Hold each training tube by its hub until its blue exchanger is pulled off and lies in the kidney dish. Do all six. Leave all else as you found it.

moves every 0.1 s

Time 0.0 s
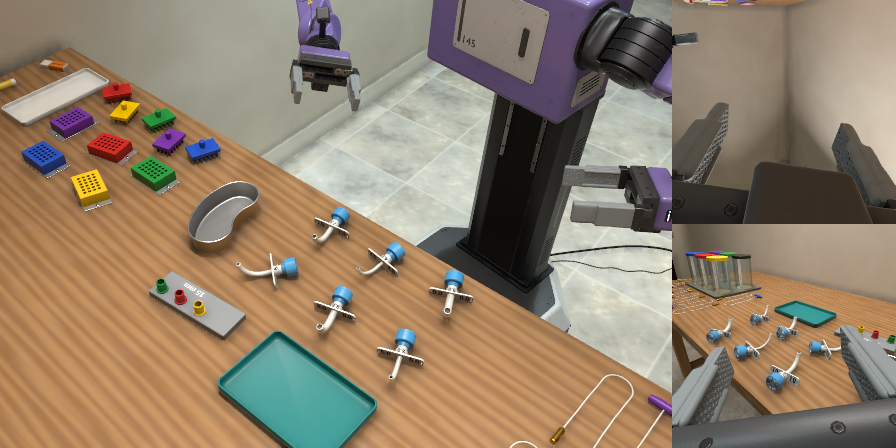C543 R493672514506507400402480492094e483637647 L574653431402507518481479404094e684672479

hold
L499499500
L497497498500500501500
L491493496500499502500e499490493
L484487492500498503500e498482487
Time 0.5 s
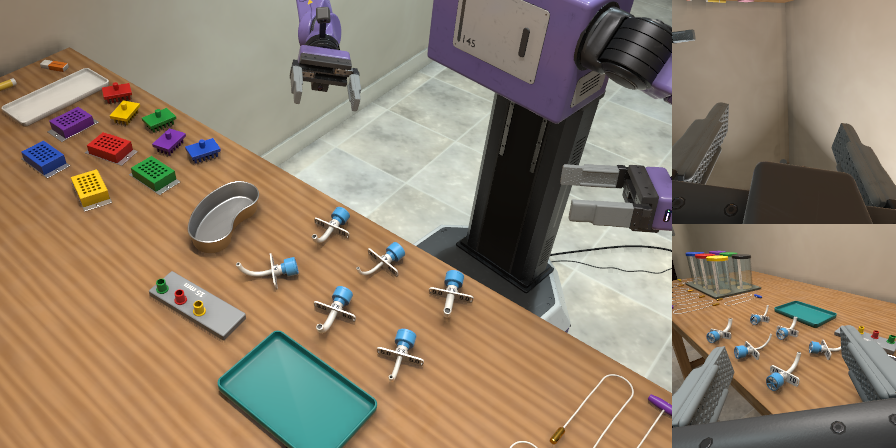C543 R493672514506507400402480492094e483636647 L572651430402506518481478404094e683671478

L476483489500497503500e495475481
L467479486500496504500e490471475
L457479484500495505500e486464471
L447481483501493505500e478461466
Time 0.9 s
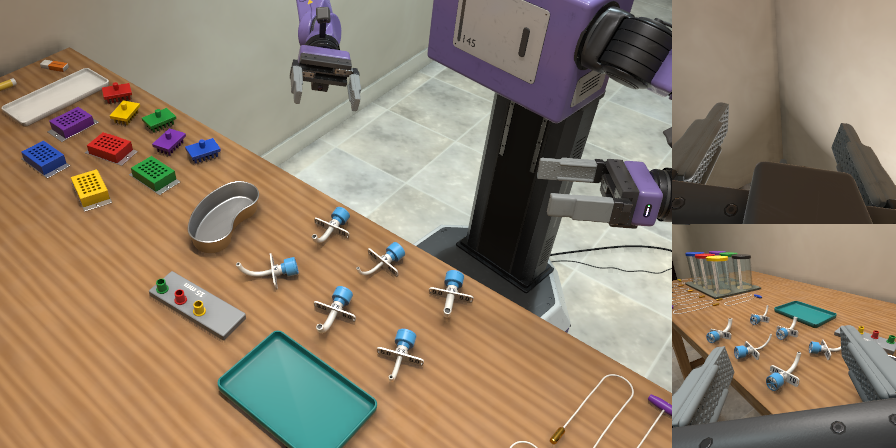C543 R493672514506507400402480493094e483636647 L561645425401501514486477404094e681662470

L436486483502491504500e470461463
L427494484504490502500
L419505487505488500500
Re500501500 L415519492505487496500e443473463
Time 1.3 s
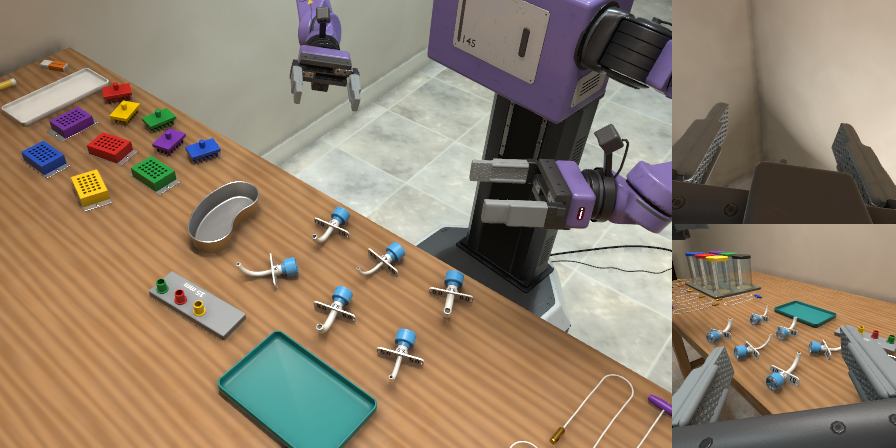C543 R493672514506507400402480493094e483636647 L536643420400498503498482402094e668648457

L412534499506487493500e436482466
L413548509507487489500
L416561520509488486500
L424571531509489482500e429503483
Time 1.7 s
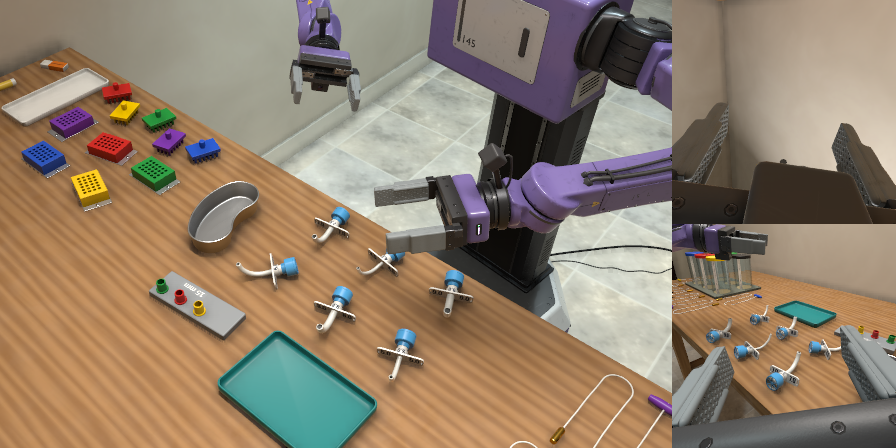C543 R493672514506507400402480493094e483637647 L506659422401512489509490401094e646643446

L434577540509491480500e431510489
L446579548508493478500e435517494
L458576552508496478500e442517499
L469570553507498479500e451518503
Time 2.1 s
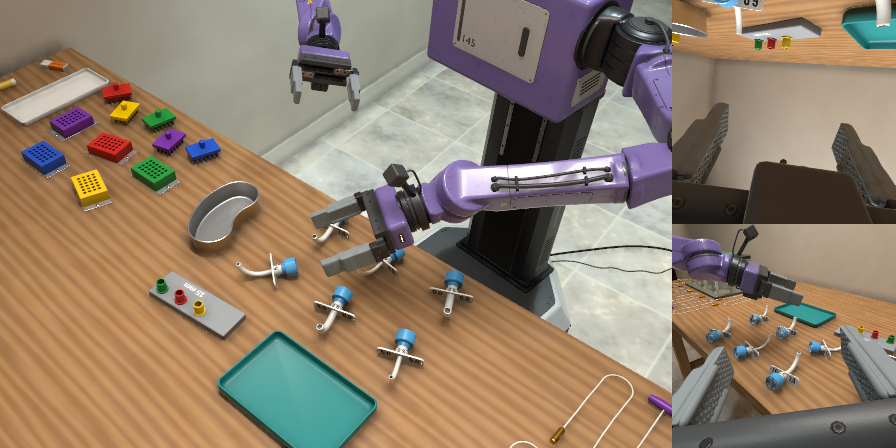C543 R493672514506507400402480493094e483636647 L488685438408536485515497401094e623648443

Re500501500 L479559549506499482500e459517505
L486546542505500485500e467515506
L492531531503500489500e478511505
L497519519502501494500e488507503
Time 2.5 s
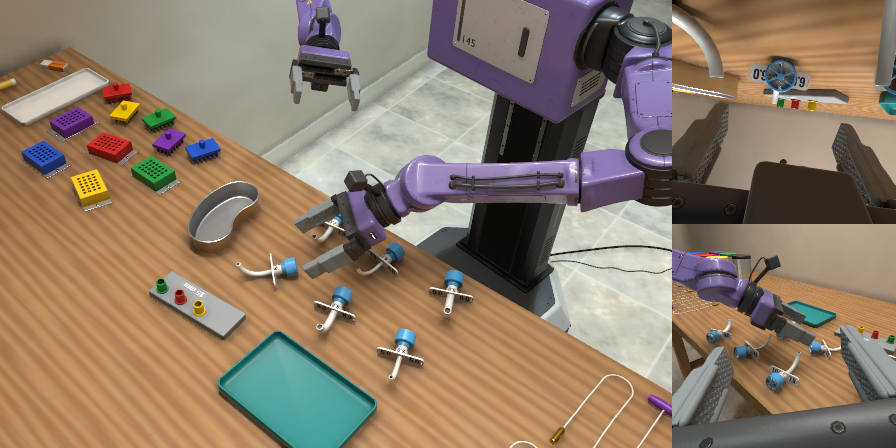C543 R493672514506507400402480492094e483636647 L483699450415551487515500401094e611653445

hold
hold
hold
R490501498502497505470 L499500500500500500460
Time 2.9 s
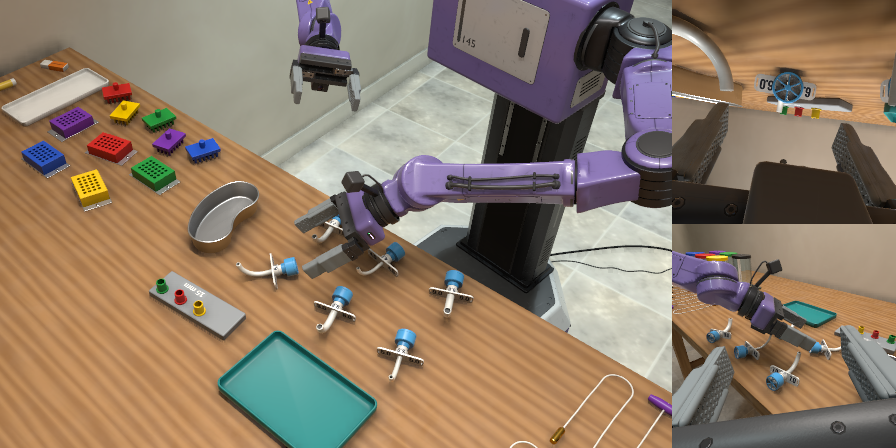C543 R493672514506507400402480492094e483637647 L483702452416553488514500401094e609654445

R479504496504494511500 L498502500500500500460
R467506494506492517500 L497505500500500500460
R462508493507491519500 L496508499500500500482
R460508493508490520500 L494511499
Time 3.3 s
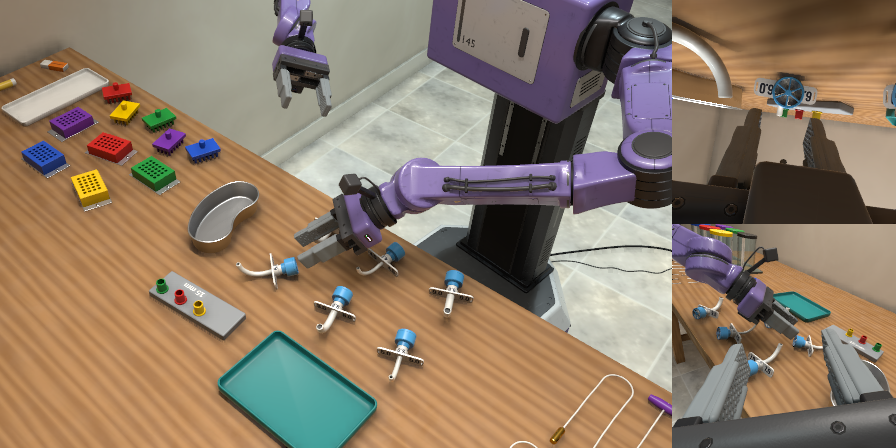C543 R483674512513515402409463482064e482631643 L481703452416553488514500401040e608654445

R461508493508490520500 L492514499
R460507494508490521500e500458459 L490517499
R460508494508490520500e500467458 L489518499
R462507494507491519500e500474461 L490516499
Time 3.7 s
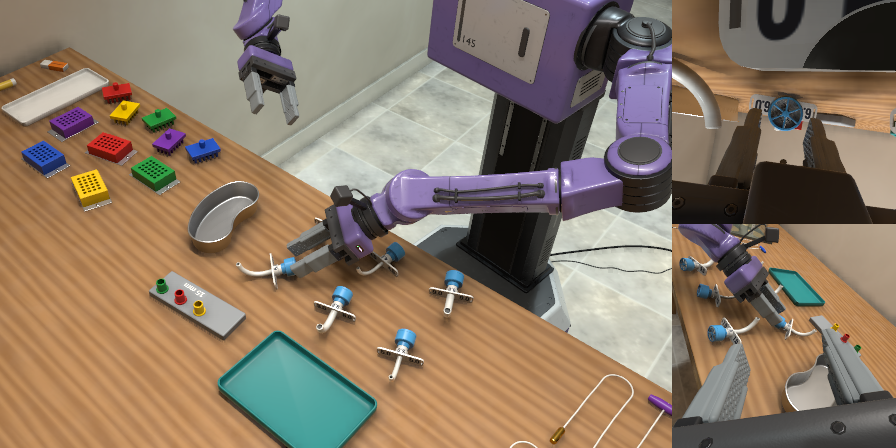C543 R471676510519526405421446469064e482616629 L478708452416553488514500401040e605657447

R467507494506492517500e500483467 L493513500
R478504496504495512500e500491479 L496507499
L498503500
R497500500
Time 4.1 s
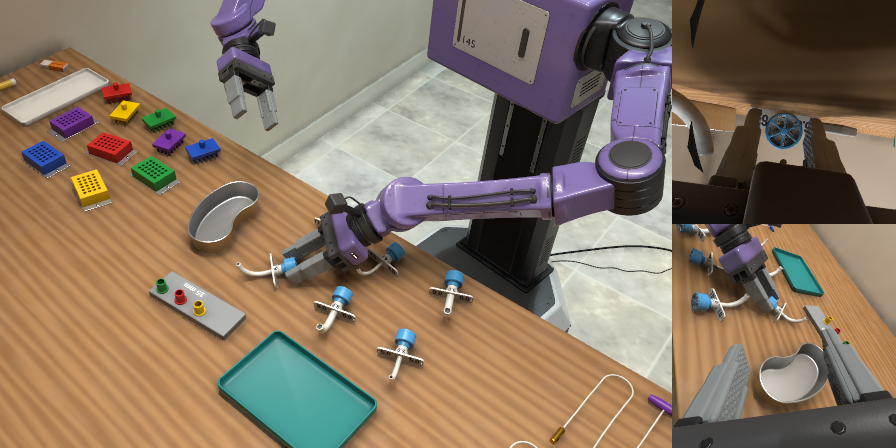C543 R462678508522535409434437460064e482612621 L476712452416553488514500401040e603660448

hold
hold
L500500500500500500486
hold
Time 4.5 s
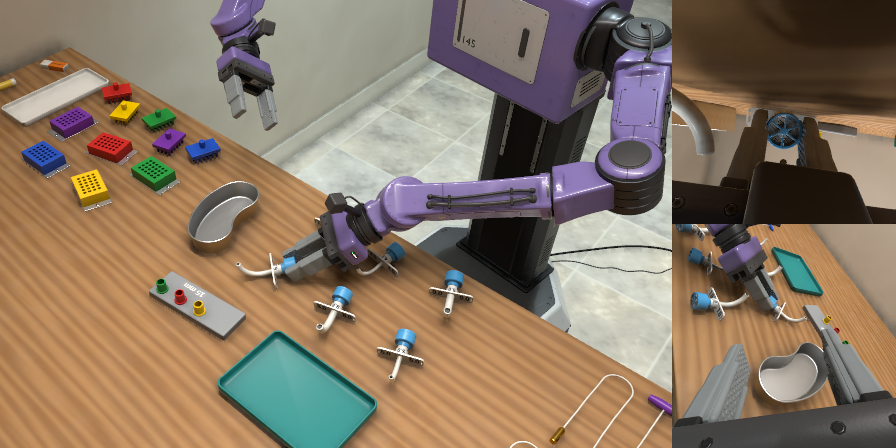C543 R462678509521535409434437460064e482612621 L476712452416553488514500401029e603660448

hold
L500500500500500500494
L500499500
L500492500503500500500
R498500500501499501500 L499484502507499500500
R490503497502497505500 L494474508513499501500
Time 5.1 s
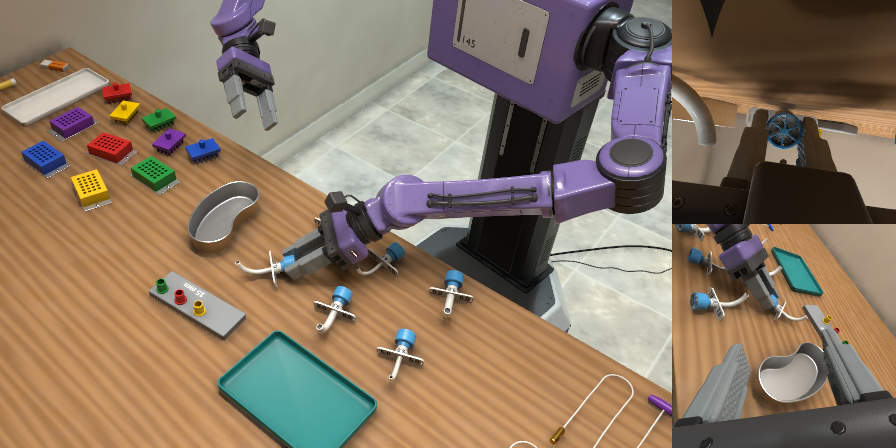C543 R462678509522535409434437460064e482612620 L476710452416553489515503401029e603658447

R479506494504495510500 L486469516517499501500
R469509491506493515500 L474472528519499502500
R463511490507491518500 L464480537519499502500
R460512490507490520500 L458486544519498502500
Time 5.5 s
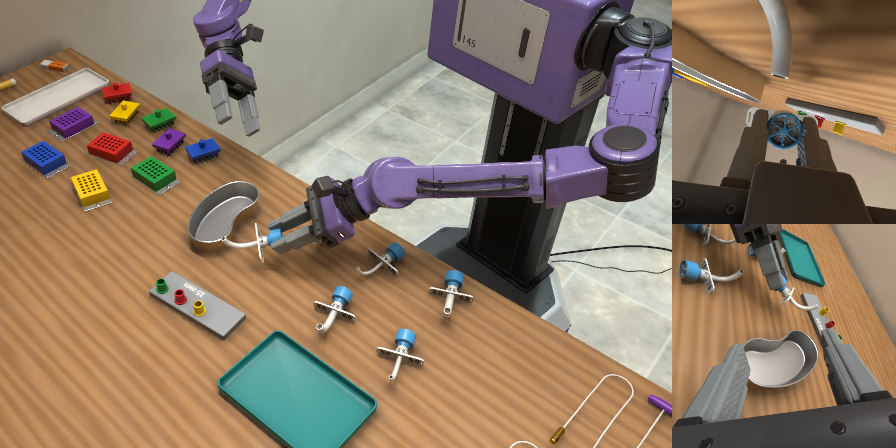C543 R453680506523543413447430452064e481611612 L469700460415553499516524404029e597654449

R459512489507490521500 L457489546519498502500
R459512489507490521500 L457489547519498502500
R460512488507491521500 L457489547518499502500
R462515484507491519500 L457490546518499502500
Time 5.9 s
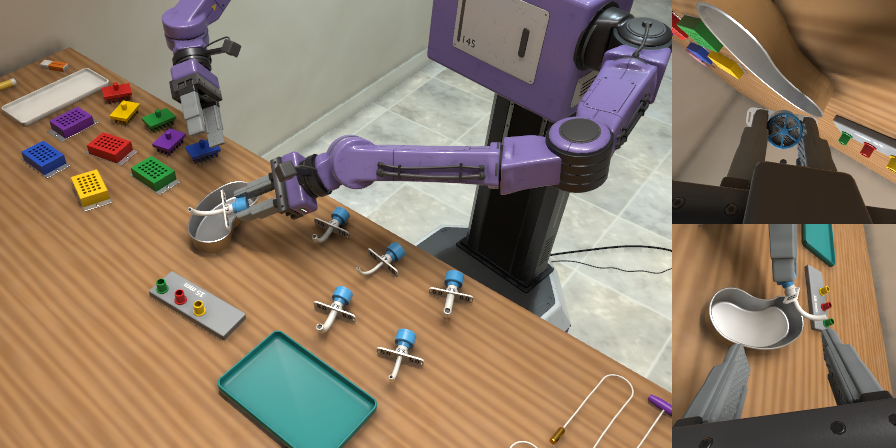C543 R439685502521555419472425441064e480615599 L454697475414550509517545412029e583656457

R467519479507493517500 L458490544517498502500
R480522475505495512500 L463492538515498502500
R493523473 L471494530512499501500
R502521474 L483496518508499501500
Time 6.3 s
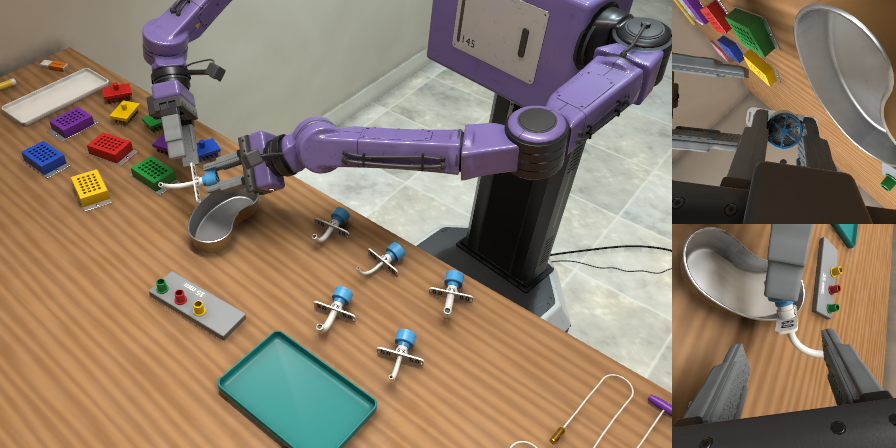C543 R431692494518563425489425435064e479623586 L440694489413546516517560422029e571659468

R504518477
R503512485 L498499502
hold
hold
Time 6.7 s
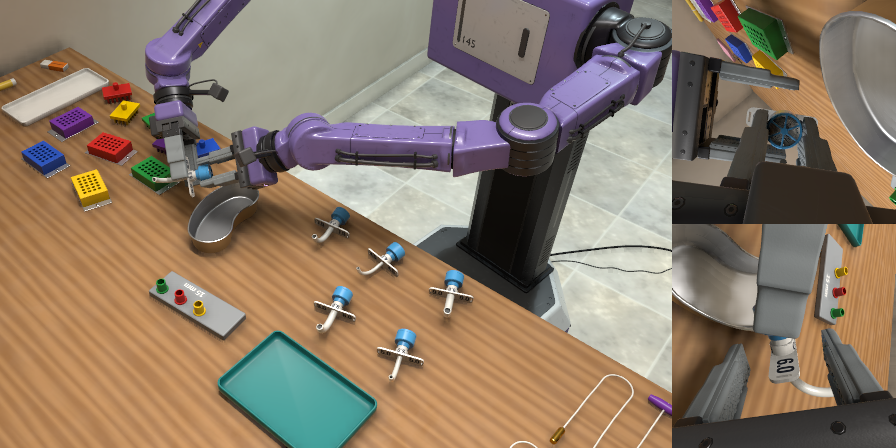C543 R432697488517563425489425435064e479628582 L438693491412545518517563425029e570660471

hold
hold
hold
R500500499500500500460
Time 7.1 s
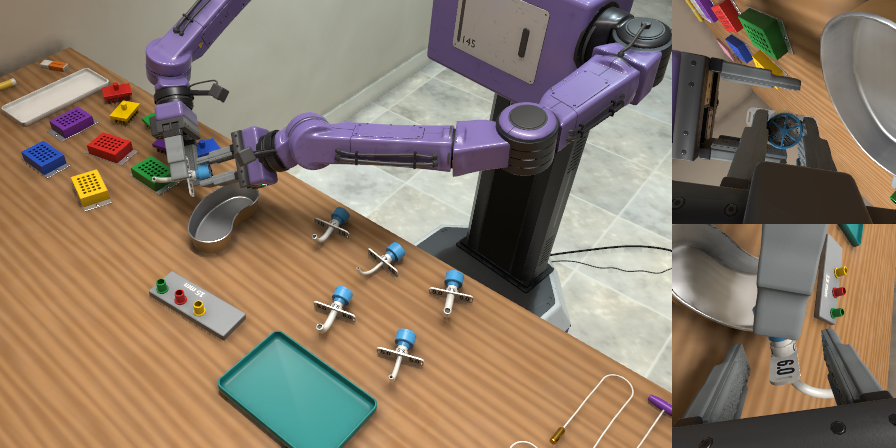C543 R432697488517563424489425435064e479628582 L438693491412545517517563424029e569660471

R500499499500500500460
R500499499500500500460
hold
hold
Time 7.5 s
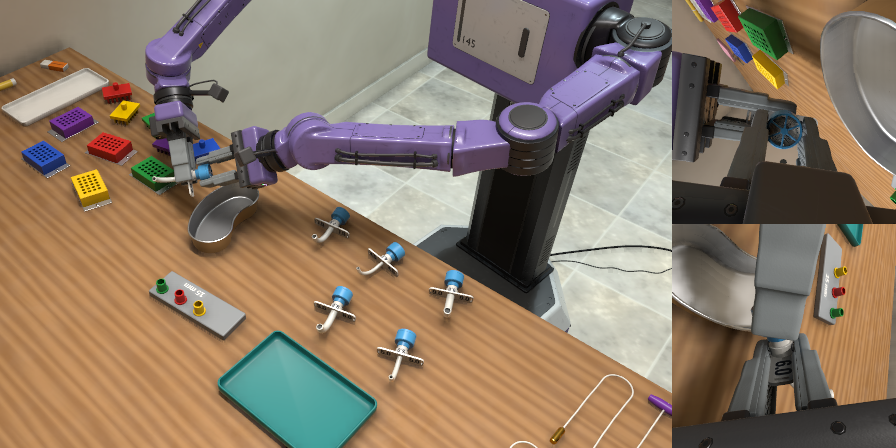C543 R432697488517563424488425435019e479628581 L438693491412545517517563424029e569660471

L502500500499500500500
L506499501494502499500
R500499501500500500495 L512497501488503498500
R499499501 L518496501483504496500
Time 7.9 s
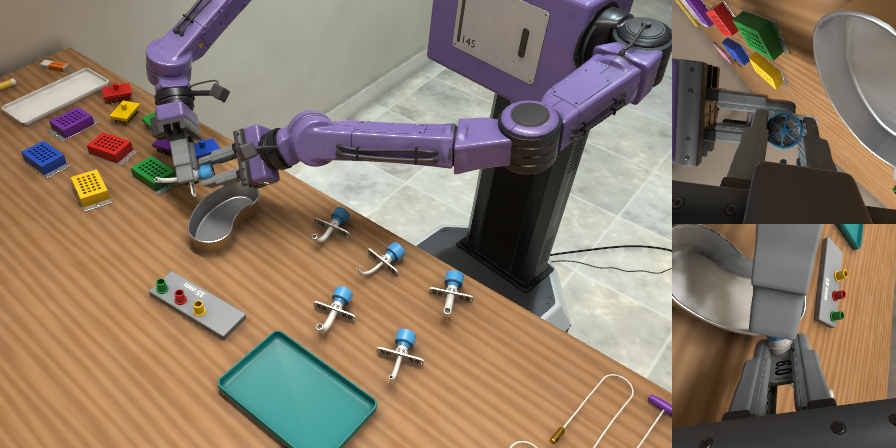C543 R433696488518563425489425435018e479628581 L440693491413547515517556419029e570658470

L521496500481504495500
L517499493479505494500
L507503485478505494500
L496508476478504493500
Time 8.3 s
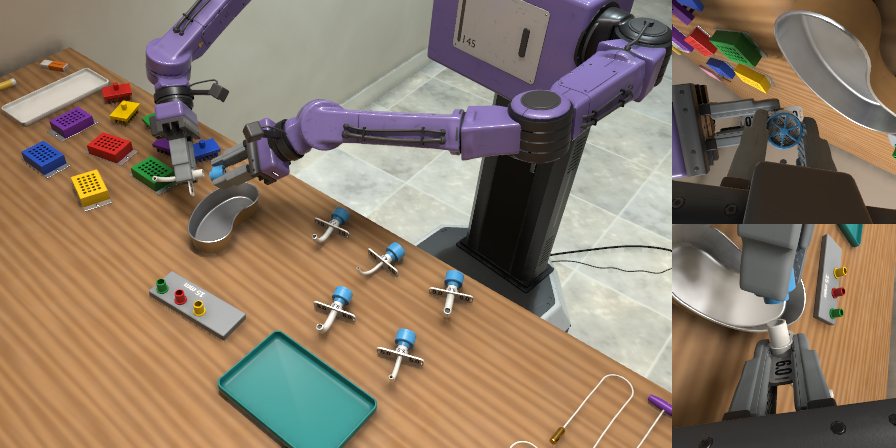C543 R432696488517563424489425435018e479628581 L445693488417556507515534407029e572651467

L488512471478504492500
L484516467478503492500
L484520467479503492500
L487526473483502494500
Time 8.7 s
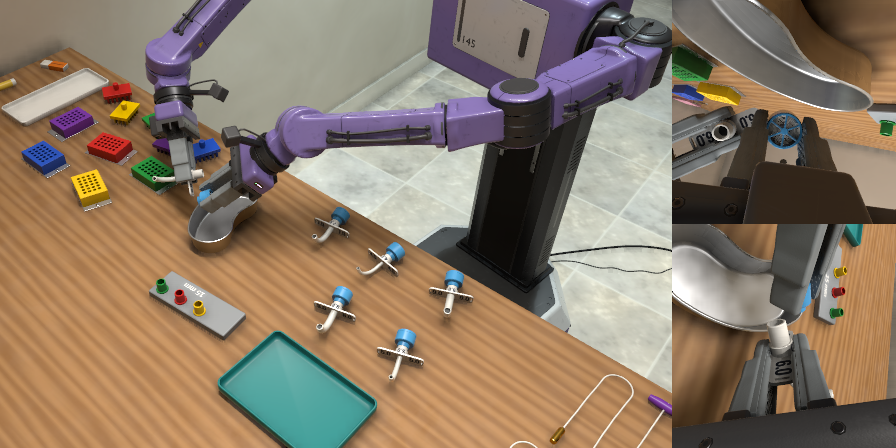C543 R432696488517563424489425435018e479628581 L440699477423564496513509401029e566650474

L491532481488502495500
L496533490493501498500
L498530496
L500520499
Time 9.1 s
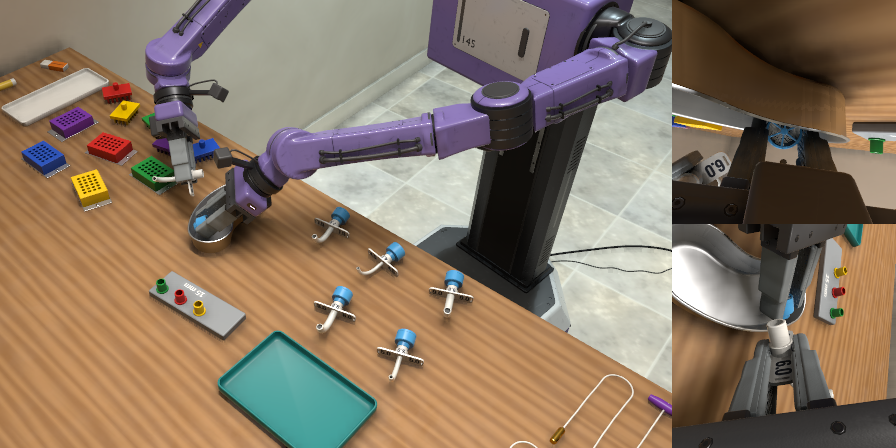C543 R432697488517563424489425435018e479628581 L438709473425566491512500401029e562656481

hold
hold
hold
L500500500500500500510
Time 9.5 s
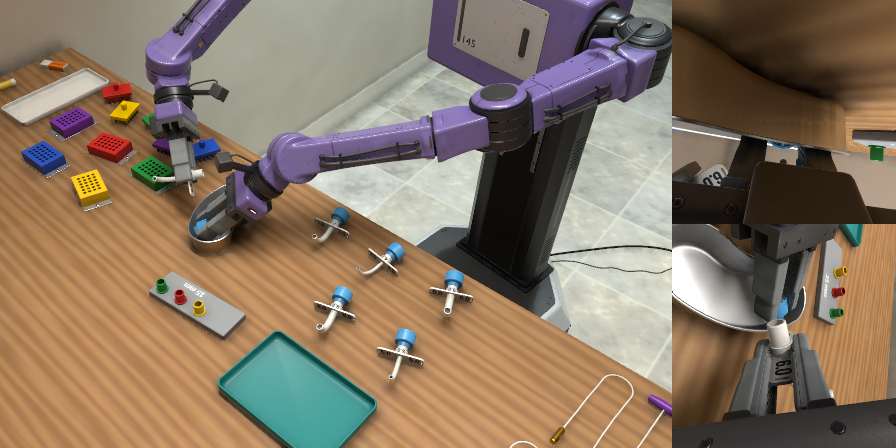C543 R432696488517563424489425435018e479628581 L438711474425565491512500401029e562658482

L500500500500500500505
hold
hold
L500498500
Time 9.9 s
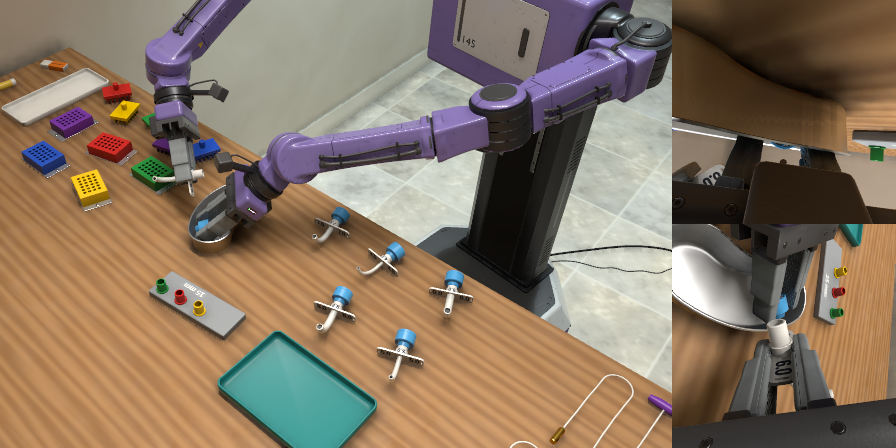C543 R432697488517563424489425435018e479628581 L438711474425565491512500401034e562658482

L501490500
L502480499500499500500
L511470492500496500500
R502500498 L522467484499491500500
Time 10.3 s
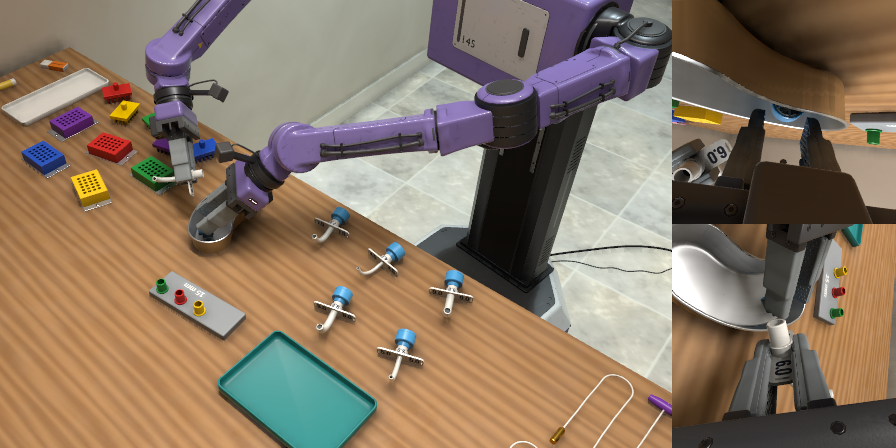C543 R432697488517563424488425435018e479628581 L440704472425565489514500401034e563654479

R508501491 L538475473499485501500
R517502482 L550487465498481502500e536467456
R527504470 L558498460499479502500e539475458
R535505461 L560501458499478502500e539480464
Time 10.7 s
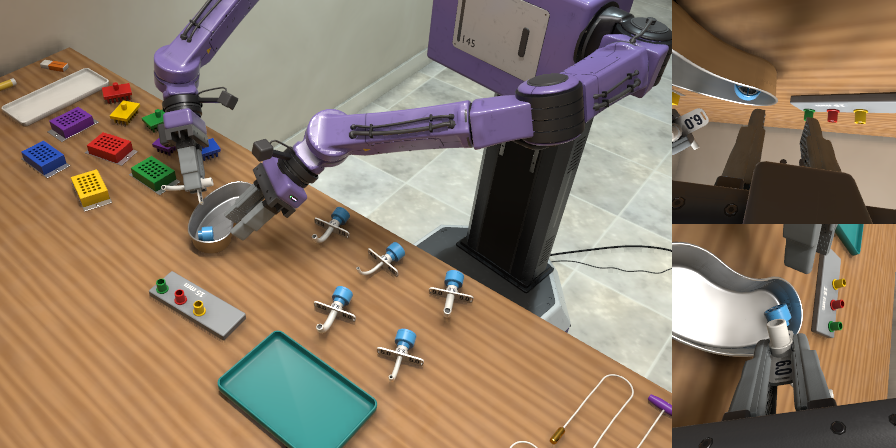C543 R436697483517563424489425435018e481627579 L454699463427564474532498405034e574642465

R540506456 L560502459498477502500e537485470
R542506454 L560503459498477502500e535486475
R542506454 L560503460498477502500
R542506453 L561502459498477502500
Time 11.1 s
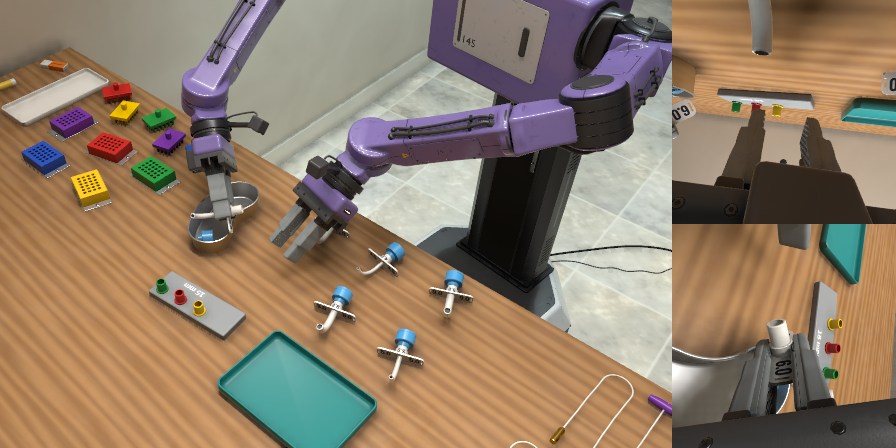C543 R452700466517563425489425435018e486627570 L477700448436561453558498419034e587637455

R542506453 L561502459498476502500
R542507454 L561502459498476502500
R538511459 L561502460498476502500
R532516466 L562503460498477502500
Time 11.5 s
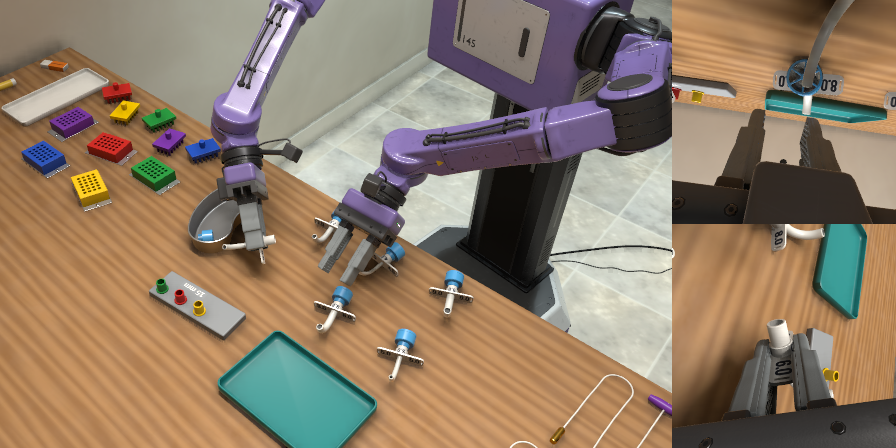C543 R466703451517563425489425434018e492631560 L498700434449558436578499438034e598634450

R520520478 L563502460498477502500
R510519489 L562502461498477502500
R502513496 L556502465498479501500
L546502472498482501500
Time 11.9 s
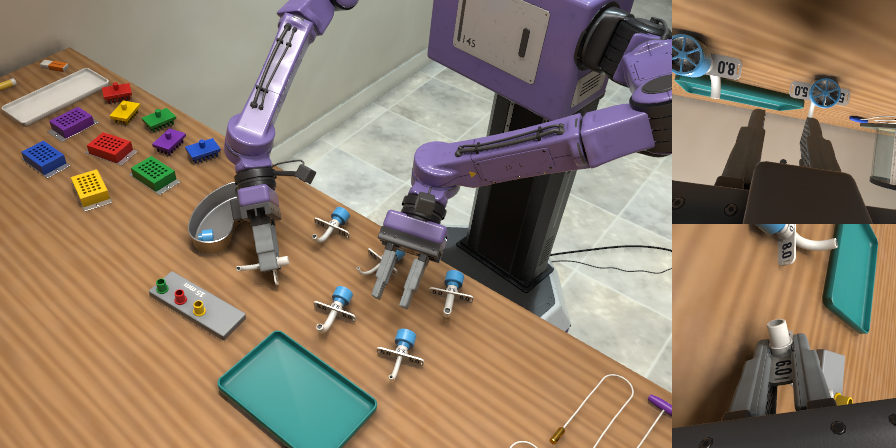C543 R470708446517563424489425435018e495636555 L516701423464555425590500456034e608632447

L530501482499488500500
hold
L505500497
R500500501
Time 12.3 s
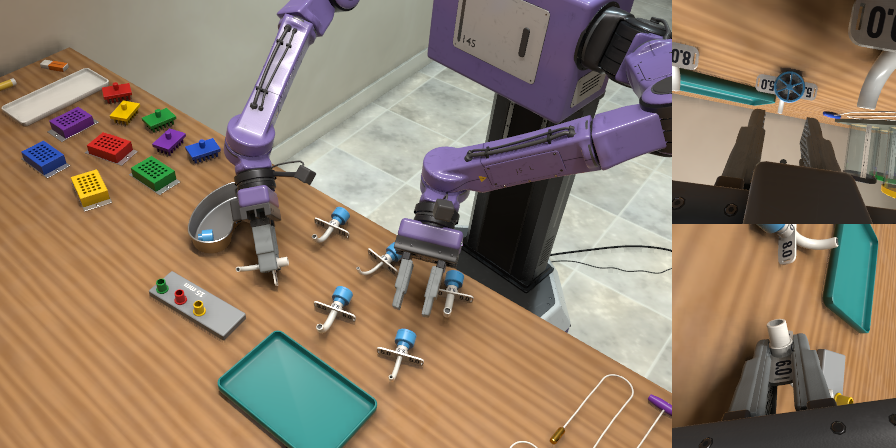C543 R470709446517563424489425435018e495637555 L524701419471555421594500466034e611631446

hold
hold
R500500500500500500522 L499506497500500500512
R500500502 L498512493
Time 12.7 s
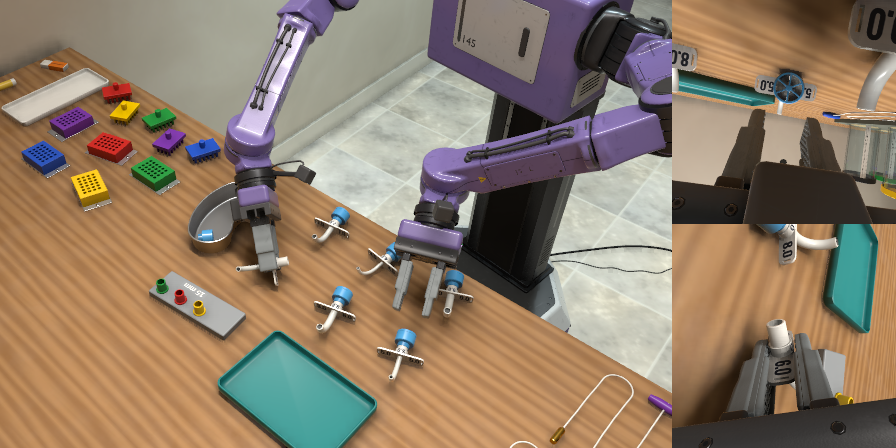C543 R470709447517563424489425435036e495637555 L523702418472555421594500466045e611632446

R498499508 L496519490
R496498517 L495522488
R494497525e489481516 L495522489
R494494529 L496519491
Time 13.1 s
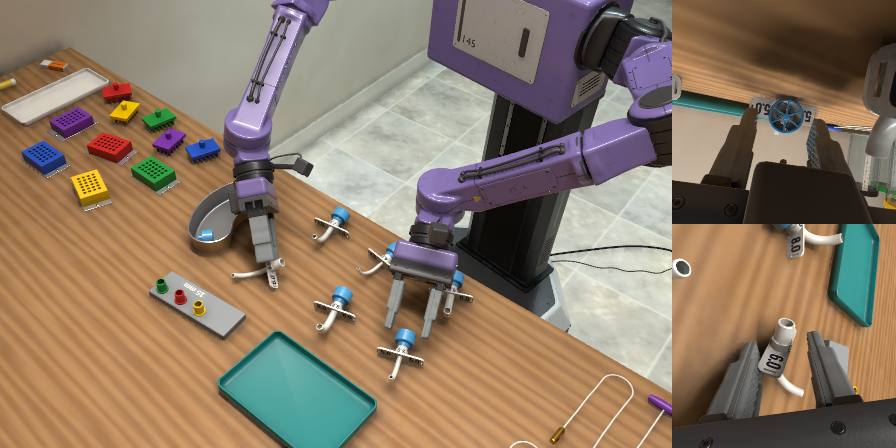C543 R469708451517563424488425435040e493633559 L522709415472555421594500466046e609636446

R494483529 L498512494
R495471527
R497464521
R498466515
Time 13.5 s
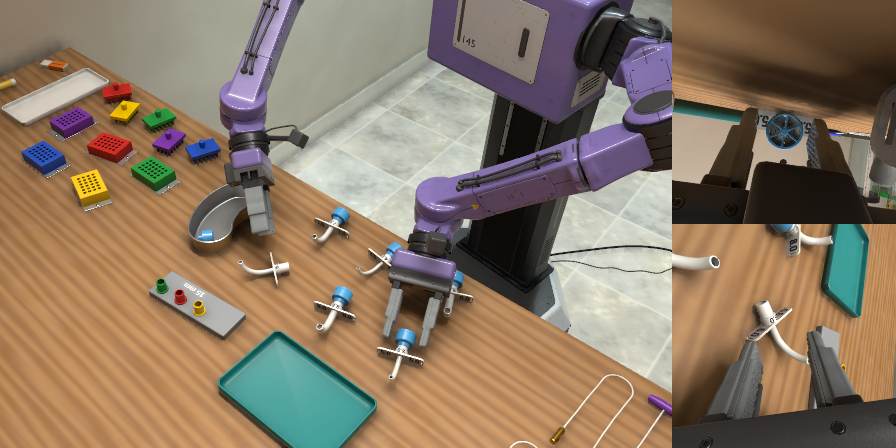C543 R467699461517563424489425435040e490623566 L522712413472555421594500466046e608638446

R499477508
hold
hold
hold
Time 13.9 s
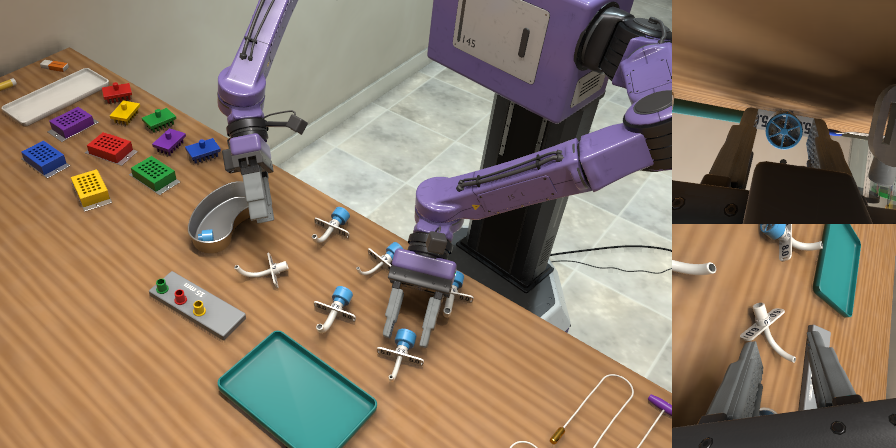C543 R467695462517563424489425435040e491618569 L522712413472555421594500466046e608638446

hold
R508499496499505496500 L500499501500500500479
R516498492498510492500
R524497487498514488500 L500494501
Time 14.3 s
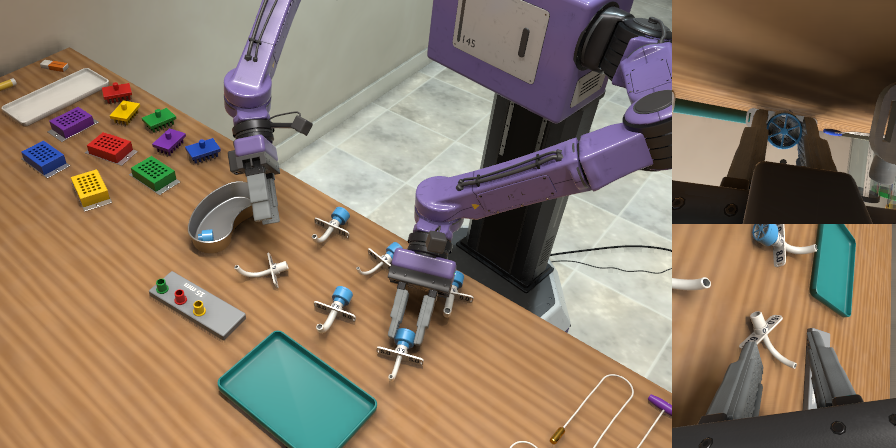C543 R470695461515561423480425437040e491618569 L522712413472555421594500466029e608638446

R527497486497516486500 L501488503
R528498486497517485500 L502485516
R527498487497517485500 L503487530500500500494
R526498488498516485500 L504495540
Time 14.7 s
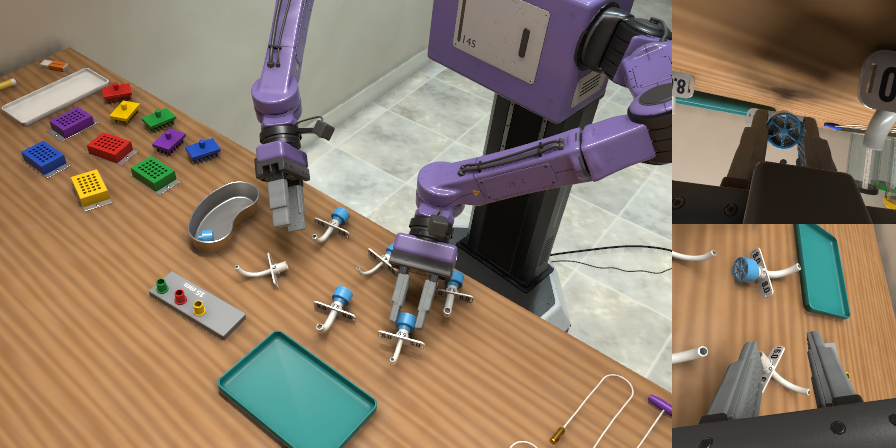C543 R478694456511557419458428444040e491617569 L522708418471555421594500466029e609635446

R523498489498515487500 L504503540
R516498492498510491500 L503512529
L501515516
L500512505
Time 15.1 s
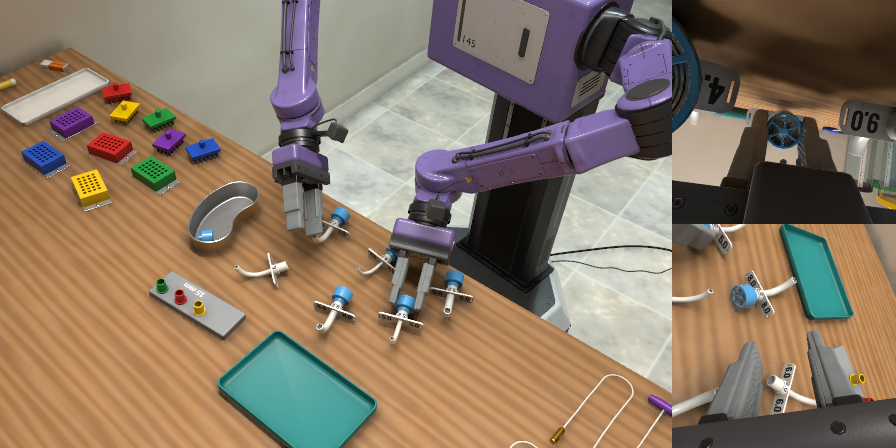C543 R484693453506555417443433452040e489619571 L523710428472555421594500466029e605634448

R500500499500500500500
hold
hold
hold
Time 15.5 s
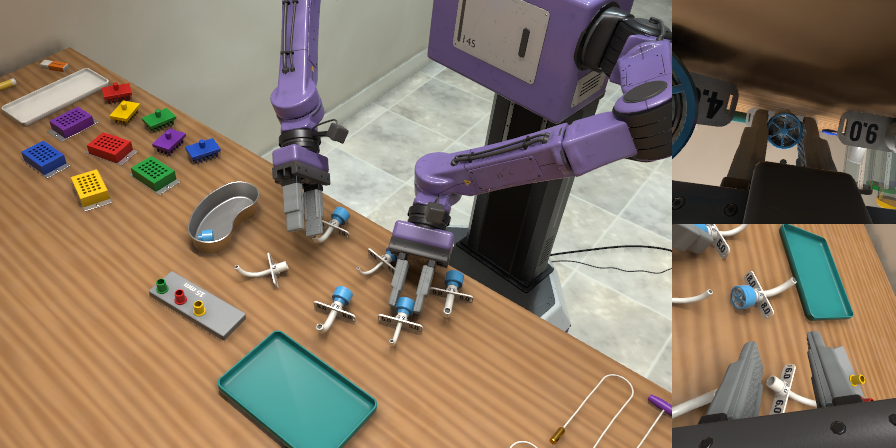C543 R484693453506555417443433452040e489619570 L523712429472555421594500466029e604635448

R500500501500500500506 L500500500500500500511
hold
L501498501
L502491505
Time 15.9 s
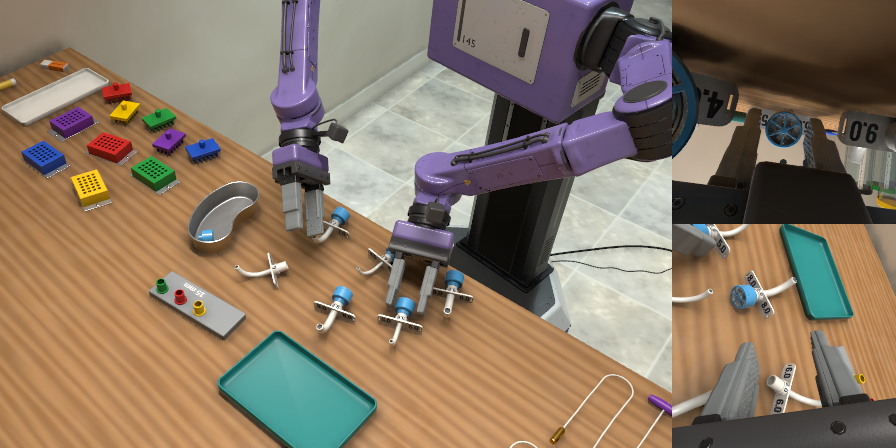C543 R484693453506555417443433452046e489619571 L523711429472555421594500466040e604635448

L504482509499501500500
L504473510496506499500
L504470507493512497500
L502475501491517495500
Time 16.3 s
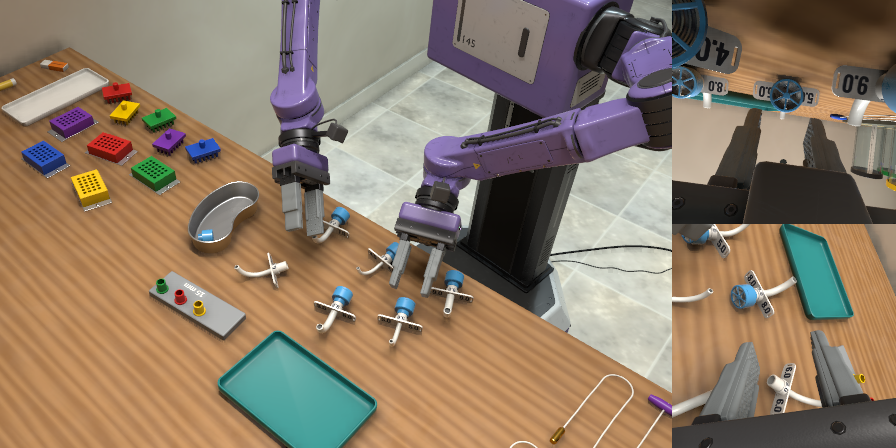C543 R484694453506555416443433452046e489619571 L524703432466551421591496458040e607630448

L500482495490519494500
L499490491489520494500
L498493490488520495500
L498495490489521495500
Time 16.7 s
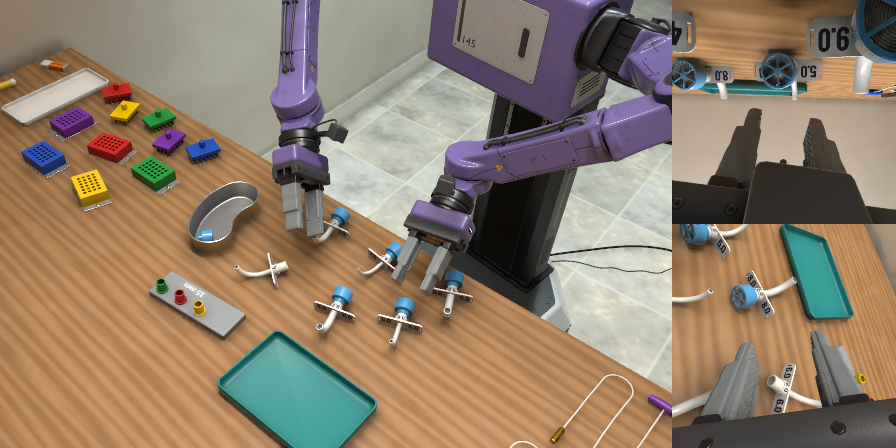C543 R484694453506555417443433452046e489619571 L524699429451544425578484440040e615628447

L498495490489521495500
L499495490489521494500
L499495490489521494500
L498495490489521494500
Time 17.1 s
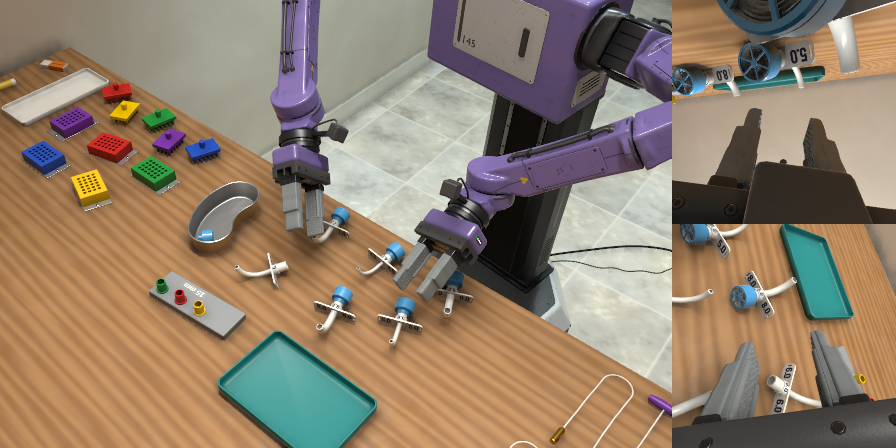C543 R484694453506555417443433452046e489619571 L523697425436539434559470425040e625628446

L498496490489521494500
L499496491489521494500
L499496491489521495500
L499496491489521495500
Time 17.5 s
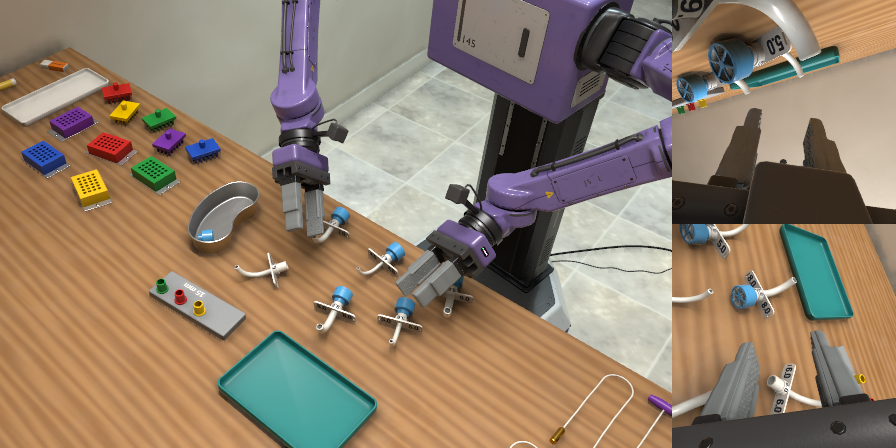C543 R484694453506555417443433452046e489619571 L523696422424536446537456418040e633630446

R502500499500501499500 L500496491489521495500
R509502495499505495500 L500496491489521494500
R518504491499510491500 L500496491489521494500
R524505488498514487500 L499497491489521494500
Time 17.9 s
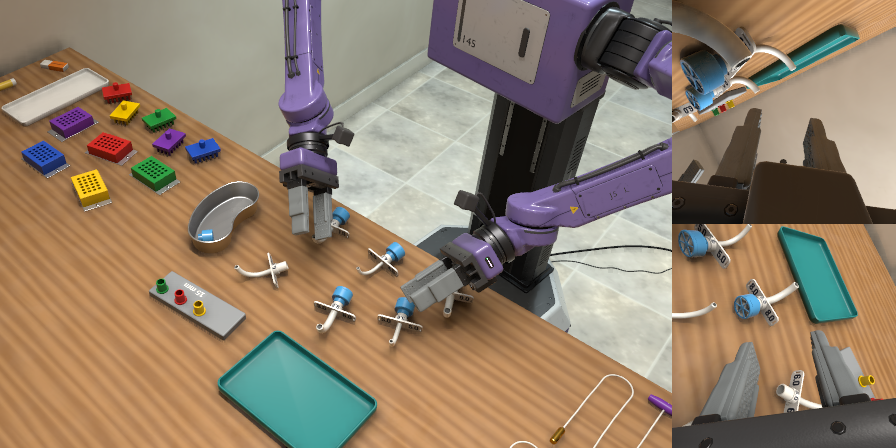C543 R488694451504554416435437457046e487623571 L523695419415536461513443419040e641632447

R525504488498516486500 L499496492489521495500
R524504488497517485500 L500497492489521495500
R524503487497517486500 L501497492489521495500
R525504487497517486500 L501497492489521494500
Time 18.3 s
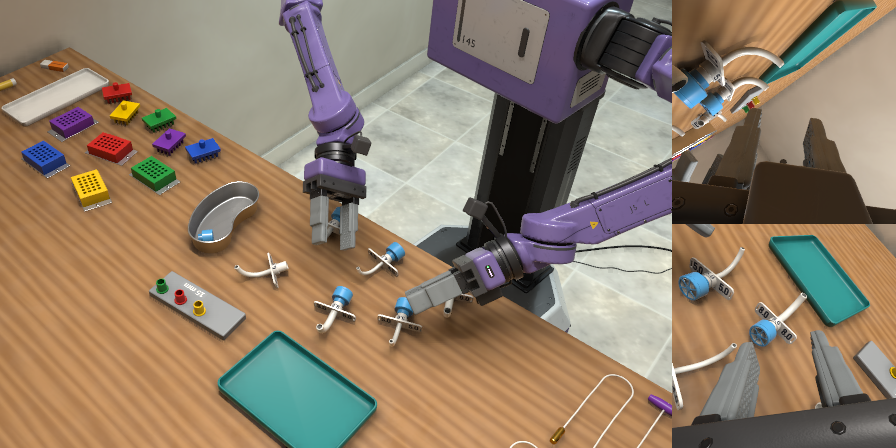C543 R497696447496552415418449473046e481638572 L522694416410537479490433427040e645637447

R526504486497517486500e504534487 L502498491489521494500
R527505487497517485500 L503497491489521494500
R526505487496517485500 L503498491489521494500
R526504487496517485500 L502497492489521495500
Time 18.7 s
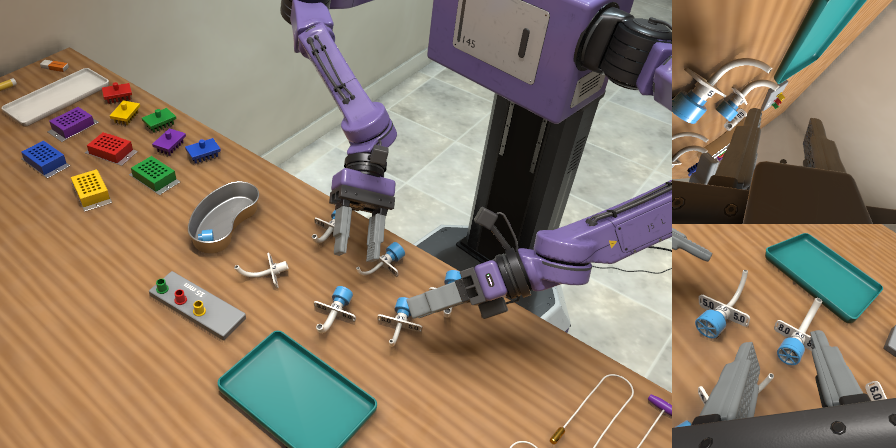C543 R506698443488550415407464492046e483649567 L523693413410543496468426441040e647645447

R527505488497517485500 L502497492489521495500
R527505488497517485500 L502497492489521495500
R527505488497517486500 L502497492489521494500
R527505488497517486500 L502498491489521494500
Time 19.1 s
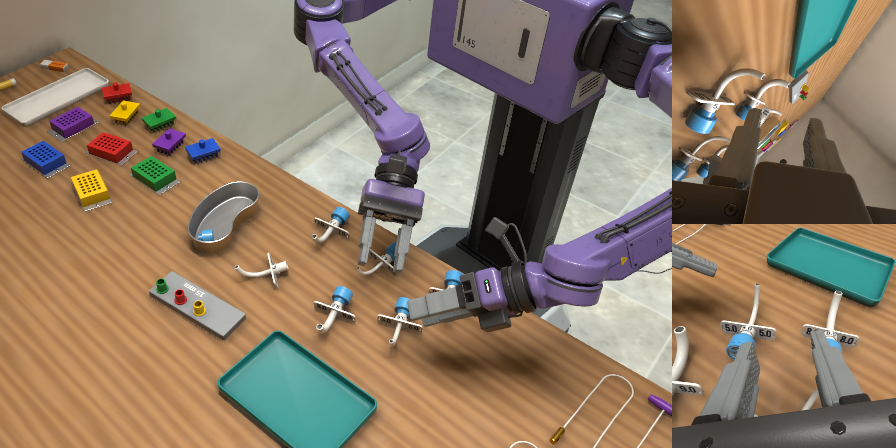C543 R515699439480551416403481512046e489655560 L524692410414549512450422462040e643647445

R527505488498517486500 L502498492489521494500
R526506488498517486500 L503498491489520494500
R524506489498515487500 L503498491489520494500
R517503492498511491500 L503498490489520494500
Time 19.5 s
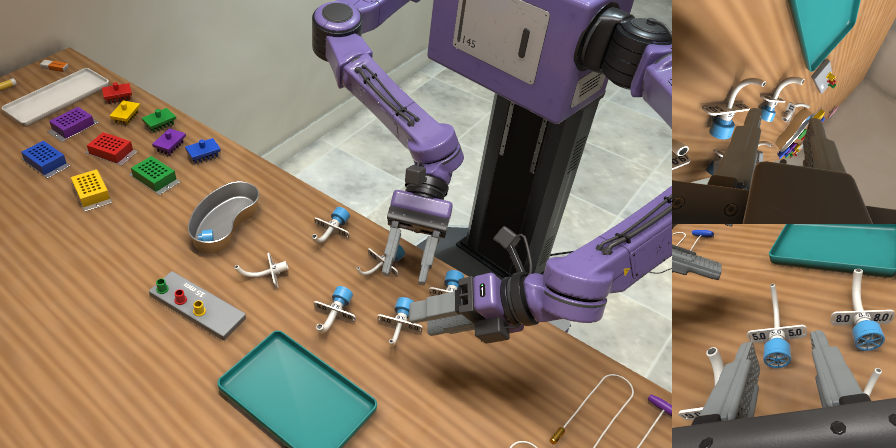C543 R523701435473553419404496529046e498658552 L525692407421556524440422482040e635646444

R509501497 L503498491489520494500
L502499494492514496500
hold
hold
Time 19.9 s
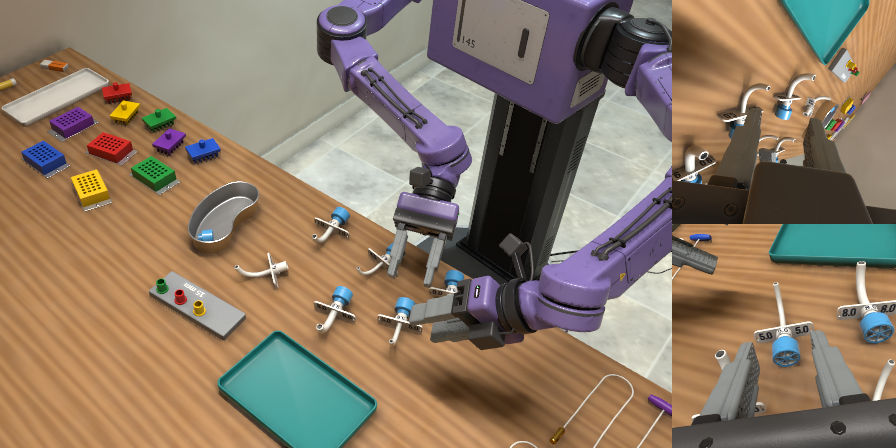C543 R525701434471553420406500534046e500659551 L526691405429563532434425502040e627645443

hold
hold
R499506496 L500500500500500500524
R498512493
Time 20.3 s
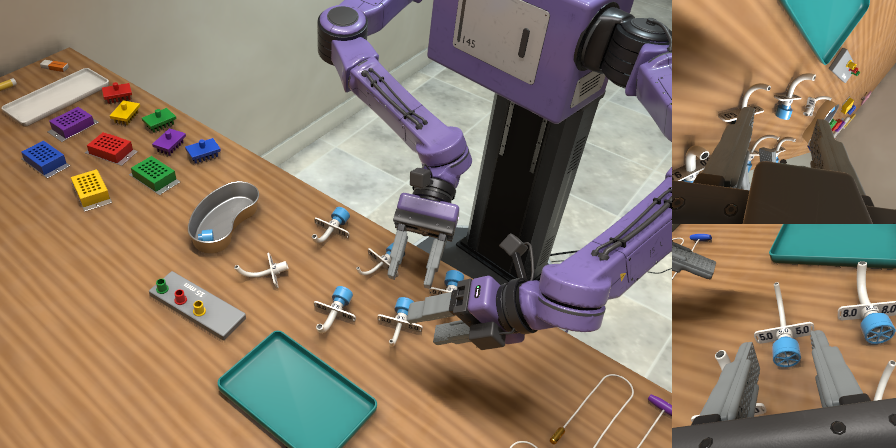C543 R525702434471553420406500534046e500659551 L526691405429563531434425502063e627645443

R497519490
R496522488
R496522488
R497519490
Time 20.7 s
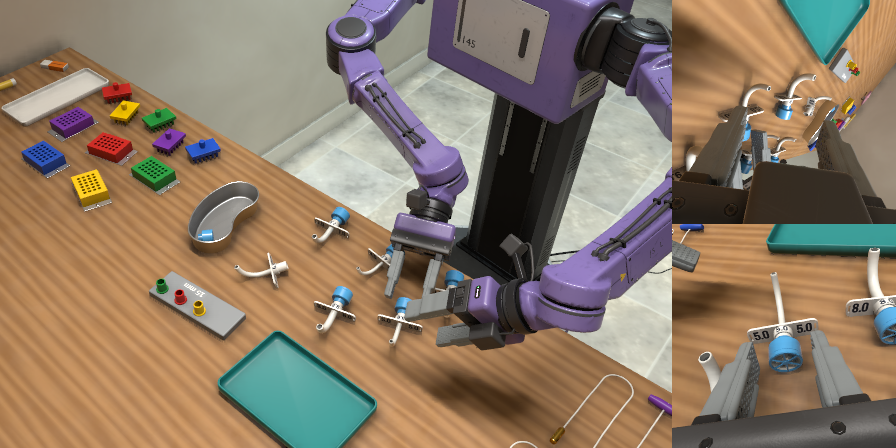C543 R524710429471553420406500534046e504663549 L526691405429563531434425502064e627645443

R499512494
hold
hold
hold
R500500500500500500479
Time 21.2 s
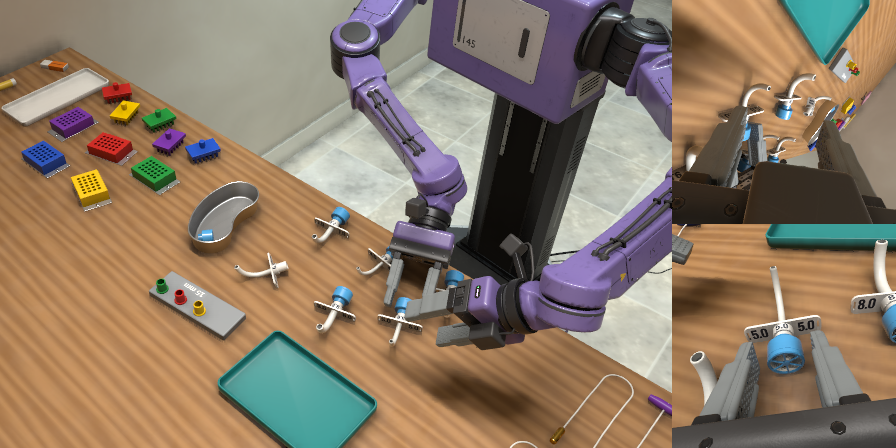C543 R524712428471553420406500534046e507665548 L526691405429563531434425502064e627645443

hold
hold
R500500500500500500494
R500498500500500499500
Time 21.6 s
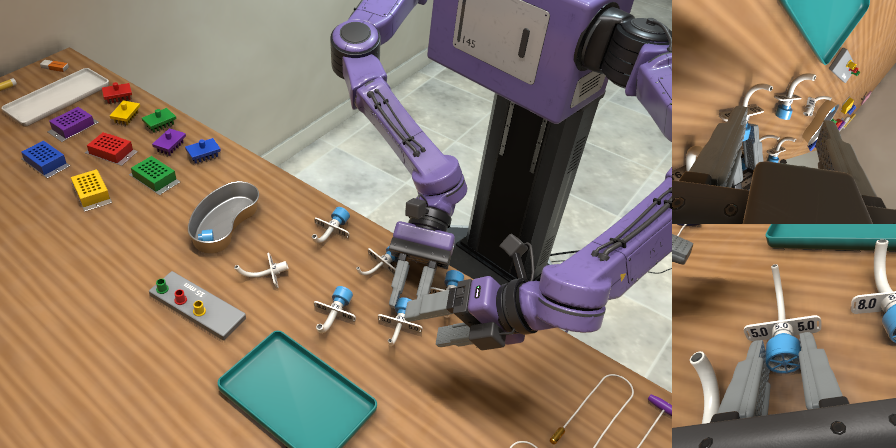C543 R524712428471553420406500534029e507665548 L526691405429563532434425502064e627645443

R500492500499500496500
R500485499497500492500
R498479497495501488500
R496478494494501484500
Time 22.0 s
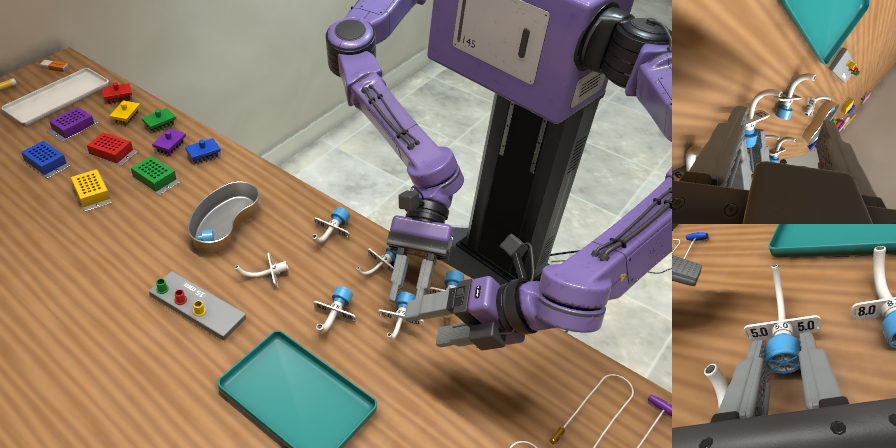C543 R523707428476553419407510534029e505665549 L526691405429563532434425502064e627645443

R493481491494501481500
R491486489493502480500 L499501501e501504500
R490490487493502479500 L495504502
R490493486493502479500 L489509505
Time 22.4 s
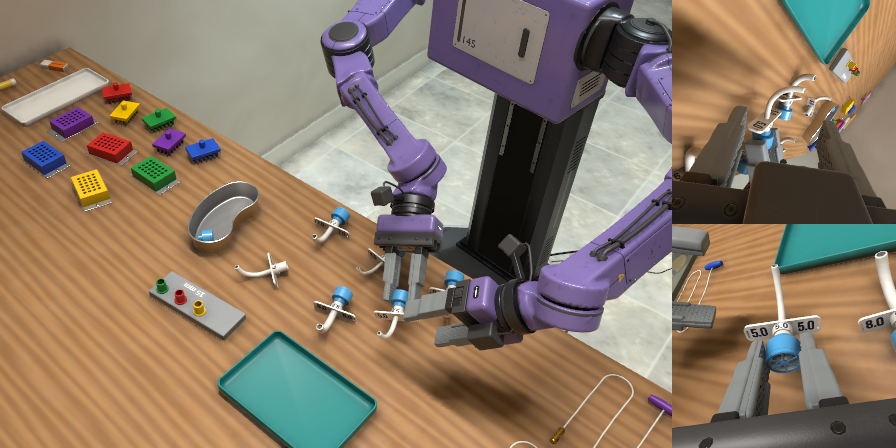C543 R521702424487552415413534535029e503667550 L525692405429563532434425502064e627646443

R489494486493501480500 L482516508
R488496486493501480500 L476521511
R488496486493502481500 L475523512
R489496488494502483500 L476522512
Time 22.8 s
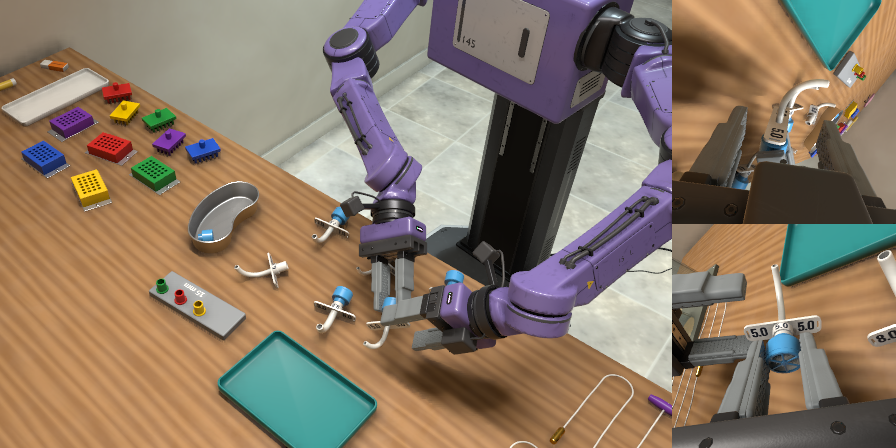C543 R517701419497547412424557533029e505670550 L517699409429563532434425502064e621648443

R493497492496501488500 L479518510
R497498496 L483515509
R499499499499500498500 L488509506
hold
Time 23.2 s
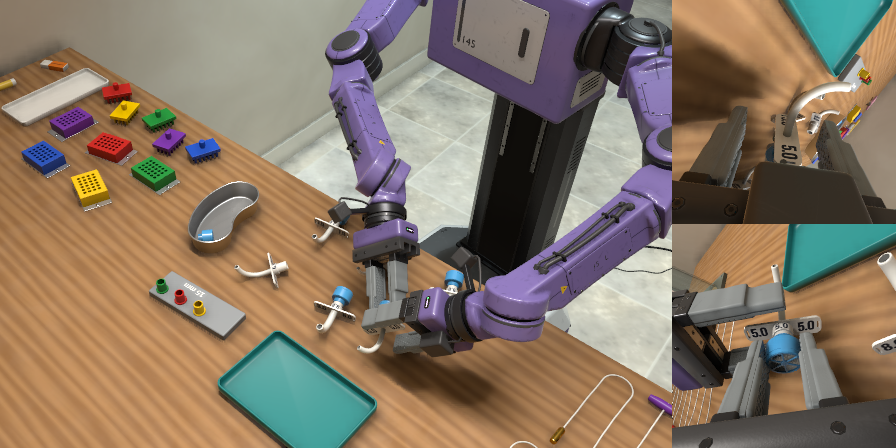C543 R515700417500545411429563531029e506671550 L512703411429563532434425502064e616651444

hold
hold
L498499500500500500468
R500500500 L496498500
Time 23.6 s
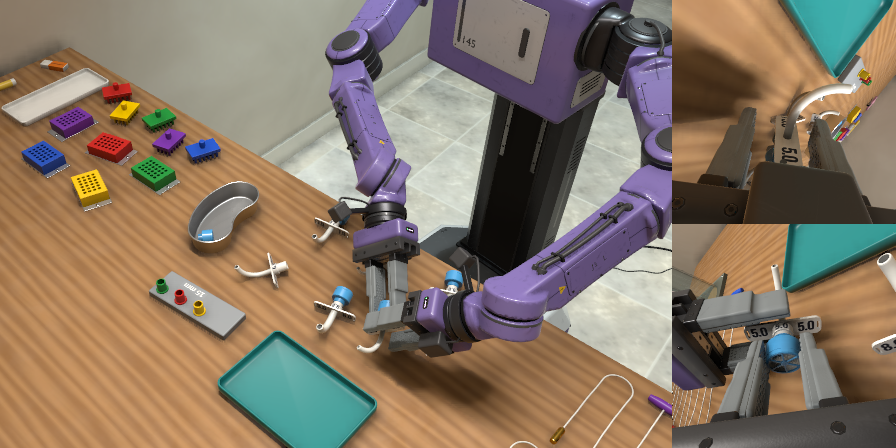C543 R515700417500545411429563532029e506671550 L511704411429563532434425502034e616651444

L495498501
L497499501
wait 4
L500500500500500500484
L499501500
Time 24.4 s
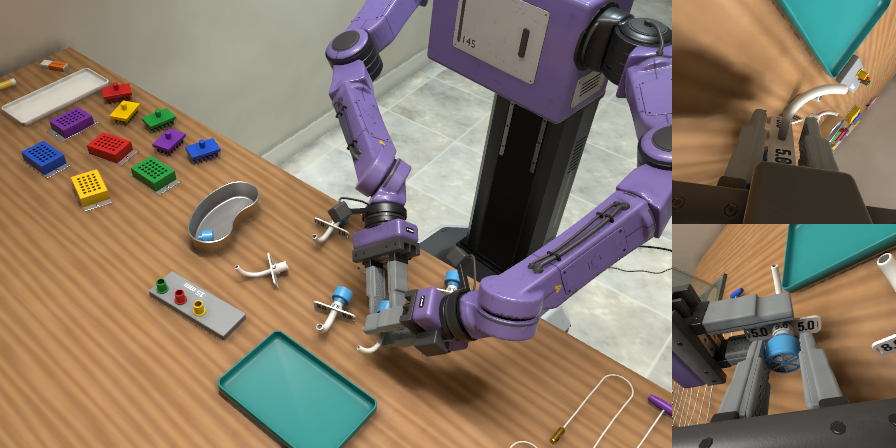C543 R515700417500545411429563532029e506671550 L510703411429563532434425502032e614651444

hold
R501500501500500501500
R502499506502499505500
R504498512504498510500
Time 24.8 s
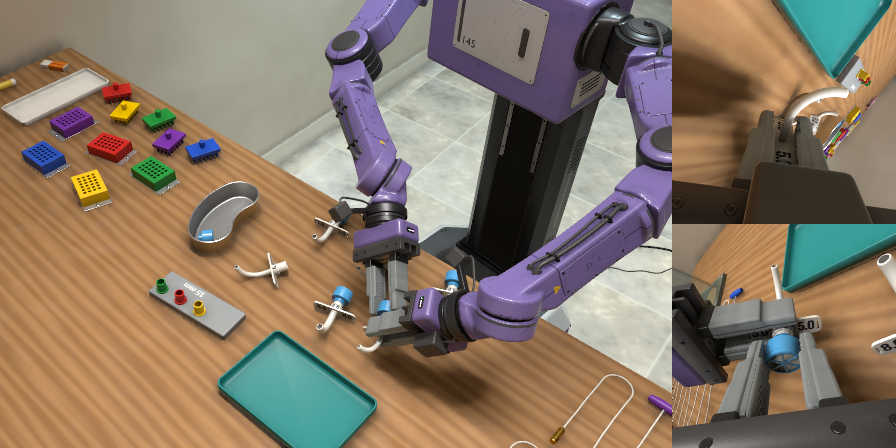C543 R515700417499545411428562532029e506671550 L510704412429563532434425502019e614651444

R505496517507496514500 L500499499500499500494
R505495522508496517500 L501499497
R493496530509497516500
R477497535509499515500
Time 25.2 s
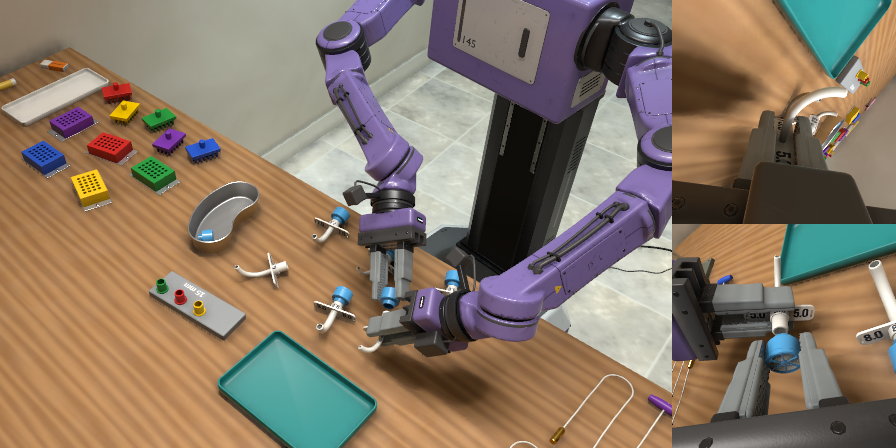C543 R517699423495550414418548533029e500667553 L510704411429563531434425502018e614651444

R461499540508501511500e466489528
R452500542507502509500e466491533
R447501543507504507500
R446501543507504507500
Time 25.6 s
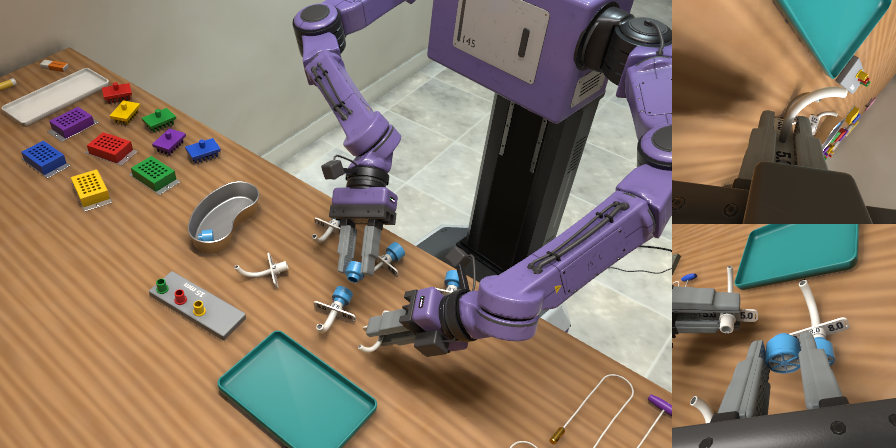C543 R502699437485557419413532538029e488663563 L510704411429563531434425502018e614651444

R445501544507504507500
R445500544506504507500
R444500544506504507500
R445500544506504507500
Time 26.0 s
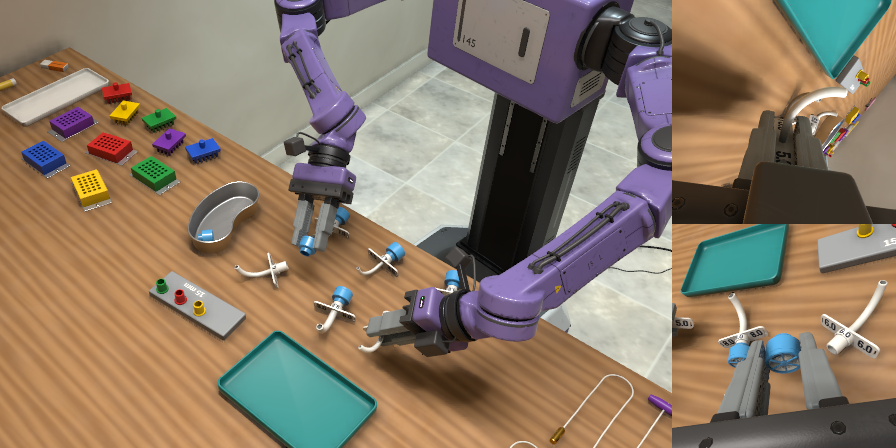C543 R483699452477561424413522544029e479659576 L510704411429563531434425501018e614651444

R445500543506504507500
R445500544507505507500
R445500543507505507500e489493535
R446500543506504506500
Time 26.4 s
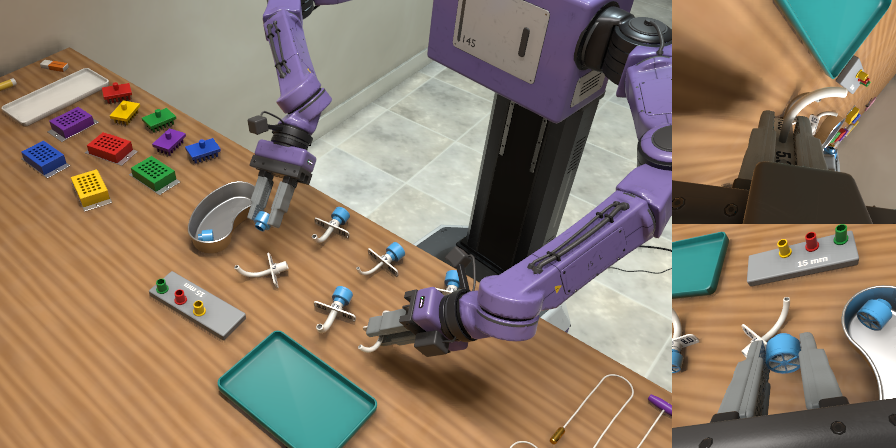C543 R464699466468564430414511550029e474656588 L510704411429563531434425502018e614651444

R447503542506504506500
R450506540505504506500
R463516530504503505500
R477526518503502503500
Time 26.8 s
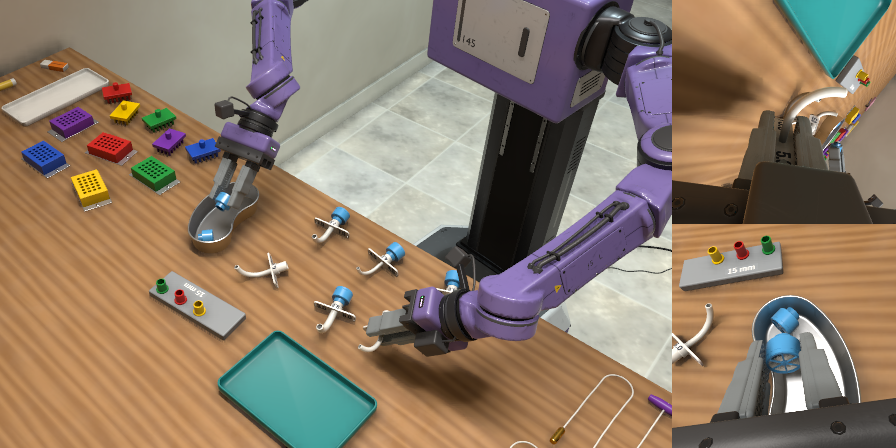C543 R447701479460565435416502554029e472655598 L510703411429563531434425502018e614651444

R490530508
R496527503
R499518501 L500500500
hold
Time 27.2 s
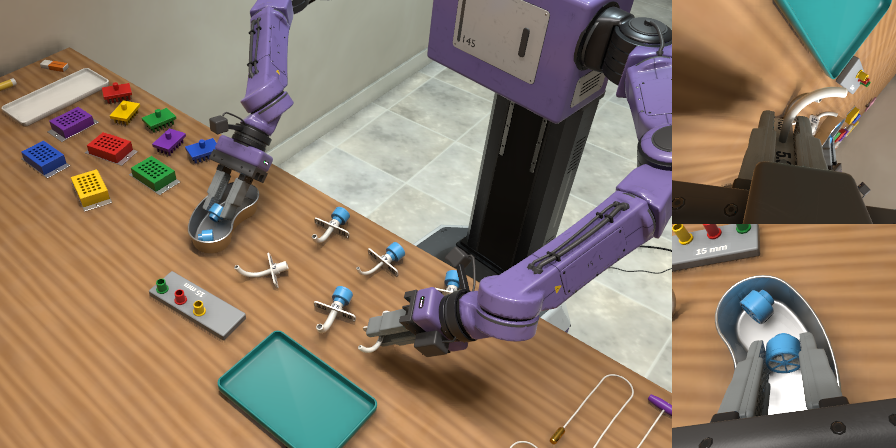C543 R444710481459566437416500554029e472658599 L510704411429563531434425501018e614651444

hold
hold
hold
R501500500500500500510
R500500500500500500505
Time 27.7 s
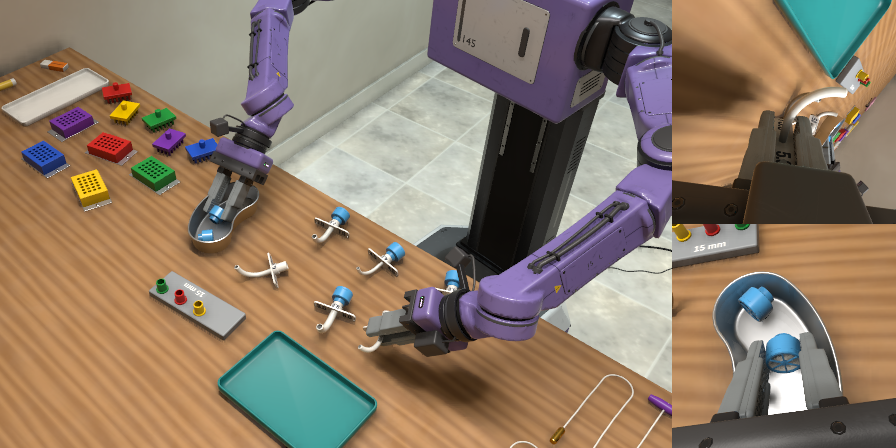C543 R444711481459566437416500554029e472658599 L510704411429563531434425502018e614651444

hold
R500500500500500500497
hold
hold
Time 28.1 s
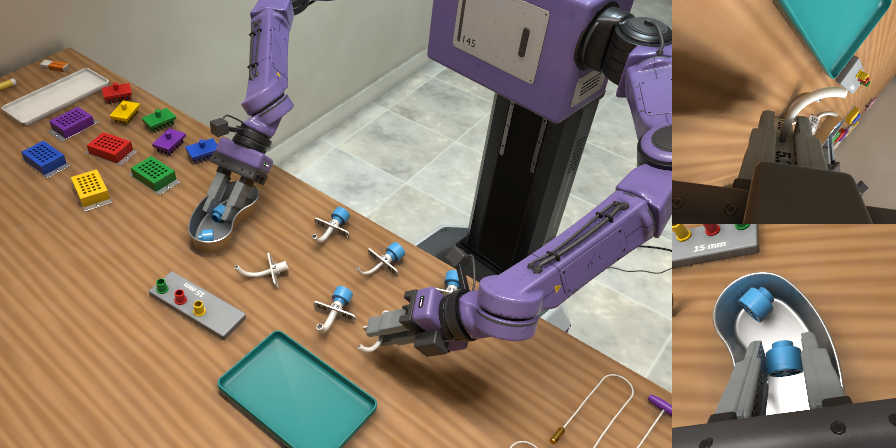C543 R444711481459566437416500554031e472658599 L510704411429563531434425502018e614651444

R500495500 L503503498
R500486500 L508507495
R506476498 L512512492
R517467495499499501503 L515514490
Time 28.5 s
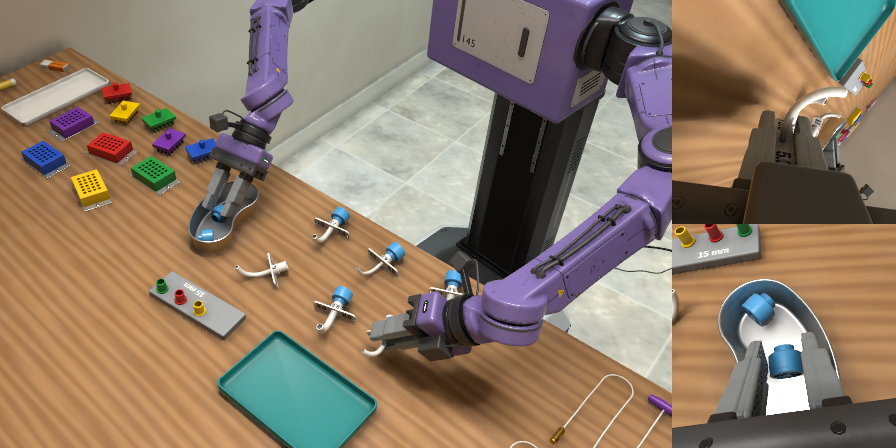C543 R444708481459566437416500554031e472657599 L511705410429563531434425502018e615651444

R532469489499497501500 L513512491
R547480484498496501500 L509508495
R558493480498495501500e502500485 L503503498
R563499478497495501500e504506479
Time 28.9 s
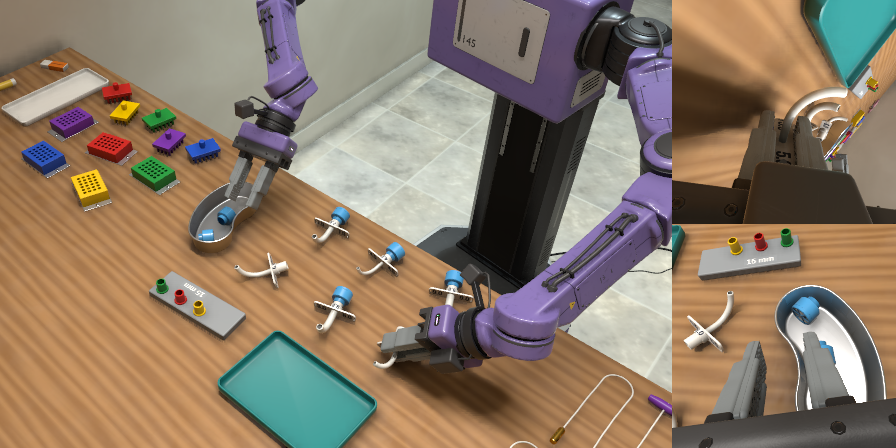C543 R458699477461564434414500551034e472654596 L516709408429563531434425502018e616653444

R564501478497495501500
R565501478497495501500
R565502479498494501500
R565502478498494501500
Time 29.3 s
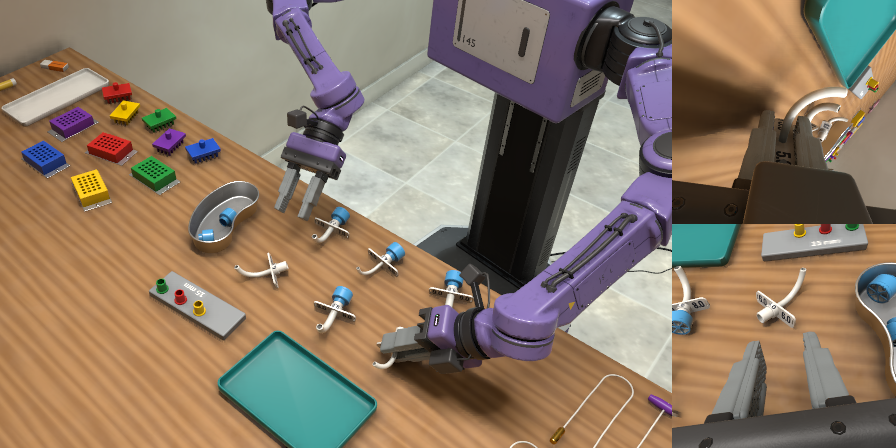C543 R481700470464561430411501546034e474655588 L515709408429563531434425502018e616653444

R564502478497495501500
R565502478497495502500
R565502479497495502500
R565501479498494501500
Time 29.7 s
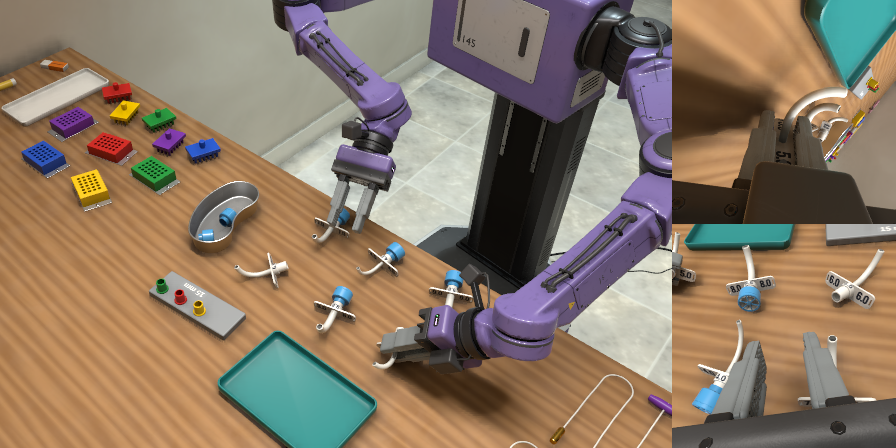C543 R503700462468558426408500540034e479656576 L515709408429563531434425502018e616653444

R564501479498494501500
R564501479497495501500
R564501478497495501500e529506462
R565501478497495501500e532508463
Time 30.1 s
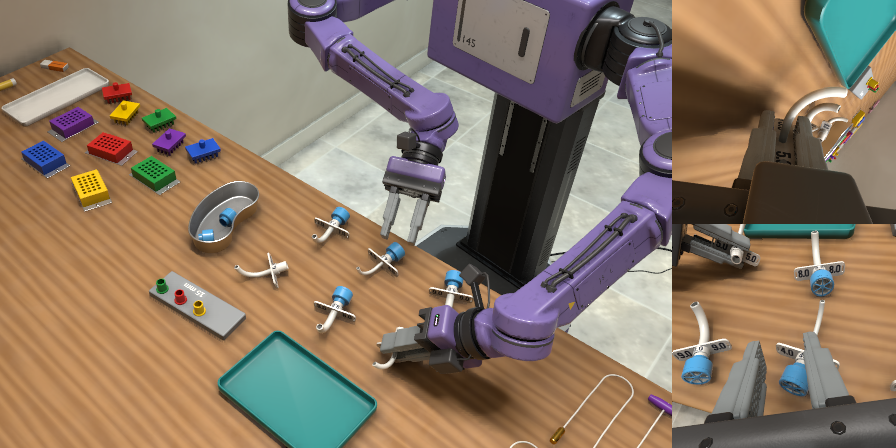C543 R525701455472556422406500534034e488657562 L515709408429563531434425502018e616653444

R561501480498495501500
R554501483498495501500
R540501488498496501500
R523500493
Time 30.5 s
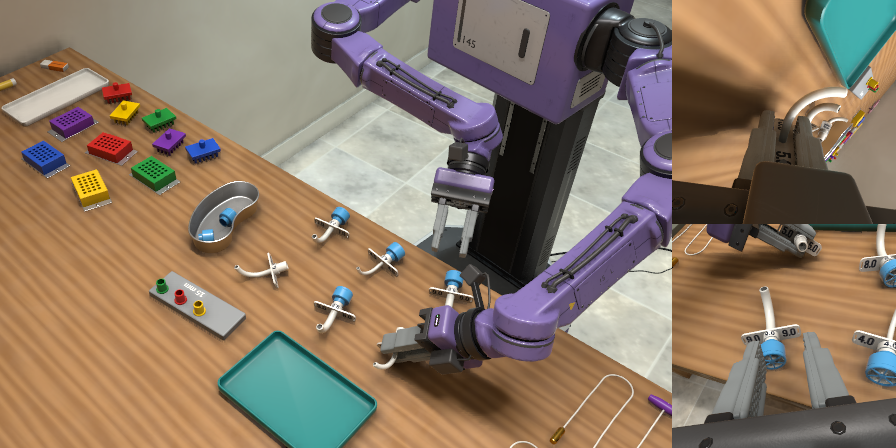C543 R544701449475554419404500529034e498659552 L515709408429563531434425501018e616653444

hold
R501500500
hold
hold
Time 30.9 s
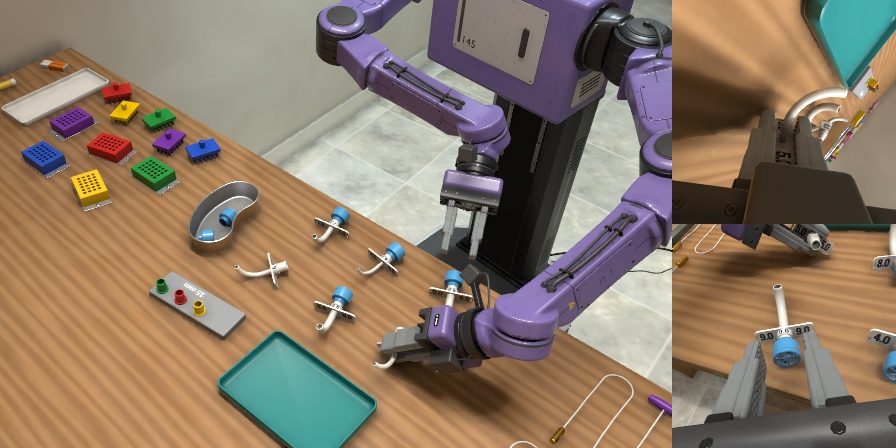C543 R546701448476553419404500528034e500659551 L515709408429563531434425502018e616653444

hold
R499505497500500500511 L500500500500500500522
R498511494 L501499500
R498519490 L508499497
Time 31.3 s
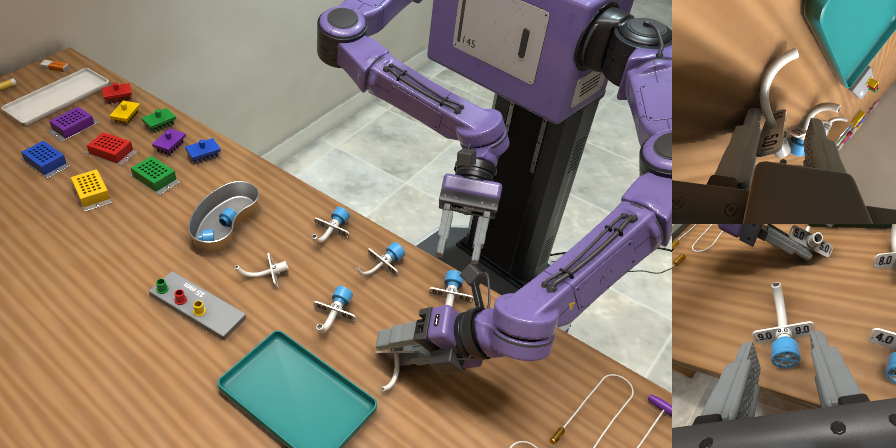C543 R546704447476553419404500529045e500660551 L515709408429563531434425502040e616653444

R498522488 L516498493
R498522488 L524498489
R497518490 L527494487
R499512494 L527483488
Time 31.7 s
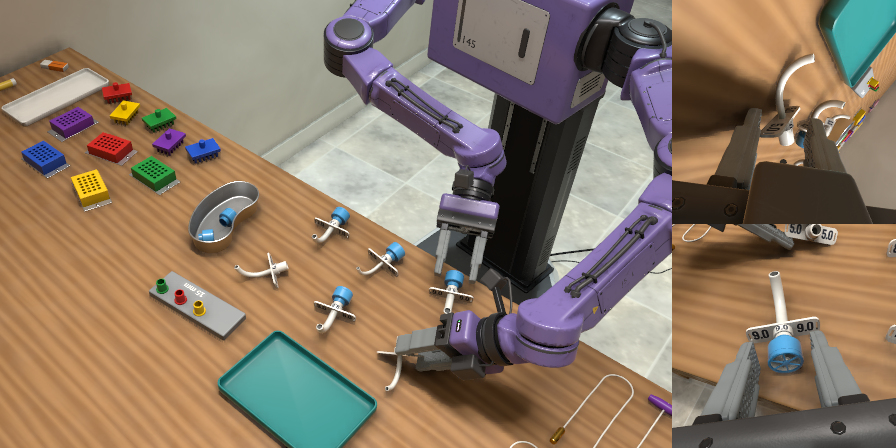C543 R545711443476553419404500529045e503665550 L523708404429563531434425501040e621653443

L524471489e520490499
L519465492e517488499
L513466495e512490499
R499500500 L507477497
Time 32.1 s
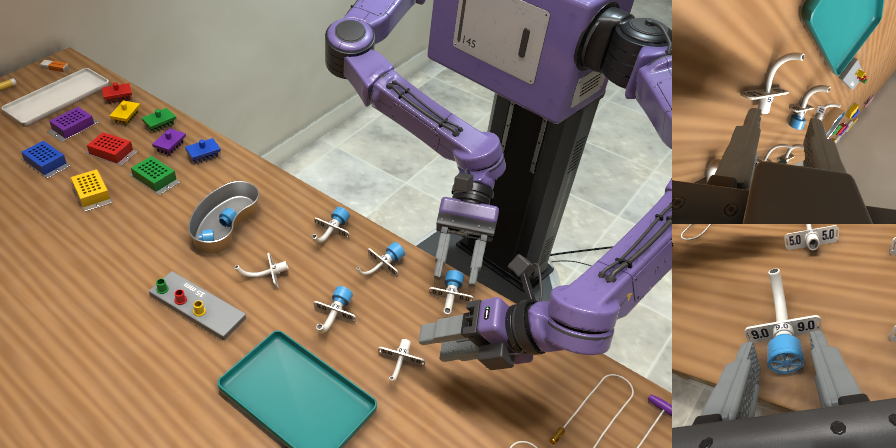C543 R545712443476553419404500528045e504665550 L529698402429563531434425501040e627649443

hold
hold
hold
hold
R500499500500500500480 L500500501500501500524
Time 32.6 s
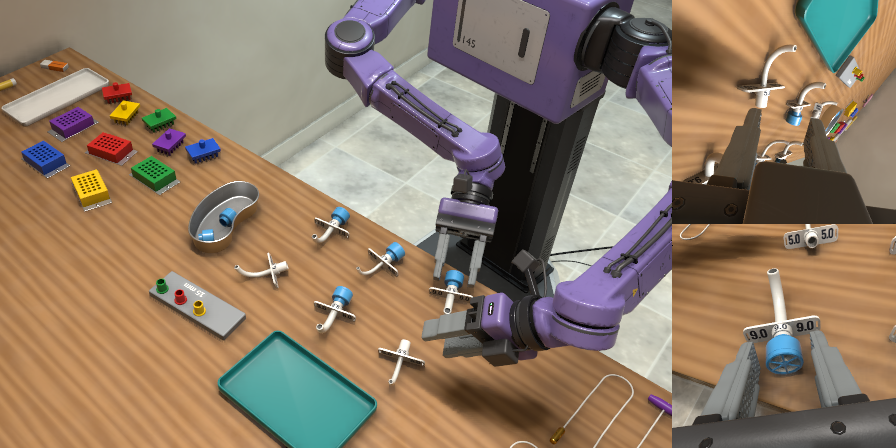C543 R545712443476553419404500528045e504665550 L530695401429563531434425501040e628648443

hold
L500500500
R500500500500500500494
R500499501
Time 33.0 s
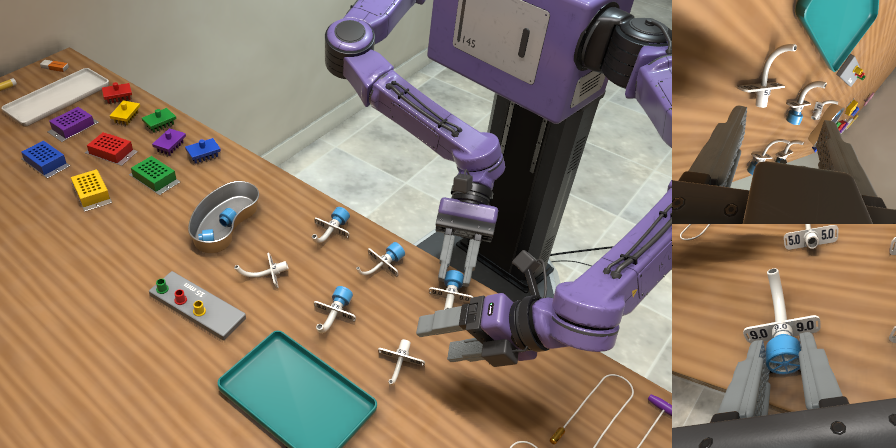C543 R545712443476553419404500528029e504665550 L530695401429563532434425502064e627648443

R500492500499500497500
R500485500498501493500
R497479499496501487500
R495478499495501483500 L500499502
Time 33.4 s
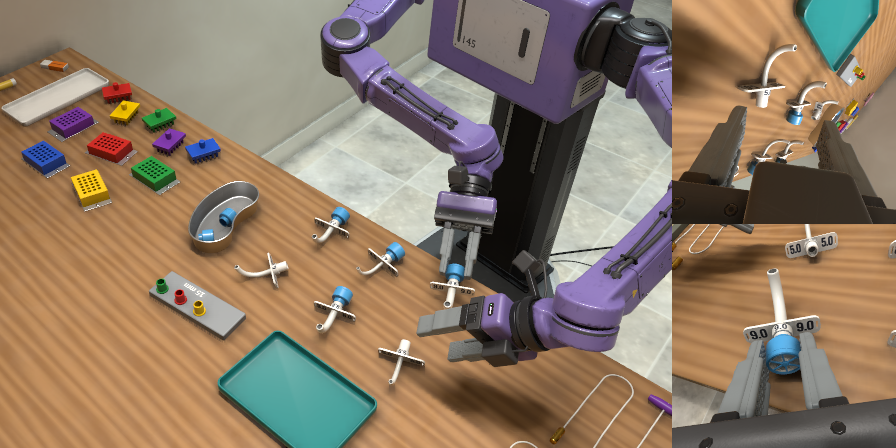C543 R545707443480553418405510529029e502665551 L530695401429563532434425502064e627648443

R489481498495502480500 L503499509500499500500
R487485497494502479500 L506499519
R484490496494502479500 L511498534500498500500
R484493496494501479500 L515498545500497500500
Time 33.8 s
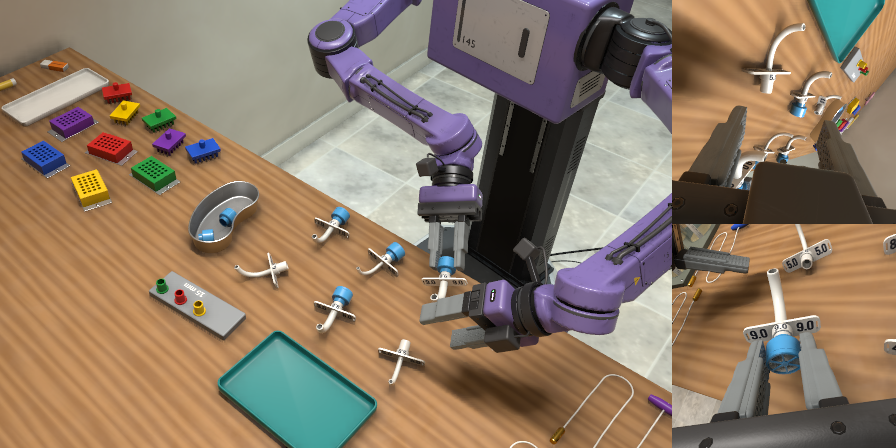C543 R541702441490552415410531530029e497669556 L532695407429563531434425501064e634647444

R482495496494501480500 L517497554500497500500
R482496496494502480500 L515499556500497500500
R482497496494502481500 L506505550
R484497497495501482500 L496512540501499500500
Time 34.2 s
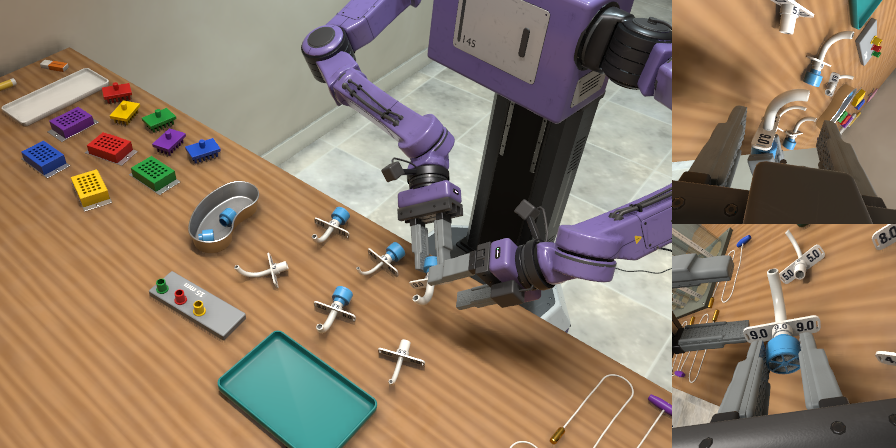C543 R535701440500548412421554529029e494676562 L536695424428563528434425499064e649646447

R488498498497501488500 L486517528
R494499499498500493500 L480519518
R498499499499500498500 L479518511500500500500e483506494
L482516508
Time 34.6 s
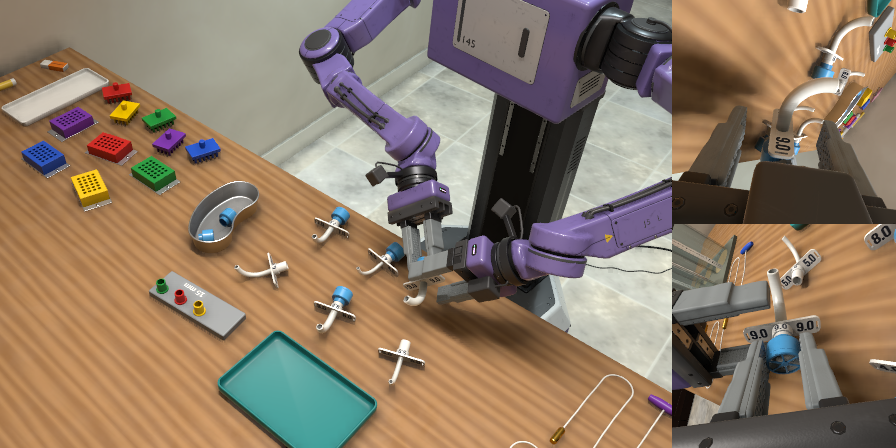C543 R532700439505545411428563528029e493678565 L530702432428563528434425498064e646646446

L489510505
hold
hold
hold
L500499500500500500460
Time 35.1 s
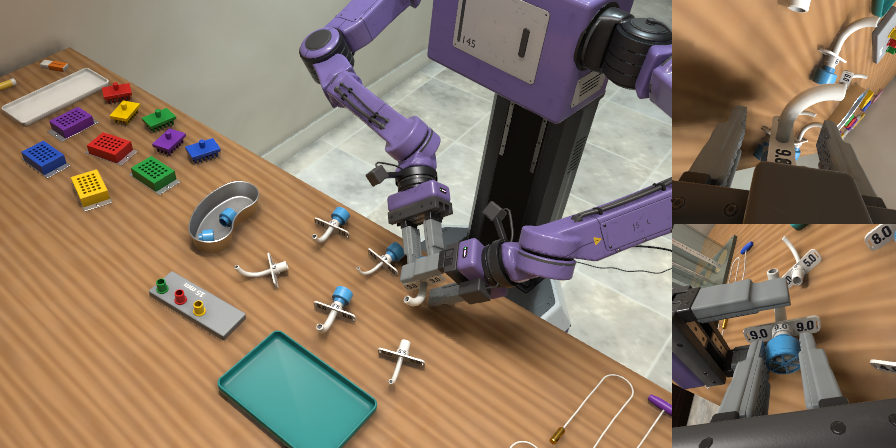C543 R532700439505545411427563527029e493678565 L528703433427563528434425498064e644648446

L500499500500500500460
L500499500500500500460
L500499500500500500481
hold
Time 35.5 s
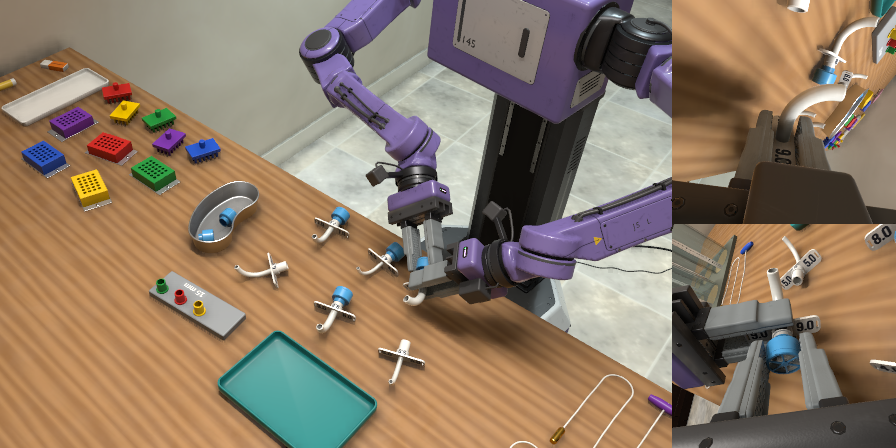C543 R532700439505545411427563527029e493678565 L528703433427563528434425498019e644648446

R500500501500500501500
R501500506502499505500
R503498512504498511500 L500500500500500500494
R504497518506496515500
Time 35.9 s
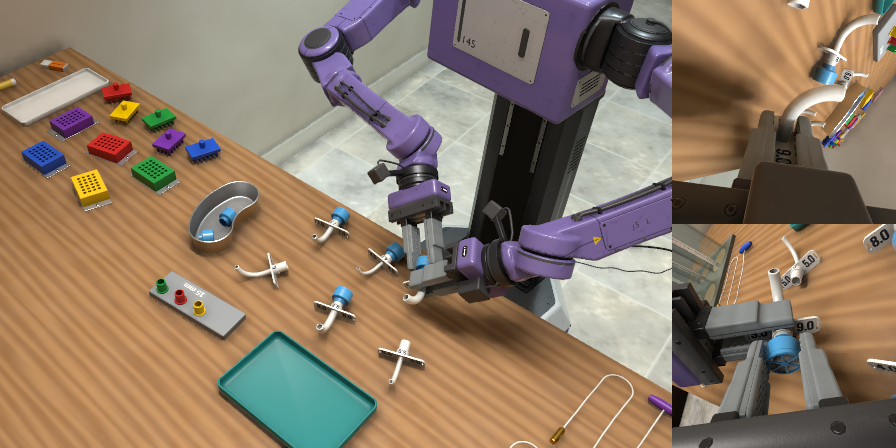C543 R532700440504546411426561528029e493677564 L528703434428563528434425498019e644648446

R502495523508496518500
R488496526509496516500
R469497525510497514500
R451499523511498511500
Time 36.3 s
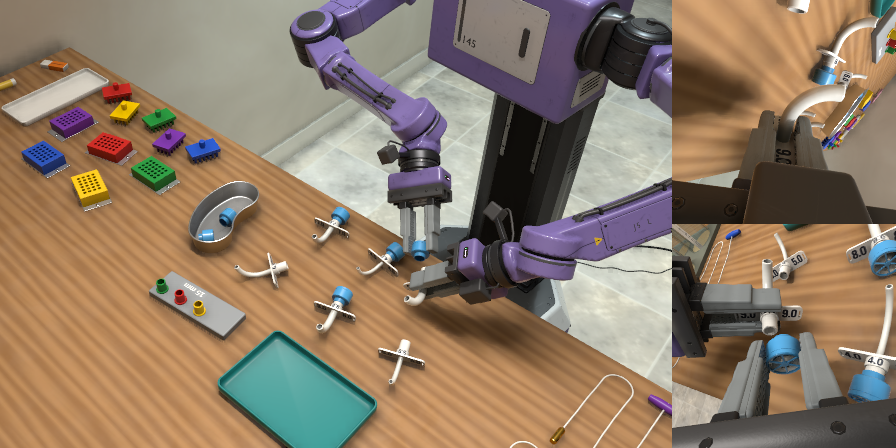C543 R529699448497554416413541529029e487668567 L528703433427563528434425498019e644648446

R440500522511498508500e478479526
R435500521510499506500
R433500521510499505500
R433500521510499506500
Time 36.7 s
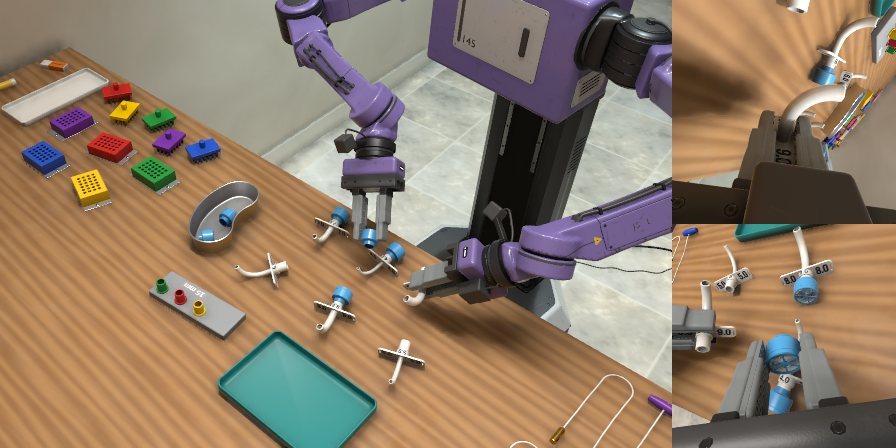C543 R508699455494563423410529532029e480661576 L528703433427563528434425498019e644648445

R433500521510499506500
R433500521510500506500
R434500521510500505500
R434500521510500505500
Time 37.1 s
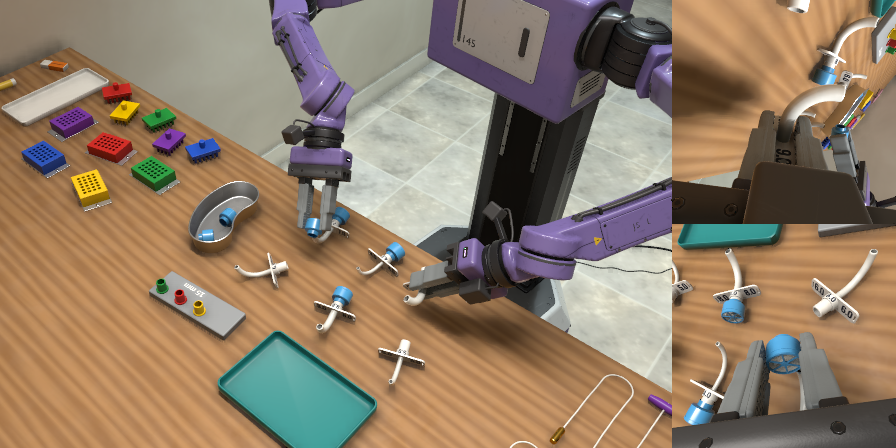C543 R488699461490570430408520533029e476655583 L528703433427563528434425498019e644648446

R433500522510500505500
R433501522510500505500
R434500521510499506500e498493504
R434501521510499506500e500497502
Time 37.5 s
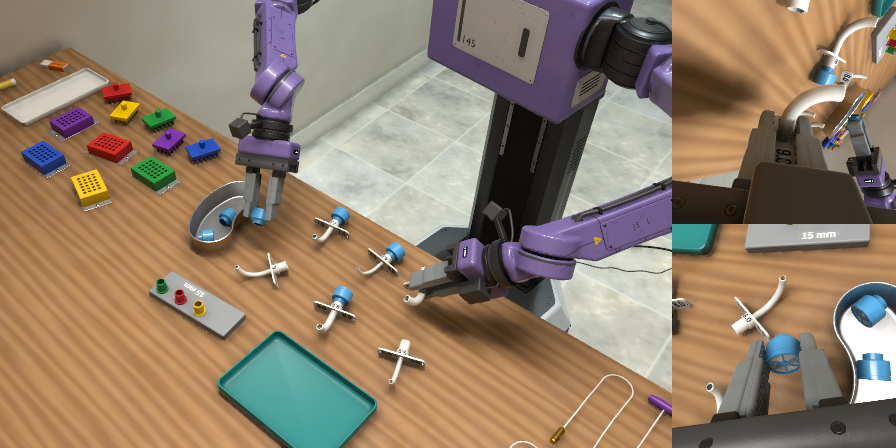C543 R462700469485578439407509535029e474652586 L528703433427563528434425498019e644648446

R438504520509499506500e500498496
R451514516507500504500
R468526511505500503500
R484529505
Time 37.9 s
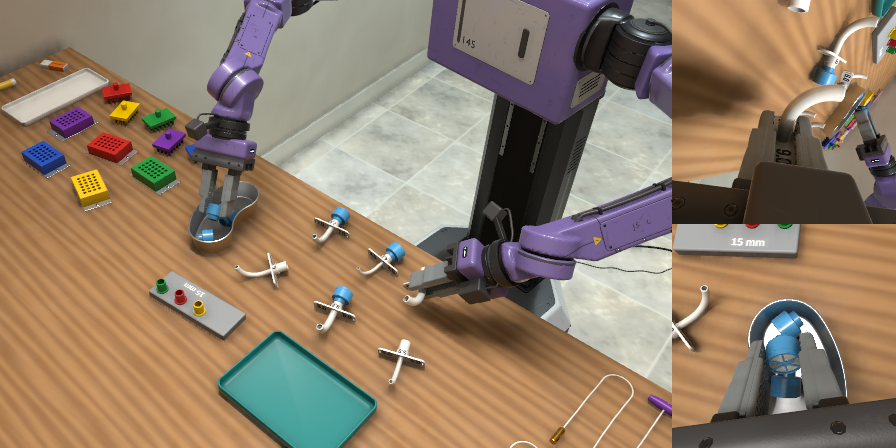C543 R444704474482582447406501534029e475652585 L528703433427563528434425498019e644648446

R494527502
R499518501
hold
hold
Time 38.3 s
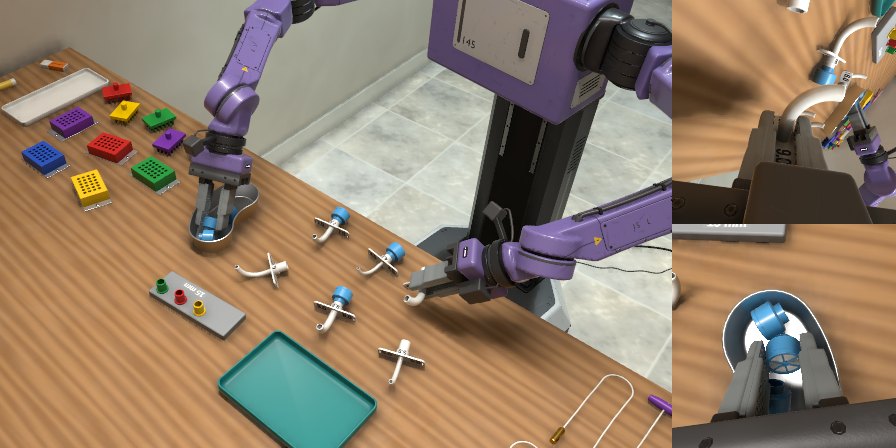C543 R442711475481583447406500534029e475655584 L528703433427563528434425498019e644648446

hold
R500501500500500500510
R500501500500500500505
hold
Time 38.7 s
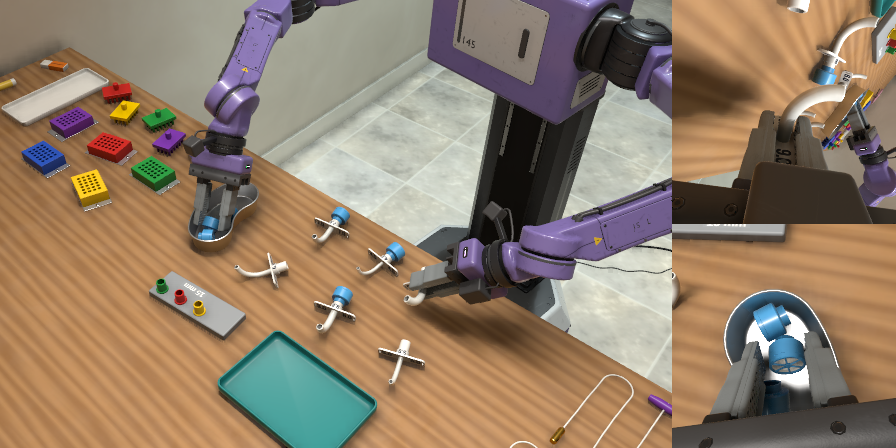C543 R442711475481583447406500535034e475656584 L528703433427563528434425498019e644648446

R500494500 L506499502
R501485500 L514499505
R507474496499501501500 L524502509
R518466490497501502500 L532507512
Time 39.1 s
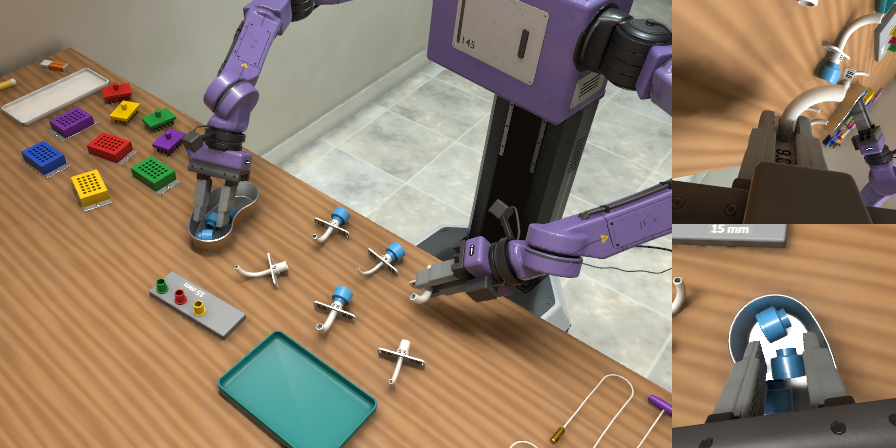C543 R443707475481583447406500535034e475654585 L531703435427563527434425498019e648648447

R532471480494501503500 L528513510
R544484473492502503500 L518517506
R552496467490502504500 L507514503
R554502466490502504500 L502509501
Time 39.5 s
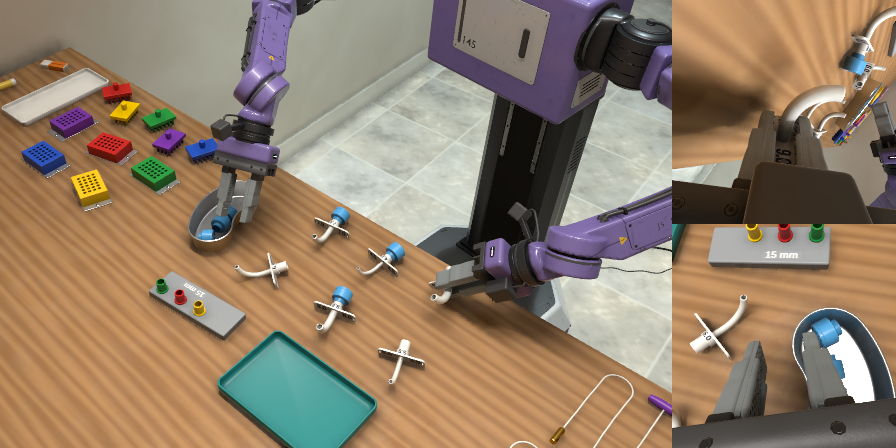C543 R456700467476577441407500537034e476651583 L539708437427563528434425498019e654649449

R555502465489502505500e509510479
R556501466489502504500
R556501466489502505500 L500500500
R556502466489502505500
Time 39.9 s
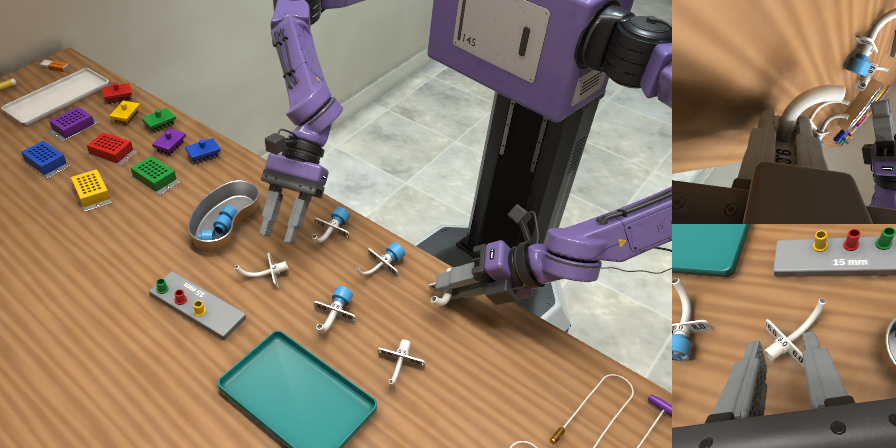C543 R472700457472569434408500539034e479654575 L539709437427563528434425498019e654649449

R555502466489502505500
R555502467489503504500
R550501470490502504500
R542500475492502503500
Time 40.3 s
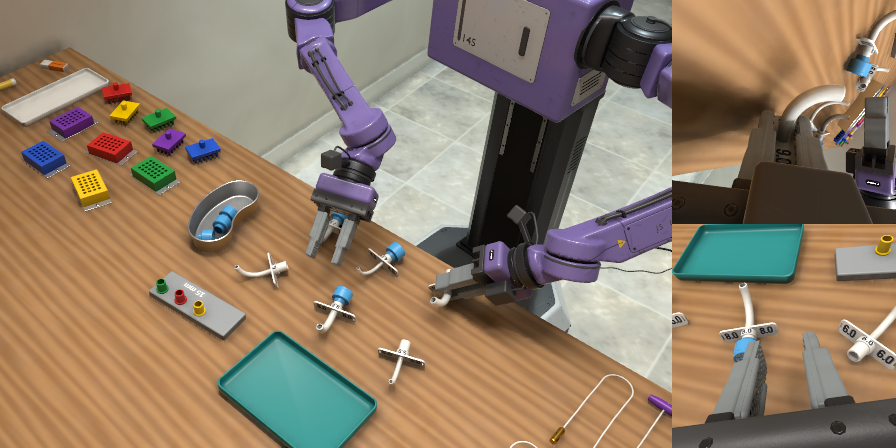C543 R493701444466557426409500542034e487657564 L539709437427563528434425498019e654649449

R528500483494501503500
hold
R505500498
R501500500500500500500
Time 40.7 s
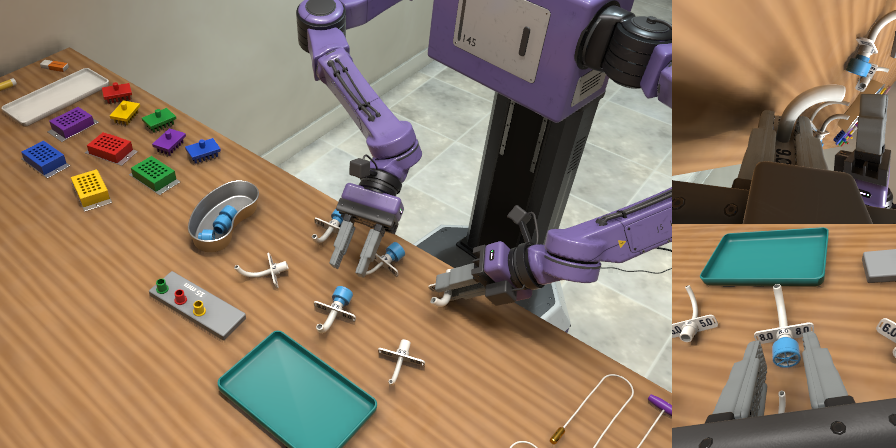C543 R501701440464553423410500543034e491659560 L539709437427563528434425498019e654649449

hold
hold
hold
hold
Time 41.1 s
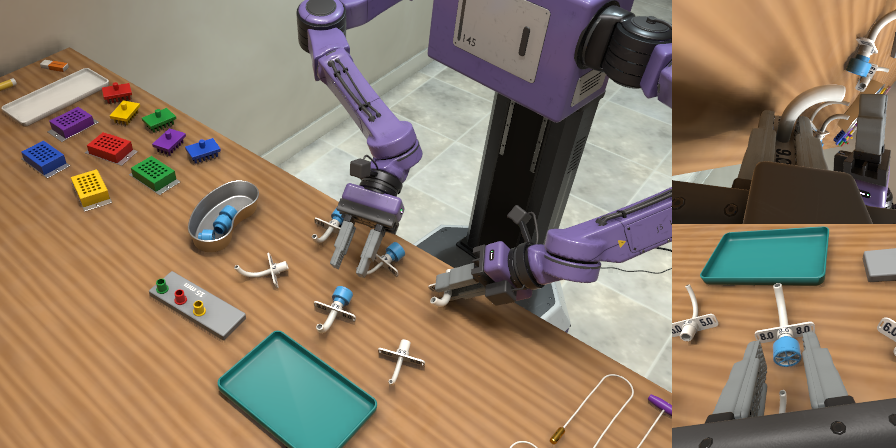C543 R501702440464553423410500543034e491659559 L539709437427563528434425498019e654649449

hold
hold
hold
R498505497500500500512 L500500500500500500522
R497511494 L501499500
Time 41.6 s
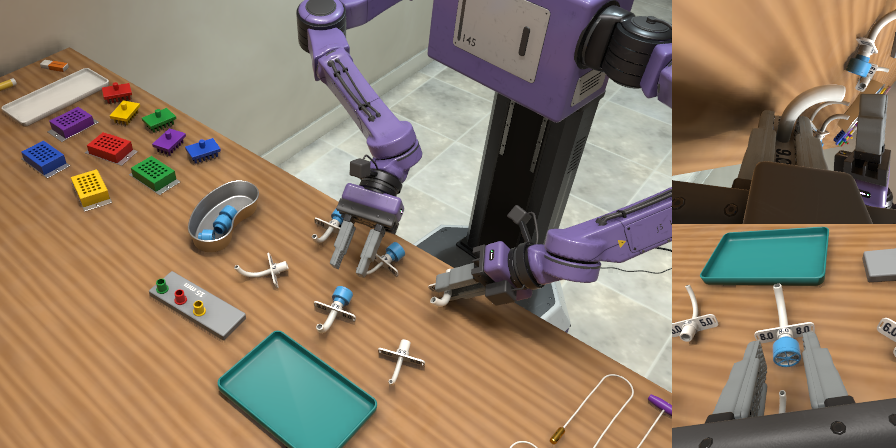C543 R501701440464553423410500543034e491659559 L539709437427563528434425498019e654649449

R496519490 L508499497
R496523489 L516498494
R497522489 L524498491
R496518490 L528495490
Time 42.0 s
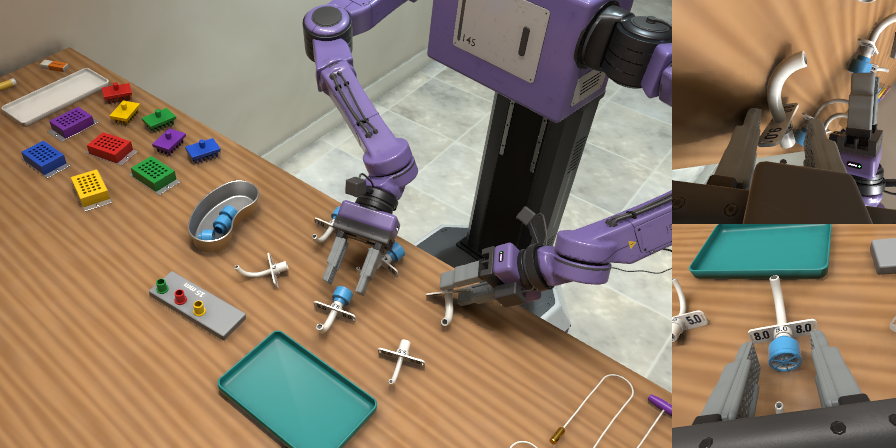C543 R499708436464553424410500543046e494663557 L542709436427563528434425498041e657649450

R498512494 L527483490
L525471490
L519464492
L513466495
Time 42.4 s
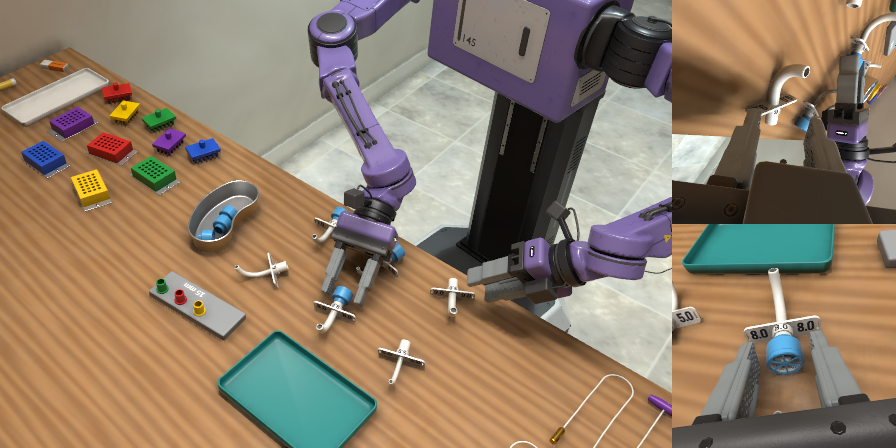C543 R499712434464553423410500543046e496665556 L551703433427563528434425498041e665649455

L507477498
hold
hold
hold
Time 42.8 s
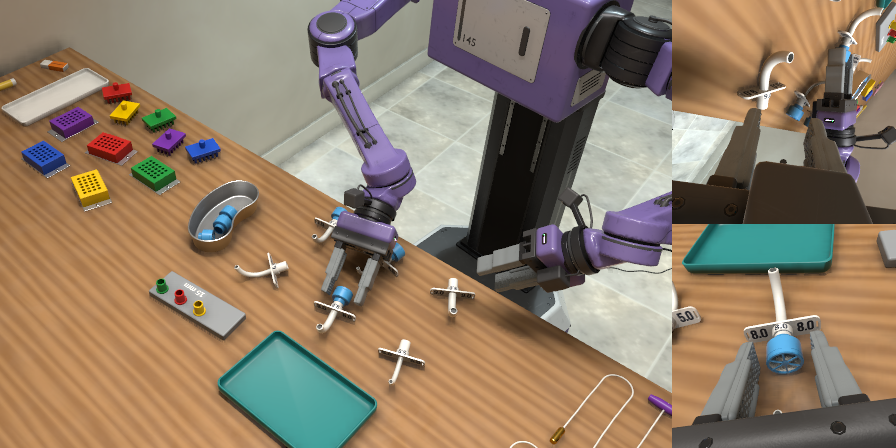C543 R499712434464553423410500543046e496665556 L554695432427563528434425498041e667649456

hold
R500499500500500500479 L500499500500500500523
hold
hold
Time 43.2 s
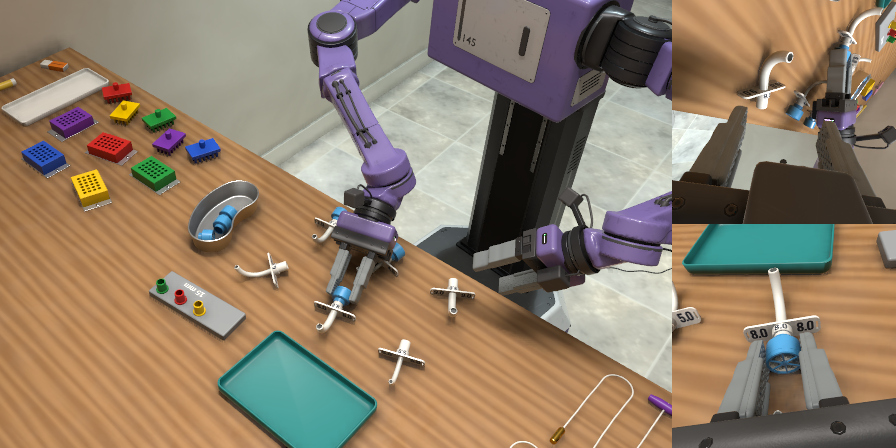C543 R499712434464553423410500543029e496665556 L554695432427563528434425498064e667649456

R500500500
R500497500499500498500 L494500500
R500491500497501494494 L482500498500502500500
R500486500495501489500 L467499496500503500500e471496482
R499484500493501485500 L452499494500504500500e454495476
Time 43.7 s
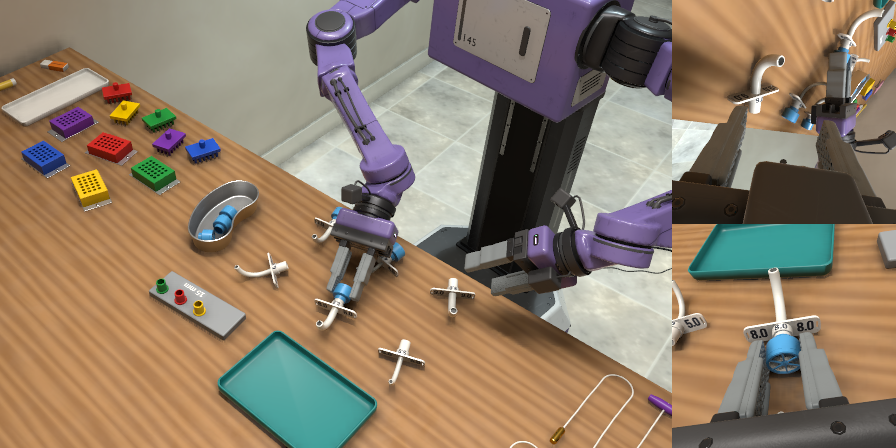C543 R499710434465553423410504543029e495665557 L551695431428563529434425499064e662648453

R498485501492501482500 L443499493500504500500e446495476
R497486501492502481500 L438499493500505500500
R497488502491502481500 L437498493499505500500
R497490501491502481500 L436498493499505500500
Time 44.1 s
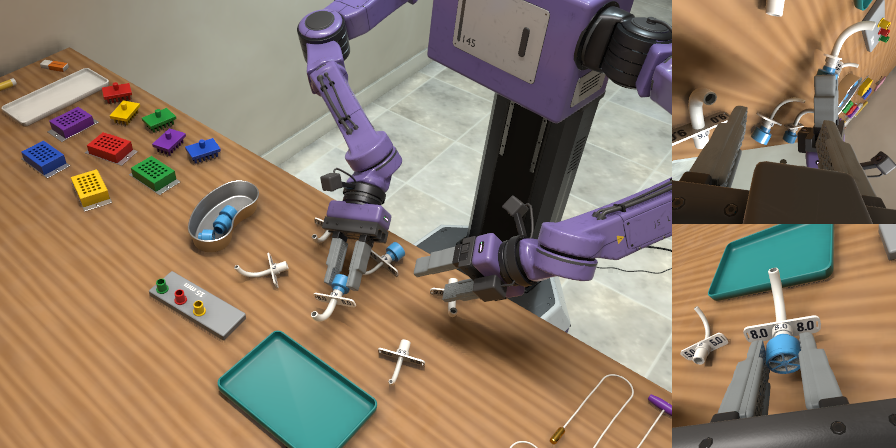C543 R498704434476552418415529544029e492667561 L529695428430563534434425503064e642646445

R496492502491501481500 L436498492499505500500
R496492502491501481500 L436499493500504501500
R496492502492501481500 L441502496500504501500
R496492502492501482500 L448509501
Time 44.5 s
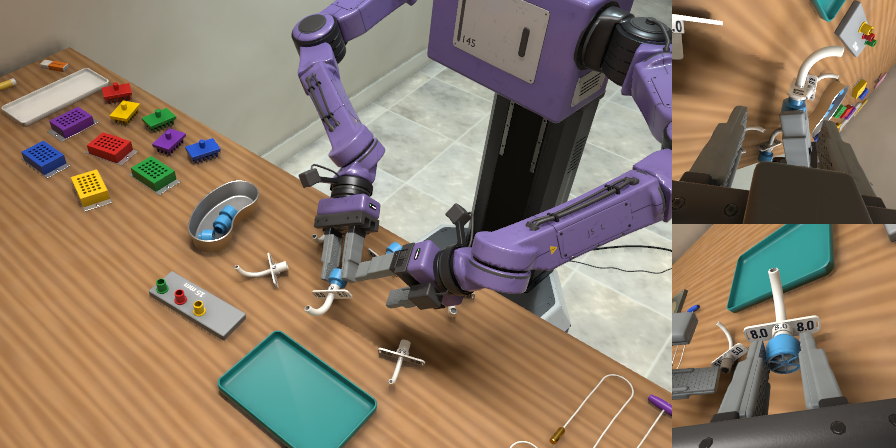C543 R497702435486548413425552541029e489671565 L508695426432563538434425507064e618646443

R497493501494501486500e497507507 L458514506e454513509
R499497501496501492500e500509505 L467518509499500500500e466514508
R500498500 L474519511
L479518510
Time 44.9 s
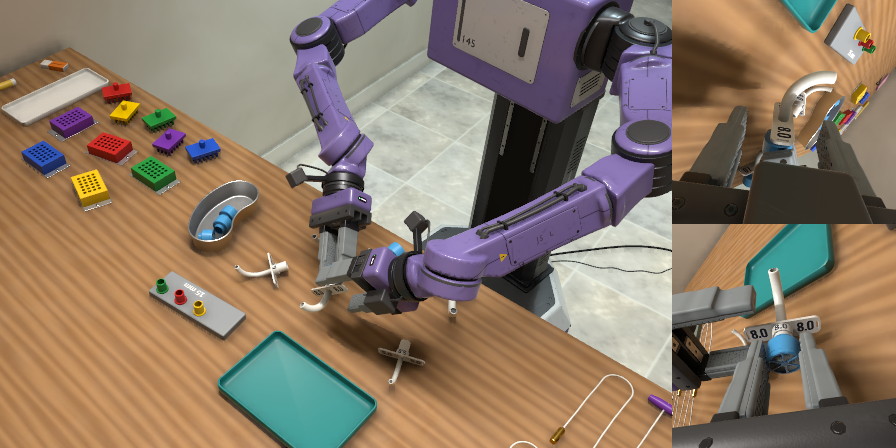C543 R496700435491545411433563539029e489674568 L495700428433563539434425508064e604650446

L485514509
L492508505
hold
hold
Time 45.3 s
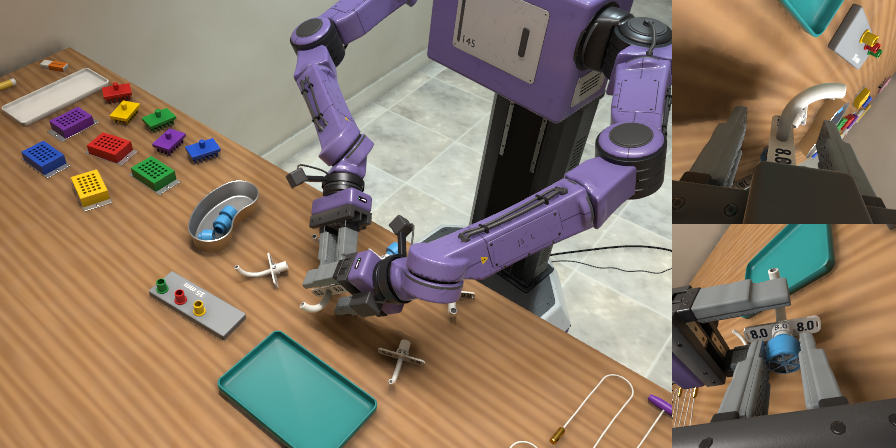C543 R496700435491545411433563539029e489674567 L491704430433563539434425508064e601652448

hold
hold
L500499500500500500460
L500499499500500500460
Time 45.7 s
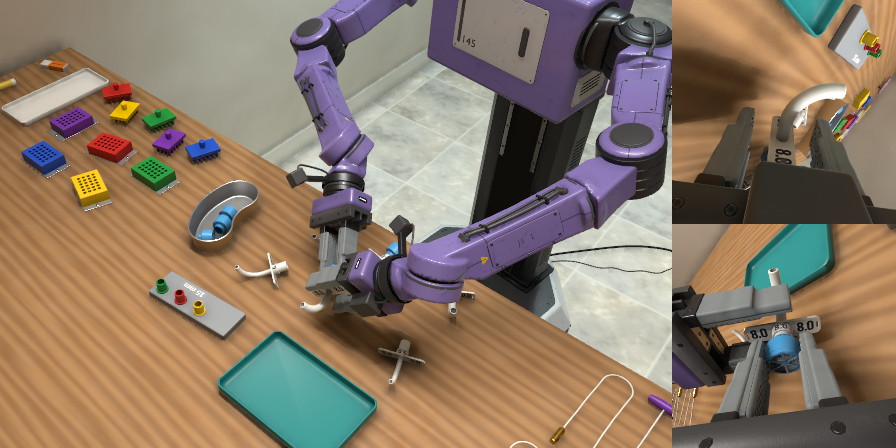C543 R496700435491545411433563539029e489674567 L491704430433563538434425508052e601652447

L500499499500500500464
L500499500
hold
R500500501501500501500
R502499506503499505500 L500499500500500500495
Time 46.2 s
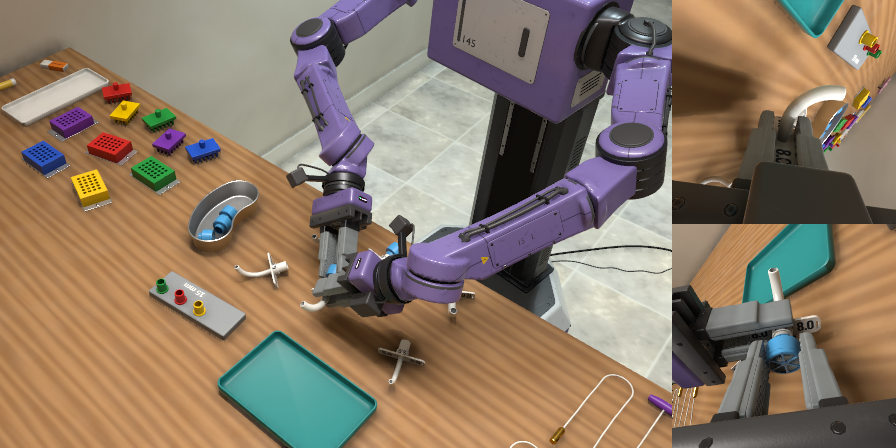C543 R496700435491545411433563539029e489674568 L491703430433563538434425508019e601652448

R505498512506497510500
R507497518509496515500
R506496524511495517500
R494497534514494515500 L500500496
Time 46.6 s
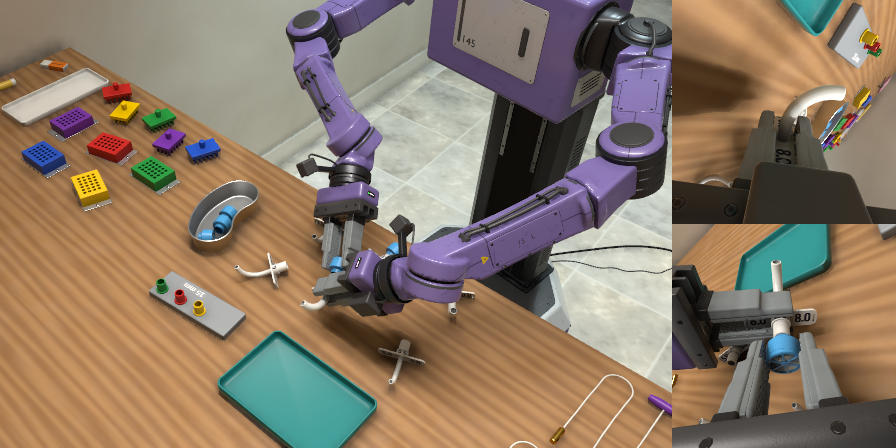C543 R498699440487550415423549541029e486669569 L491703430433563539434425508019e601652448

R478498541517494512500
R462500549519495508500
R454501553521495506500
R450502555521496504500
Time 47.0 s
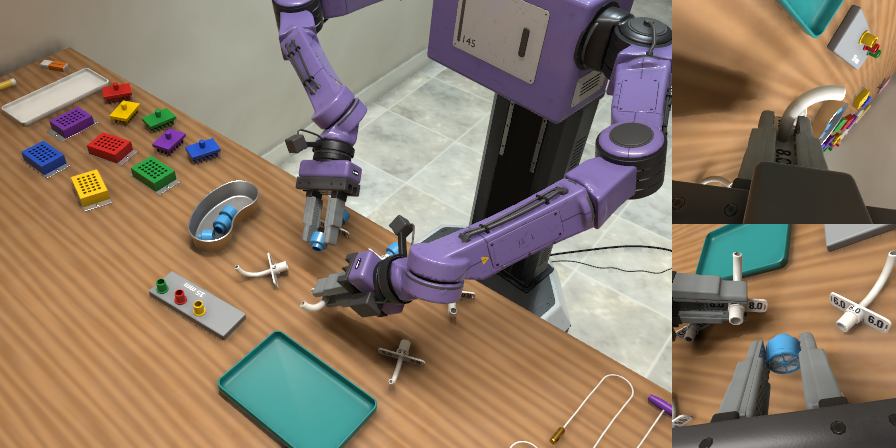C543 R490699453485562423416532543029e478659578 L491703430433563538434425508019e601652448

R449502555521496504500e485475534
R449502555521496504500e489480530
R448501555521495504500
R448500556521495504500
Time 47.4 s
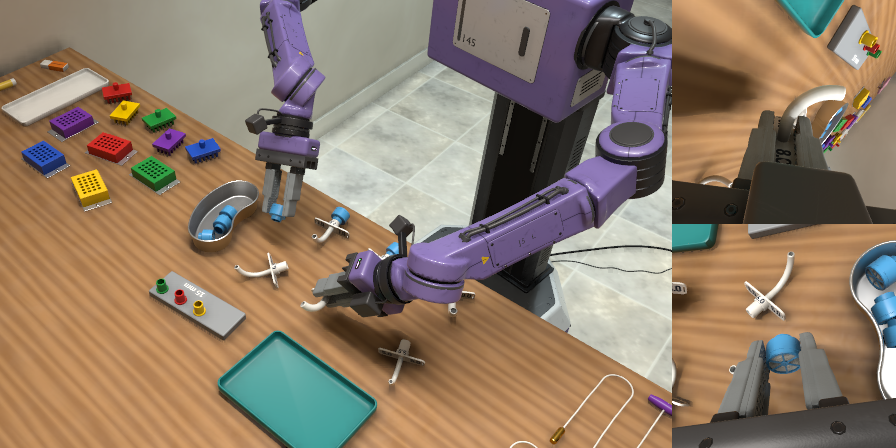C543 R470700473484579441412515545029e474651589 L491703430433563538434425508019e600651448

R450503555521496503500
R457511547518497503500
R467521535514498502500
R481528521
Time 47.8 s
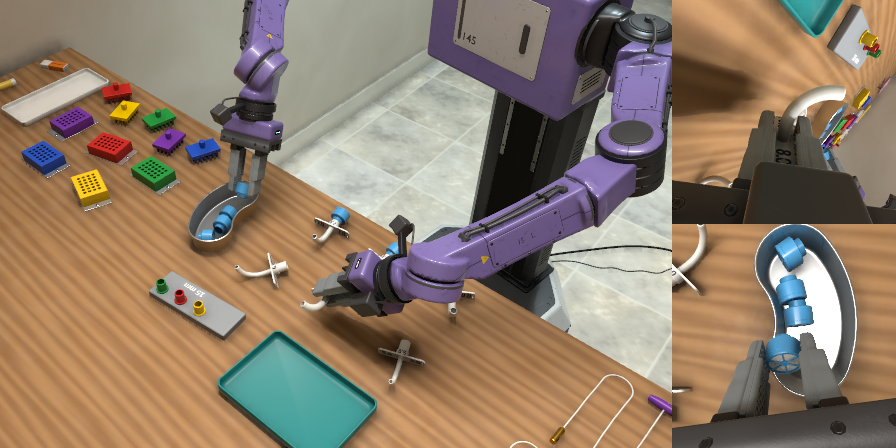C543 R455703489483589459410502542029e472647595 L491703430433563538434425508019e600651448

R490527510504499501500
R497519503
R499509501
hold
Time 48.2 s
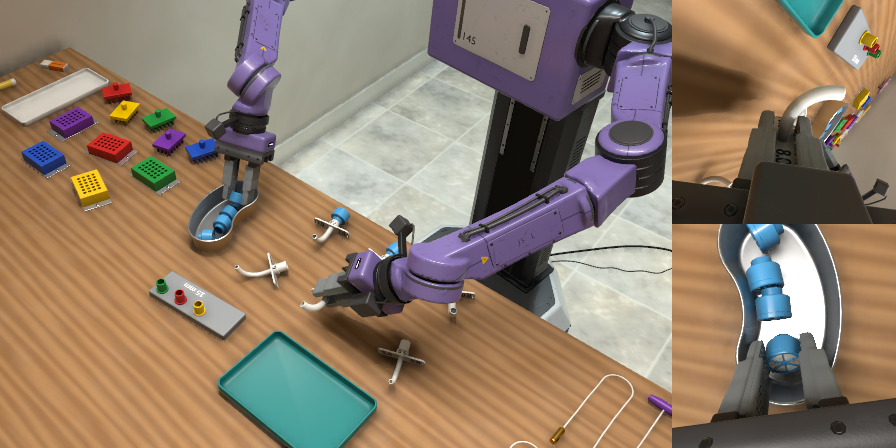C543 R453710492483591462409500542029e472649595 L491703430433563538434425508019e600651448

hold
R500500500500500500510
R500500500500500500505
hold
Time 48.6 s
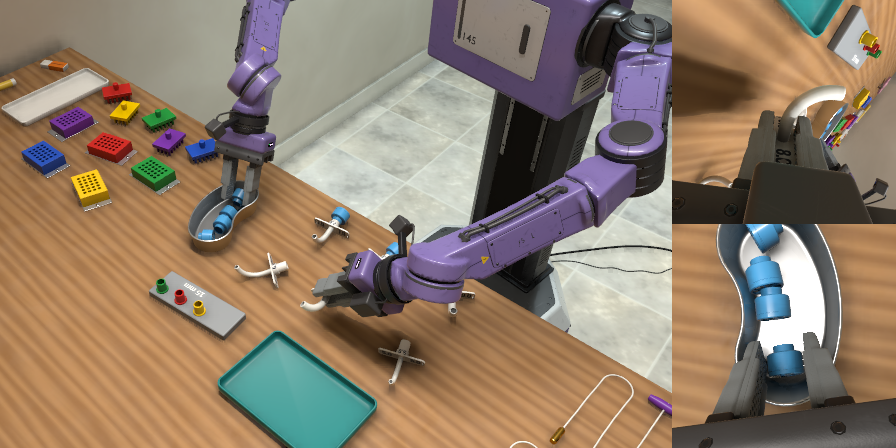C543 R452710492483591462409500542034e472649595 L491703430433563538434425508019e600651448

hold
R501498500
R501491500 L501505500
R503483499 L502510500
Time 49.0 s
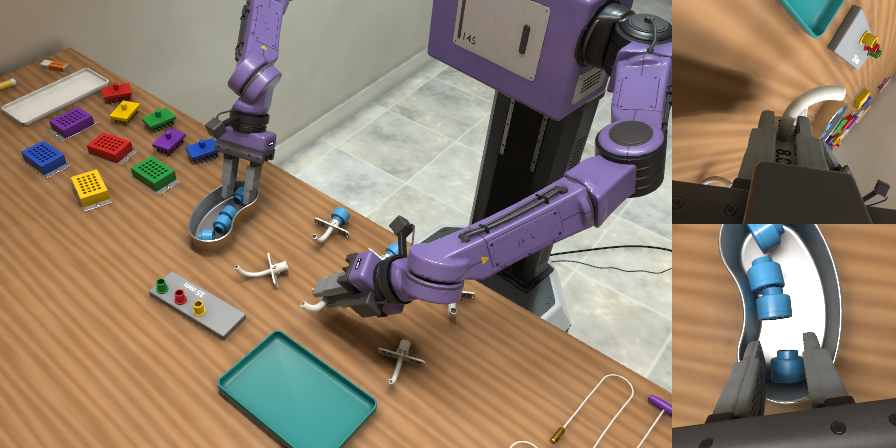C543 R453709492483591462409500542034e472649596 L491704430433563538434425508019e600651448

R512474495498502502500 L502515500
R526472489495504504500 L502515500
R541479483493507506500 L502511500
R551489479491509507500 L501505500
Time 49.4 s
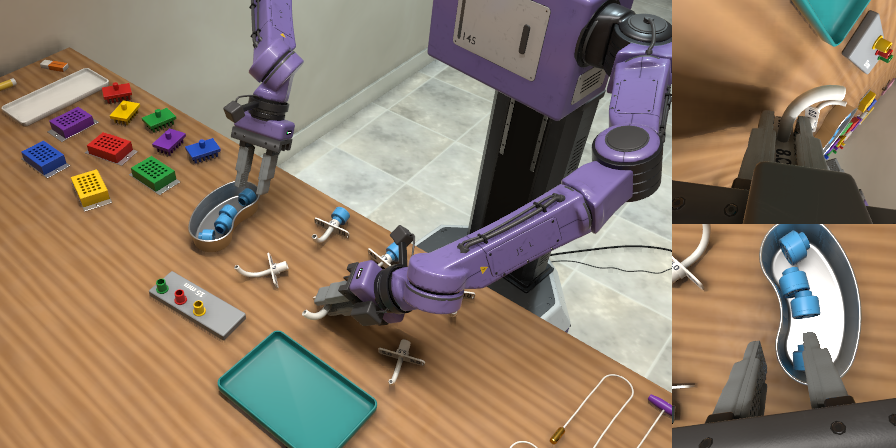C543 R460701489478588458411499545034e472645595 L492708430433563539434425508019e600654448

R557498476490510508500
R558501475489510508500
R559501475489509508500
R559501476489509508500e512502462
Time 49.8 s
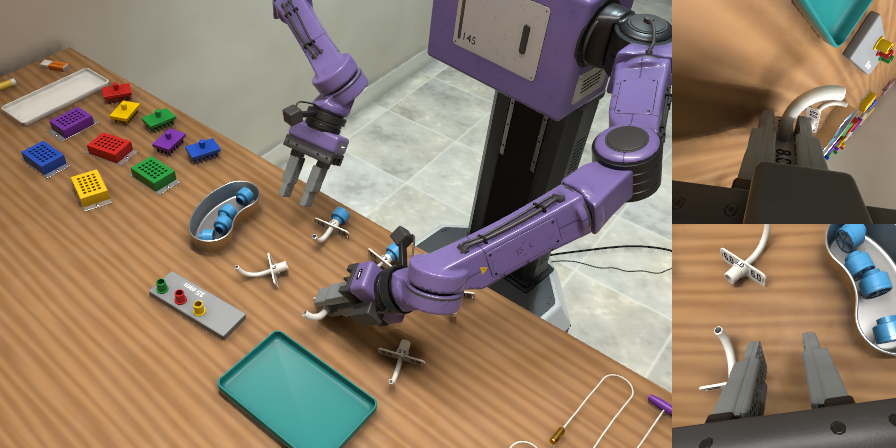C543 R479701481464580452417497556034e474644587 L492709430433563538434425508019e600654448

R559500476489510508500e516502457
R559501477490510508500
R558501476490510508500
R558501477490510508500
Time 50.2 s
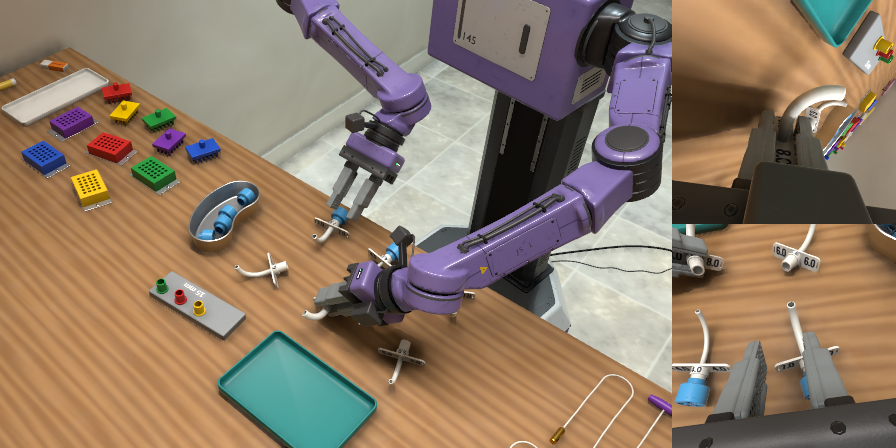C543 R502701472450568447425497566034e481644571 L492709430433563538434425508019e600654448

R558501477489510508500
R557500478489509508500
R551499480491508507500
R542500484493507506500
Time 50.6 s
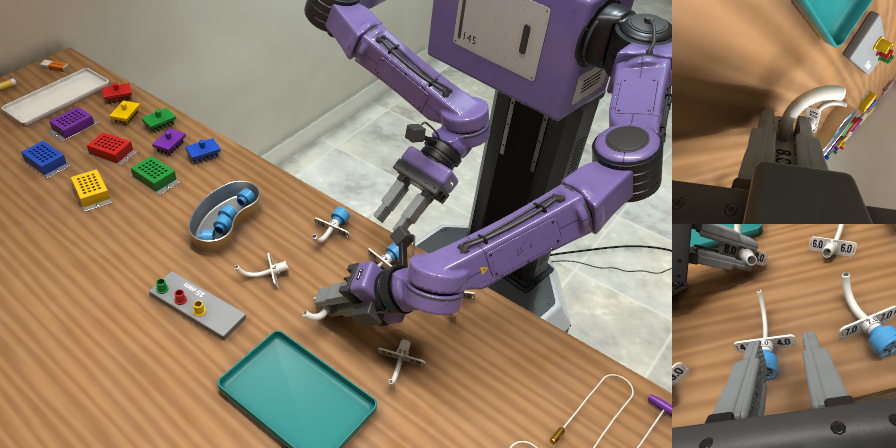C543 R520701465439557445433499574034e496643553 L492709430433563538434425508019e600654448

R527500490495505504500
R513500496
hold
hold
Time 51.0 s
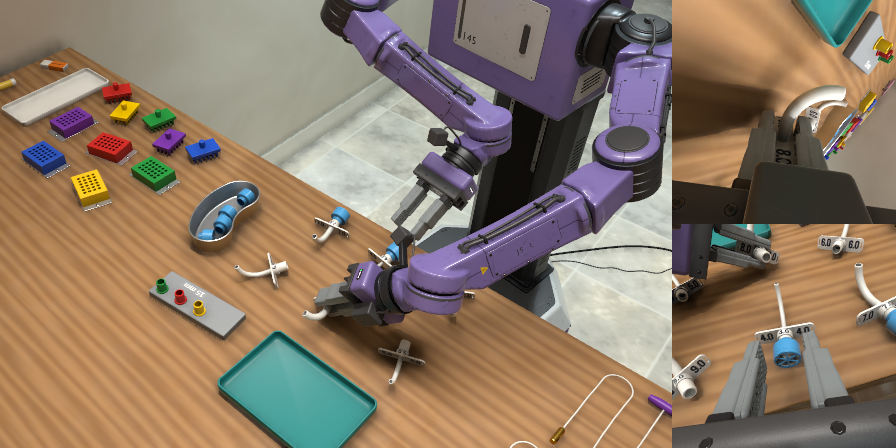C543 R525701463435554446436500577034e504643547 L492709430433563538434425508019e600654448

hold
R498506498500499500512 L501500500500500500521
R496512496 L502500499
R492519493 L507499496
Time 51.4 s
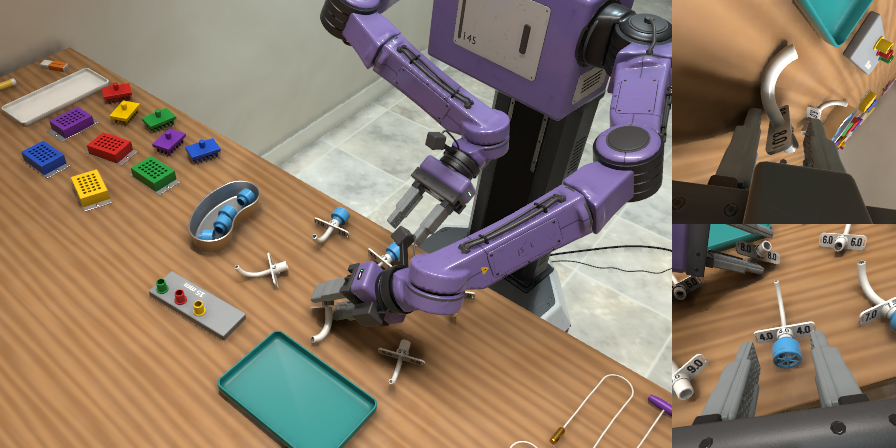C543 R525704462436553445435500576046e503644548 L492709430433563538434425508040e600654448

R491522492 L514498492
R491522492 L522497487
R493519494 L526495485
R496512496 L526483485
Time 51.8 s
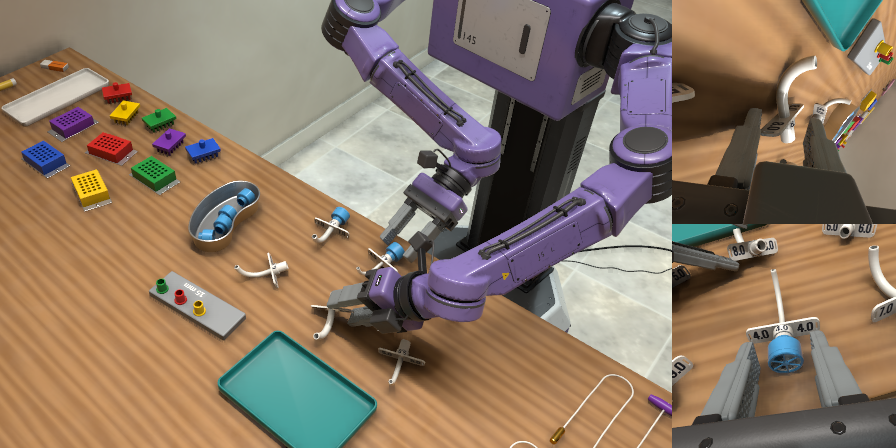C543 R522711459436554445435500576046e504649547 L499708425433563538434425508040e606653446

L523471487
L518464490
L513466493e514487496
L507478496
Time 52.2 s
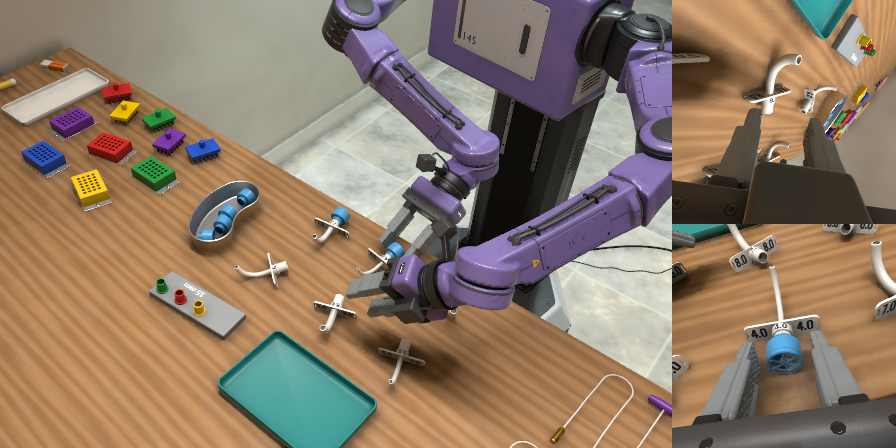C543 R522712459436553445435500576046e504651547 L505697422433563538434425508040e613647444

hold
R499500500 L500497500
hold
hold
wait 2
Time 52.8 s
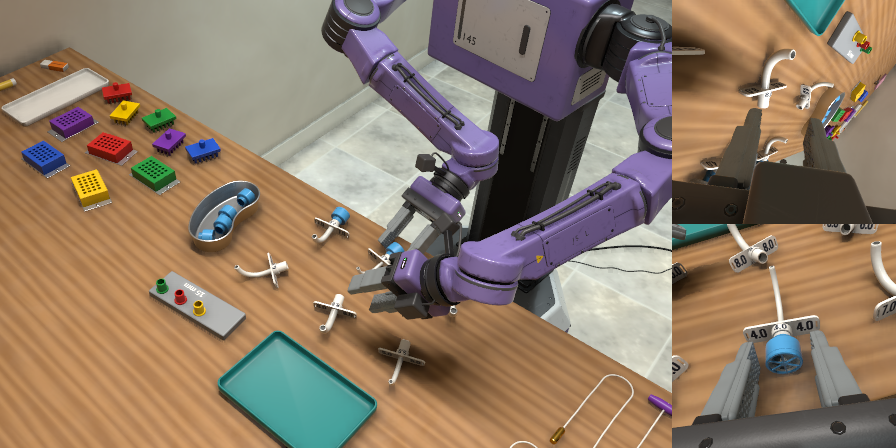C543 R521712459436554445435500576046e504651547 L506695422433563538434425508040e613647444

R500500500500500500479 L500500500500500500524
hold
hold
hold
R500496500499500499500
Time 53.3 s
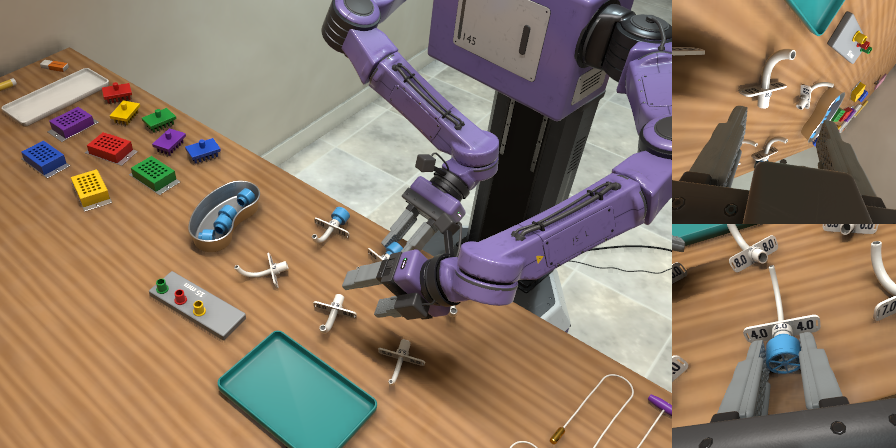C543 R521712459436554445435500576029e504651547 L506695422433563538434425508064e613647444

R500489500496500496494
R498482499492501493500 L501500505500503500500
R495479499488501490500 L502499515500508500500
R492480498486502487500 L504498526500513500500
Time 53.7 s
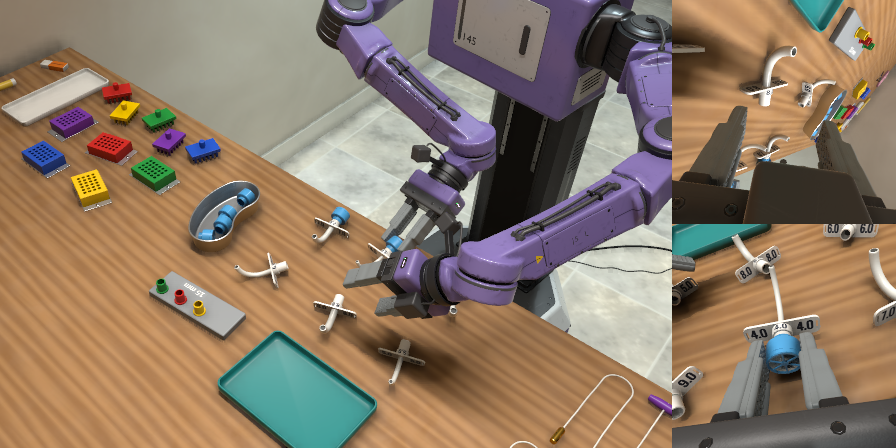C543 R521708459438554442436508576029e500650550 L506695423433563540434425509064e613647444

R489484498485502486500 L505498534500518500500
R486488498484502486500 L506498539500520500500
R485492498484502486500 L506499541500522500500
R484494498484501486500 L503503542500520500500
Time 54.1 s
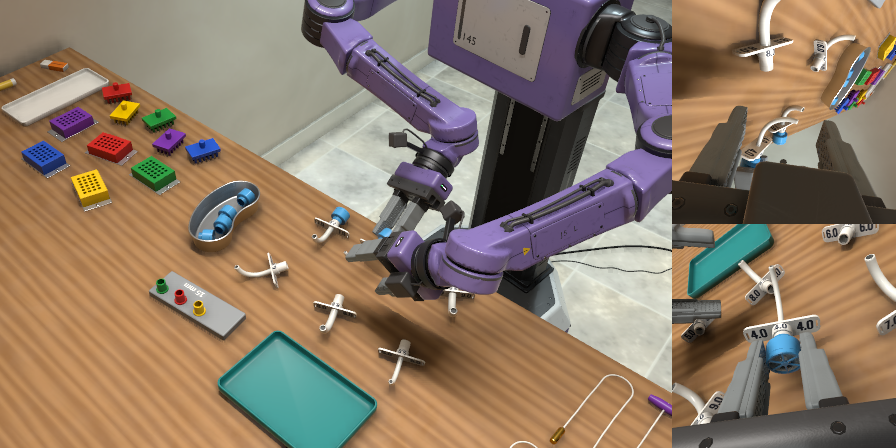C543 R517702458447552433442534574029e493653557 L508694436444563554439425525064e612647444

R483495497484501486500 L499508542501517500500
R483495498484501486500e488513516 L493514538501512500500e488509503
R484496498485502487500e486519523 L489518531500507500500e488511504
R488497499488501490500 L487518524
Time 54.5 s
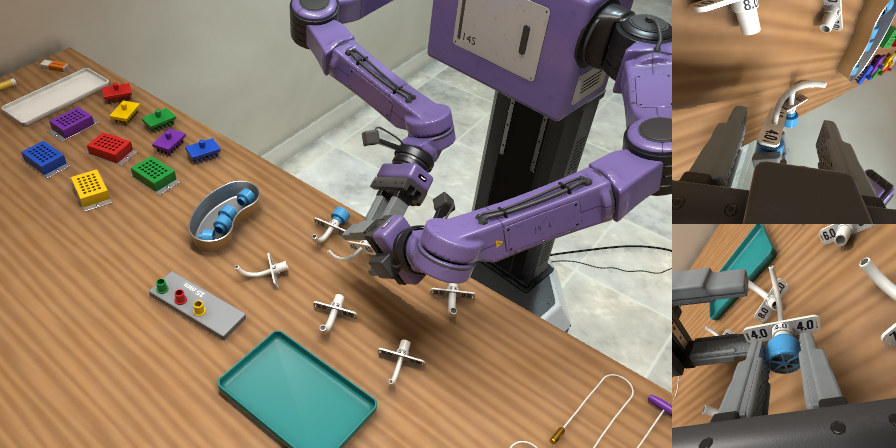C543 R511700457454548425451556566029e487658564 L506698449454563562443425534064e608649445

R492499499 L488518519500501500500
R497499500497500498500 L491513514
R499499500499500499500 L495508508
hold
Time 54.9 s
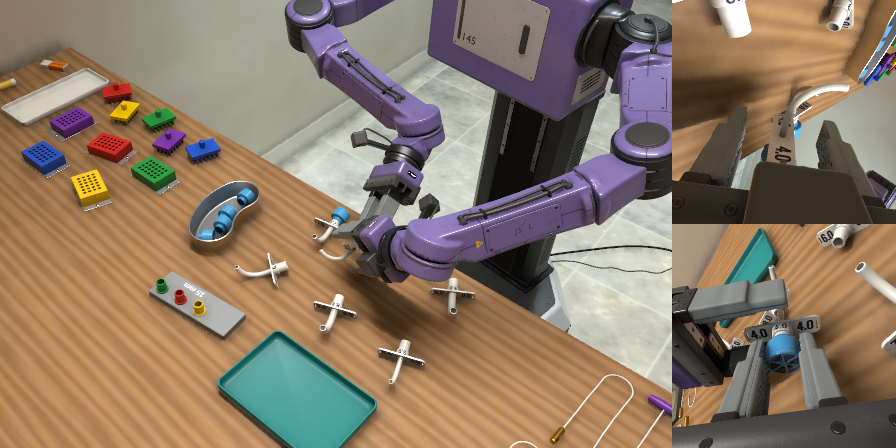C543 R509700457456545423454563563029e485662567 L502703454455563563444425535064e605651446

hold
hold
L500499500500500500460
L501499499500500500460
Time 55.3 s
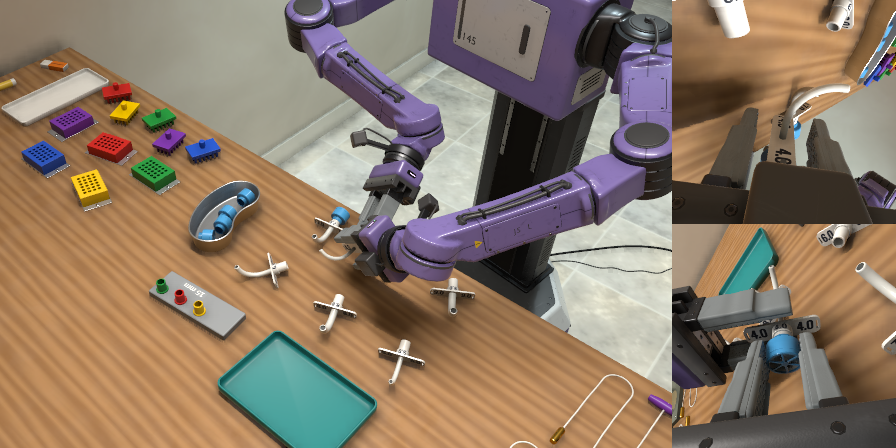C543 R509700457456545422454563563029e485662568 L502703454454563563444425534030e605651446

L501499499500500500470
hold
hold
R501500501501500501500
R505499504505499503500 L500500500500500500495
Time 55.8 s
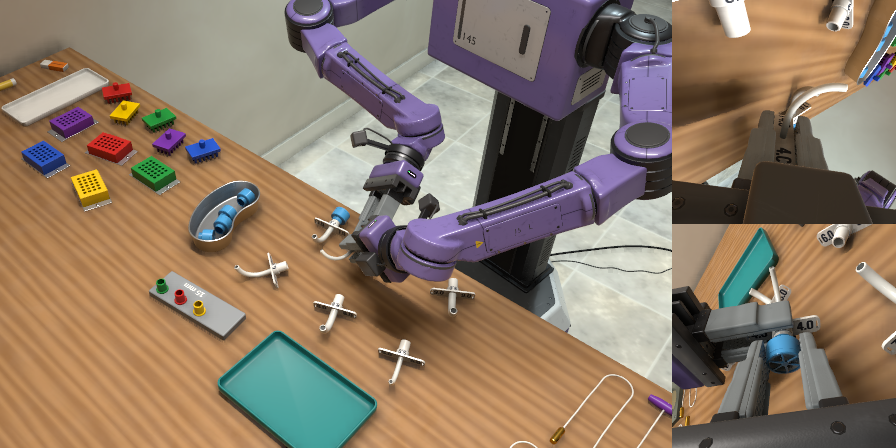C543 R509700457456545422454563563029e485662567 L502703454454563563444425534019e605651446

R509498508509498507500
R513496512513496509500
R514495516515496511500
R500495518516498510500
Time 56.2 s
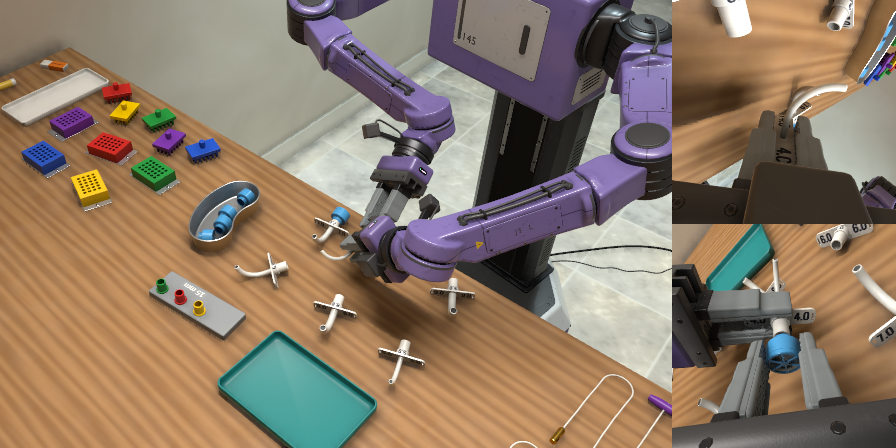C543 R512699460454550427447550568029e486656565 L503703454455563563444425534018e605651446

R477497518515502510500
R454499516513505508500
R441500515511507507500
R434500514510508506500
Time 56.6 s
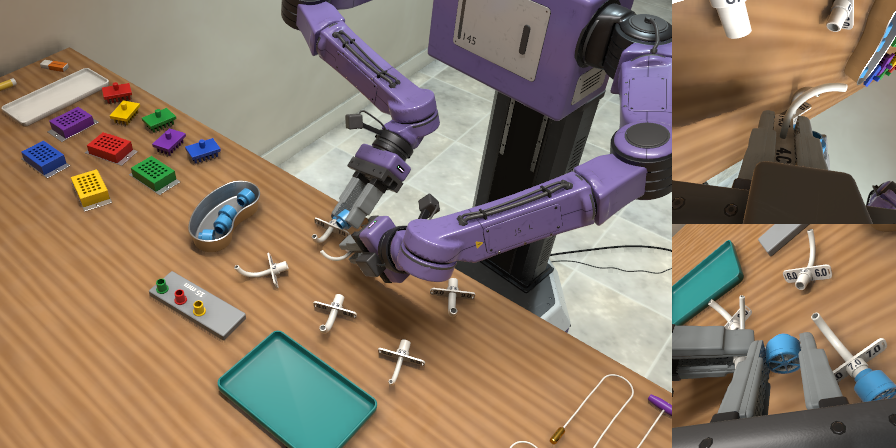C543 R498699466444556439446531578029e483650568 L502703454454563563444425534018e605651446

R432500514510509505500
R431500515509509505500
R431500515509509505500
R432500515509509506500
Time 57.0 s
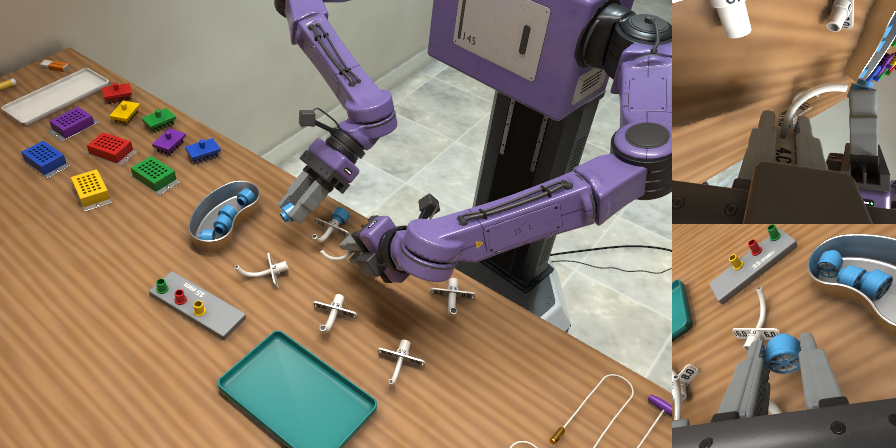C543 R474699470435559451453519586029e480648573 L502703454454563563444425534018e605651446

R432499514509509506500
R432499514509509506500
R433500514509509505500
R439506514508508505500
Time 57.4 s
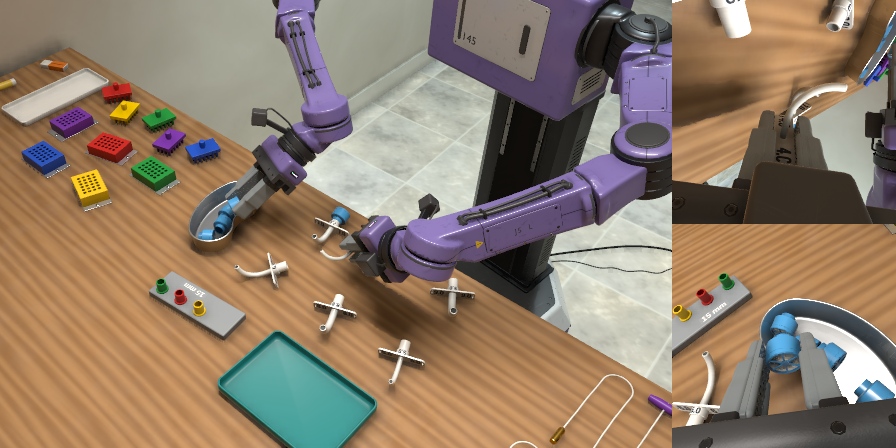C543 R451699475427558465461506592029e479646575 L502703454454563563444425534018e605651446

R447512512507507504500
R465518508505504503500
R482520504502502502500
R495515501
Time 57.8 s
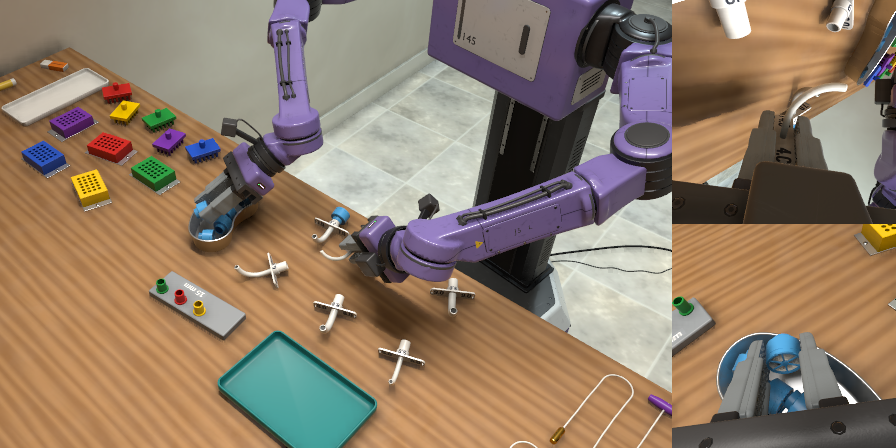C543 R439705477423558472466500594029e480649574 L502703454454563563444425534018e605651446

R500509501
hold
hold
hold
R500500500500500500510
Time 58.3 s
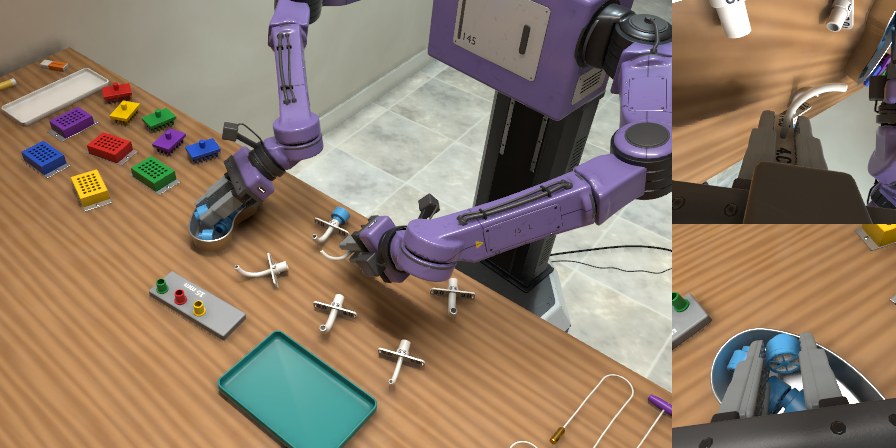C543 R439706477423557472466500594029e480650574 L502703454454563563444425534018e605651446

R500500500500500500505
hold
hold
R501498500 L501499501
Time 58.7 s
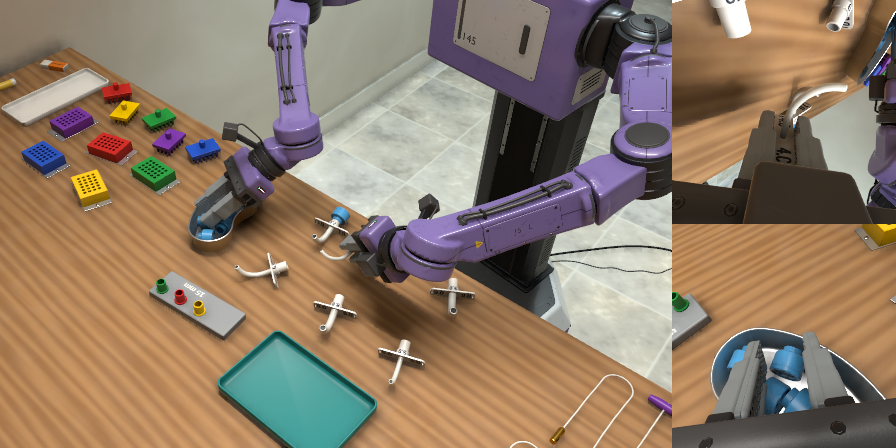C543 R439706477423557472466500594034e480651573 L502703454454563563444425534018e605651446

R502491500 L508499503
R505484500500499500500 L516499506
R520480502500494500500 L527503509
R538482505500488500500 L532509510
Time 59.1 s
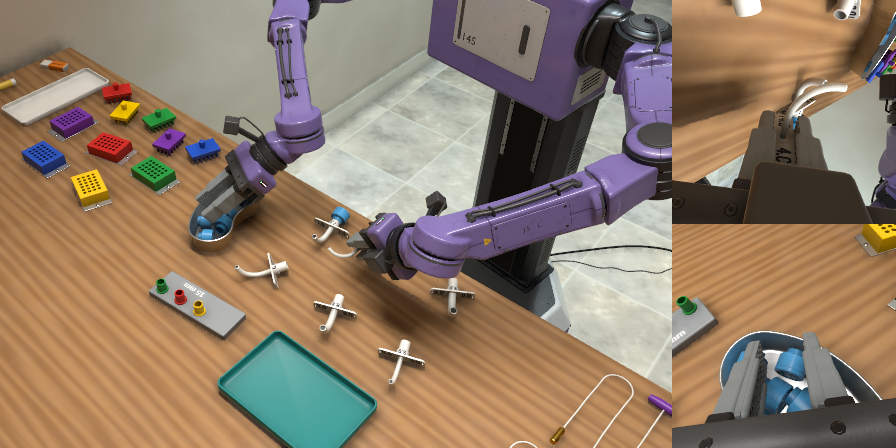C543 R441702477424557471464500593034e479648575 L507703456454563563444425534018e610650445

R554488507500483500500 L526515508
R562496508500481500500 L515516505
R566501508500480500500e493496519 L505513502
R567504509500480500500e494500517
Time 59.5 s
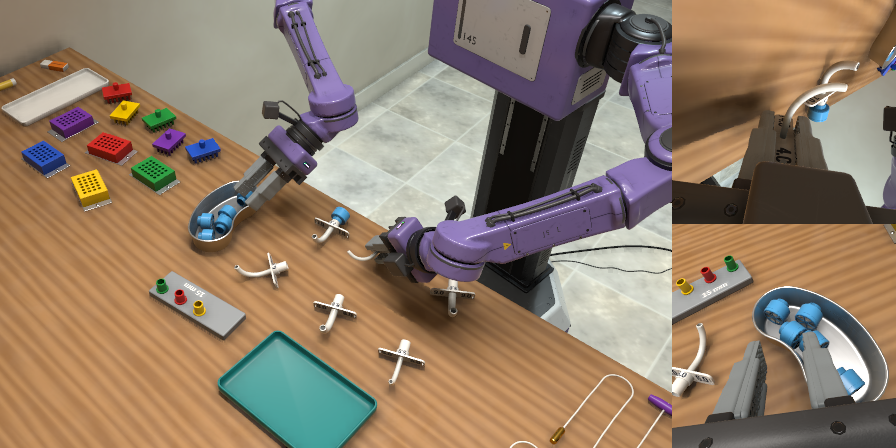C543 R460699480431557455445500584034e476644582 L513708458454563563444425534018e617651444

R567503509500480501500
R568503509500480501500
R569504509500480500500
R567504509500480500500
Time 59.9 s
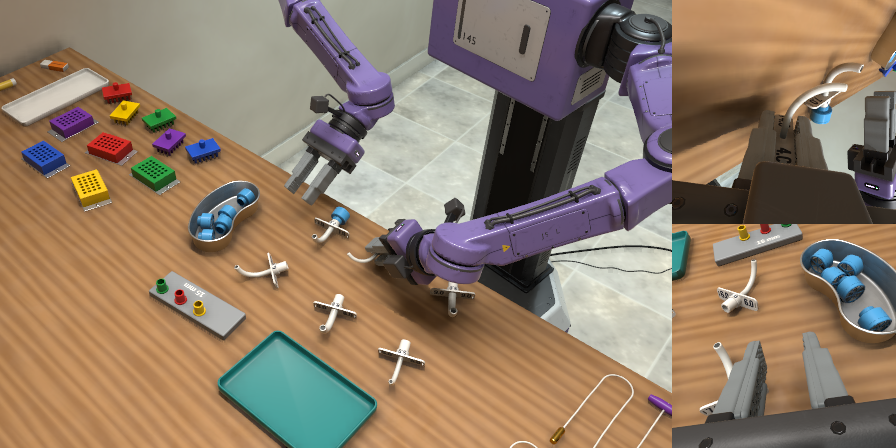C543 R483700484443556440427500569034e474644586 L513709458454563563444425534018e616651444

R559503508500482500500
R547502507500486500500
R530501505500491500500
hold
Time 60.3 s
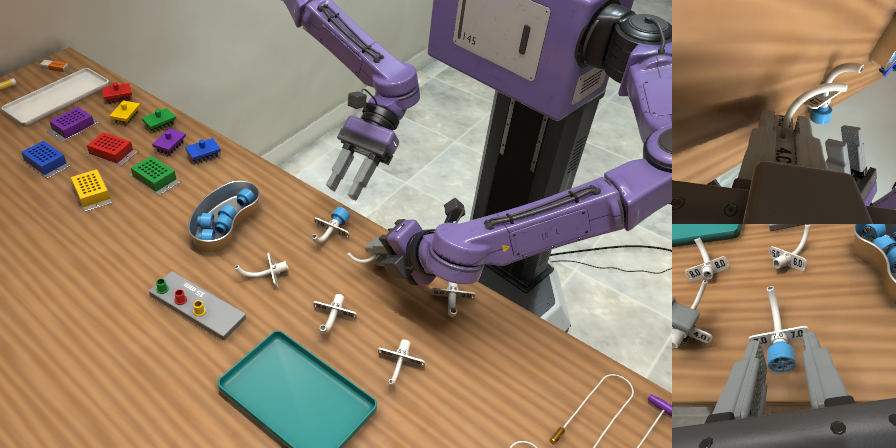C543 R500701486454556431416500555034e475644586 L513709458454563563444425534018e616651444

hold
hold
hold
R499506497500500500512 L500499501500500500522
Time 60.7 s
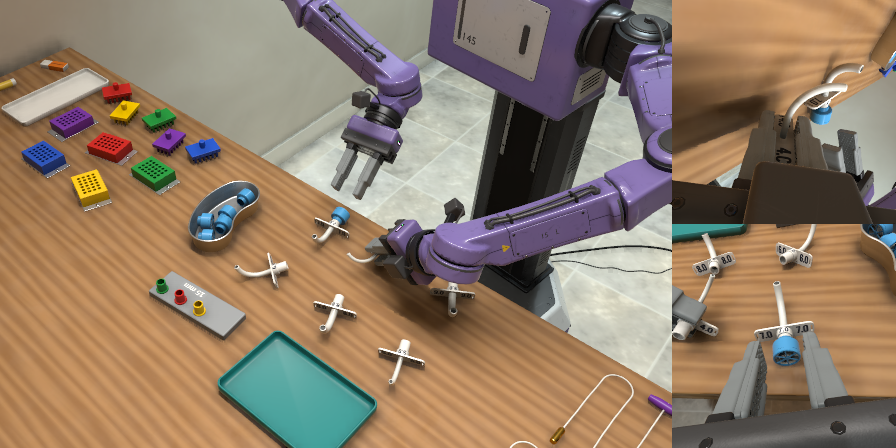C543 R501701487455556430416500554034e475644586 L513709458454563563444425534018e616651444

R497512494 L501499499
R495520491 L505499493
R494523489 L510499486
R494523490 L515498479e510501499
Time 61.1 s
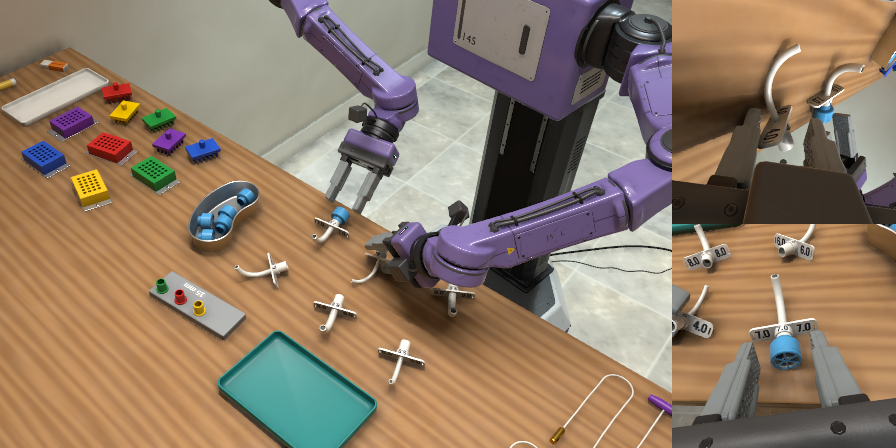C543 R500708483455556430416500554046e475647584 L515708455454563563444425534040e617651444

R495519491 L517495476e511501499
R497512495 L517483476e514498499
L515471479e514491499
L512465483
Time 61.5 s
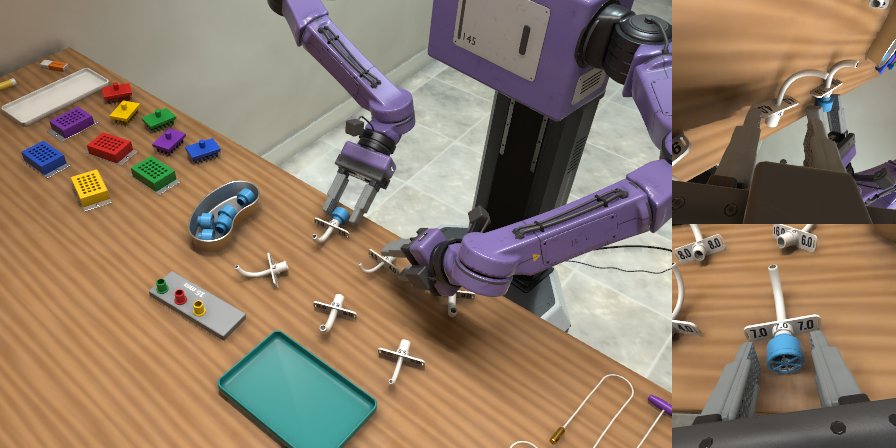C543 R499712481455556430416500554046e476650582 L520704448454563563444425534040e622650443

L508466489
L505477494
hold
hold
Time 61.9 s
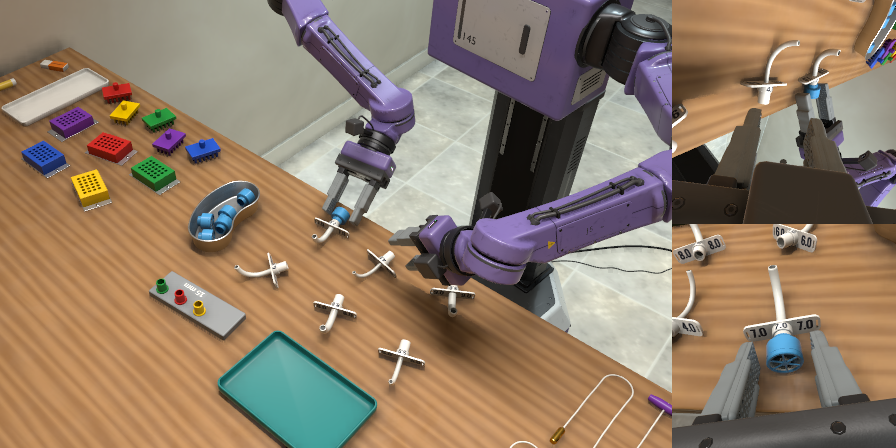C543 R499712482455556430416500554046e476650582 L523695445454563563444425534040e624647443

hold
R500500500500500500479 L500500500500500500524
hold
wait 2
R500499500499500499500
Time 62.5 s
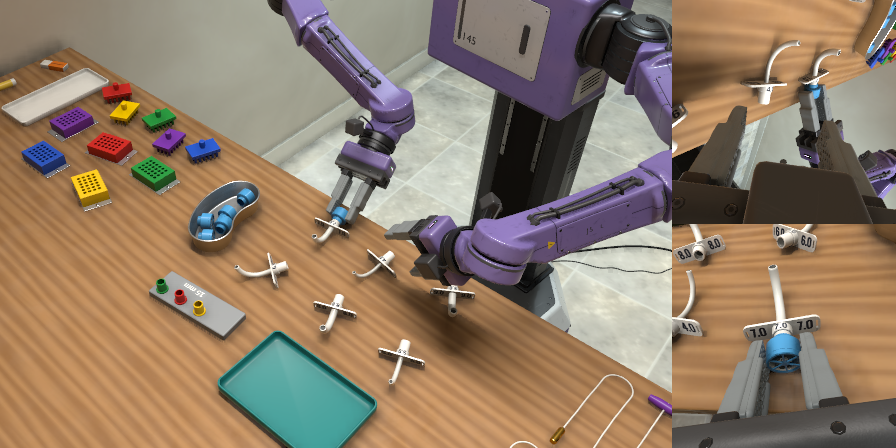C543 R499712482455556430416500554029e476650582 L523695445454563563444425534064e624647443

R500493499498501496494
R499486499496501493500 L498500501
R498481498493501489500 L490499507500497500500
R496480497491501485500 L479499514500494500500
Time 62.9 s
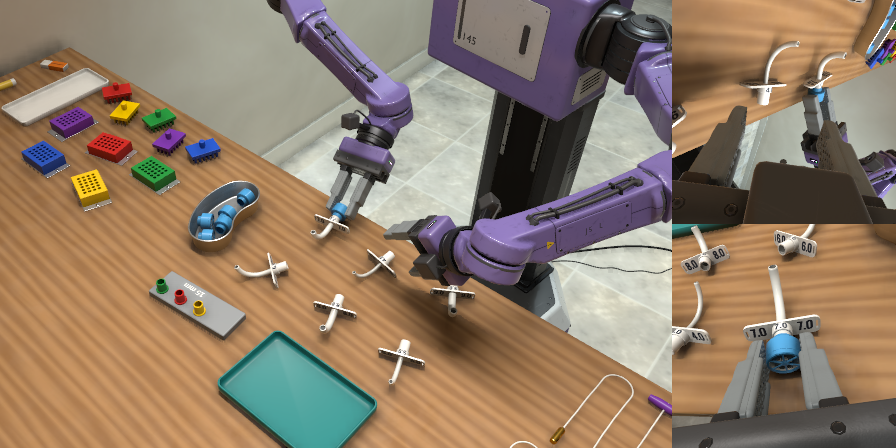C543 R499709481458556429416505554029e475650585 L522695445454563563444425534064e623647443

R493483495489501483500 L464498524500490500500
R490486494489501482500 L452498532500486500500e481498501
R489490493489502482500 L445498536500484500500
R488491493489502482500 L444499538500483501500
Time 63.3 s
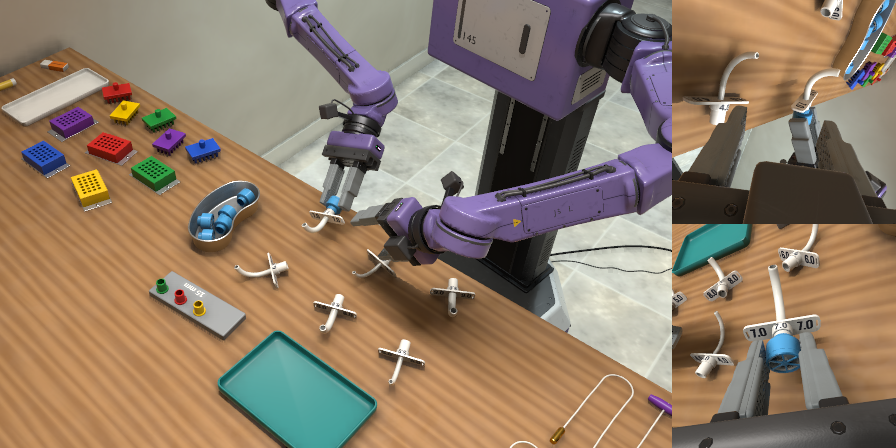C543 R496703479469555422421531554029e473653593 L507695454446563556439425526064e618646443

R488493493488502482500 L449503535499486501500
R488494493488501482500 L455508531499489501500
R488495493489501482500 L463515526
R488496493490501484500 L470519521500496500500
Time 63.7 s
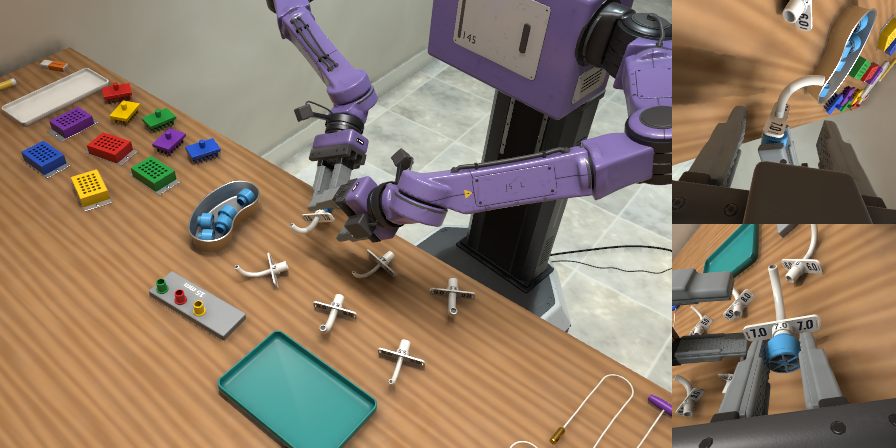C543 R492701477478551417430551550029e472658600 L493696464439563548436425518064e607644446

R492497495493501489500 L477520517
L482518514e481511506
L489512509
hold
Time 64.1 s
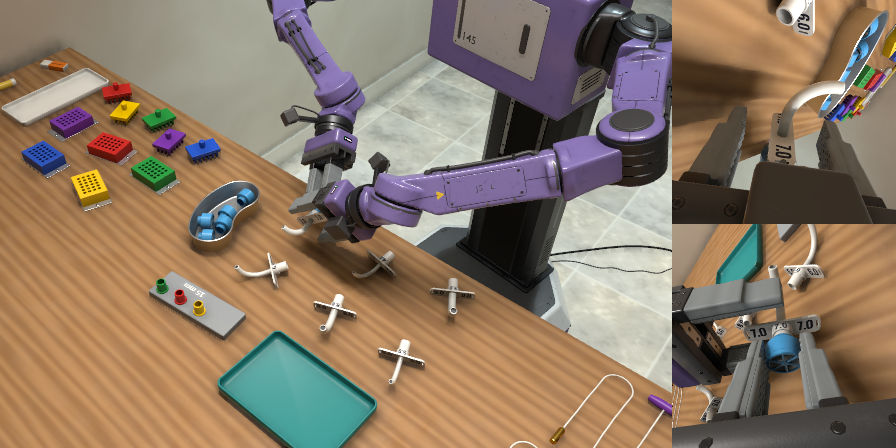C543 R490700475483547413438563547029e473661602 L484703471438563547436425516064e599647448

hold
hold
L500500501499501501460
L499500501498502501460
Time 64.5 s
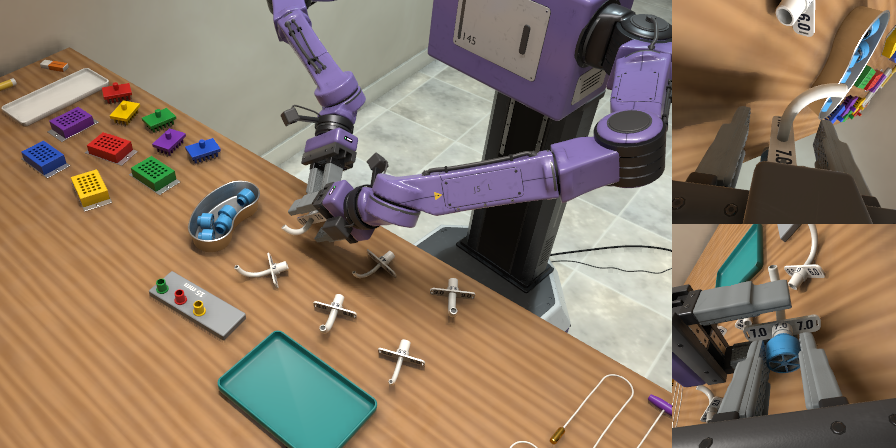C543 R490700475483547413438563547029e473661602 L484704471438563547436425517043e599647448

L499500501499502501460
L499499500499501501488
L500499500500500501493
R501500501501499501500 L500499500
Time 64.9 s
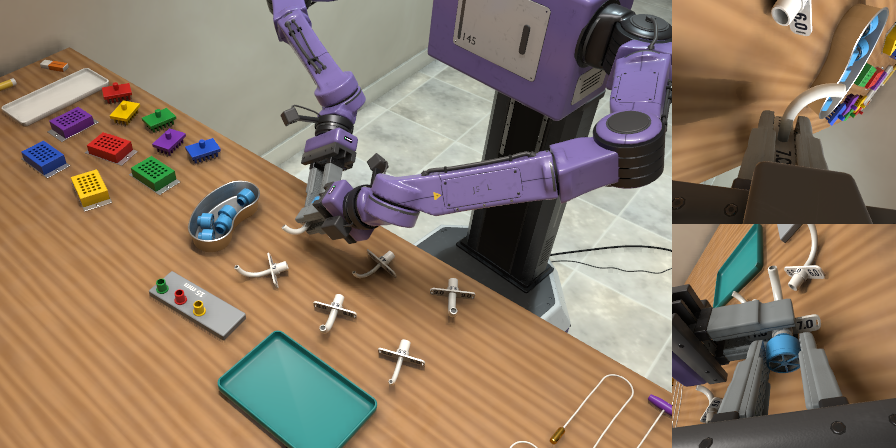C543 R490700475483547413438563547029e473661602 L484704471438563547437424518019e599647448

R504499505504498504500
R506499510507498508500 L499500500500500500505
R509498515510497512500
R509497518511496513500
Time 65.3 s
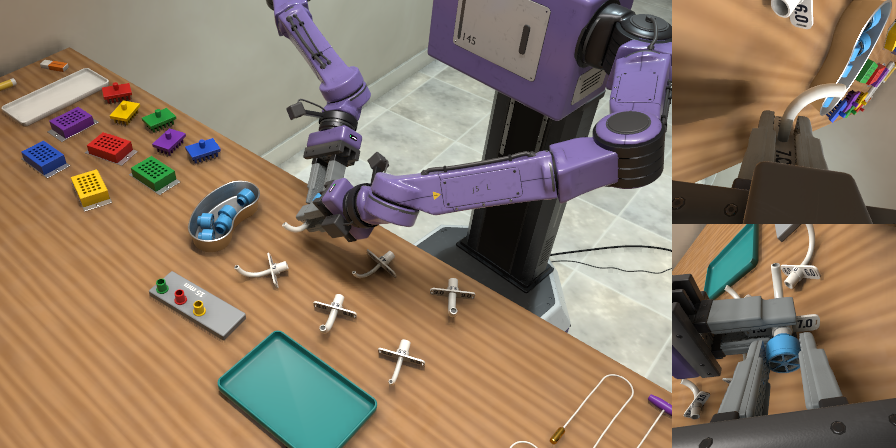C543 R491700478479551417431553550029e472658601 L484704472438563548437424519019e599648448

R501496520513497513500 L499500495
R483497517515501513500
R462499514517505511500
R446500512518508509500 L500500500
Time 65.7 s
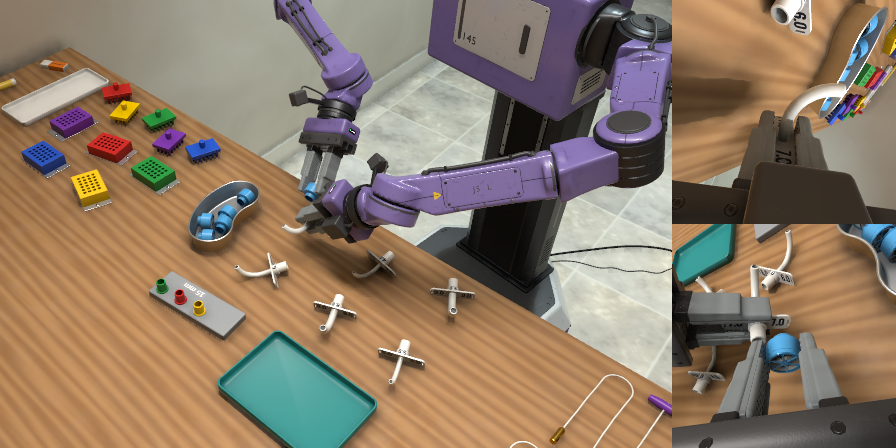C543 R487699483472560425425535556029e471649601 L484703471438563547437424518019e599647448

R437500511518509508500
R434500511517510508500
R434500511517510508500e502486489
R436501511516510507500
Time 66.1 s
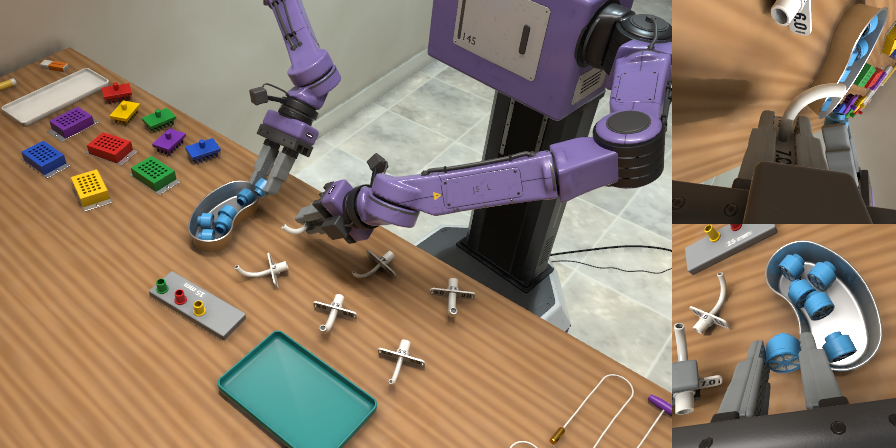C543 R462699487457571444431513571029e472642599 L484703471438563547437424518019e599647448

R446510509514509506500
R459519507511507505500
R476524504
R489523503503502502500
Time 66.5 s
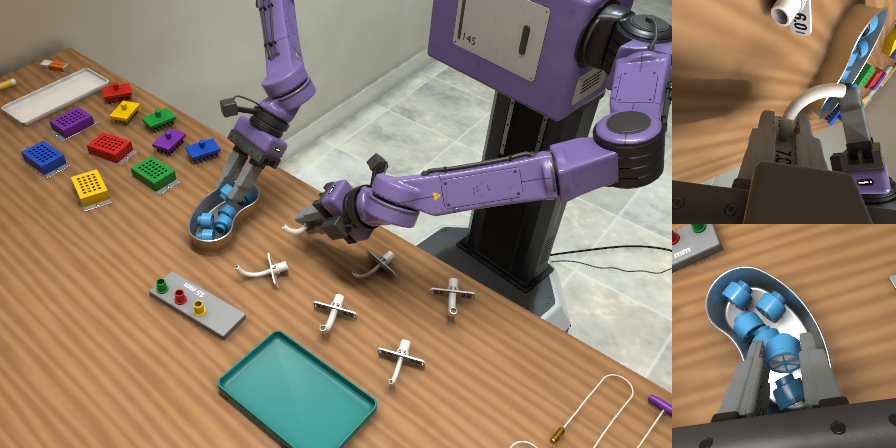C543 R448705489449574457436501577029e473642594 L484704471438563547437424518019e599647448

R498516501
hold
hold
hold
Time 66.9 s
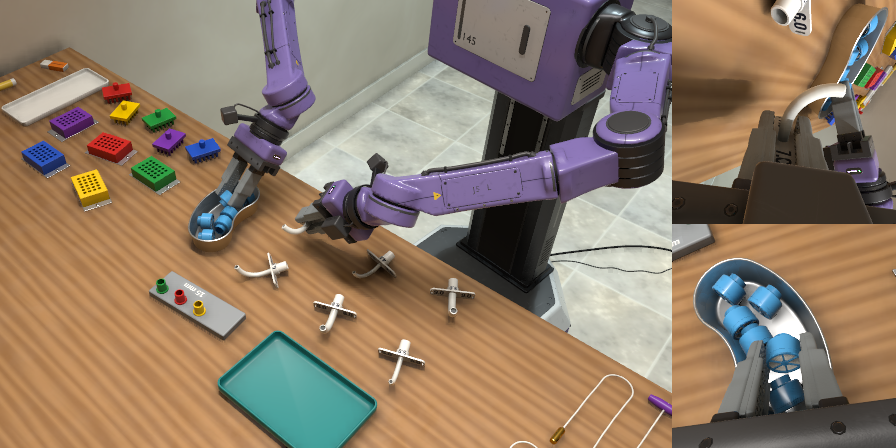C543 R448708489449574457436500577029e473643593 L484703471438563547437424518019e599648448

hold
hold
R500500500500500500510
R500500500500500500505
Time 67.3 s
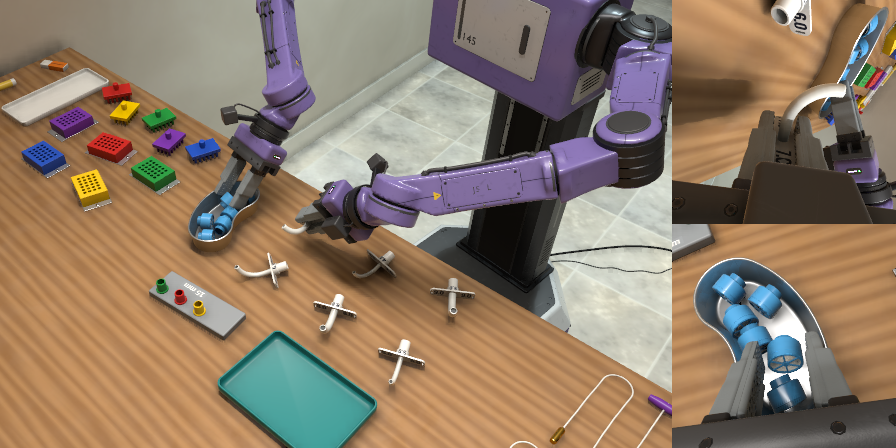C543 R448708489449574457436500577037e473643593 L484703471438563547437424518019e599648448

hold
hold
R500498500 L502500502
R500492500 L507499506
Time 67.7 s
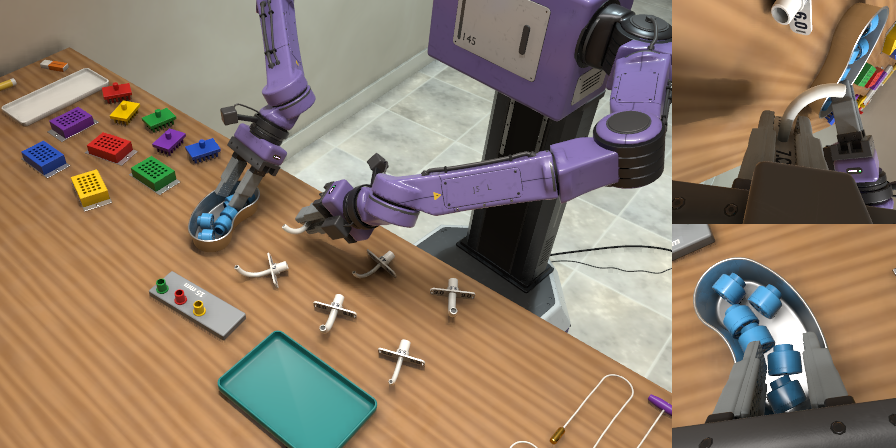C543 R448708489449574457436500577034e473643593 L484704471438563547437424518019e599647448

R501482501 L513500512501499499500
R503468503498500502500 L520504517
R505456506496500505500 L522509519501499499500
R509450510494500508500 L517514515
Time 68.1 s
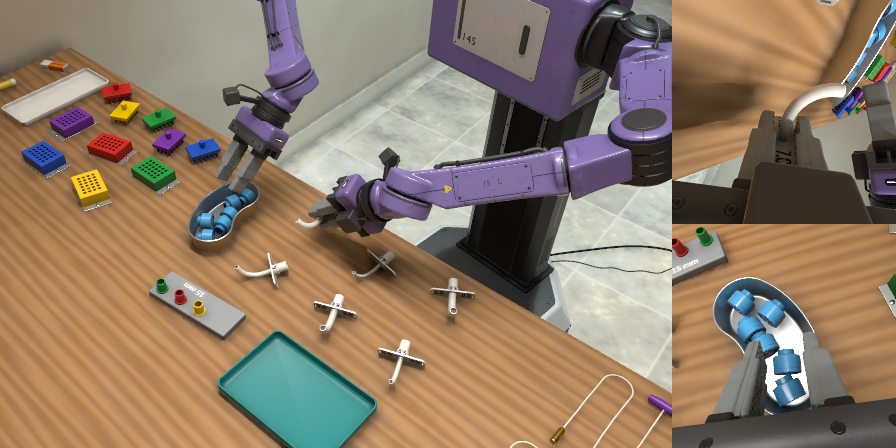C543 R449697490446571455436500577034e472639596 L490705477438563546436425517019e603645447

R510451512493500509500 L509515508
R510460511493500508500 L503511503
R507472508494500506500
R504485504497500504500
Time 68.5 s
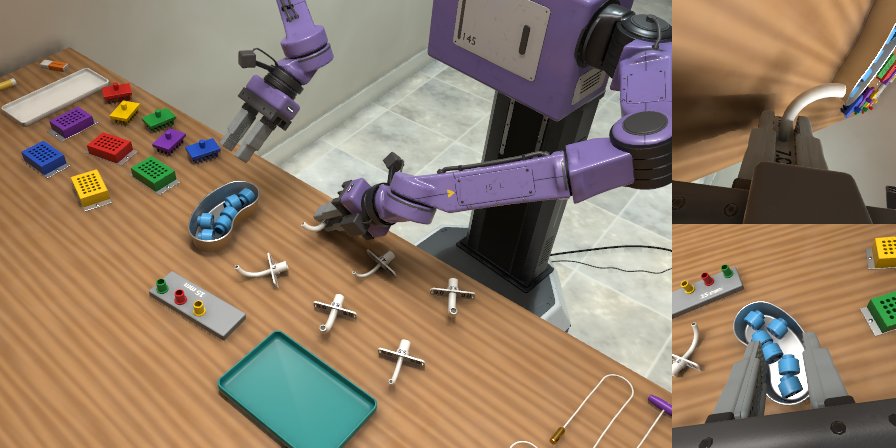C543 R452684494441563450436501577034e472634603 L491709478438563547436425517019e604646446

R502493502
hold
hold
L500500500500500500522
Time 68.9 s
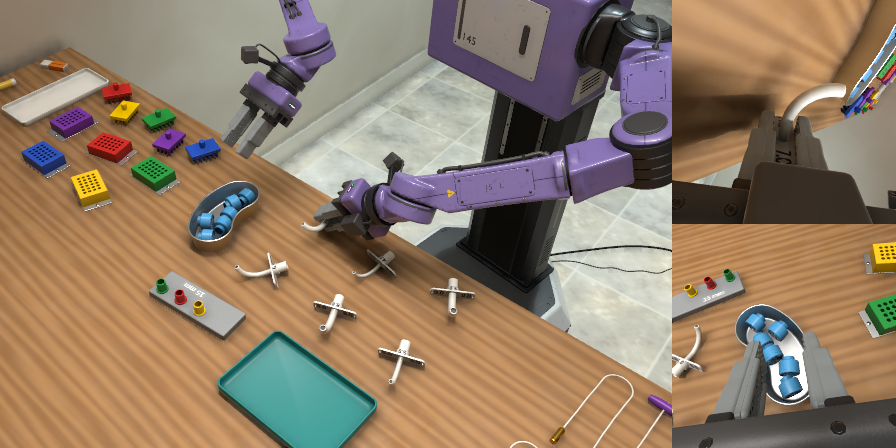C543 R453683494440562449436500577034e473633604 L491709478438563547436425517019e604646446

hold
hold
hold
hold
L504500497
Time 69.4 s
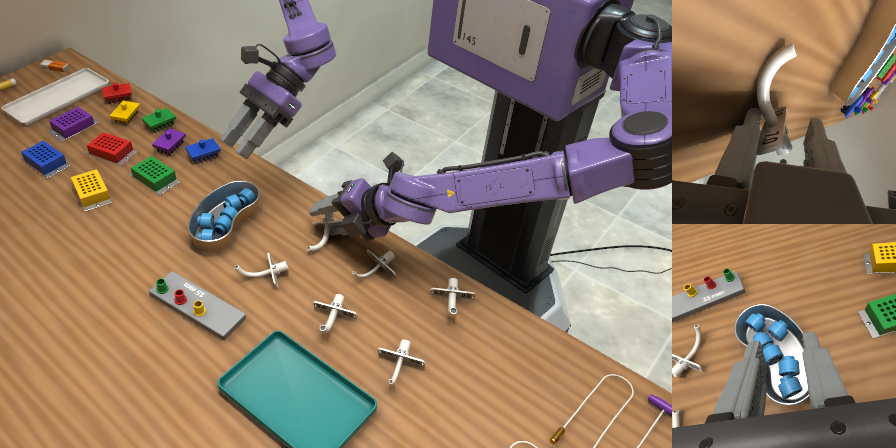C543 R453683494440562449436500577034e473633604 L491709478438563547436425517041e604646446

L510499492
R500500500 L517498487e520502494
L521497484e523503494
L523491483
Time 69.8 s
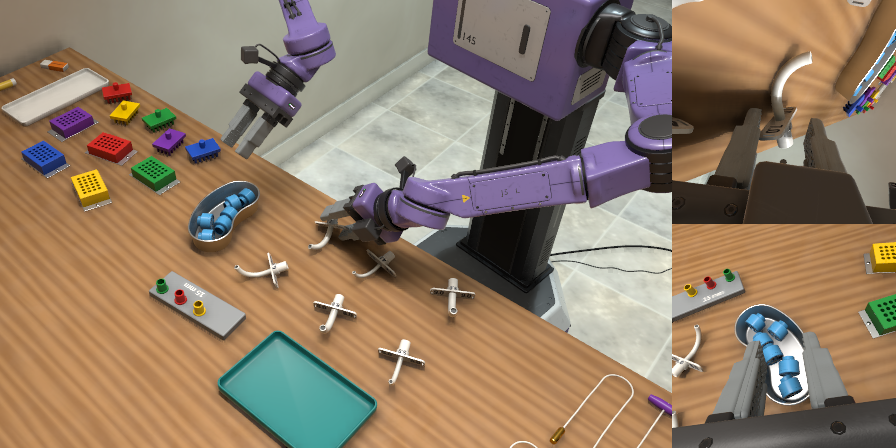C543 R453683494440562449436500577034e473633604 L496708475438563547436425517041e610647445

L522482483
L520469484
L519459486
L520452485
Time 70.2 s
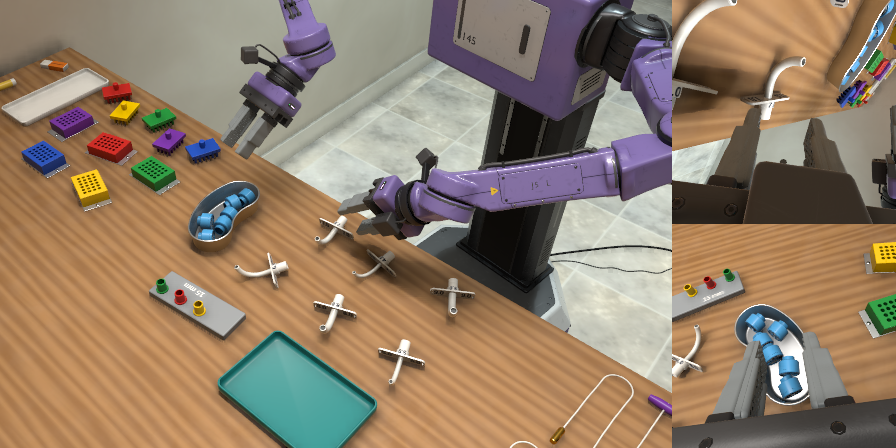C543 R453683494440562449436500577034e472633604 L504698468438563546436425517041e618643444

L522450483e529483500
L521457483e526489500
L518467486
L512479492
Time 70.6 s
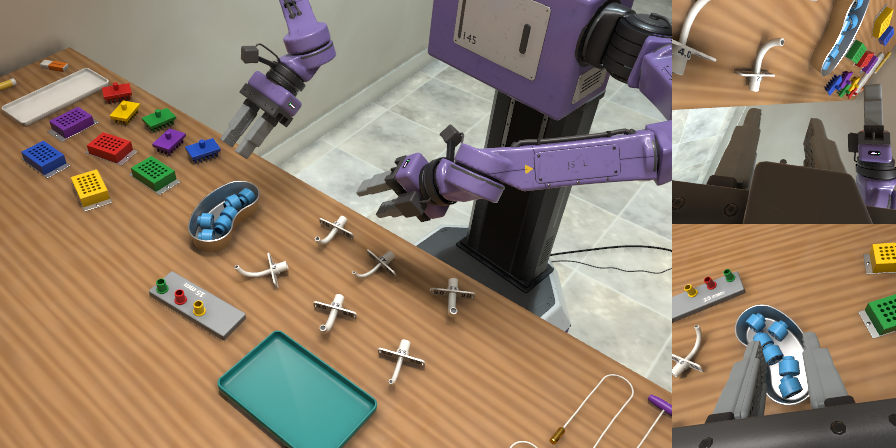C543 R453683494440562449436500577034e472633604 L511684463438563546436425517041e627638444

hold
hold
hold
L500500499
R500500500500500500540 L500500499500500500540
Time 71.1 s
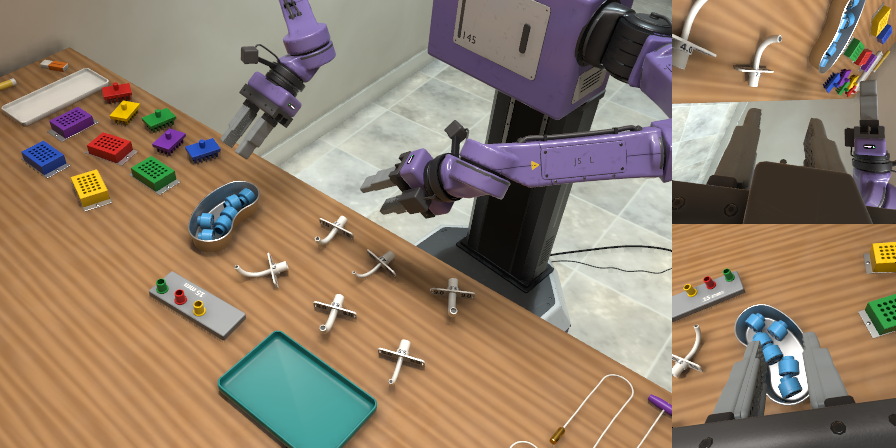C543 R453683494440562449436500577034e472633604 L512682463438563547436425517041e629637444

R500500500500500500540 L500500500500500500540
R500500500500500500540 L500500501500500500540
R500500500500500500520 L500500501500500500515
hold
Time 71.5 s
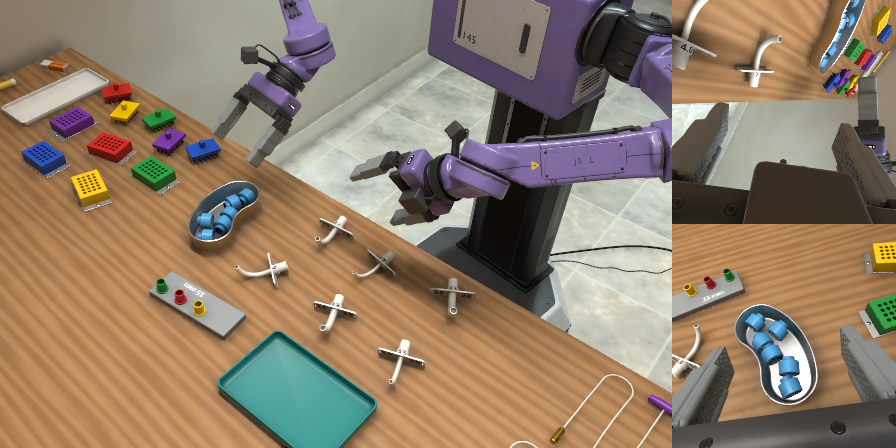C543 R453683494440562449436500577094e472633604 L512682463438563547436425517094e629637444

hold
hold
hold
hold
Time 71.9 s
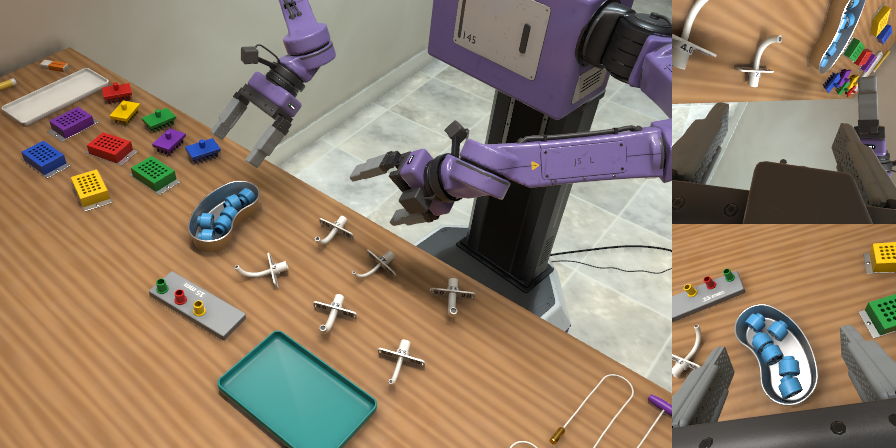C543 R453683494440562449436500577094e472633603 L512682463438563547436425517094e629637444

hold
hold
hold
hold
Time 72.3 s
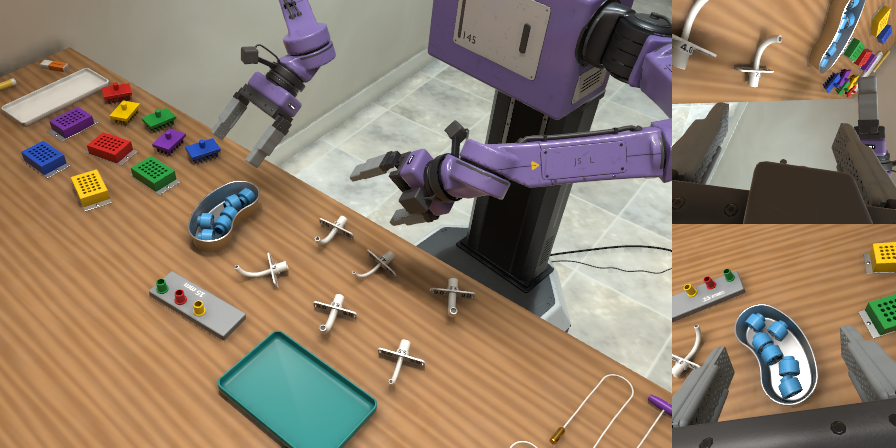C543 R453683494440562449436500577094e472633603 L512682463438563547436425517094e629637444

done
